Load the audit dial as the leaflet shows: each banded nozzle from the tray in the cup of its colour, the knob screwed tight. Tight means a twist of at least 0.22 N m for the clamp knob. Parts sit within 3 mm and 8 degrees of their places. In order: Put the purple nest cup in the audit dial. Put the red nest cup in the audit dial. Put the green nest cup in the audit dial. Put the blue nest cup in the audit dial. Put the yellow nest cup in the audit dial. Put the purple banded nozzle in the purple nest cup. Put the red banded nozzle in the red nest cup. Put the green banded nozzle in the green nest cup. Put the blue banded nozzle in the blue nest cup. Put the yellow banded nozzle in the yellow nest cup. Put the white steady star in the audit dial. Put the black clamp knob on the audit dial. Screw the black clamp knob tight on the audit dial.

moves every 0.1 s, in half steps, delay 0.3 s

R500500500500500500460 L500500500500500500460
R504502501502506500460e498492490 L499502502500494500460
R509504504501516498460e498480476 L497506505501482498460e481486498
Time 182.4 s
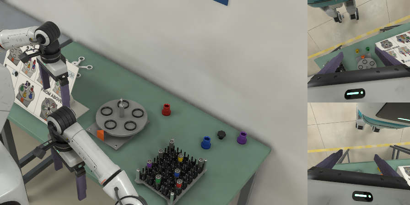C543 R447780459500600500438500579128e495746412 L426765538500600500438500579128e364732565

R518506506505532497500e494466458 L494512508505466497460e462470495
R527508508507548496500e490456441 L489514513505450495460e450462489
R535512510511562495460e483450430 L485520516506436490467e447472492
R543514515516574496464e485466438 L484524520505422486500e451488499
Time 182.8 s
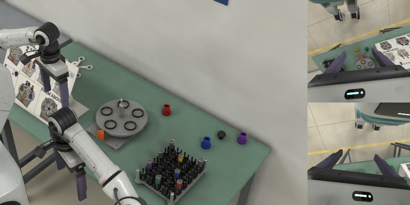C543 R448780459501600501446500584118e494744410 L425766539501600501431500572092e362731565

R545516516518582498500e493488452 L483528523505416485500e456500504
R547518516518582498500e498502464 L485528524505414485500e458504506
R549516515520582499500e498506467 L485528522502414483500e460506503
R546516514521582503500e498508467 L483526523500414482500e458506504
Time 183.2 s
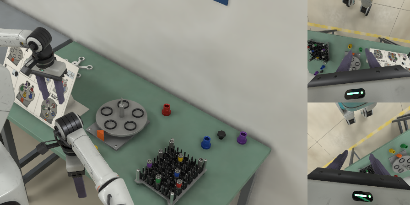C543 R456783462506599508493492599078e492735397 L422771543506600507404504528052e351725563

R546516514524580505500 L481526523499414480500e458510504
R547516516524580505500 L483526523499414478500e460512503
R547516516524580507500 L483528523496416476500e460514503
R547514516527580508500e503522479 L483528523496416474500e462518505
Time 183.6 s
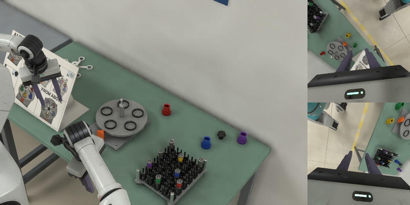C543 R468787466514597518559477578052e491737387 L418778549513598516412519457052e340727565

R544516514529578512500e503526477 L483526523495416472500e465526508
R547516516532578513500 L485526522493418471500e465528508
R546516514532578515500 L482528521491418469500e464526504
R546514514532576515500 L482528521490418467500e464526502
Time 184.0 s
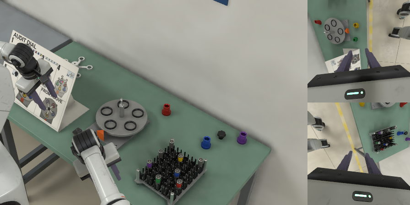C543 R477790469520595526590472532052e491740384 L414783553519595523453530417052e334729565

R543514515530568515500 L483526523490420465500e464528502
R536512512528560516500 L483526523487422464500e466534502
R529510510522546513500 L484524520488428466500e467530502
R522506507516534508500 L486522518489438470500
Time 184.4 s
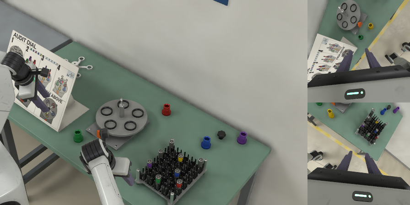C543 R487794472527590534594483471052e491745379 L410789558525592531518527405052e326735566

R514504505512522505500 L489516515490450476500
R507502503507512503500 L492512510491464481500
R504500501504506501500 L495508505495478489500
L497504503498486492500
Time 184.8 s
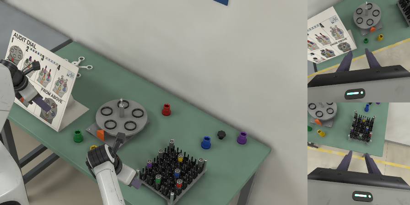C543 R493796474530587538581498441052e491747376 L407795562530588537566509426052e319742566

L499502502
hold
hold
hold
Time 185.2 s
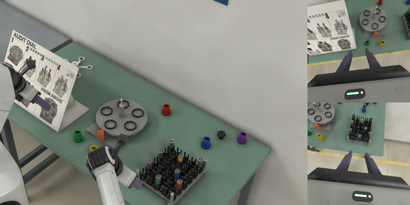C543 R494796474531586539578500437052e491748376 L406796563532586539578500437052e316745566

hold
L497484507
L494466516
L490448527
L490434535
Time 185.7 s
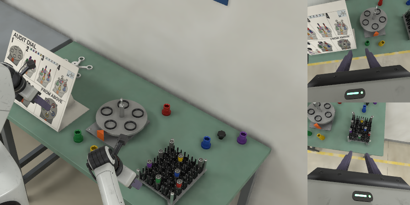C543 R494796474531586539578500438052e491748376 L406796563531587539578500437052e316745566

L490430537
L490430537e496484493
L493442530e499482494
R500500500 L494458520e501486496
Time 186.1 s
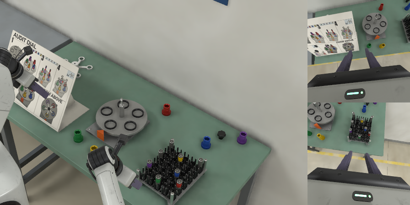C543 R494796474531586539578500438052e491748376 L404783570532587539578500437052e314745565

L497476513
L498488509500498500500
hold
L500498500
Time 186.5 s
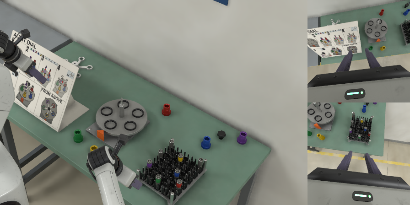C543 R494796474531586539578500438052e491748376 L402772575532587539578500437052e313742564

hold
hold
hold
B502500506
B505500516
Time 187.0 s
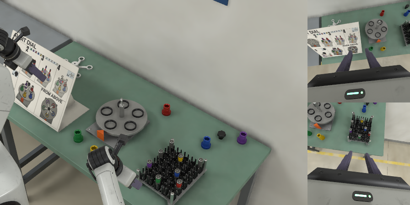C543 R494796474531586539578500438052e491748376 L402771576531587539578500438052e314742564

B509500528
L499502502 B513501539
R500500502 B517501548
R499500504 B520501557
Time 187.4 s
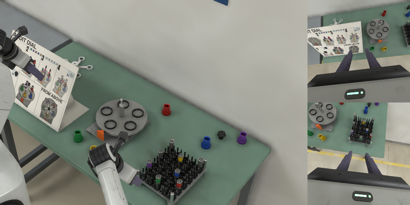C543 R494796479530586541580500440052e493748379 L399771578530587540580500440052e312742563

B522501564
L498500500 B523501570
B525502574
B526502577
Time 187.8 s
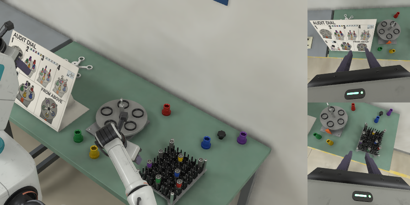C543 R492796503523586545589500453052e506748402 L383771586523587544589500453052e300742558

B526502577
B525502576
B524502573
B523501569
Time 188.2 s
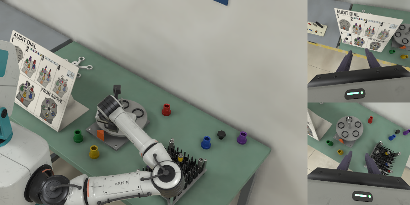C543 R483796537512587549597500475052e519748440 L357771592513587548597500475052e283742546

B521501563
B519501555
L500500500 B515501546
B512500536
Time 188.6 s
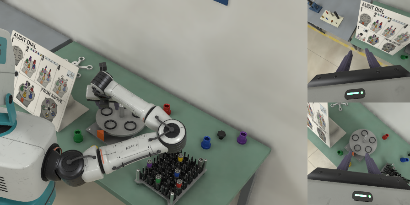C543 R467796566501587550600500497052e524748481 L332771592502587550600500497052e270742531

R501500498 B508500525
R503500497500500500500 L502498500 B505500514
L504498501 B503500502
L502500500 B506500488
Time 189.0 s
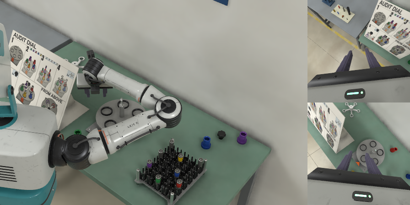C543 R454796582495587550600500510052e522748507 L318771590495587550600500510052e263742520

B512500473
R502502501 L503502503 B519499460
B525499449
R504502501 L503500503 B530499440
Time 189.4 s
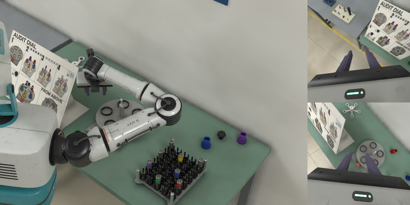C543 R456796583496587550600500509052e522748510 L319771593496586550600500509052e263742521

B533498433
L502500501 B535497428
R502500500 L504500499500502500500 B535497427
R501500498500502500500 B534498430
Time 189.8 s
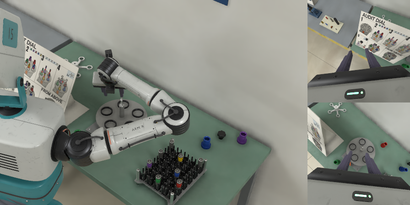C543 R479796581505587550599500490052e529748496 L347771618505587550599500490052e279742560

B531498435
R498498500 B527499442
B522499452
L498498499 B517499465
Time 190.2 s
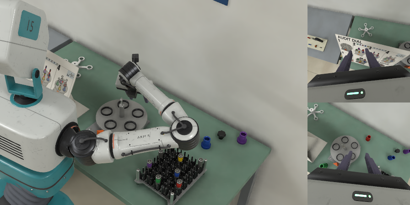C543 R501796575515587548595500470052e534748484 L379771637515587547595500470052e297742589

R498500500 L496498499 B511499479
R498500500
R496500501500498500500 L496500499
hold
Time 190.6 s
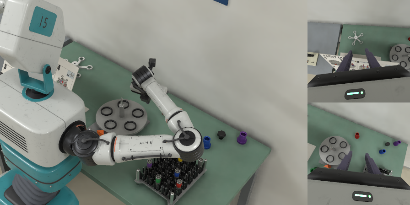C543 R515796569521587545591500458052e536748473 L402771646521587545591500458052e317742612

L498500500500498500500
hold
hold
hold
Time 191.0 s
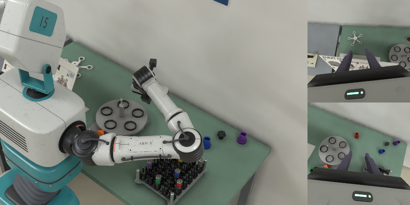C543 R515796569521587546591500458052e536748472 L402771646521587545590500457052e319742613

R521506501500502500500
R546516503502506500500
R571524506501510498500
R588528506501512498500
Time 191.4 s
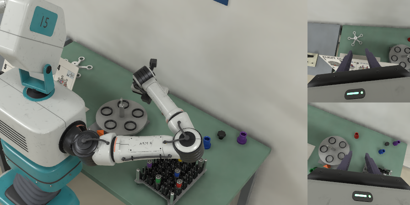C543 R516796569521587546591500458052e536748472 L402771646521587545591500458052e319742613

R598532507503512497500
R602532507503514497500
R602532507503514497500
R600532507503514497500
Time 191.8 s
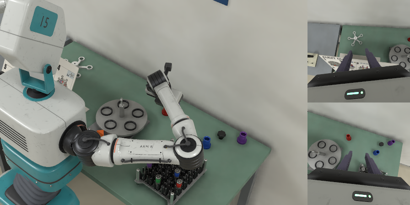C543 R532802570525586545587500451052e536752469 L402771646521587545591500458052e319742613

R600532507503514497500e501506506
R600532507503514497500
R601530509503514495500
R601534509503514495500
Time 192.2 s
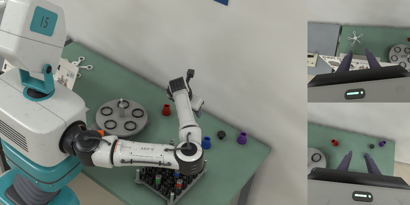C543 R555809572531585543582500442052e537757468 L402771646521587545591500458052e319742613

R601532509503514497500
R600532507503514497500
R601530509503514497500
R599532509503514497500
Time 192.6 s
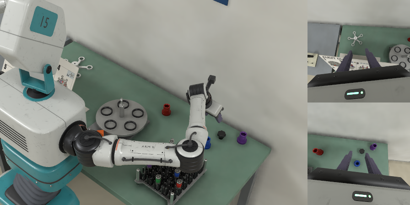C543 R577817574537583541575500434052e537759471 L402771646521587545591500458052e319742613

R597534510503514495500
R590538507503512495500
R563542508503508497500
R534546506
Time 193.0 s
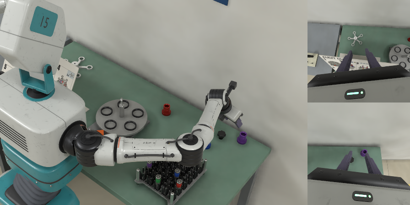C543 R599824575542582539568500426052e538762480 L402771646521587545591500458052e319742613

R514534505501502498500
R503518503
hold
R498502500
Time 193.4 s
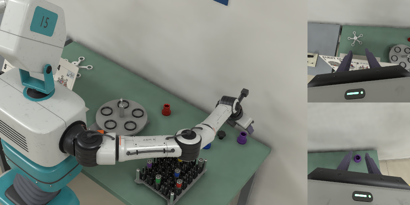C543 R611834576545581538564500423052e537768490 L402771646521587545591500458052e319742613

R500500500
hold
R500502502
R499516502
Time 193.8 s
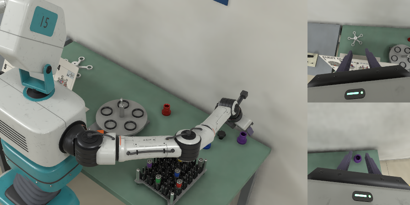C543 R611835576545581538564500423052e537769491 L402771646521587545591500458052e319742613

R498530500
R498540500
R500544500500500500474
R500536500e498508511
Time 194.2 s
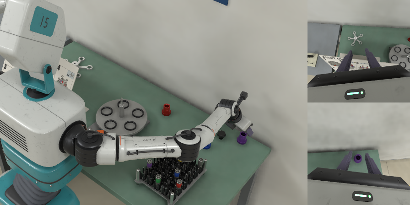C543 R611837577545581538564500423052e537769491 L402771646521587545591500458052e319742613

R500524500
R500510500
hold
hold
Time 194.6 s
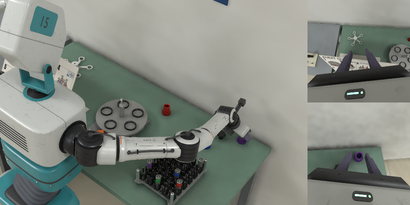C543 R611846577545581538564500423052e537773493 L402771646521587545591500458052e319742613

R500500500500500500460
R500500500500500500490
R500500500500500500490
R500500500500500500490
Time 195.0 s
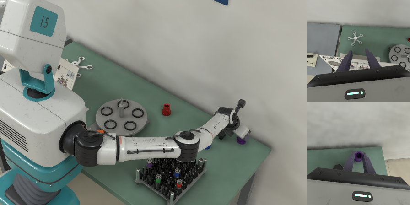C543 R611847577545581538564500423029e537773493 L402771646521587545591500458052e319742613

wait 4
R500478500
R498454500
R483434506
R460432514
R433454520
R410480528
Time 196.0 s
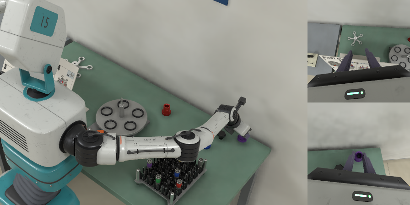C543 R610840577545581538564500423030e537769491 L402771646521587545591500458052e319742613

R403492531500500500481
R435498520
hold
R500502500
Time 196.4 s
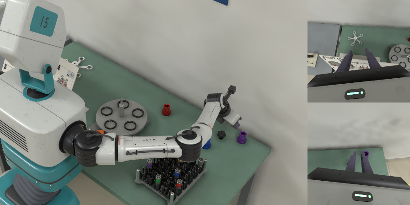C543 R597832581546581538564500423019e538765487 L402771646521587545591500458052e319742613

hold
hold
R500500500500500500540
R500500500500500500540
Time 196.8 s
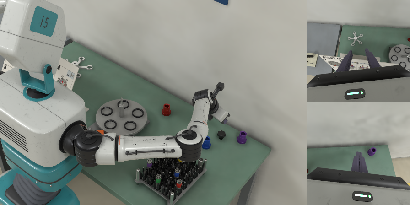C543 R589831583546581538564500423000e538764487 L402771646521587545591500458052e319742614

R500500500500500500540
R500500500500500500540
R500500500500500500540
R500500500500500500522
hold
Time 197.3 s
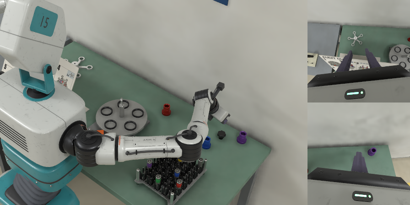C543 R589831583546581538564500423008e538764487 L402771646521587545591500458052e319742613

hold
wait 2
R523500493
R548500487
R571502479
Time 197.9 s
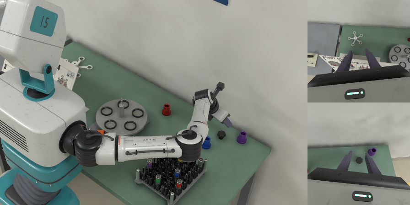C543 R589831583546581538564500423051e538764487 L402771646521587545591500458052e319742613

R585502476
R577508480500500500500
R556516485
R531518493
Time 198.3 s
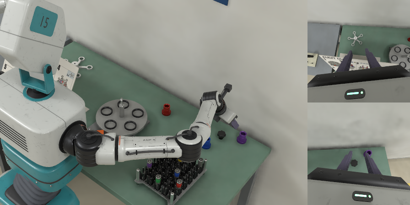C543 R598831581545581538564500423051e538765487 L402771646521587545591500458052e319742613

R512514497
hold
hold
hold
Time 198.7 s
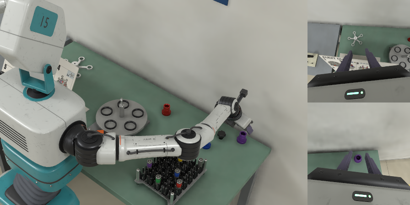C543 R611834577545581538564500423051e537768492 L402771646521587545591500458052e319742613

R498516500
R498532499
R500544498
R500544500500500500475
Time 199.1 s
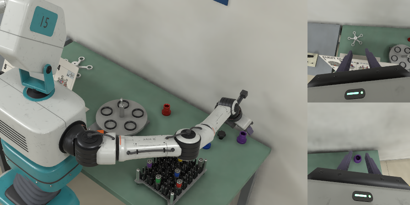C543 R611835577545581538564500423051e537769492 L402771646521587545591500458052e319742613

R500536500
R500524500
R500510500
hold
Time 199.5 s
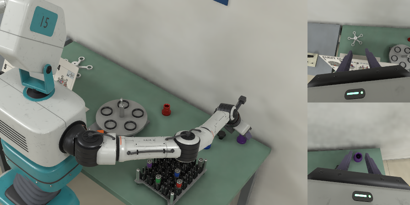C543 R611844577545581537564500423051e537772493 L402771646521587545591500458052e319742613

hold
R500500500500500500460
R500500500500500500490
R500500500500500500490
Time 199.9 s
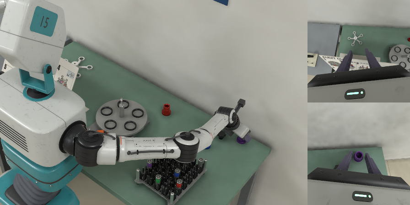C543 R611847577545581538564500423043e536774493 L402771646521587545591500458052e319742613

R500500500500500500490
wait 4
R500480500
R498456500
R482434504
R460430514
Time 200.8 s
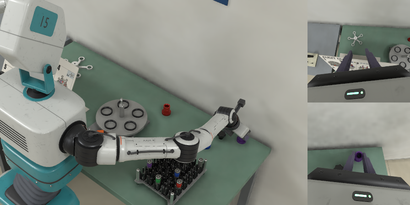C543 R611846577545581537564500423029e536774493 L402771646521587545591500458052e319742613

R433452522e506464480
R410478528
R400492530
R399492532
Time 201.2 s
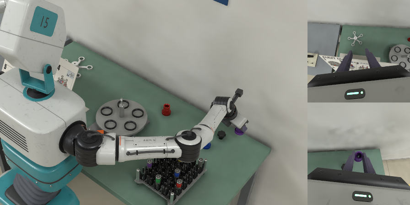C543 R605833579546581538564500423029e538768489 L402771646521587545591500458052e319742613

R400494530
R401492532
R399492532
R399492532
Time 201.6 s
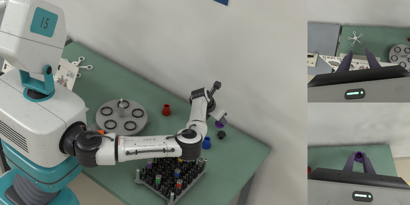C543 R583831585546581537564500423029e538764487 L402771646521587545591500458052e319742613

R401492532e495488538
R401492532
R400494530
R398496530
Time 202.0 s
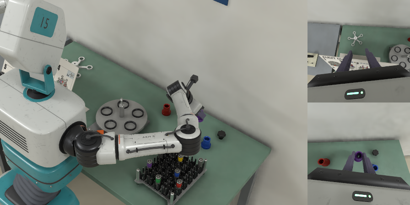C543 R561829592546581538564500423029e537763492 L402771646521587545591500458052e319742613

R400492530
R400492530e478488563
R401492532
R401492532
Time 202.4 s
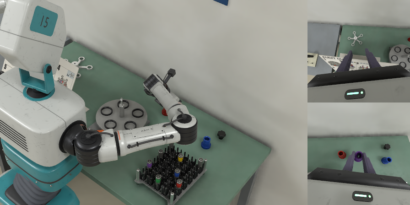C543 R539828599546581538564500423029e535762502 L402771646521587545591500458052e319742614

R398492530
R400492530
R401492532
R400494530
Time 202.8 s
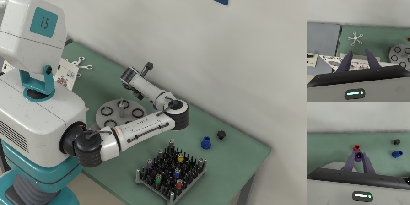C543 R517826605546581537564500423029e529760517 L402771646521587545591500458052e319742614

R400494530
R406500528e439498562
R431520521
R462536511
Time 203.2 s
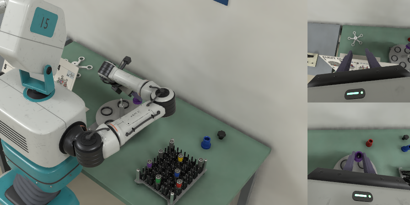C543 R494824612546581537564500423029e519760532 L402771646521587545591500458052e319742613

R485532506
R497518503
R500508500
hold
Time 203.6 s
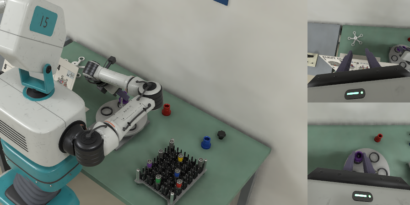C543 R482829615546581537564500423029e508762542 L402771646521587545591500458052e319742614

hold
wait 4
R501508498
R501516498
R500516498
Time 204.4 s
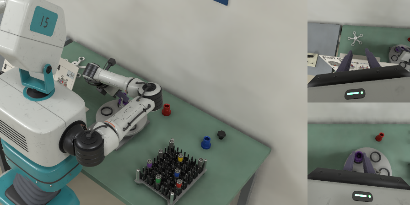C543 R481831616545581537564500423029e508764543 L402771646521587545591500458052e319742613

R500512500
hold
hold
hold
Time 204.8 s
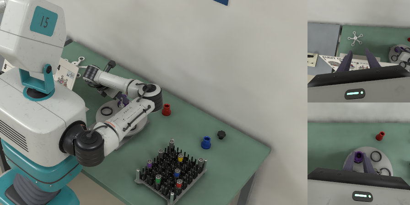C543 R482833615545581538564500423029e508765543 L402771646521587545591500458052e319742613

R500500500500500500514
R500500500500500500513
hold
hold
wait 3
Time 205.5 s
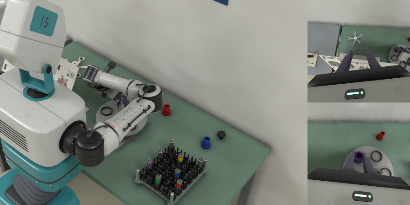C543 R482834615545581537564500423035e508766543 L402771646521587545591500458052e319742614

hold
R500480500
R504460499500500500510
R516450500499498502500
R535456502495496505500
R564478503492492508500
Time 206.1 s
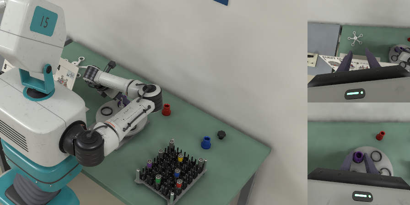C543 R482832615545581537564500423042e508765542 L402771646521587545591500458052e319742614

R587500504490490511500
R596508504488488511500
R596510504488488511500
R595510502490488511500
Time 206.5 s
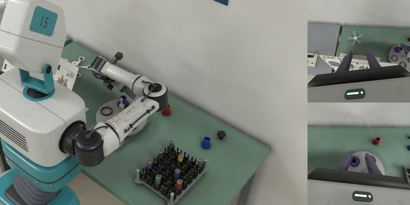C543 R490824616541584536566500425052e514760537 L402771646521587545591500458052e319742613

R595510502490488511500
R593514503488488511500
R585520502488488511500
R558530503493492506500
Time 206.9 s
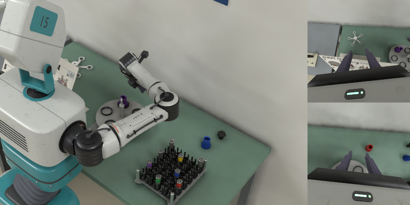C543 R511826617531590532573499431052e523762528 L402771646521587545591500458052e319742613

R529538501
R510532500
R504518499500500500500
R500508500
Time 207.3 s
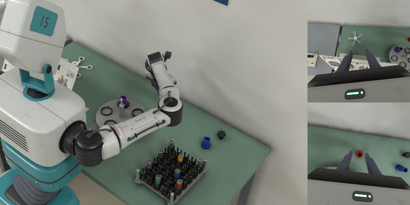C543 R528831617521594526578500437052e524764525 L402771646521587545591500458052e319742613

hold
hold
hold
R500514498
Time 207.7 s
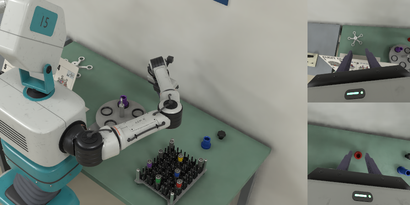C543 R530835617521594526578500438052e524767525 L402771646521587545591500458052e319742613

R498530499
R500542498
R500542500502500500474
R500536500
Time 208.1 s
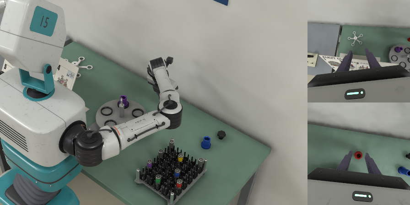C543 R529839617521594526578500437052e524768525 L402771646521587545591500458052e319742613

R500524500
hold
hold
R500504498498500500490
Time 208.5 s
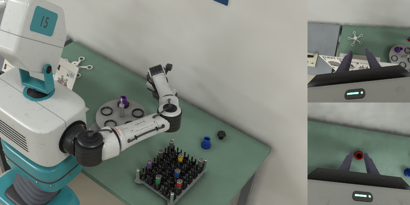C543 R529846617521594527578500437033e524772525 L402771646521587545591500458052e319742613

R500504498498500500490
R500504498500500500490
hold
hold
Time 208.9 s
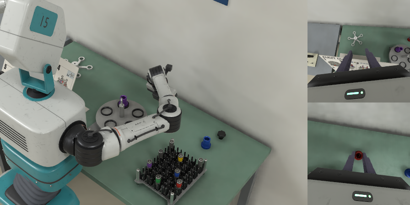C543 R529846617521594527578500437029e524772525 L402771646521587545591500458052e319742614

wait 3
R500486500
R498464499
R491436496
R477424489
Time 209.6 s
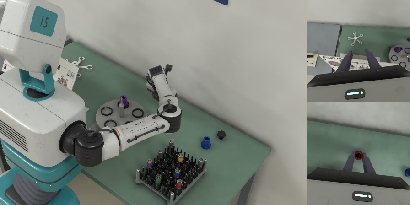C543 R529846617522594527578500437029e524772525 L402771646521587545591500458052e319742613

R450436479e510460489
R426458466
R417472460498500500500
R415474461
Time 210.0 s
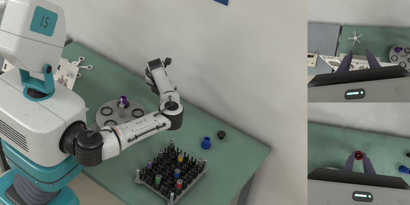C543 R527834616522594527578500438029e525767523 L402771646521587545591500458052e319742613

R417476462
R422486465
R445510474
R470530487
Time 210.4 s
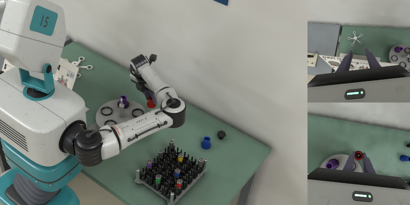C543 R510827608522594527578500438029e527761521 L402771646521587545591500458052e319742613

R486530495
R496516499
R498506500
hold
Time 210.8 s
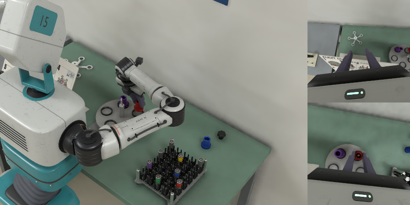C543 R498828602522594527578500437029e526762522 L402771646521587545591500458052e319742613

hold
hold
hold
R502508500
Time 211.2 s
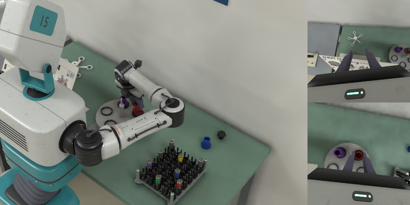C543 R497830602521594527578500437029e526763523 L402771646521587545591500458052e319742613

R502516500
R502516500
R500510500
R500506500
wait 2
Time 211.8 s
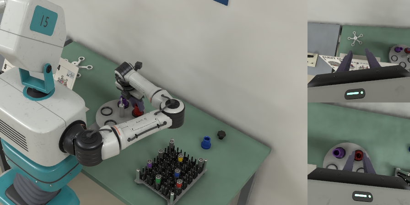C543 R497833602521594527578500438029e526764522 L402771646521587545591500458052e319742614

R500500500500500500514
R500500500500500500512
hold
hold
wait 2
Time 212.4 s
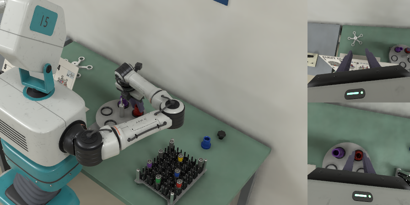C543 R497833602521594526578500437029e526764522 L402771646521587545591500458052e319742613

hold
hold
R500478500
R500454500e500468498
R500430500e500460498
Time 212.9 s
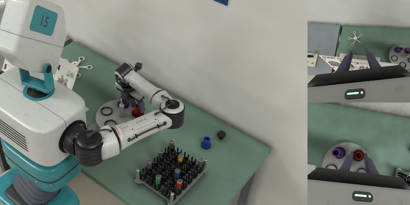C543 R497833602521594526578500437041e526764522 L402771646521587545591500458052e319742613

R498414499500500500510e498458499
R491406496500500500500
R474416488498498500500
R445448476493488504500
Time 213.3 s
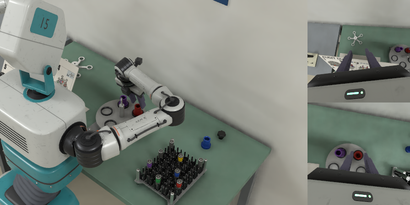C543 R497824602521594527578500438041e526759522 L402771646521587545591500458052e319742613

R419490464489478505500
R410516460489476505500
R408528458487476505500
R405532457487478505500
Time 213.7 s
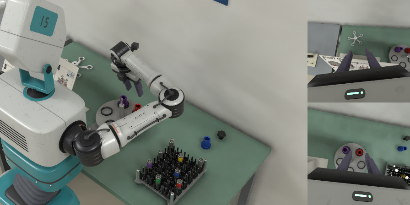C543 R491807599519595526580500441051e525751523 L402771646521587545591500458052e319742614

R405532457489478505500
R405530457489478507500
R408530458487478507500
R407530456487478507500
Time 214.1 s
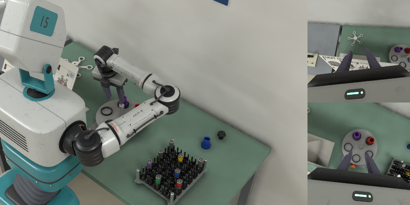C543 R468813588511597519591498458051e519753530 L402771646521587545591500458052e319742614

R408534458489478505500
R417542460489478505500e460518538
R428554466491482504500
R454558478495490503500
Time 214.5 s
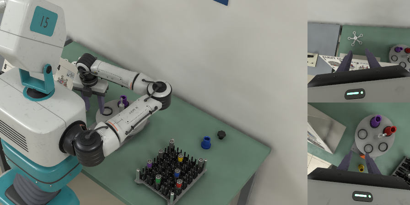C543 R450819580505599513596498472051e514755537 L402771646521587545591500458052e319742614

R479554491499496502500
R495536497
R500520498
hold
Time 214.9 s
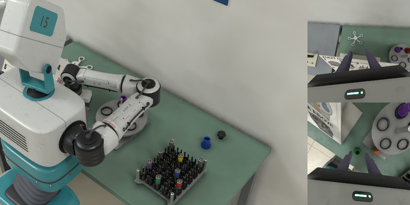C543 R435830572502600507599499485051e505761544 L402771646521587545591500458052e319742614

R500502502
hold
hold
R500516498
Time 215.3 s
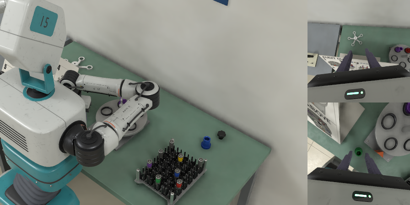C543 R435835572501600507599500485051e505764544 L402771646521587545591500458052e319742613

R500532498
R500540498
R500542500500500500475
R500536500
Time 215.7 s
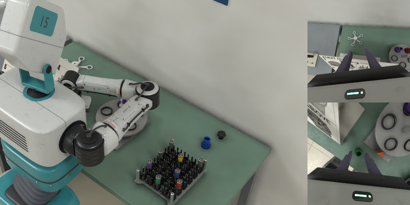C543 R435837572501600507599500485051e505765544 L402771646521587545591500458052e319742614

R500524500
hold
hold
R500500500
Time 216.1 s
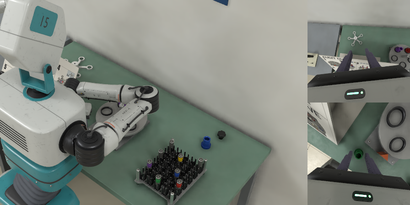C543 R435845572501600507599500485051e505769545 L402771646521587545591500458052e319742613

R500500500500500500490
R500500500500500500490
R500500500500500500490
hold
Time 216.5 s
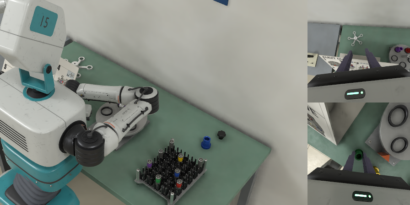C543 R435847572501600507599500485029e505770545 L402771646521587545591500458052e319742614

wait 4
R500478500
R500452502
R506426509
R519414518
R541434542
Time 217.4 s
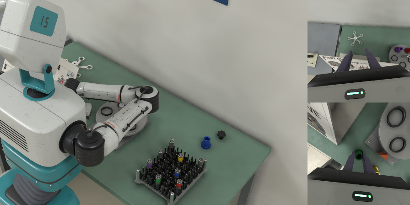C543 R434843572501600507599500485029e505769545 L402771646521587545591500458052e319742613

R558462564
R569478576
R572482579
R572484579
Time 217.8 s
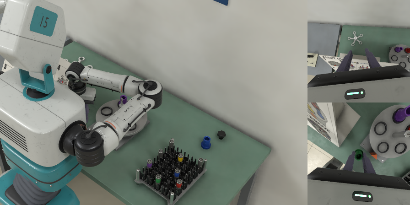C543 R441828579501600507599500485029e507761543 L402771646521587545591500458052e319742613

R569490576
R553514557
R531534534
R514532515
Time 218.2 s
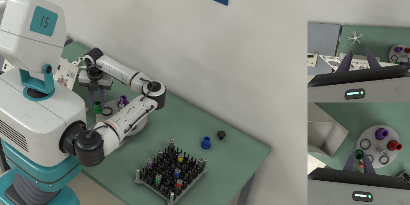C543 R456825596501600506599500485029e510760540 L402771646521587545591500458052e319742613

R503520505
hold
hold
hold
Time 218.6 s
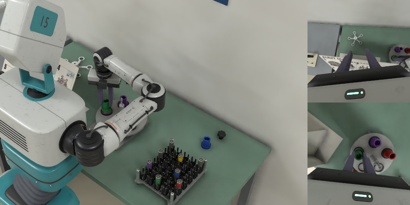C543 R462830603501600507599500485029e510762541 L402771646521587545591500458052e319742613

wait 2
R500510500
R500518500
R500518500
R500510500
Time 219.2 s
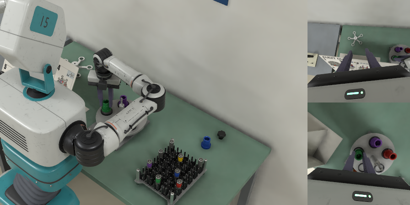C543 R462831603501600507599500485029e510763541 L402771646521587545591500458052e319742614

R500506498
hold
hold
R500500500500500500514
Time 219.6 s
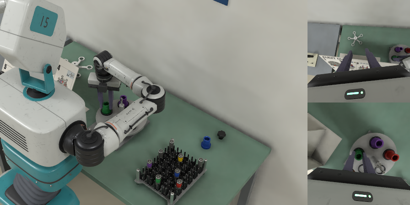C543 R462834603501600507599500485029e510764541 L402771646521587545591500458052e319742614

R500500500500500500513
hold
hold
hold
hold
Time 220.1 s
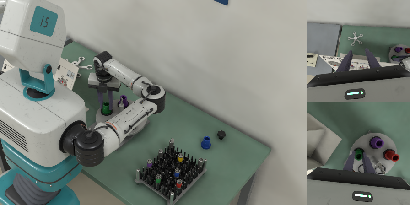C543 R462834603501600507599500485029e510765541 L402771646521587545591500458052e319742614

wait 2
R500480500
R500454500
R500430500
R502414500
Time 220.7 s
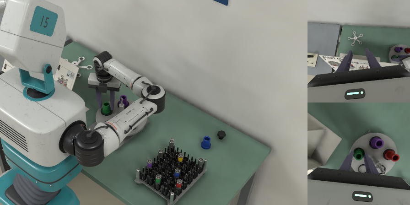C543 R462834603501600507599500485042e510765541 L402771646521587545591500458052e319742613

R504404499
R513406495500500500510
R542428486502504500500
R573458477504510499500
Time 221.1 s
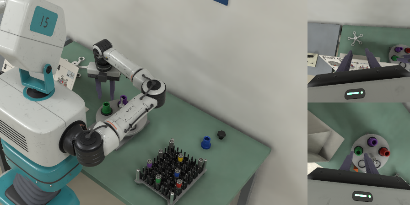C543 R463817603501600507599500485042e510757540 L402771646521587545591500458052e319742614

R590490470505510497500
R595514469505510497500
R595524467505512497500
R595526467505512497500
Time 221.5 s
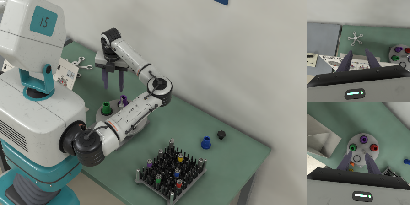C543 R474804599502599510598500481052e515750534 L402771646521587545591500458052e319742613

R595526469506510499500
R595524469506510499500
R595524469507510496500
R595524469507512496500
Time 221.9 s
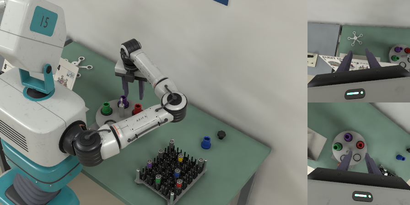C543 R495809592505599514596499473052e527753520 L402771646521587545591500458052e319742613

R595524467505512497500
R597524467505510497500
R595524469507510496500
R595524469507512496500e509508442
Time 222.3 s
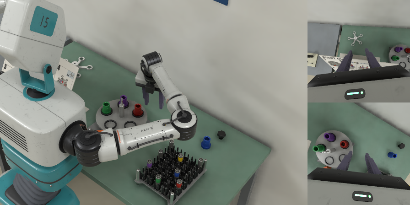C543 R516814585508598519594499465052e534758504 L402771646521587545591500458052e319742613

R595522469505512497500
R595522469505510497500
R595524467507510496500
R597524467507512496500
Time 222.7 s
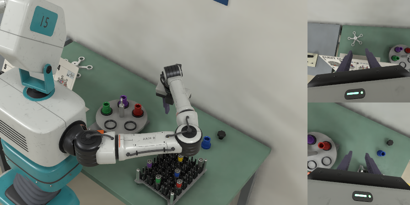C543 R537820579512597523590499457052e537761490 L402771646521587545591500458052e319742613

R595526469507512496500
R586532473507510496500
R559540480
R532544488502504500500
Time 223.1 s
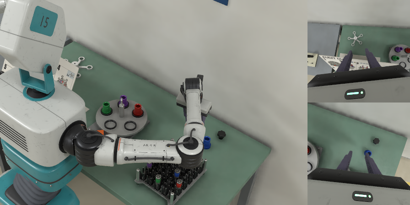C543 R559825572516595527586500450052e538764480 L402771646521587545591500458052e319742613

R514534497
R504518499
R498506500
R498502500
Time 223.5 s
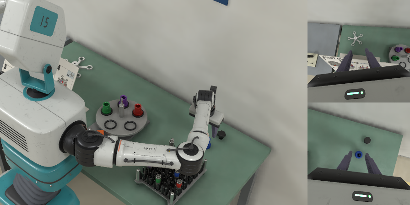C543 R570834568518594528584501446052e538768476 L402771646521587545591500458052e319742613

hold
hold
R500516500
R502532500
R502542500
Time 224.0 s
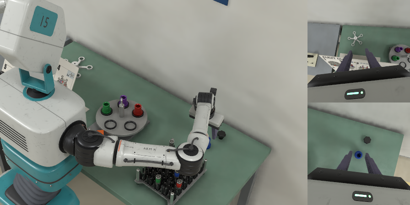C543 R570835568518594529584500446052e538769476 L402771646521587545591500458052e319742613

R500542500500500498474
R500534500
R500524500
R500512500
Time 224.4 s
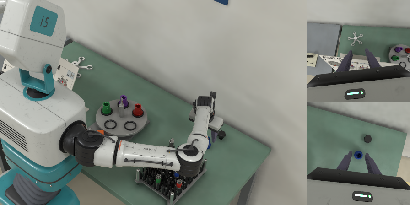C543 R570841568518594529584500446052e538771477 L402771646521587545591500458052e319742613

hold
hold
R500502500500500502490
R500502500500500502490
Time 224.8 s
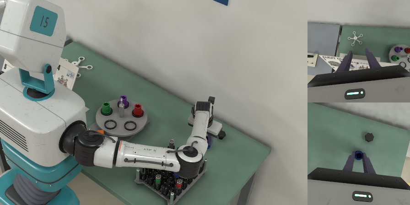C543 R570847568519594528584500446029e538773477 L402771646521587545591500458052e319742614

R500502500500500500490
hold
hold
hold
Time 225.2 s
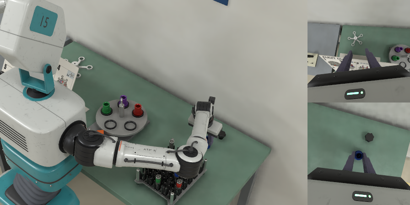C543 R570847568518594529584500446029e538773477 L402771646521587545591500458052e319742613

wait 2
R500478500
R496452501e501478496
R479432505e502468491
R453430509
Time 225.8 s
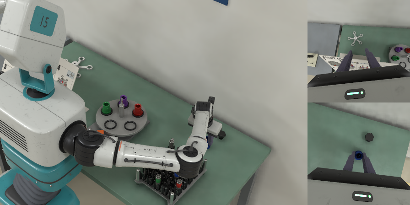C543 R570846568518594528584500446029e538773477 L402771646521587545591500458052e319742613

R425450514
R404472519
R394486519
R392486522
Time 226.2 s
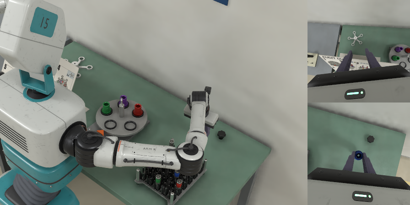C543 R563833569519594529584500446029e538768476 L402771646521587545591500458052e319742613

R394486519
R394488519
R394488519
R392488520
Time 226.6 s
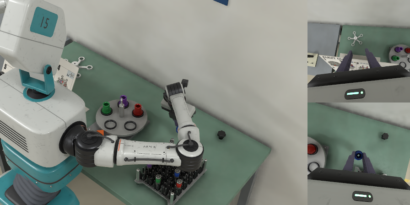C543 R540829573519594529584499446029e538766479 L402771646521587545591500458052e319742613

R392486520e495488565
R394486519e490488570
R394488519e484492578
R397494518e481496576
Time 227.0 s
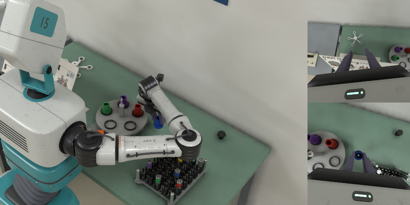C543 R516826577519594529584500446029e538766489 L402771646521587545591500458052e319742614

R423514514e481504560
R453534509e488512536
R478532503e494516516
R494518501
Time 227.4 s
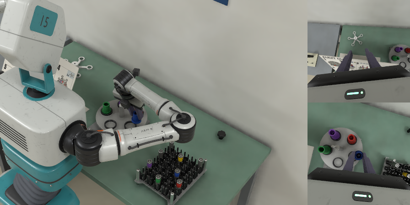C543 R494825581519594529584500446029e534763506 L402771646521587545591500458052e319742614

R500508500
hold
hold
hold
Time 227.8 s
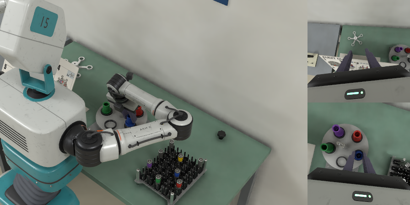C543 R490830582519594528584500446029e532766511 L402771646521587545591500458052e319742614

hold
R500510500
R500518500
R500516500
R500510500
hold
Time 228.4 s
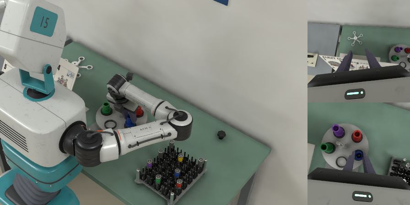C543 R490831582519594528584500446029e532767511 L402771646521587545591500458052e319742614

hold
hold
R500502500500500500515
R500502500500500500513
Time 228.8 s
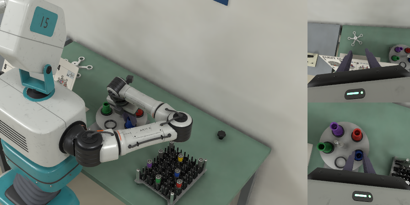C543 R490834582519594528584500446029e532768511 L402771646521587545591500458052e319742614

hold
hold
hold
hold
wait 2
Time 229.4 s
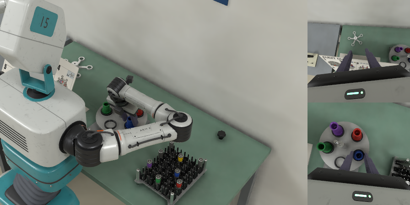C543 R490834582519594528584500446042e532768511 L402771646521587545591500458052e319742613

R500478500
R498458499500498500510
R487450491498494500500
R474456477494490501500
R451478460489480505500
R433500444485472506500
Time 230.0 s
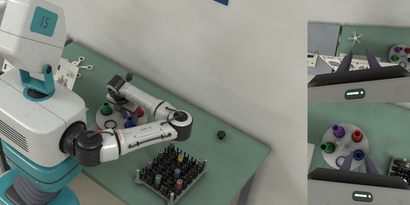C543 R489830582518594529584500446042e532766511 L402771646521587545591500458052e319742614

R426510438485470506500e492496516
R426510438483470506500
R427510437483470506500
R427512437483470506500
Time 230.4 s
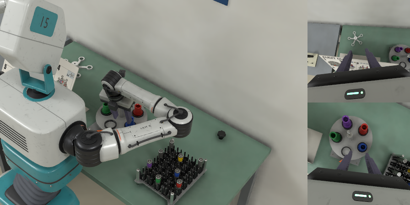C543 R480824573512596524591499459052e532763512 L402771646521587545591500458052e319742614

R430514440482470504500
R438520447484472504500
R458532463491482504500
R479538480497492503500
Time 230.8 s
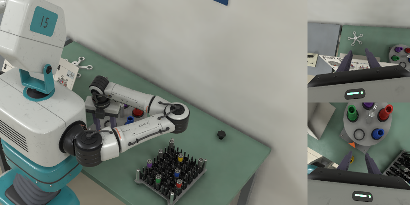C543 R464827559504599514598499481052e529764518 L402771646521587545591500458052e319742613

R492530492499498502500
R498518499
R500508500
hold
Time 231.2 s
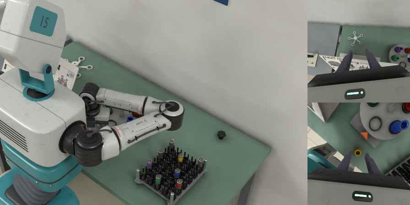C543 R454834550501600507600500496052e525769523 L402771646521587545591500458052e319742613

hold
hold
R498516500
R498532499
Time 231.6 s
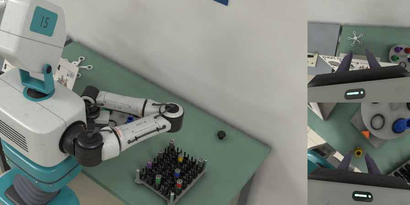C543 R454835550500600507600500496052e525770523 L402771646521587545591500458052e319742613

R497540497
R500542498500500500474
R500536500
R500524500e498504500
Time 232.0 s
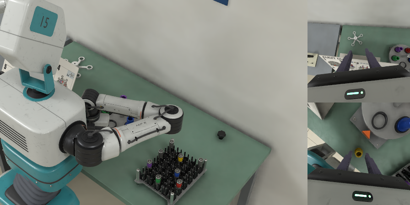C543 R453840550500600507600500496052e525772523 L402771646521587545591500458052e319742613

R500512500e500498500
Re498502500
hold
R500504500500500500490
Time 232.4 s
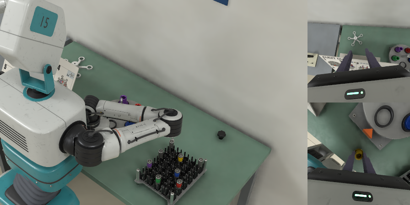C543 R453846550500600507600500496029e525776523 L402771646521587545591500458052e319742613

R500504500500500500490
R500504500500500500490
hold
hold
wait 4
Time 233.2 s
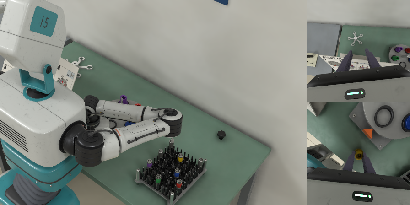C543 R453846550500600507600500496029e525776523 L402771646521587545591500458052e319742613

R500484500
R500460502
R503432505
R507418513
R520432540
R531454569
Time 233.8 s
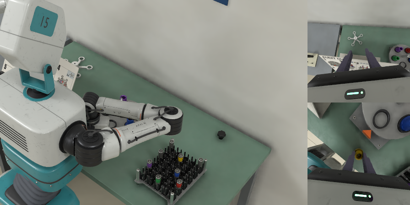C543 R453841550500600507600500496029e525773523 L402771646521587545591500458052e319742614

R539470585
R542478589
R542484589
R538494583
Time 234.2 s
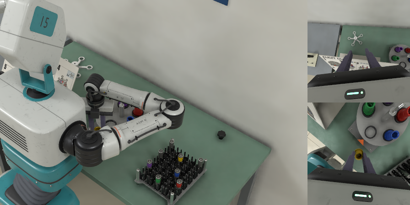C543 R458827561500600506600500496029e526765523 L402771646521587545591500458052e319742613

R526514559
R514534532
R505532513
R503518503
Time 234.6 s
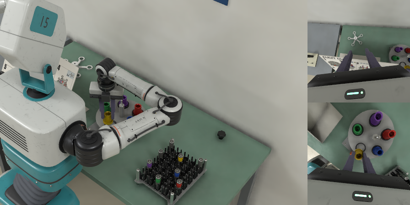C543 R467825579500600506600501496029e524764526 L402771646521587545591500458052e319742613

hold
hold
hold
hold
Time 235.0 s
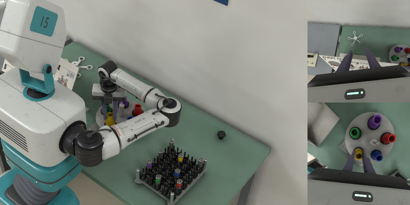C543 R468830582500600507600500496029e523766527 L402771646521587545591500458052e319742613

hold
R499510502
R499518502
R500516500
R500510500
R500508500
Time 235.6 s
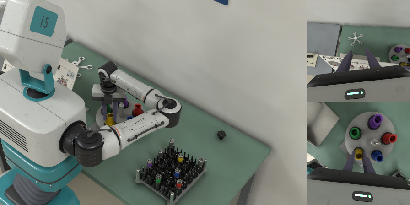C543 R468832582500600507600500496029e523767527 L402771646521587545591500458052e319742614

hold
hold
R500500500500500500514
R500500500500500500512
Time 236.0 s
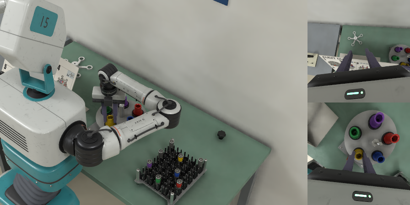C543 R468834582500600507600500496029e523768527 L402771646521587545591500458052e319742613

hold
hold
hold
hold
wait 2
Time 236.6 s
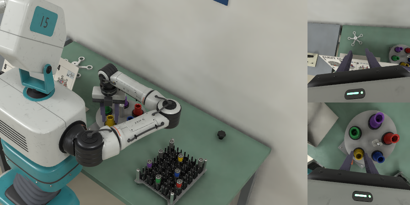C543 R468834582500600507600500496041e523768527 L402771646521587545591500458052e319742613

R500476500
R501454498500500500490
R513446478
R531450456500498500500
R548464433500496500500
R559480418498496500500e548488406
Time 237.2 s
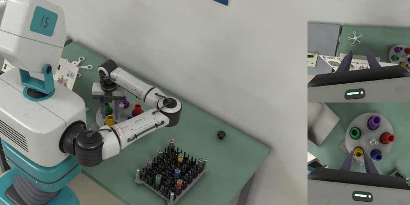C543 R468827581500600507600500496041e523766527 L402771646521587545591500458052e319742614

R563488411498496500500
R563488409498496500500
R563488409498494499500
R563490409498494499500
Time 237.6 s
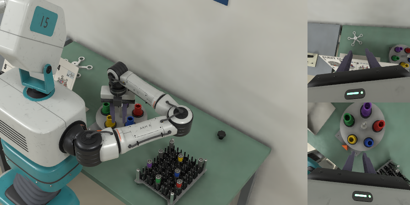C543 R480820566500600507600500498031e532762512 L402771646521587545591500458052e319742613

R563490409498496500500
R563488409498496500500
R565488411498494499500
R560494414
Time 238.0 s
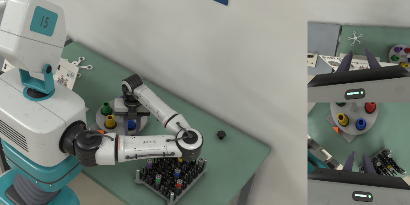C543 R493818547500600508600500502031e538762486 L402771646521587545591500458052e319742613

R544514434498498500500
R529534458498498500500
R516534482
R505522495
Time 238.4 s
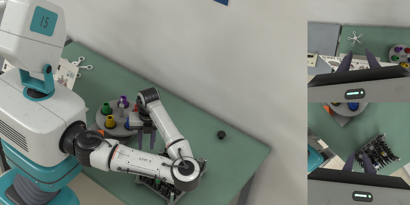C543 R507816528500600507600500505031e534763457 L402771646521587545591500458052e319742613

hold
hold
hold
R499516502
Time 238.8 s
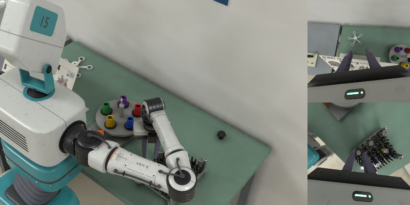C543 R509822524499600507600500506031e531764448 L402771646521587545591500458052e319742613

R499532502
R498540500
R500542500500500500483
R500534500
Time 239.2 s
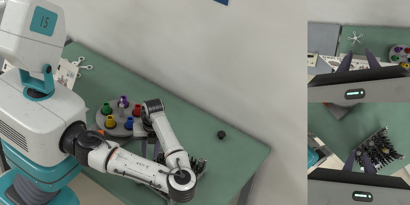C543 R509825524499600506600500506031e531764448 L402771646521587545591500458052e319742613

R500522500
R500510500
hold
R500506500500500500491
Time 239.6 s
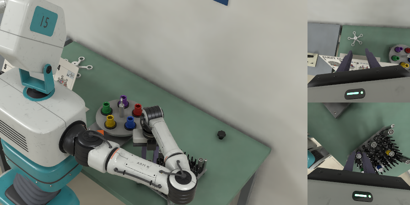C543 R509833524499600506600500506018e531766448 L402771646521587545591500458052e319742613

R500506500500500500491
R500506500500500500491
hold
hold
hold
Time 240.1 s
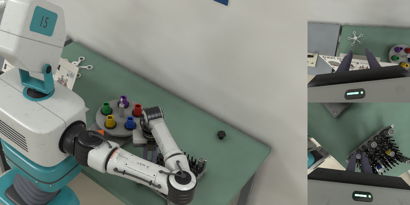C543 R509833524500600507600500506018e531766448 L402771646521587545591500458052e319742614

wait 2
R500484500
R500458500
R500432500
R499418502
R497408513e511476528
R490410529e521468553
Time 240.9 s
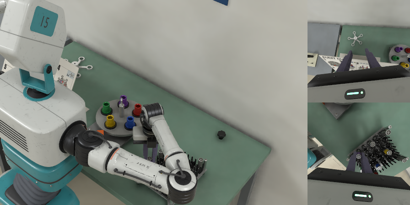C543 R509827524500600507600500506018e531766448 L402771646521587545591500458052e319742613

R481436560e530472590
R472466589
R469482602
R467484604
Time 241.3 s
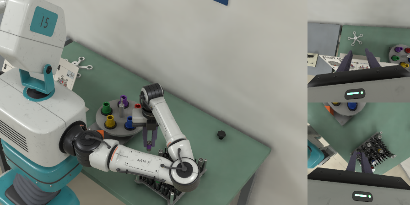C543 R508808529500600507600500506018e533761454 L402771646521587545591500458052e319742613

R467486602
R467486602
R469486604
R469486604
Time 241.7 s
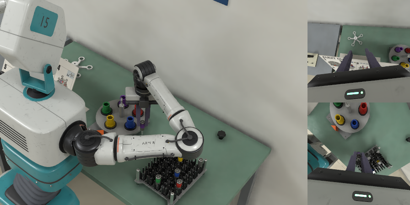C543 R500803551500600505600500506018e538756482 L402771646521587545591500458052e319742614

R469486604
R469486604
R469486604
R469488604
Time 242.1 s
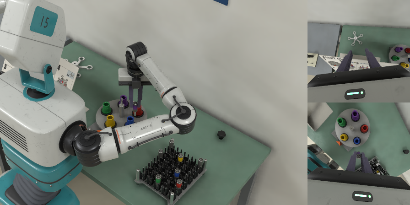C543 R492800576500600505600500506018e531752511 L402771646521587545591500458052e319742614

R469490604
R471500602
R476528590
R480558573
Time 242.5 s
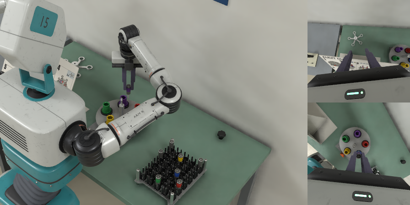C543 R486797596499600505600500506018e522750526 L402771646521587545591500458052e319742614

R490568544
R498564519
R501544506
R502524501
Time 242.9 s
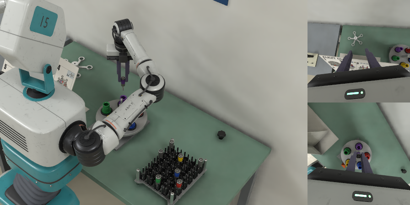C543 R480805613500600505600500506018e509751540 L402771646521587545591500458052e319742614

R502508500
hold
hold
hold
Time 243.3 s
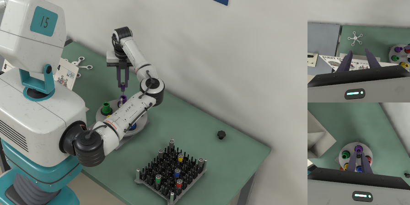C543 R480813614500600506600500506018e509756541 L402771646521587545591500458052e319742613

hold
R502514501
R502526501
R502534500
R500534500
R500530500
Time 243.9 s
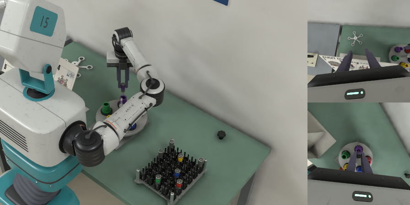C543 R480814614500600506600500506018e509757541 L402771646521587545591500458052e319742613

R500522500
R500520500
R500520500
R500514500
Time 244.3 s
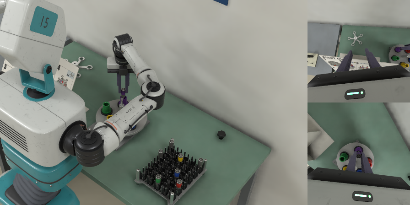C543 R480821615500600506600500506018e509761541 L402771646521587545591500458052e319742613

R500508500
R500504500
hold
hold
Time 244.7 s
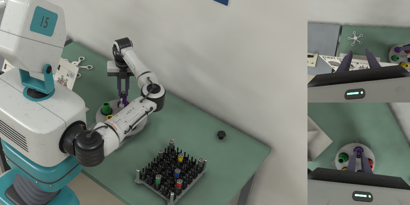C543 R480826615500600507600500506018e510763541 L402771646521587545591500458052e319742613

R500500500500500500515
R500500500500500500514
hold
hold
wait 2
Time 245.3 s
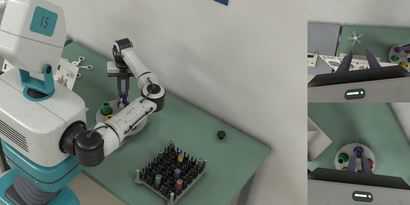C543 R480826615500600507600500506018e510763541 L402771646521587545591500458052e319742613

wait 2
R500478500
R500454498
R501428498
R506420490
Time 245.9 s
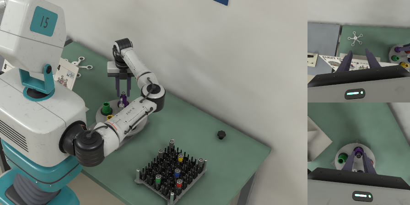C543 R480826614500600506600500506032e510763541 L402771646521587545591500458052e319742613

R521440460504504499500
R539470429506508499500
R549490412506510501500
R551500410506510501500e569502410
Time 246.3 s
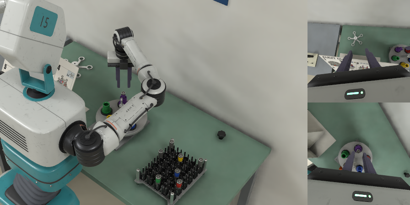C543 R481810613500600507600500505032e510756540 L402771646521587545591500458052e319742613

R550504408504510499500e561502403
R550504408504510499500
R550504408504510501500
R548504406504510501500
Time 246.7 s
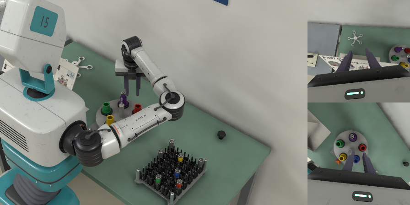C543 R492808594502599513600499498032e525755523 L402771646521587545591500458052e319742613

R548504406504510499500
R548504406504510499500
R546504407504510499500
R545506405504510499500
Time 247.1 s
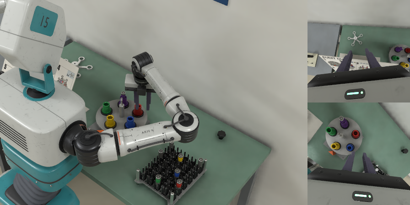C543 R503809574503598518600499491032e535757500 L402771646521587545591500458052e319742613

R545504405506510499500
R545504405506510501500
R543504405504510501500
R543502405504510499500
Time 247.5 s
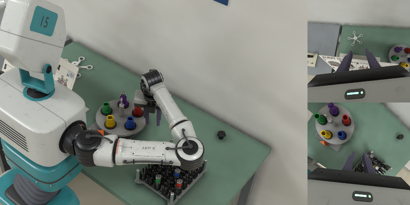C543 R513809554506597522599498483032e538760474 L402771646521587545591500458052e319742613

R543502405504510499500
R541502406504510499500
R541504404504510499500e421510400
R541504406506510499500e413514410
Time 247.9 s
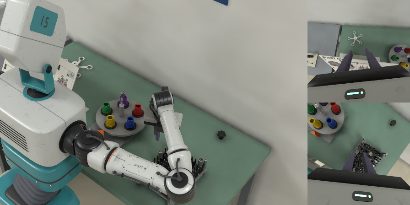C543 R523810533508596527597499475032e529762445 L402771646521587545591500458052e319742613

R538516411506510499500e408514423
R536530419506510499500e413512438 Le502500501
R524544445
R512550474
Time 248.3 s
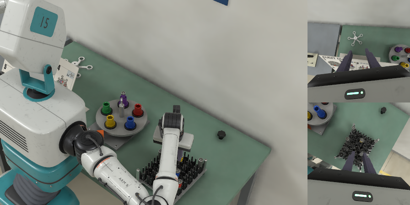C543 R532811512510595531595500468032e511764422 L402771646521587545591500458052e319742613

R503538493
R500520498
R500508500
R500502500
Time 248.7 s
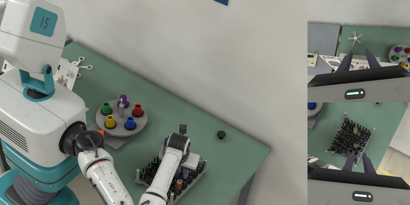C543 R537820502511594532594501465032e497766413 L402771646521587545591500458052e319742614

hold
hold
R501516498
R501532498
R502540500
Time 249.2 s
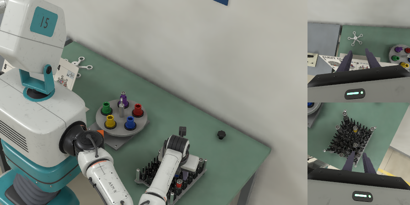C543 R537822502512594532594500465032e497765413 L402771646521587545591500458052e319742614

R502542500500500500483
R500534500e502502500
R500522500e500506500
R500510500
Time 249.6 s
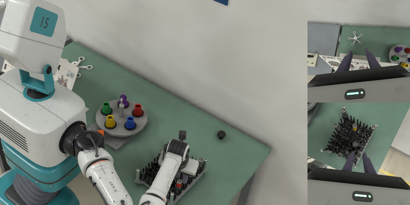C543 R537828502512594532594500465032e497765412 L402771646521587545591500458052e319742614

hold
hold
R500504500500500500491
R500504500500500500491
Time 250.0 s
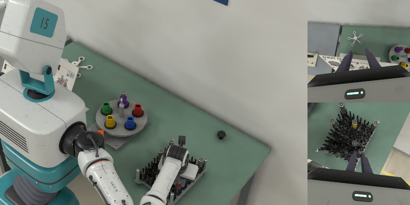C543 R537833502512594532594500465018e497765412 L402771646521587545591500458052e319743614

R500504500500500500491
hold
hold
hold
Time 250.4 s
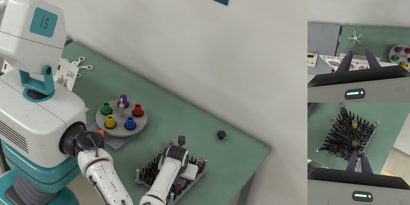C543 R537833502512594532594500465018e497765412 L402771646521587545591500458052e319743614

hold
R500480500
R500454500
R500430500
R499418504
R492422527e537506524
R482434554
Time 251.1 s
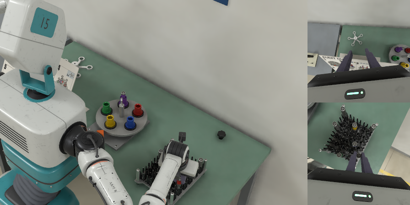C543 R537826502512594532594500465018e496765412 L402771646521587545591500458052e319743614

R476460580
R470486598
R465494605
R463494605
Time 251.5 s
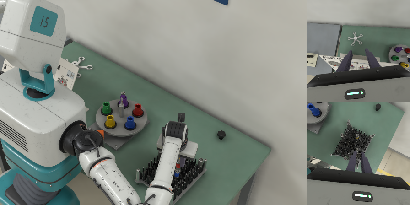C543 R534810510512594532594500465018e504765417 L402771646521587545591500458052e319742614

R463496603
R463494603
R463494603
R462494601e541488622
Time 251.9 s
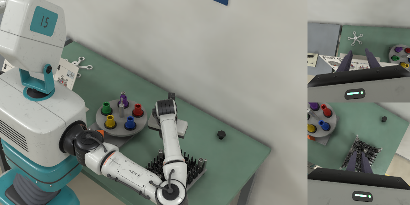C543 R526809532512594531594500465018e523763435 L402771646521587545591500458052e319742614

R460494602e529482623
R459494602
R456494601
R456496601
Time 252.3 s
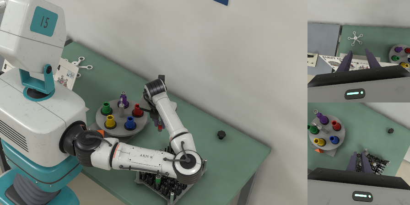C543 R518808555512594531594500465018e536761462 L402771646521587545591500458052e319742614

R456494601
R456494599
R456494599
R457500595e466490592
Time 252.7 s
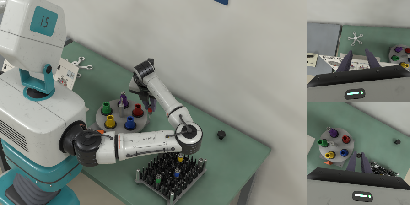C543 R508807577512594531594500465018e537758489 L402771646521587545591500458052e319742614

R468518571e472496564
R481536541e484514537
R494532518e495518514
R501520504
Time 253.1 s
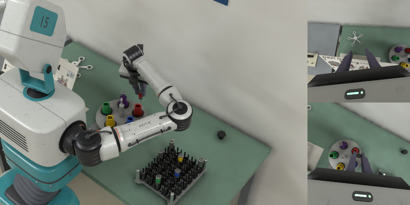C543 R498807598512594531594500465018e531756513 L402771646521587545591500458052e319742614

R502510500
hold
hold
hold
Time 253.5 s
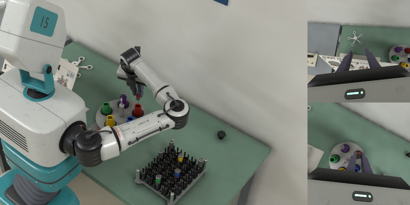C543 R497813602512594532594500465018e529759517 L402771646521587545591500458052e319742614

hold
R500512500
R500524500
R500532498
R500534498
R500530500
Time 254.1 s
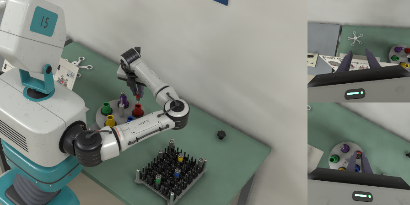C543 R497814602512594532594500465018e529760517 L402771646521587545591500458052e319742614

R500524500
R500520500
R500518498
R500514500
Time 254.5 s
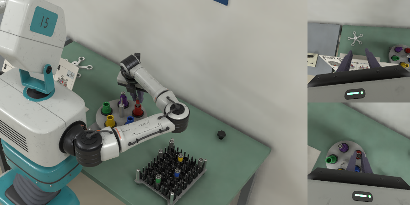C543 R497821602512594532594500465018e529763517 L402771646521587545591500458052e319742614

R500510500
hold
hold
R500500500
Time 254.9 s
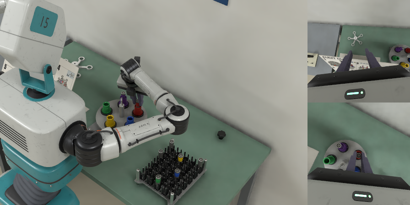C543 R497825602512594532594500465018e529765517 L402771646521587545591500458052e319742614

hold
R500500500500500500515
R500500500500500500514
hold
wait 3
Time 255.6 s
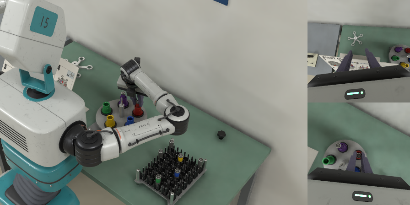C543 R497826602512594532594500465018e529766517 L402771646521587545591500458052e319742614

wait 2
R500478500
R504458499
R518450490502496500500
R538456479502492500500
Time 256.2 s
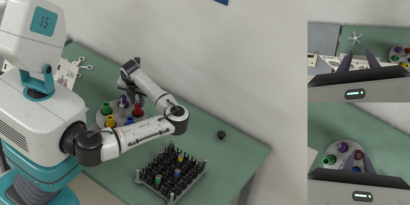C543 R497826602512594532594500465032e529766517 L402771646521587545591500458052e319742614

R562472465506488501500
R577490451508486500500
R578498440508482500500
R573500433510482500500e519508382
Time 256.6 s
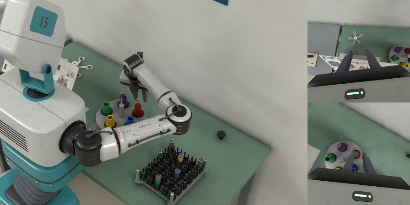C543 R501817599511593534595500468032e531762512 L402771646521587545591500458052e319742614

R562500424510482498500
R547500413508482498500
R534498408508484500500
R522498402508486500500
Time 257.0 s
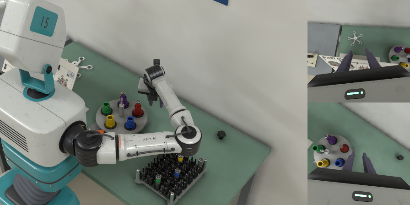C543 R518815587507591542598502480032e538764489 L402771646521587545591500458052e319742614

R511498401506486499500
R503500399506486499500
R495500400506486501500
R489500400504488501500
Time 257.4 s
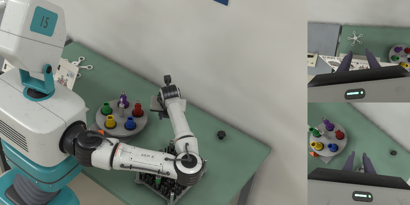C543 R526815567502587549600502492032e535765460 L402771646521587545591500458052e319742614

R484500399504488501500
R482500397504488501500e406492399
R478500400504490499500e396496410
R476500401504490499500e392502425
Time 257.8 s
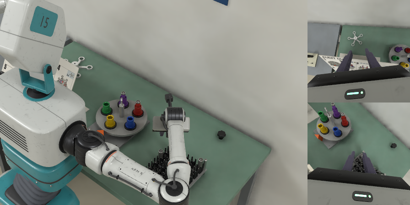C543 R525814545498585553600501503032e522763434 L402771646521587545591500458052e319742614

R474504401504488501500
R474510409504488501500
R482526434
R493538463500496502500
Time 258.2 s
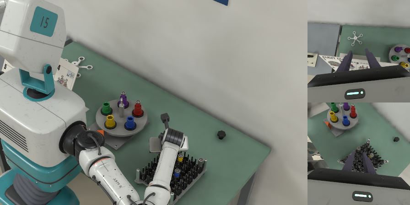C543 R521814522494583556599500511032e499762414 L402771646521587545591500458052e319742614

R498532484
R501520494
hold
hold
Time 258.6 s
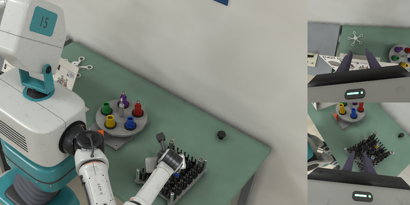C543 R517819508491581558599500516032e482763406 L402771646521587545591500458052e319742614

hold
R500516500e502508500
R500532498
R500542498
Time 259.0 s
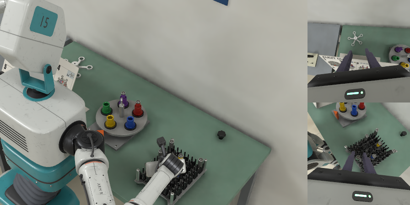C543 R517822507490581558599500517032e481763406 L402771646521587545591500458052e319742614

R500544498500500500483
R500534500
R500524500
R500512500
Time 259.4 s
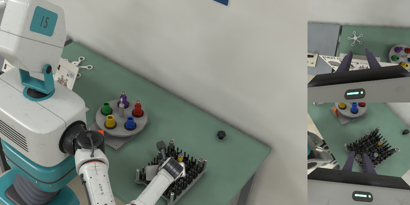C543 R517827507490581558599500517032e482763406 L402771646521587545591500458052e319742614

hold
R500506498498500500491
R500506498498500500491
R500506498498500500491
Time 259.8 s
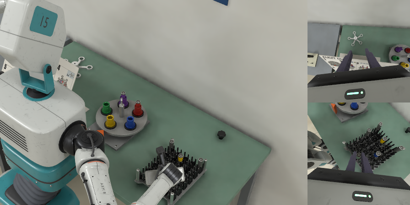C543 R517832507490580559599500517018e483763407 L402771646521587545591500458052e319742614

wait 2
R500484498
R500460498
R500436500e489502498
R499422502e496508499 Le500500500
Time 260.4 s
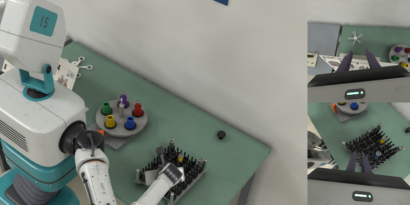C543 R517832507490581558599500517018e483763407 L402771646521587545591500458052e319742614

R501420520e520504506 Le500502500
R504428542e547500516
R508450570
R512472594
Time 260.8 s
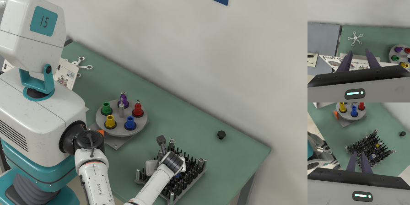C543 R517818507491581558599500516018e481763406 L402771646521587545591500458052e319742614

R512484604
R510488604
R508488603
R506486603
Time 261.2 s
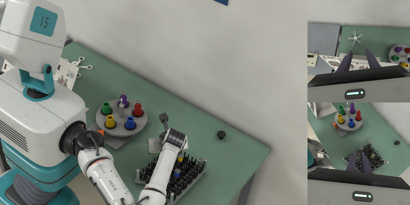C543 R519808524490581557599501517018e498762413 L402771646521587545591500458052e319742614

R502486604
R498484603
R493484602
R487484602e550500607
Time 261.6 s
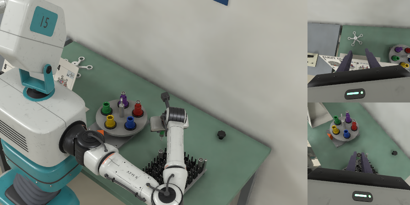C543 R520805547489581557599501517018e520763431 L402771646521587545591500458052e319742614

R474484599e540494608
R465482595e525494607
R453482589e518492603
R444480583e510488602
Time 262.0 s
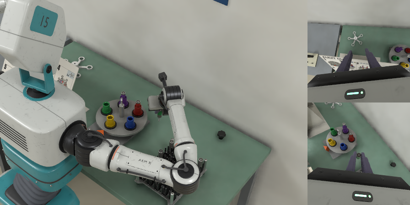C543 R517802570490581557599501517018e534764455 L402771646521587545591500458052e319742614

R431480572e502484596
R420480560e495482592
R411480550e490480587
R407482541e484476582
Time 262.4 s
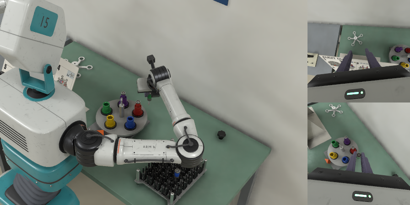C543 R506798589490581557599501517018e538762479 L402771646521587545591500458052e319742614

R403486533
R401488524
R399500509
R404518502
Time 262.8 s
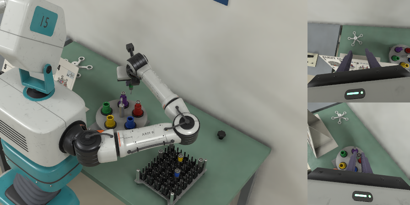C543 R486794599490581558599500516018e536758498 L402771646521587545591500458052e319742614

R432548510
R462572521
R486576518
R497562507
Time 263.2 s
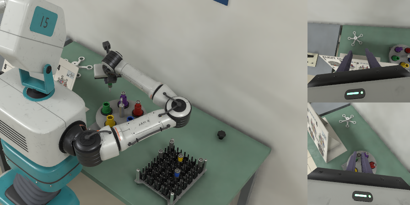C543 R465796601491581558599500516018e530754514 L402771646521587545591500458052e319742614

R500538500
R500518500
R502508500
hold
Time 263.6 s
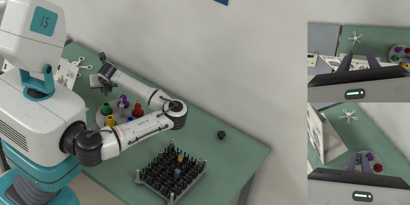C543 R462811604490581558599500517018e528762519 L402771646521587545591500458052e319742614

hold
hold
hold
R500512498e500500500
R501526498e500508498
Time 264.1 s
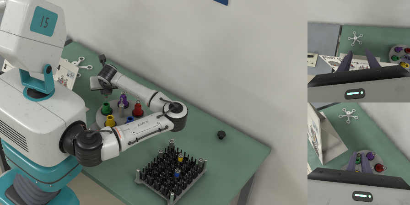C543 R462813604490581558599500517018e528764519 L402771646521587545591500458052e319742614

R500532498e501512498
R500534498e500518500 Le502502501
R500528500
R500524500
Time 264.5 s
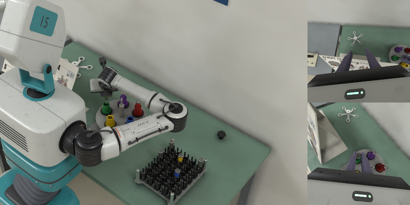C543 R462817604490581558599500517018e528765519 L402771646521587545591500458052e319742614

R500522500
R500518500
R500514500
R500510500
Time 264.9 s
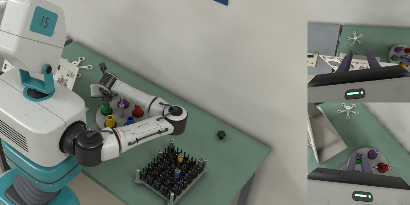C543 R462823604490581558599500517018e528768519 L402771646521587545591500458052e319742614

hold
hold
hold
R500500500500500500515
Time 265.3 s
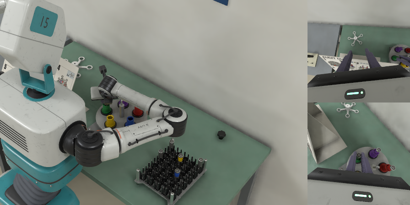C543 R462826604490581558599500517018e528770519 L402771646521587545591500458052e319742614

R500500500500500500514
hold
hold
hold
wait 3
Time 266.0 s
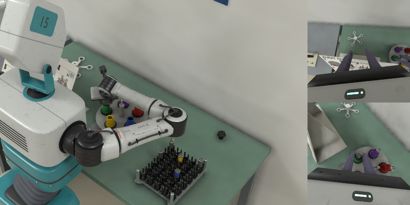C543 R462826604490581558599500517032e528770519 L402771646521587545591500458052e319742614

R500478500
R500454500
R502430500
R505416495
R528426479498506500500e509450477
R554450460494510499500
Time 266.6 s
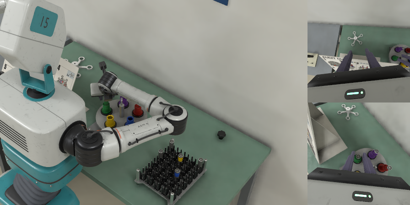C543 R462819604490581558599500517032e528768519 L402771646521587545591500458052e319742614

R574478448492512500500
R582502439492512502500
R583510435492514502500
R582512431492514500500
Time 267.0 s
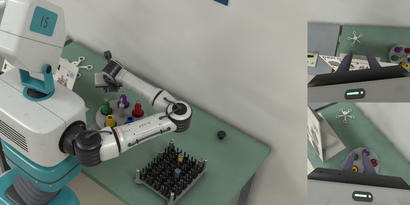C543 R470805598493582556599500511032e531758513 L402771646521587545591500458052e319742614

R579512428492514500500
R577512426492514500500e507500402
R575510425492514500500
R572510421490514500500
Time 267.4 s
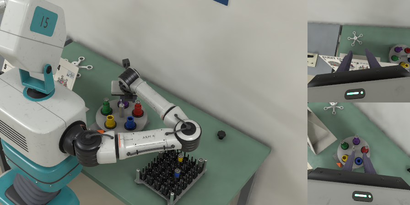C543 R491807581498586552600502500032e538761488 L402771646521587545591500458052e319743614

R568512416490514500500
R564510415492514500500
R559510412492514500500
R556510408492514500500
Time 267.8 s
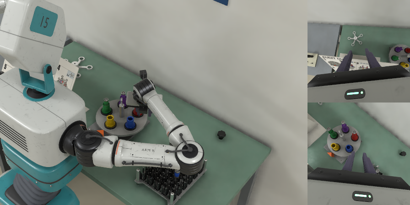C543 R505809566503588547600502491032e537761471 L402771646521587545591500458052e319743614

R554510407492514502500
R552510407490514502500
R550508406490514500500
R549510404492514500500
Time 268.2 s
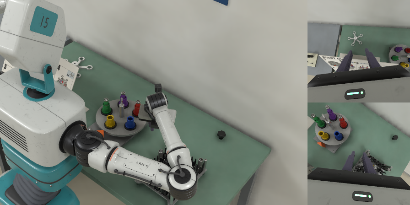C543 R518811547507591542598502480032e531763449 L402771646521587545591500458052e319743614

R545512403492512500500e438506428
R540516410492512500500e441506440
R528530436494508501500e455504459
R518542463496504501500e474500475
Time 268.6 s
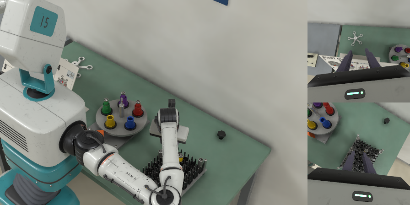C543 R529814526510593536595501470032e519763430 L402771646521587545591500458052e319742614

R509534486e489500488
R503518497500502498500
R500508500
hold
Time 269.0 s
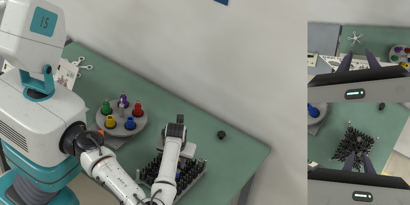C543 R535820514511594532594501465032e508764420 L402771646521587545591500458052e319743614

hold
hold
R501516504
R501532506
R503542503
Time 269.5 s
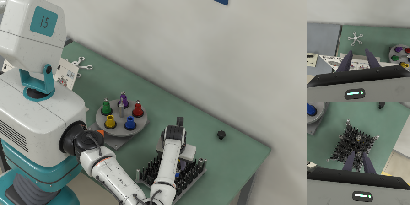C543 R535822513512594532594500465032e508764419 L402771646521587545591500458052e319742614

R502542500500500500483
R500534498
R500524500
hold
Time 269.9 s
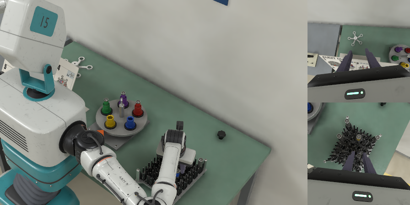C543 R536829514512594532594500465032e509763420 L402771646521587545591500458052e319742614

R500510498498500500491
R500508498499500502491
R500508498499500502491
hold
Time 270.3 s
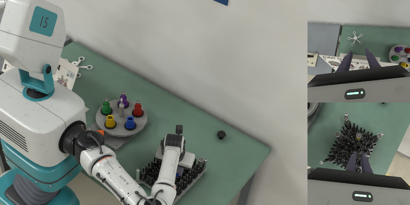C543 R536832514513594532594500465018e509763420 L402771646521587545591500458052e319742614

hold
R498486499
R498460499
R498434500500500500500
R497422507e510508506
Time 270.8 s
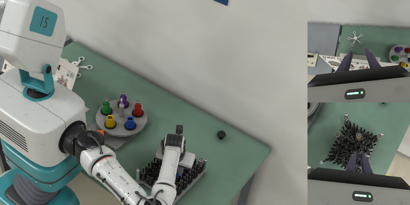C543 R536832514512594532594500465018e509763420 L402771646521587545591500458052e319743614

R485432532e533508527
R472450562
R462470581
R454482591
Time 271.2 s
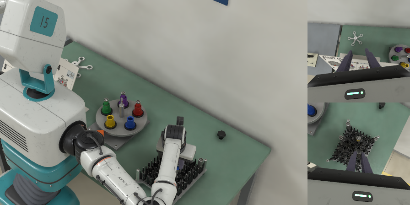C543 R535820515512594532594500465018e509764420 L402771646521587545591500458052e319742614

R450488594
R448488594
R446488593
R443488590e540484618
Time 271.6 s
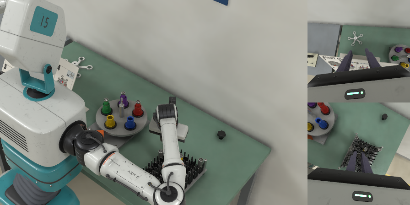C543 R527812531512594531593500464018e524763436 L402771646521587545591500458052e319742614

R440488586
R438486587
R436488585
R433488582
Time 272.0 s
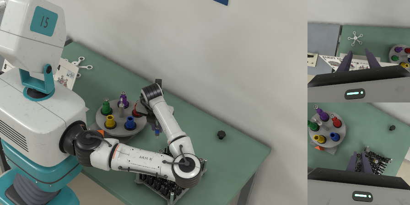C543 R515810551512594531593500464018e536761462 L402771646521587545591500458052e319742614

R433488580e486478612
R434494575
R449514555
R471534532
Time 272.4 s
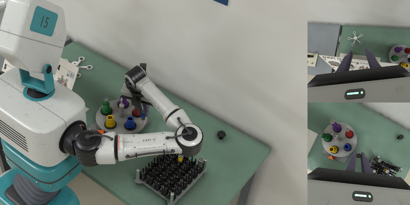C543 R501807569512594531593500464018e537757490 L402771646521587545591500458052e319742614

R489532513
R499518502
R500508500
hold
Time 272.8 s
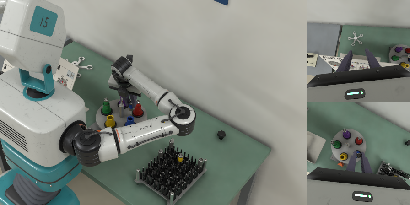C543 R490810582512594531593499464018e533756507 L402771646521587545591500458052e319742614

R500500500
hold
hold
R501512498
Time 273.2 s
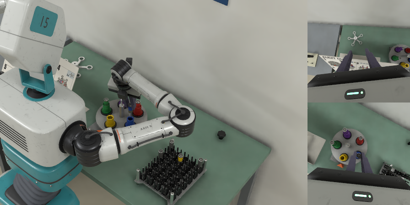C543 R489813582512594532594500465018e533758507 L402771646521587545591500458052e319742614

R501526498
R500534498
R500534498
R500530498
R500522500
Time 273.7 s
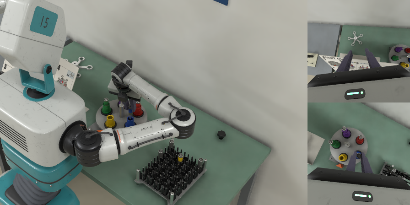C543 R490816582512594532594500465018e533759507 L402771646521587545591500458052e319742614

R500520500
R500520500
R500516500
R500510500
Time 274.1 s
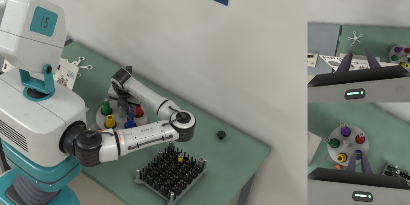C543 R489823582512594532594500465018e534763507 L402771646521587545591500458052e319742614

hold
hold
hold
R500500500500500500515
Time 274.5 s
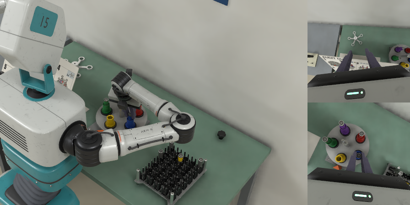C543 R490826582512594532594500465018e534765507 L402771646521587545591500458052e319742614

R500500500500500500514
hold
hold
hold
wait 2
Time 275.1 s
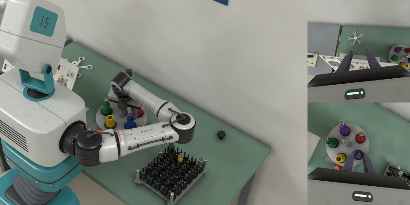C543 R490826582512594532594500465032e534765507 L402771646521587545591500458052e319742614

hold
R500476500
R503454497
R518450481
R538458462500502500500e514474445
R558476443500504500500
R572490430500504500500
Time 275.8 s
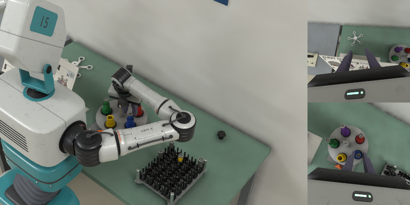C543 R490819581512594532594500465032e534762506 L402771646521587545591500458052e319742614

R577498424500504500500
R577500424498506500500
R577502424498506500500
R577500424
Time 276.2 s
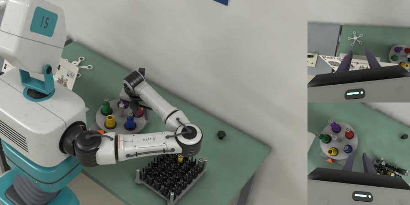C543 R504815568513594532593500462032e538760489 L402771646521587545591500458052e319743614

R579500424498504499500
R579500424498506499500
R577500424500506500500
R571506428500506500500
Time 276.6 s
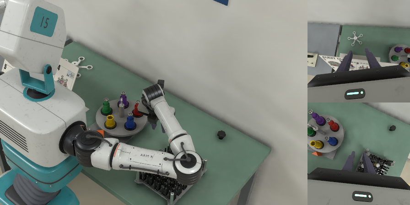C543 R521815551513594532591501459032e536763462 L402771646521587545591500458052e319743614

R553524446
R532538470
R515534486
R505520497
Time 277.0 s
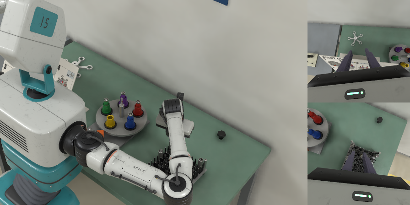C543 R537816536515594531590501456032e528764442 L402771646521587545591500458052e319743614

R500508500
hold
hold
hold
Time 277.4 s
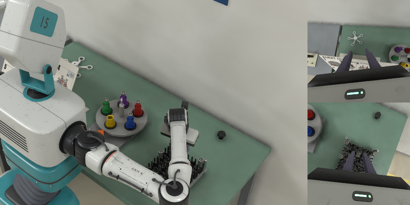C543 R540822533515594531590500456032e525764437 L402771646521587545591500458052e319743614

R500516502
R500532502
R500540500
R500542500500500500483
R500534500
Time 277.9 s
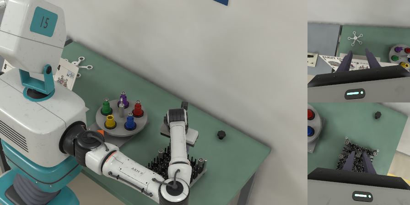C543 R540823533515594531590500456032e525764438 L402771646521587545591500458052e319743614

R500524500
hold
hold
R500500500
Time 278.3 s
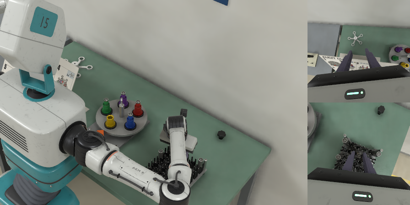C543 R540832533515594530590500456032e525765438 L402771646521587545591500458052e319743614

R500500500500500500491
R500500500500500500491
R500500500500500500491
hold
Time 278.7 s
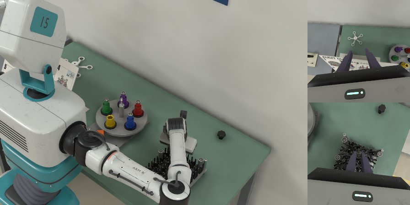C543 R540833533515594530590500456018e525765438 L402771646521587545591500458052e319743614

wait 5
R500476500
R500450500
R500430500
R495422503
R467434524500498500500
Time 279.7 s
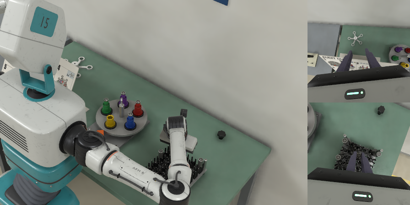C543 R540830533515594530590500456018e525765438 L402771646521587545591500458052e319743614

R437454546500496500500e529490551
R419474558500494500500e537486567 Le498496499
R412486562500492500500e537486578
R410490562500492500500
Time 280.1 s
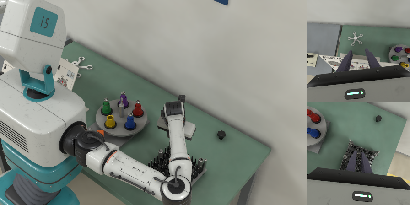C543 R535815537515594531590500456018e526764440 L402771646521587545591500458052e319743614

R410488564500492502500
R410488564500492502500
R410490564500492502500
R410490564500492500500e505476618
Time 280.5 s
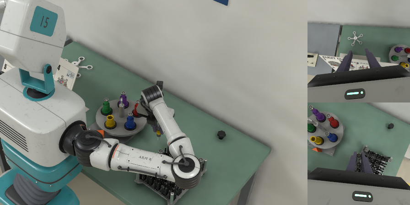C543 R516812550514594531592499461018e534761458 L402771646521587545591500458052e319742614

R409490565500492500500
R408488563502492501500
R410488562502492501500
R412490562502490500500
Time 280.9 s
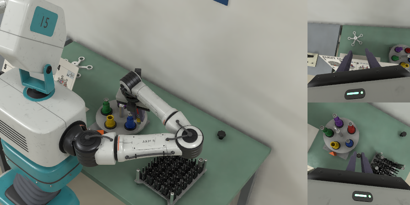C543 R496809564512594531594499467018e538757484 L402771646521587545591500458052e319742614

R414496562500490500500
R435516546500494502500
R459534528
R482532512502498501500
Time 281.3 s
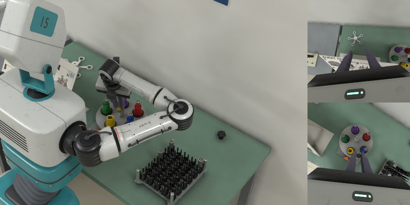C543 R476807578510594532596499473018e532753510 L402771646521587545591500458052e319742614

R496520501
R500508498
hold
hold
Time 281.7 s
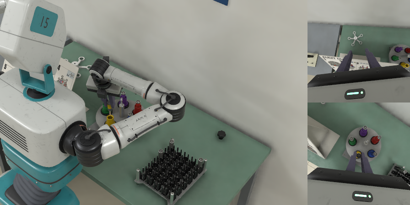C543 R468813583509594533597500475018e526755522 L402771646521587545591500458052e319742614

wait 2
R502512500
R502526501e503506497
R502534501
R500534500
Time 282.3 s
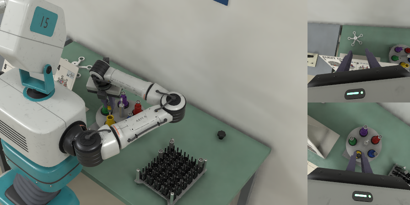C543 R468814583509594533597500475018e526756521 L402771646521587545591500458052e319742614

R500530498
R500524498
R500522498
R500518500
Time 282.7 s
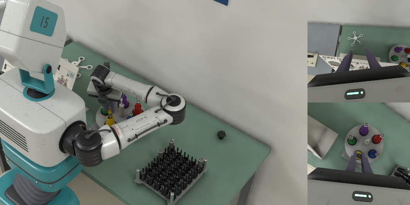C543 R468820583509594533597500475018e526758521 L402771646521587545591500458052e319742614

R500514500
R500510500
hold
hold
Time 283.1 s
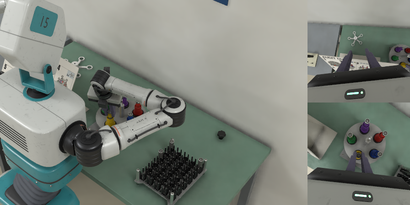C543 R468825583509594533597500475018e527761521 L402771646521587545591500458052e319742614

R500500500
hold
R500500500500500500515
R500500500500500500514
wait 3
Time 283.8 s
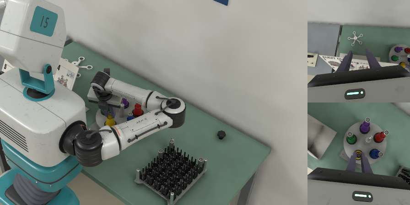C543 R468827583509594533597500475018e527762521 L402771646521587545591500458052e319742614

hold
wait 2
R500478500 L505508519497502503504
R500452500 L510518541491504506500
R504428501 L515528564485504508500
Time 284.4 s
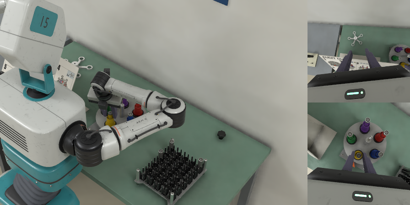C543 R468827583509594533597500475032e527762521 L402771646521587545591500458052e319742614

R515420501500502500524 L519534580481506509500
R549448499500506500500 L521540588480508511500e555478526
R588486498500508500500 L523546587478508513500e566476527
R606510497500510500500 L524552583478508513500
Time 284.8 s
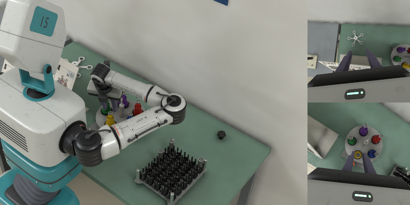C543 R469815583509594533597500475032e527757521 L405776657518591537589500455056e323741616

R606520497500512500500 L521562579478508511500
R604522498500510500500 L517572572482508510500
R604520498500510500500 L517578564486506510500
R608520495500512498500 L517586556491504506500
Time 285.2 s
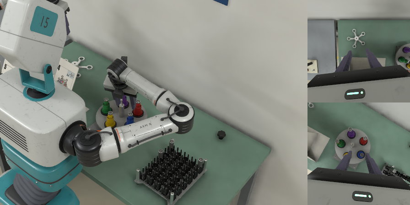C543 R488812583511594533595500468056e532756509 L409786675510598519586501450056e338737623

R606520495500512498500e509506453 L515592548
R604520498500510500500 L513598538
R604518498500510500500 L511602528
R606520495500510498500 L511604520
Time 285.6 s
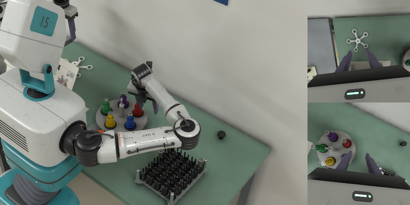C543 R511817582513594531592500461056e537761496 L413804689505600508584500446056e356742629

R606520495501510498500 L509600512
R604520498502512500500 L506586509
R604518498500512500500 L505566505e511522502
R606520495500510498500 L503540503
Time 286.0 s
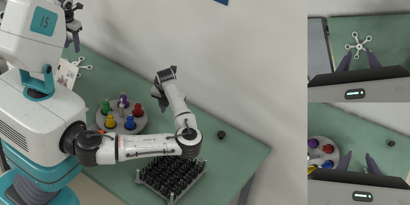C543 R534821582515594530589500454056e538762488 L415827694505600508584500446056e362752632

R606520495501510498500 L500520502
R604518498501512498500 L500508500
R602520498500512498500 L500502500
R602522498500510498500
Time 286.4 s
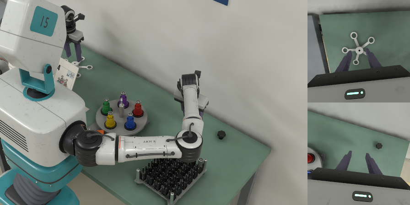C543 R558826581517594528585500447056e538765487 L416839695505600508584500446056e365757633

R598524497501510498500
R570536500501508498500
R537544501
R515534503
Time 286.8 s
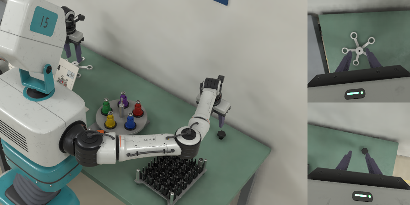C543 R581830580520594527580500440056e537767492 L416840695505599509584500446056e365758633

R504520501
R499508502
hold
hold
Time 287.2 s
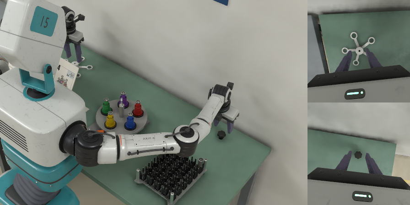C543 R588838580521594527579500438056e536771497 L416840695505599509584500446056e365758633

R500500500
L500502500
L501514498
L501526496
L501536498
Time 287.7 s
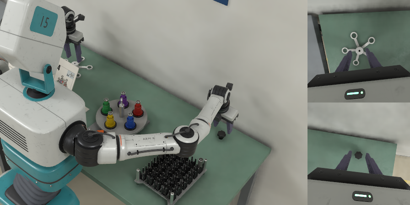C543 R588839580521594527579500438056e536771497 L416840695505599509584500446056e365758633

L500538500500500500476
L500532500
L500520500
hold
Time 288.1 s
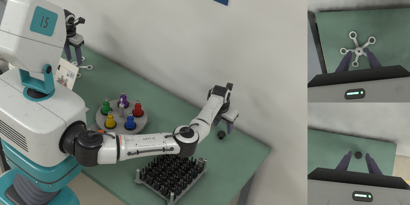C543 R588839580521594527579500438056e536771497 L416845695505600509584500446056e365760633

L500504500
L500504500500500500490
L500504500500500500490
L500504500500500500490
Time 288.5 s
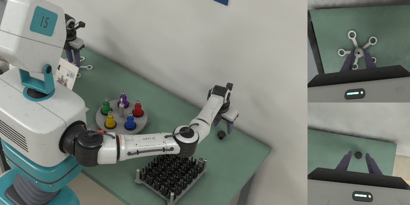C543 R588839580521594527579500438056e536771497 L416849695505599509584500446035e366763633

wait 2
L500480500
L500452500
L500420500
L501400498
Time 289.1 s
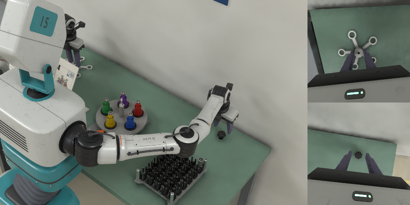C543 R588839580521594527579500438056e536771497 L416848695505599509584500446035e366762633

L508392490
L515396476500498500500
L528412454500496500500
L542430435498494500500
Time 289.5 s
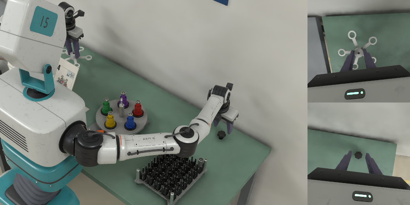C543 R588839580521594527579500438056e536771497 L416828694506599509584500446035e363753632

L551448422498492500500e500460490
L556460415500492500500e504462489
L555464411500492500500e508468490
L557466410498492500500e519472491
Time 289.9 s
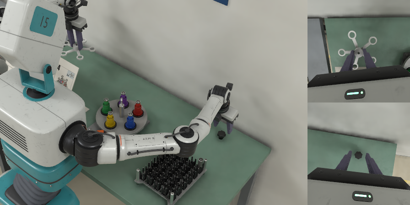C543 R588839580521594527579500438056e536771497 L423813683505599509586500450035e361746631

L557466412498494500500e527472492
L557466412498494500500e530470489
L555466411498492499500e534468486
L555464411498492499500e539470484
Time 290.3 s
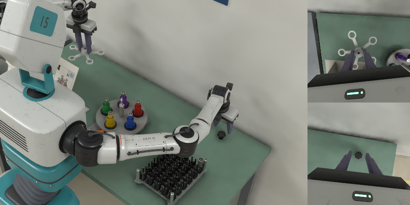C543 R588839580521594527579500438056e536771497 L436805664504599510589501455035e363738629

L557464412500492500500
L557466412500492500500
L557466412500494500500
L555466413498494500500
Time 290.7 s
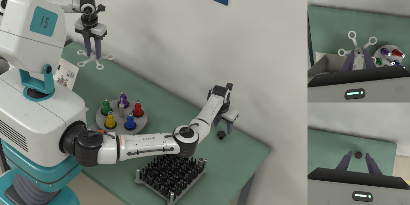C543 R588839580521594527579500438056e536771497 L448797645504599510592500460035e370731626

L555464411498492499500
L557464412500492498500
L557466412500492500500
L557474410500494500500e563476452
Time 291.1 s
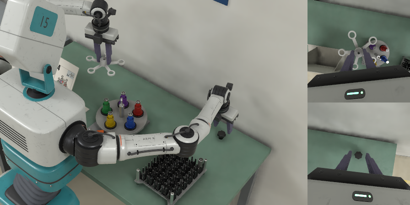C543 R588839580521594527579500438056e536771497 L461790625503599510594501465035e382725621

L554500415500494500500e558486458
L548534425500494498500e554502469
L532572451498496499500e538520489
L513594478
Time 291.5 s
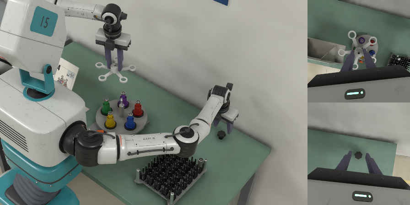C543 R588839580521594527579500438056e536771497 L474784606503599511596501471035e396720612

L505588495
L500570500
L500546500
L498524500
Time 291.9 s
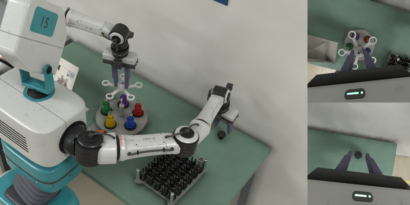C543 R588839580521594527579500438056e536771497 L480800597502599510596500473035e405723608

L500508500
hold
hold
hold
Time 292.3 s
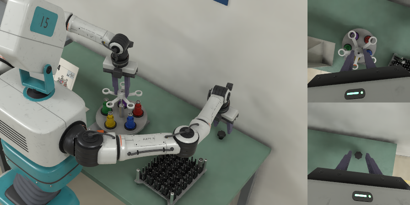C543 R588839580521594527579500438056e536771497 L479809597503600510596500473035e407727610

hold
L500514500
L498530499
L498536499500498500500
L500534500
L500528500
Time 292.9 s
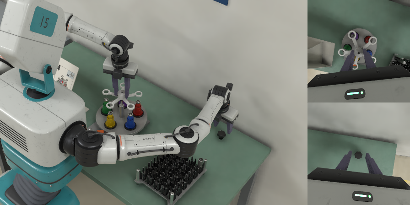C543 R588839580521594527579500438056e536771497 L480811597503600510596500473035e407728610

L500524500
L500520500
L500514500
L500506502
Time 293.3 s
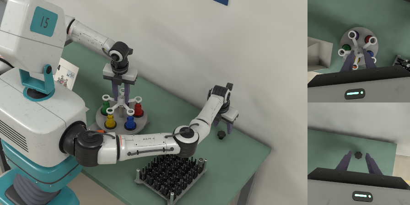C543 R588839580521594527579500438056e536771497 L479818596503599510597500474035e408731611

hold
hold
L500500502502500500517
hold
hold
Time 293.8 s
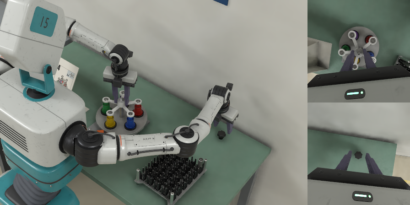C543 R588839580521594527579500438056e536771497 L479820596503600509597500474035e409732612

hold
hold
hold
hold
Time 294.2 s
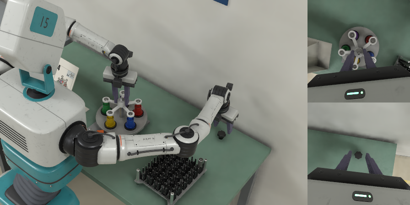C543 R588839580521594527579500438056e536771497 L479820596503599510597500474035e409732612

L500500498
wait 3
R500514500 L500480500
R500530498 L500454500
R500540498 L500428500
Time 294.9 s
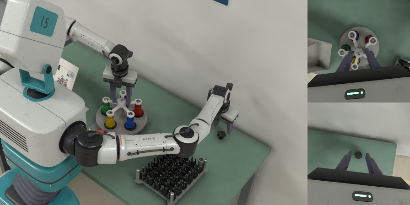C543 R588839580521594527579500438056e536771497 L479820597503599510597500474052e409732611

R500540500500500500477 L498412500
R500532500 L491404506
R500520500500500500460 L481402509
R500510500500500500460 L468406514500502500500
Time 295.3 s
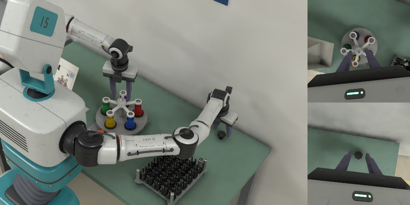C543 R588844580521594527579500438056e536774498 L479811596503599510597500474052e407728611

R500504500500500500460 L456414521500504500500
R500500500500500500463 L439428531504512499500
L429442537506518499500e418474517
L419460542506520499500
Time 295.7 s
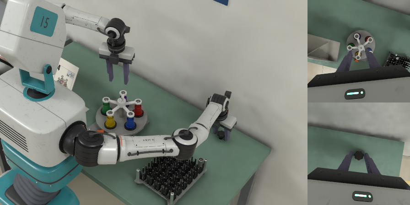C543 R588849580521594526579500438037e535776498 L475790598503599510596499473052e400720609

L414474543506520499500
L410484544506518499500
L410488544506518499500
L410490546506518499500
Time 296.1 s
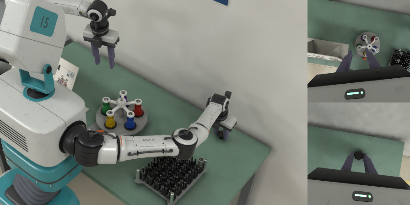C543 R588849580521594526579500438036e535776499 L460777606507599513593499462052e382715613

L410490546506516499500e399526509
L412490544506516499500e402530503
L415490541506516499500
L428492536506514499500
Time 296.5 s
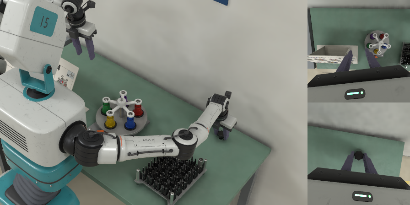C543 R588849580521594526579500438036e535776498 L440774616511598517586499449052e360719619

L447496527504510499500
L467498516
L483498508500502502500
L495498503
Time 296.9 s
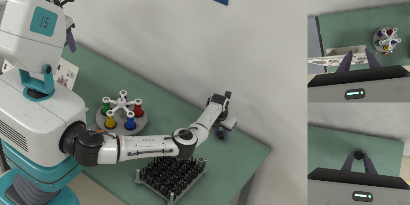C543 R588849580521594526579500438036e535776498 L422772624516597519579499439052e339727619

hold
hold
R500478500
R496452501
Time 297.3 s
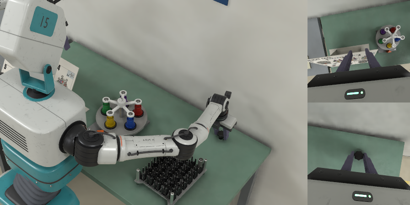C543 R588849580521594526579500438036e535776498 L417771627517597520578500437052e335730618

R482432504500496500500e507462486
R463424507500492500500
R435438511500484500500
R411458515500478502500
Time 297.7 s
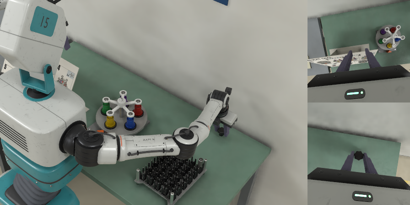C543 R587843580521594527579500439036e536774498 L417771627516597520578500437052e335730618

R399468516499474502500
R397468516499474502500
R397468518500474502500
R397470518500474502500
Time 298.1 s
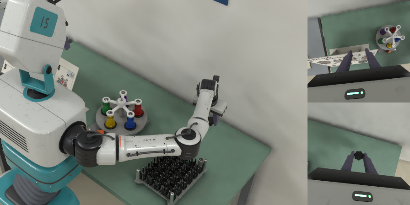C543 R572830583518594530586500449036e537767492 L417771627516597520578500437052e335730618

R397468518499474502500
R397468518499474502500
R397468518500474500500
R397468518500474500500
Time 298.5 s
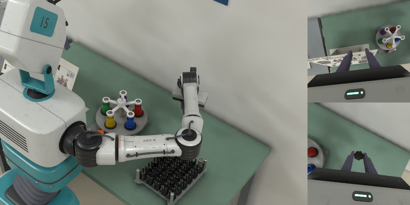C543 R549823586512594532595500467036e538765489 L417771627516597520578500437052e335730618

R399468516500474502500
R397470516500474502500
R397468516498476500500e491476539
R399468516498476500500
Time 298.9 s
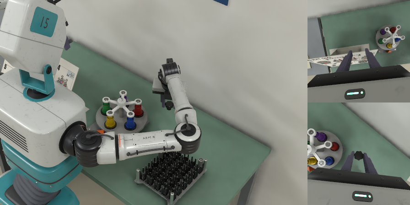C543 R524815590504594534599500489036e537762495 L417771627516597520578500437052e335730618

R399468516500474502500
R399468516500474502500
R399470516500474500500
R403476517500476500500
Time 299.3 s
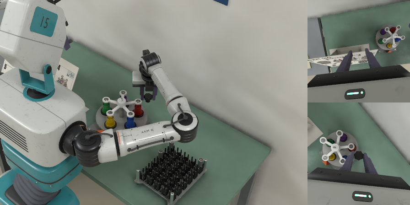C543 R504809593499594534600499505036e535758501 L417771627516597520578500437052e335730618

R429502511500482502500
R458526506500490502500
R482530502500494502500
R494518501
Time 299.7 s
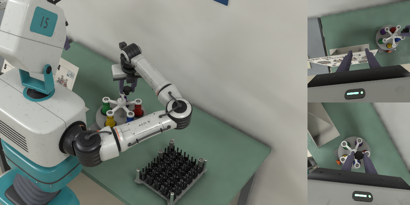C543 R483803597493594533597499524036e531755513 L417771627516597520578500437052e335730618

R498508500500500500500
hold
hold
hold
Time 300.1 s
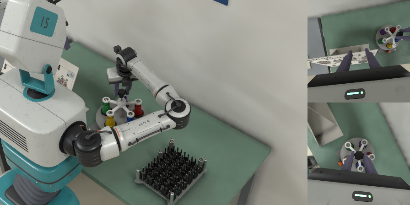C543 R479809597491594533596500527036e530757515 L417771627516597520578500437052e335730618

hold
R502510500
R502520500
R502522500
R500514500
R500508500
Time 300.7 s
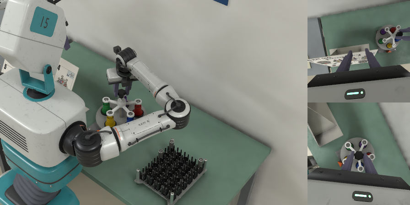C543 R479810597491594533596500527036e530758515 L417771627516597520578500437052e335730618

hold
hold
R500504500500510500500
R500504500500520500500
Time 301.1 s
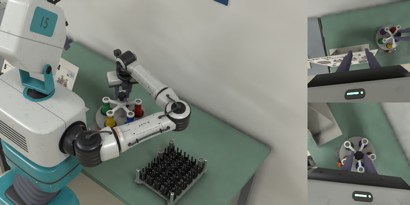C543 R479813597491594533596500527036e530759515 L417771627516597520578500437052e335730618

R500504500500530500500
R500504500500536500500
R500504500500538500500
R500504500500538500500
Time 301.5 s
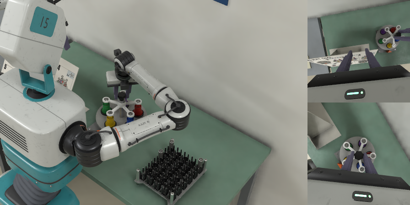C543 R479813597494594533599500517036e530759516 L417771627516597520578500437052e335730618

R500504500500538500500e490486517
R500504500500538500500
R500504500500538500500
R500504498500538500500
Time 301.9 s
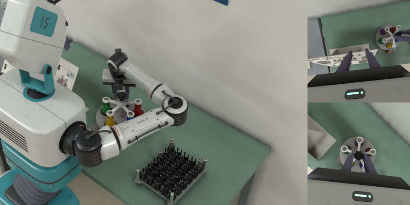C543 R479813597504594534599500489036e528757519 L417771627516597520578500437052e335730618

R500504498500538500500
R500504498500538500500
R500504498500540500500
R500504498500540500500
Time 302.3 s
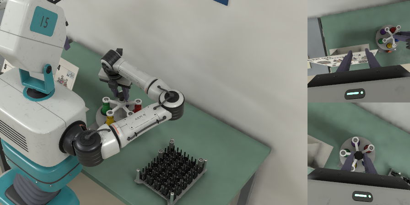C543 R480813597514594531591500458036e524754524 L417771627516597520578500437052e335730618

R500502498500538500500
R500504498500536500515
R500504498500530500512
R498504499500522500500
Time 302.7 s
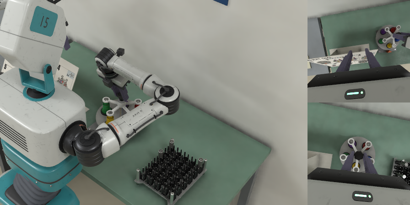C543 R480813597522594526577500436036e521753528 L417771627516597520578500437052e335730618

R498504499500512500500
hold
hold
hold
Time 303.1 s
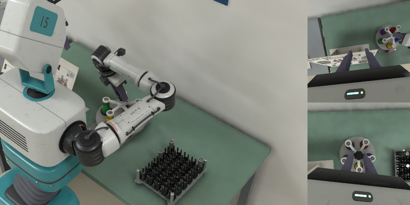C543 R480813596527594521563500422042e518752532 L417771627516597520578500437052e335730618

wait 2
R500498500492500510500
R500500500484500520500
R498502500481500525500
R498500499479500525500
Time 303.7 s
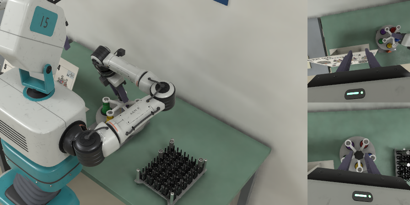C543 R479813596526594521562500422048e518752532 L417771627516597520578500437052e335730618

R498500499481500525500
R498500499484496520500
R500500500489480513500
R500500500495458503500
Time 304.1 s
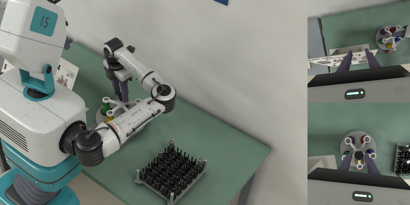C543 R479813596508600506562500422048e518755532 L417771627516597520578500437052e335730618

R500500500500430500500
R500500500502410500500
R502500500502402500500
R500500500500400500500
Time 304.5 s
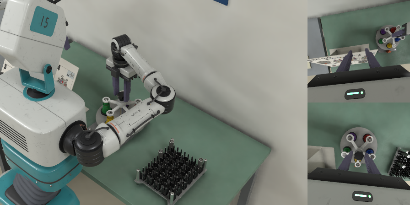C543 R479813596500600499579500438048e518757533 L417771627516597520578500437052e335730618

R500500500500400500500
R500500500500400500500
R500500500500400500500
R500502500500400500500
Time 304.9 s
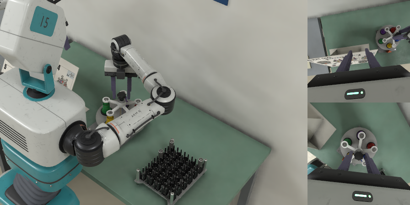C543 R479813596500600500600500508048e518758533 L417771627516597520578500437052e335730618

R500502500500400500500
R500500500500400500500
R500500500500400500500
R500500500500398500500
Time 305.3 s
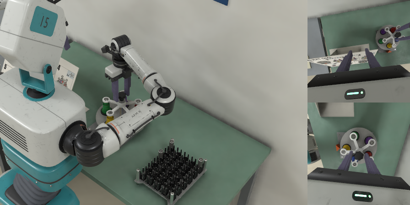C543 R479813596500600500567500574048e518759533 L417771627516597520578500437052e335730618

R500500500500398500500
R500500500500400500500
R500500500500400500500
R500500500500400500500
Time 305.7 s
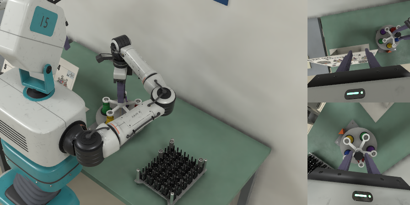C543 R479813596500600500486500599048e518759533 L417771627516597520578500437052e335730618

R500500500500400500500
R500500500500404498480
R500500500500422498500
R500500500498444500500
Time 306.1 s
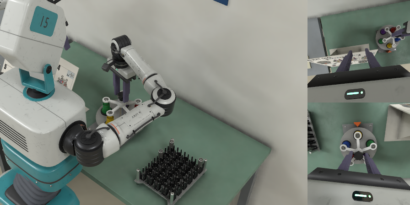C543 R479813596500600500428500570048e518760533 L417771627516597520578500437052e335730618

R498500500500470500500
R498500500500494500500
R498500500500520500500
R498500500500546500500
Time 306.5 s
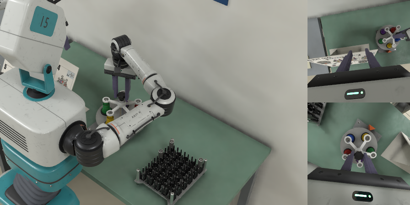C543 R479813596500600500403500524036e518760533 L417771627516597520578500437052e335730618

R498500500500574500500
R498500500500596500500
R498500500500604500500
R498500500500606500500
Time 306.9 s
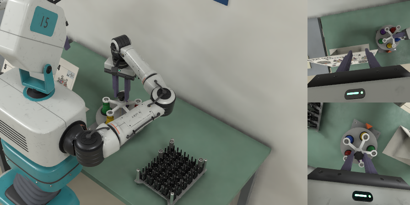C543 R479813596500600500411501546036e518760533 L417771627516597520578500437052e335730618

R498500500500606500500
R498500500500606500500
R498500500500606500500
R498500500500606500500
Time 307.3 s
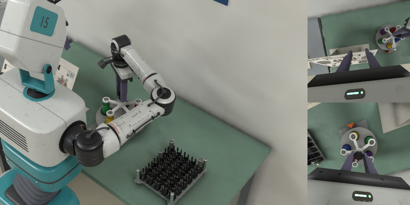C543 R479813596500600499470501595036e518759533 L417771627516597520578500437052e335730618

R498500500500606500500
R498500500500606500500
R498500500500606500500
R498500500500606500500
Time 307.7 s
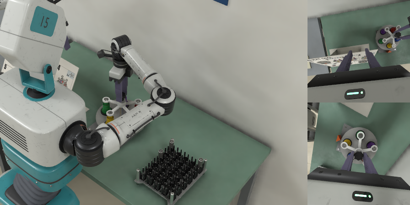C543 R479813596500600500556500583036e518759533 L417771627516597520578500437052e335730618

R498500500500606500500
R498500500500606500500
R498500500500606500500
R498500500500606500500
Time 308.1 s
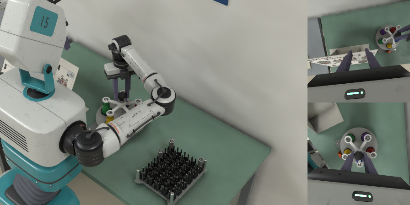C543 R479813596500600500596500527036e518758533 L417771627516597520578500437052e335730618

R498500500500606500500
R498500500500604500500
R498500500500604500500
R498500500500606500500
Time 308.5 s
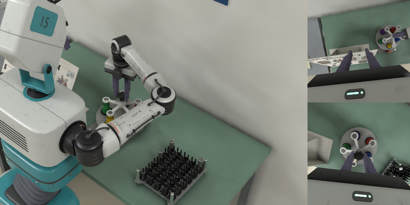C543 R479813596500600500586500449036e518758533 L417771627516597520578500437052e335730618

R498500500500606500500
R498500500500606500500
R498500500498606500500e498488500
R498500500498602500514
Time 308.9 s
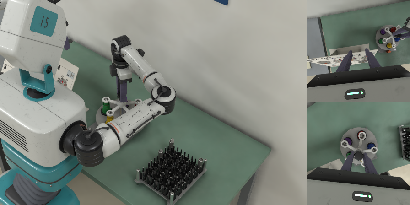C543 R479814596500600500523500403036e518757532 L417771627516597520578500437052e335730618

R498500500500584500511
R498500500500560500500
R498500500498532500500
hold
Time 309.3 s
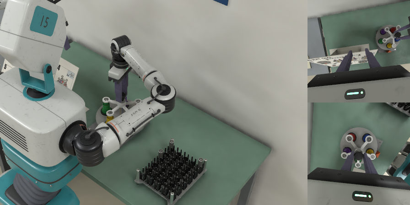C543 R479814596500600500449500414036e518755532 L417771627516597520578500437052e335730618

hold
hold
hold
hold
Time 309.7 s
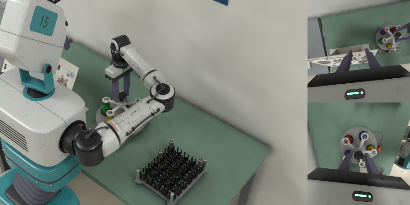C543 R479814596500600499432500426047e518755533 L417771627516597520578500437052e335730618

R502500500500478500500
R502500500500452500500
R500500500500426500500
R500500500500404500500
R500500500500396500500
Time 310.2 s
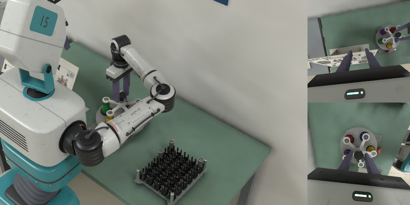C543 R479814596500600499442500419047e518755533 L417771627516597520578500437052e335730618

R500500500500394500500
R500500500500394500500
R498500500500394502500
R498500500500394502500
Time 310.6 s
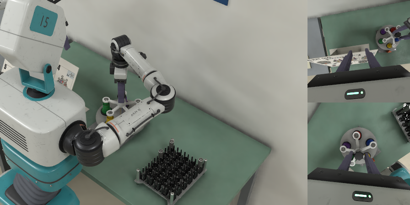C543 R479813596500600500509500400047e518756533 L417771627516597520578500437052e335730618

R502500500500394500500
R502500500500394500500
R500500500500394500500
R500500500500394500500
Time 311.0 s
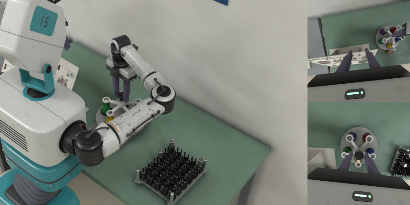C543 R479813596500600500578500438047e518757533 L417771627516597520578500437052e335730618

R500500500500394500500
R500500500500394500500
R498500500500394500500
R498500500500394500500
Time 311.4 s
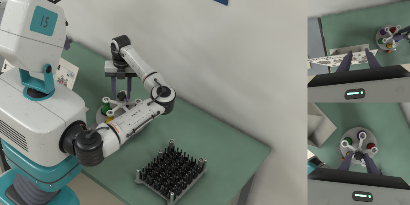C543 R479813596500600500599500513047e518758533 L417771627516597520578500437052e335730618

R500500500500394500500
R500500500500394502500
R500500500500394500500
R500502500500394500500
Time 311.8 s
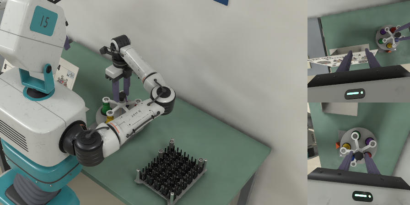C543 R479813596500600500559500581047e518758533 L417771627516597520578500437052e335730618

R500500500500394500500
R502500500500394500500
R500500500500394500500
R500500500500394500500
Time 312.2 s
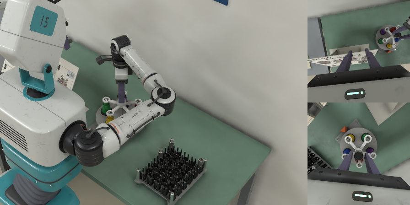C543 R479814596500600500482500598047e518759533 L417771627516597520578500437052e335730618

R500500500500398500481
R500500500500416498500
R500500500500440498500
R500500500500468500500
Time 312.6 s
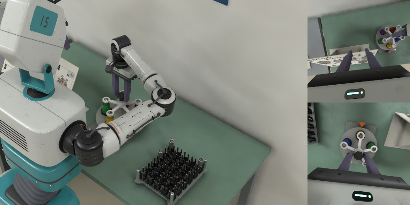C543 R479814596500600500417500555047e518760533 L417771627516597520578500437052e335730618

R500500500500494500500
R498500500500522500500
R498500500500546500500
R498500500500574500500
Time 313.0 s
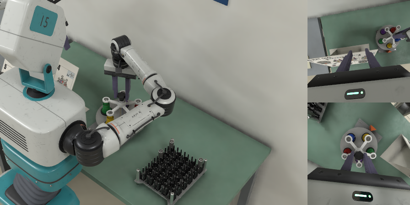C543 R479814596500600500402500521037e518760533 L417771627516597520578500437052e335730618

R498500500500596500500
R498500500500604500500
R498500500500606500500
R498500500500606500500
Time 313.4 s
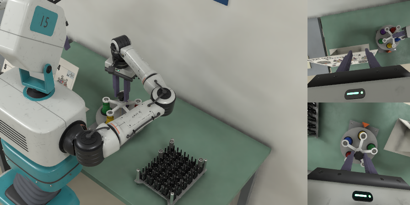C543 R479814596500600500420500560036e518760533 L417771627516597520578500437052e335730618

R498500500500606500500
R498500500500606500500
R498500500500606500500
R498500500500606500500
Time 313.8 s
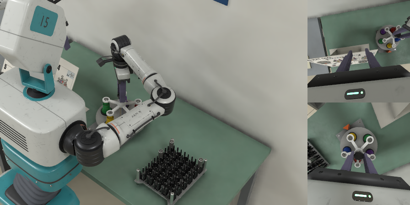C543 R479814596500600500488500599036e518759533 L417771627516597520578500437052e335730618

R498500500500606500500
R498500500500606500500
R498500500500606500500
R498500500500606500500
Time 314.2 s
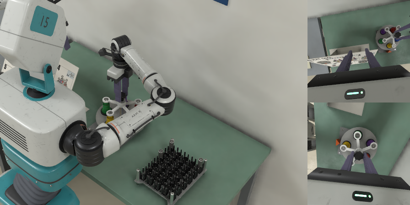C543 R479814596500600499563500578036e518759533 L417771627516597520578500437052e335730618

R498500500500608500500
R498500500500608500500
R498500500500606500500
R498500500500606500500
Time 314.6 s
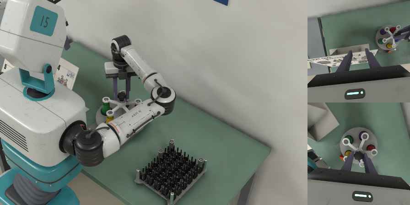C543 R479814596500600500600500498036e518758533 L417771627516597520578500437052e335730618

R498500500500606500500
R500500500500606500500
R500500500500606500500
R500500500500606498500
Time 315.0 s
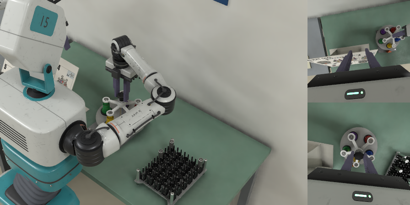C543 R479814596500600500574500433036e518758533 L417771627516597520578500437052e335730618

R500500500500606498500
R498500500500606500500
R500500500500602500514
R500500500500584500511
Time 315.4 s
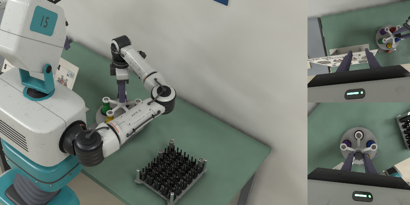C543 R479814596500600500503500400036e518757532 L417771627516597520578500437052e335730618

R500500500500562500500
R500500500500532500500
R500500500500510500500
hold
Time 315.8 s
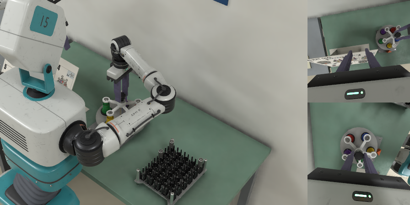C543 R479814596500600500439500421042e518756532 L417771627516597520578500437052e335730618

hold
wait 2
R500500500498478500500
R500500500498452500500
R500500500500424500500
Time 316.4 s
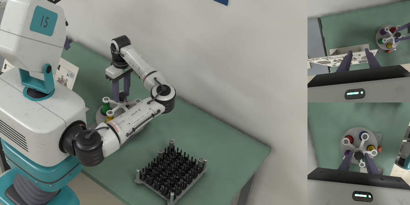C543 R479814596500600500432500427047e518756532 L417771627516597520578500437052e335730618

R500500500500404500500
R500500500500396500500
R500500500500394500500
R500500500500394500500
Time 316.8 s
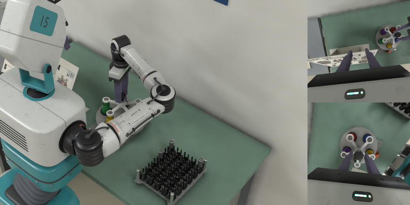C543 R479814596500600499470500405047e518756533 L417771627516597520578500437052e335730618

R500500500500394502500
R500500500500394502500
R502500500500394500500
R500500500500394500500
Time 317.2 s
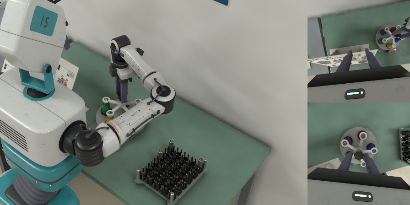C543 R479814596500600499547499412047e518757533 L417771627516597520578500437052e335730618

R498500500500394500500
R500500500500394500500
R500500500500394500500
R500500500500394502500
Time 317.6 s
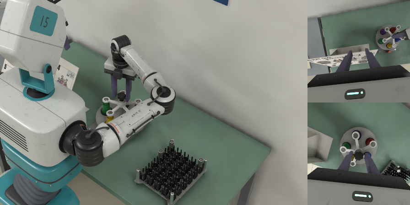C543 R479814596500600499596500473047e518758533 L417771627516597520578500437052e335730618

R500500500500394502500
R500500500500394500500
R500500500500394500500
R500500500500394500500
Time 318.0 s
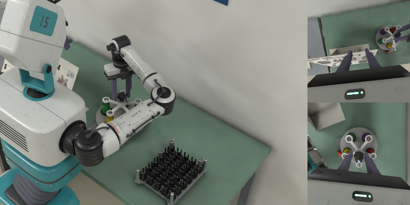C543 R479814596500600500586500551047e518759533 L417771627516597520578500437052e335730618

R500500502500394500500
R500500500500394500500
R500500500500394500500
R500500500500394500500
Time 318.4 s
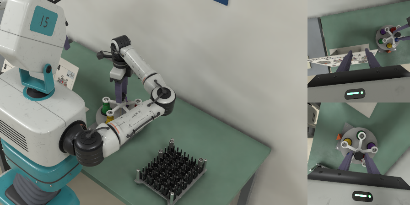C543 R479814596500600500522500597047e518759533 L417771627516597520578500437052e335730618

R500500500500394500500
R500500500500394500500
R500500500500398500481
R500500500500418500500
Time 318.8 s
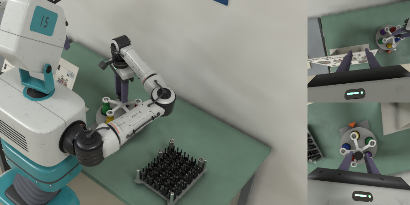C543 R479814596500600500437500577047e518760533 L417771627516597520578500437052e335730618

R500500500500440500500
R500500500500468500500
R500500500500494500500
R498500500500522500500
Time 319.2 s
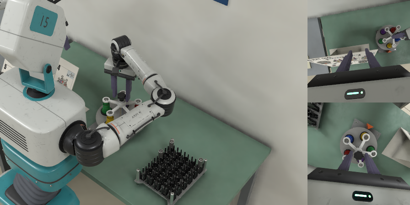C543 R479814596500600500405500530047e518760533 L417771627516597520578500437052e335730618

R498500500500546500500
R498500500500574500500
R498500500500596500500
R498500500500604500500
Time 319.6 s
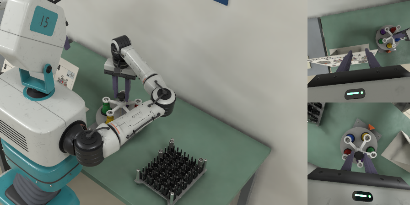C543 R479814596500600500406500533036e518760533 L417771627516597520578500437052e335730618

R498500500500606500500
R498500500500606500500
R498500500500606500500
R498500500500606500500
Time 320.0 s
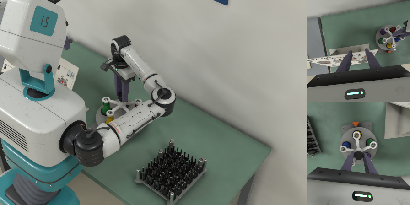C543 R479814596500600500450500587036e518760533 L417771627516597520578500437052e335730618

R498502500500606500500
R498502500500606500500
R498502500500606500500
R498502500500606500500
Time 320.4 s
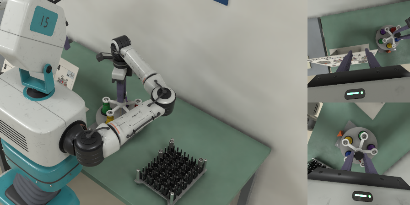C543 R479814596500600500528500596036e518759533 L417771627516597520578500437052e335730618

R498502500500606500500
R498502500500606500500
R499502502500606500500
R499502502500606500500
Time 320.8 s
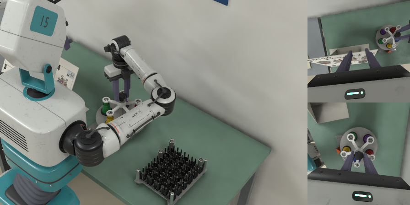C543 R479814596500600500589500546036e518759533 L417771627516597520578500437052e335730618

R499502502500606500500
R499502502500606500500
R500502502500606500500
R500502502500606500500
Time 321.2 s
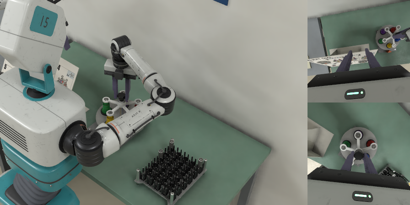C543 R479814596500600500591500459036e518758533 L417771627516597520578500437052e335730618

R500502500500606500500
R500502500500606500500e500486498
R500502500500606500500
R500502500500608500500
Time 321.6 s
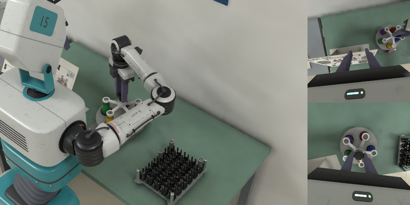C543 R479814596500600500543500410036e518758533 L417771627516597520578500437052e335730618

R500502500500604498514
R500502500500584498511
R500502500500560500500
R500502500500532500500
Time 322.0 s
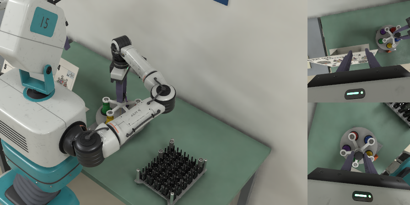C543 R479814596500600500464500407036e518756532 L417771627516597520578500437052e335730618

hold
hold
hold
hold
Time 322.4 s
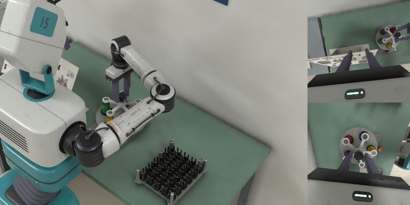C543 R479814596500600500432500426047e518755532 L417771627516597520578500437052e335730618

R500498500500478500500
R500498500500452500500
R500500500500426500500
R500502500500406500500
R500500500500396500500
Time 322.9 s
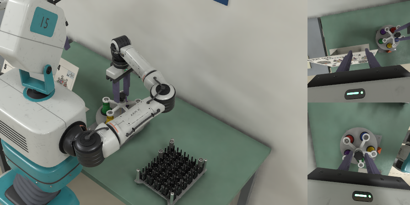C543 R479814596500600500442500419047e518755532 L417771627516597520578500437052e335730618

R500500500500394500500
R500500500500396500500
R500500500500396500500
R500500500500394500500
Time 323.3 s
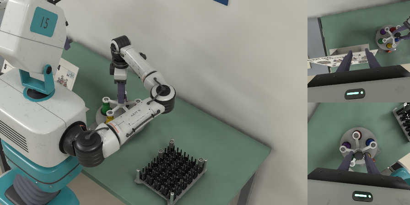C543 R479814596500600500509500400047e518756533 L417771627516597520578500437052e335730618

R500500500500394500500
R500500500500394500500
R500500500500396500500
R500500500500396500500
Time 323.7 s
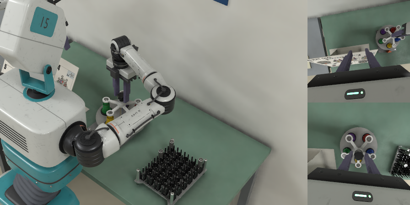C543 R479814596500600500578500437047e518757533 L417771627516597520578500437052e335730618

R500500500500394500500
R500500500500394500500
R500500500498396500500
R500500500498396500500
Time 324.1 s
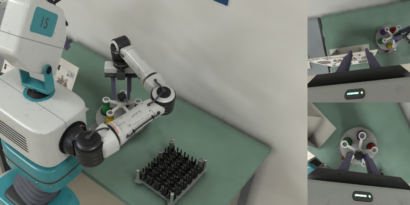C543 R479814596500600500599500512047e518758533 L417771627516597520578500437052e335730618

R498500500500394500500
R500500500500394502500
R500500500500396500500
R500500500500396500500
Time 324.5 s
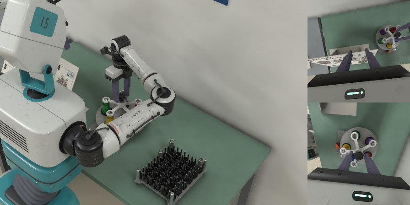C543 R479814596500600500552500585047e518759533 L417771627516597520578500437052e335730618

R500500500500394500500
R502500500500394500500
R500500500500396500500
R500500500500396500500
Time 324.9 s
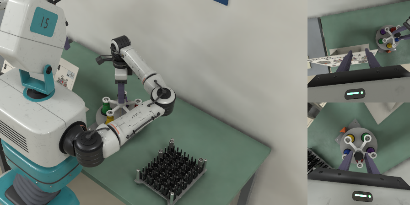C543 R479814596500600500485500599047e518759533 L417771627516597520578500437052e335730618

R500500500500398500481
R500500500500416500500
R500500500500440500500
R500500500500468500500
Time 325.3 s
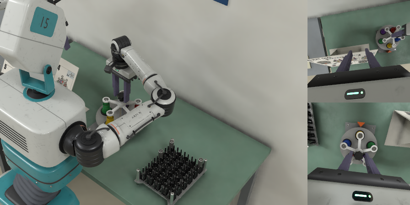C543 R479814596500600500419500559047e518760533 L417771627516597520578500437052e335730618

R498500500500494500500
R498500500500522500500
R498500500500546500500
R500500500500574500490
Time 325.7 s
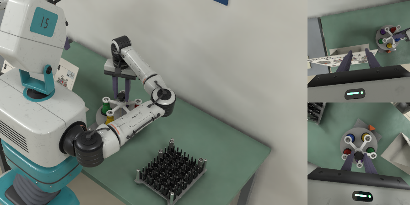C543 R479814596500600500403500525036e518760533 L417771627516597520578500437052e335730618

R500500500500596500500
R500500500500604500500
R500500500500604500500
R500500500500604500500
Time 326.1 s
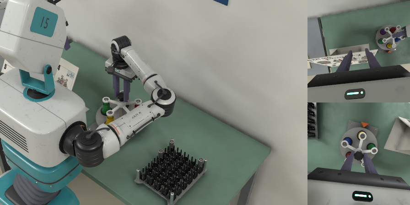C543 R479814596500600500423500563036e518760533 L417771627516597520578500437052e335730618

R500500500500606500500
R500500500500606500500
R500500500500606500500
R500500500500606500500
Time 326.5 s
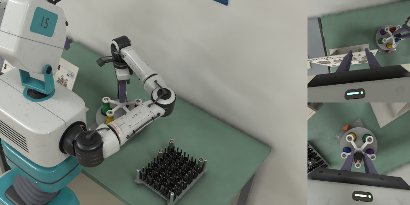C543 R479814596500600500491500600036e518760533 L417771627516597520578500437052e335730618

R500500500500606500500
R500500500500606500500
R500500500500604500500
R500500500500604500500
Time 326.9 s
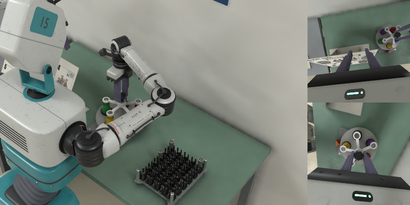C543 R479814596500600500565500576036e518759533 L417771627516597520578500437052e335730618

R500500500500606500500
R500500500500606500500
R498500500500606500500
R498500500500606500500
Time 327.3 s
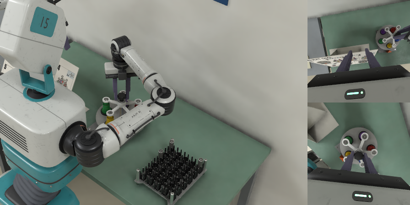C543 R479814596500600500600500506036e518759533 L417771627516597520578500437052e335730618

R498500500500604500500
R498500500500604500500
R498500500500606500500
R498500500500606500500
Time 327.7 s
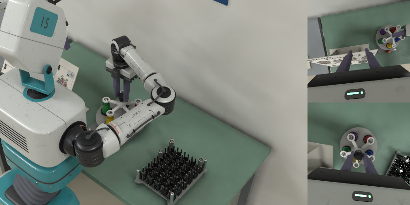C543 R479814596500600500574500432036e518758533 L417771627516597520578500437052e335730618

R498500500500606500500
R498500500500606500500
R498500500500602500514
R498500500500582500511
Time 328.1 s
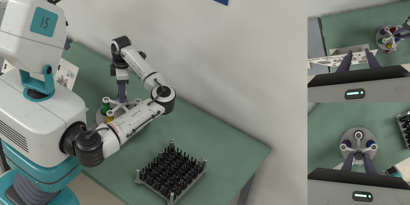C543 R479814596500600500503500400036e518757533 L417771627516597520578500437052e335730618

R498500500500558500500
R500500500500532500500
hold
hold
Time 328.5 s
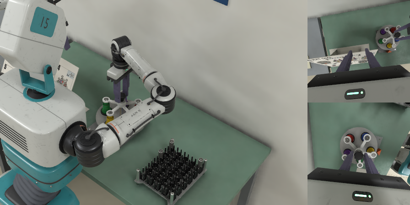C543 R479814596500600500439500421049e518756532 L417771627516597520578500437052e335730618

hold
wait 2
R500502500500478500500
R500502500500450500500
R500500500500422500500
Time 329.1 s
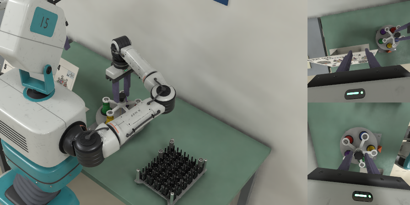C543 R479814596500600500432500427047e518756532 L417771627516597520578500437052e335730618

R500500500500402500500
R500500500500394500500
R498500500500392500500
R498500500500392500500
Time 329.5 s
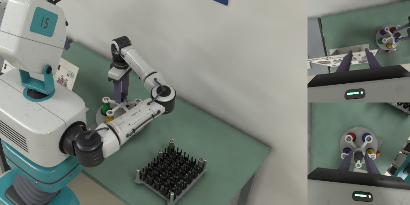C543 R479814596500600500471500404047e518757532 L417771627516597520578500437052e335730618

R500500500500392500500
R502500501500392500500
R500500500500390500500
R500500500500390500500
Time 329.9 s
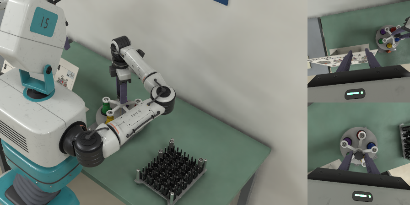C543 R479815596500600499541499409047e518758533 L417771627516597520578500437052e335730618

R500500500500392500500
R500500500500392502500
R500500500500392502500
R500500500500392500500
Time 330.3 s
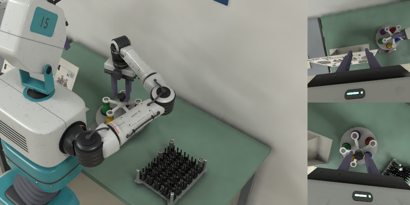C543 R479814596500600499595499469047e518758533 L417771627516597520578500437052e335730618

R500500500500390500500
R500500500500390500500
R500500500500392500500
R500500500500392500500
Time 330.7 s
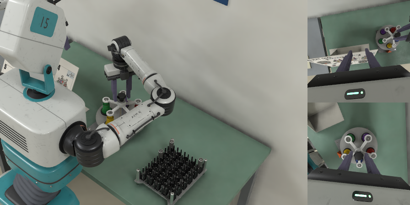C543 R479814596500600500582500557047e518759533 L417771627516597520578500437052e335730618

R500500500500392500500
R500500500500392500500
R500500500500392500500
R500500500500390500500
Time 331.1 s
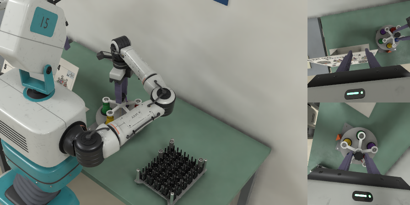C543 R479814596500600500514500599047e518760533 L417771627516597520578500437052e335730618

R500500500500390500500
R500500500498392500500
R500500500498396500481
R500500500500414500500
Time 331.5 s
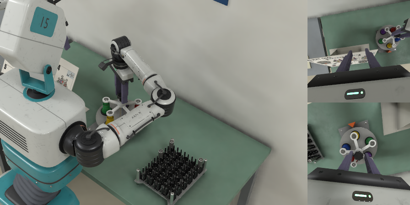C543 R479814596500600500444500583047e518760533 L417771627516597520578500437052e335730618

R500500500500438500500
R500500500500468500500
R500500500500490500500
hold
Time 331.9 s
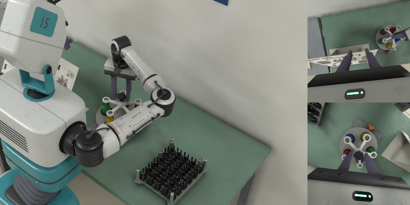C543 R479814596500600500403500523047e518761533 L417771627516597520578500437052e335730618

hold
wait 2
R498500500500522500500
R498500500500548500500
R498500500500574500500
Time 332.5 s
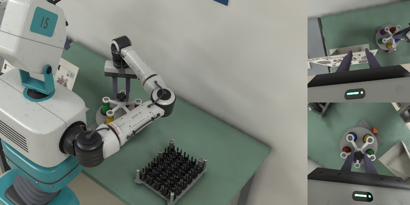C543 R479814596500600500400500508036e518761533 L417771627516597520578500437052e335730618

R498500500500592500500
R498500500500602500500
R498500500500604500500
R498500500500604500500
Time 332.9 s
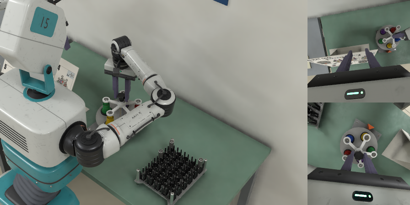C543 R479814596500600500409500540036e518761533 L417771627516597520578500437052e335730618

R498500500500604500500
R498500500500604498500
R498500500500604498500
R498500500500604500500
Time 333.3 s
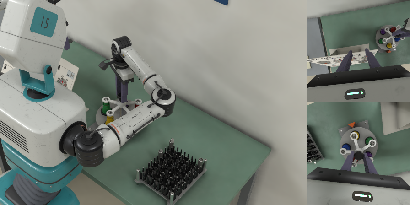C543 R479814596500600500463500593036e518760533 L417771627516597520578500437052e335730618

R498500500500604500500
R498500500500604500500
R498500500500604500500
R498500500500604500500
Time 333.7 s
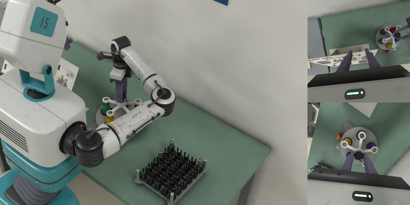C543 R479815596500600500540500591036e518760533 L417771627516597520578500437052e335730618

R498500500500604500500
R498500500500604500500
R499500502500604500500
R499500502500604500500
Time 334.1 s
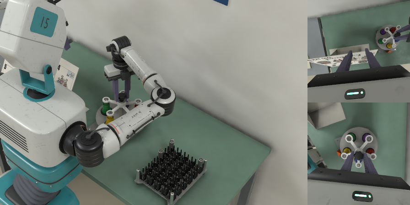C543 R479815596500600500593500536036e518759533 L417771627516597520578500437052e335730618

R499500502500604500500
R500500500500604500500
R500500500500602500500
R500500500500584498500
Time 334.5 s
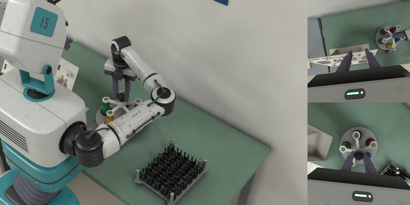C543 R479815596500600500587500450036e518759533 L417771627516597520578500437052e335730618

R500500500500564498500
R500500502500556500500
R500500502500556500500
R500500500500556500500
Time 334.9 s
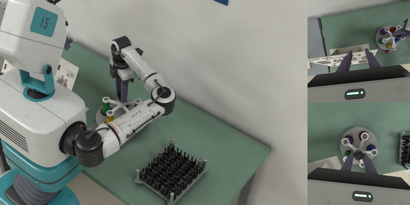C543 R479815596500600500542500409037e518758533 L417771627516597520578500437052e335730618

R500500500500554500500
R500500502500546500500
R500500500500534500500
R500500500500518500500
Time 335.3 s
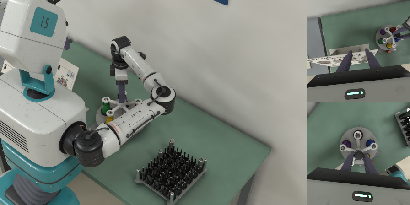C543 R479815596500600500503500400037e518758533 L417771627516597520578500437052e335730618

hold
hold
R500500500500502500516
hold
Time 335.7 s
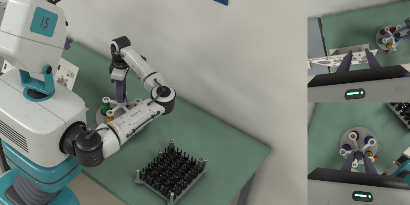C543 R479815596500600500479500402036e518757533 L417771627516597520578500437052e335730618

hold
hold
hold
hold
hold
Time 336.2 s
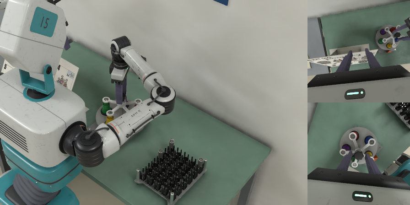C543 R479815596500600500478500402052e518757533 L417771627516597520578500437052e335730618

hold
R500478500
R500454498
R499430488e500458492
R500420473e503434479
R497434445e517438459
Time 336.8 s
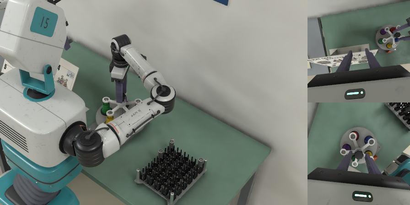C543 R479811596500600500478500402052e518756533 L417771627516597520578500437052e335730618

R495460419e527450442
R496480421e529466442
R495490435
R497496460
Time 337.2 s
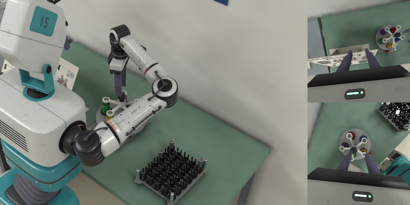C543 R479797587500600500478500402052e519745528 L417771627516597520578500437052e335730618

R499500480
R500500492
hold
hold
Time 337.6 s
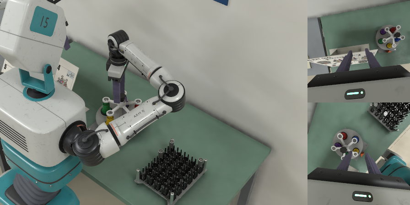C543 R478795575500600500478500402052e524740518 L417771627516597520578500437052e335730618

hold
hold
hold
hold
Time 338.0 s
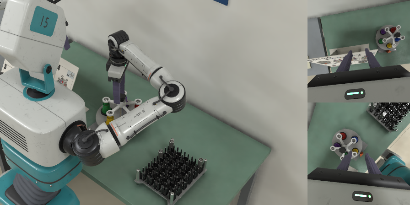C543 R478795575500600500478500402052e525740517 L417771627516597520578500437052e335730618

hold
hold
hold
hold
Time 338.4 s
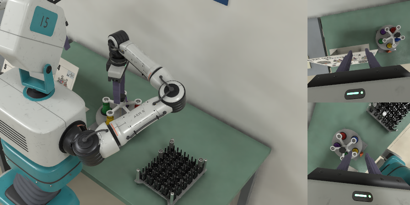C543 R478795575500600500478500402052e525740517 L417771627516597520578500437052e335730618

done
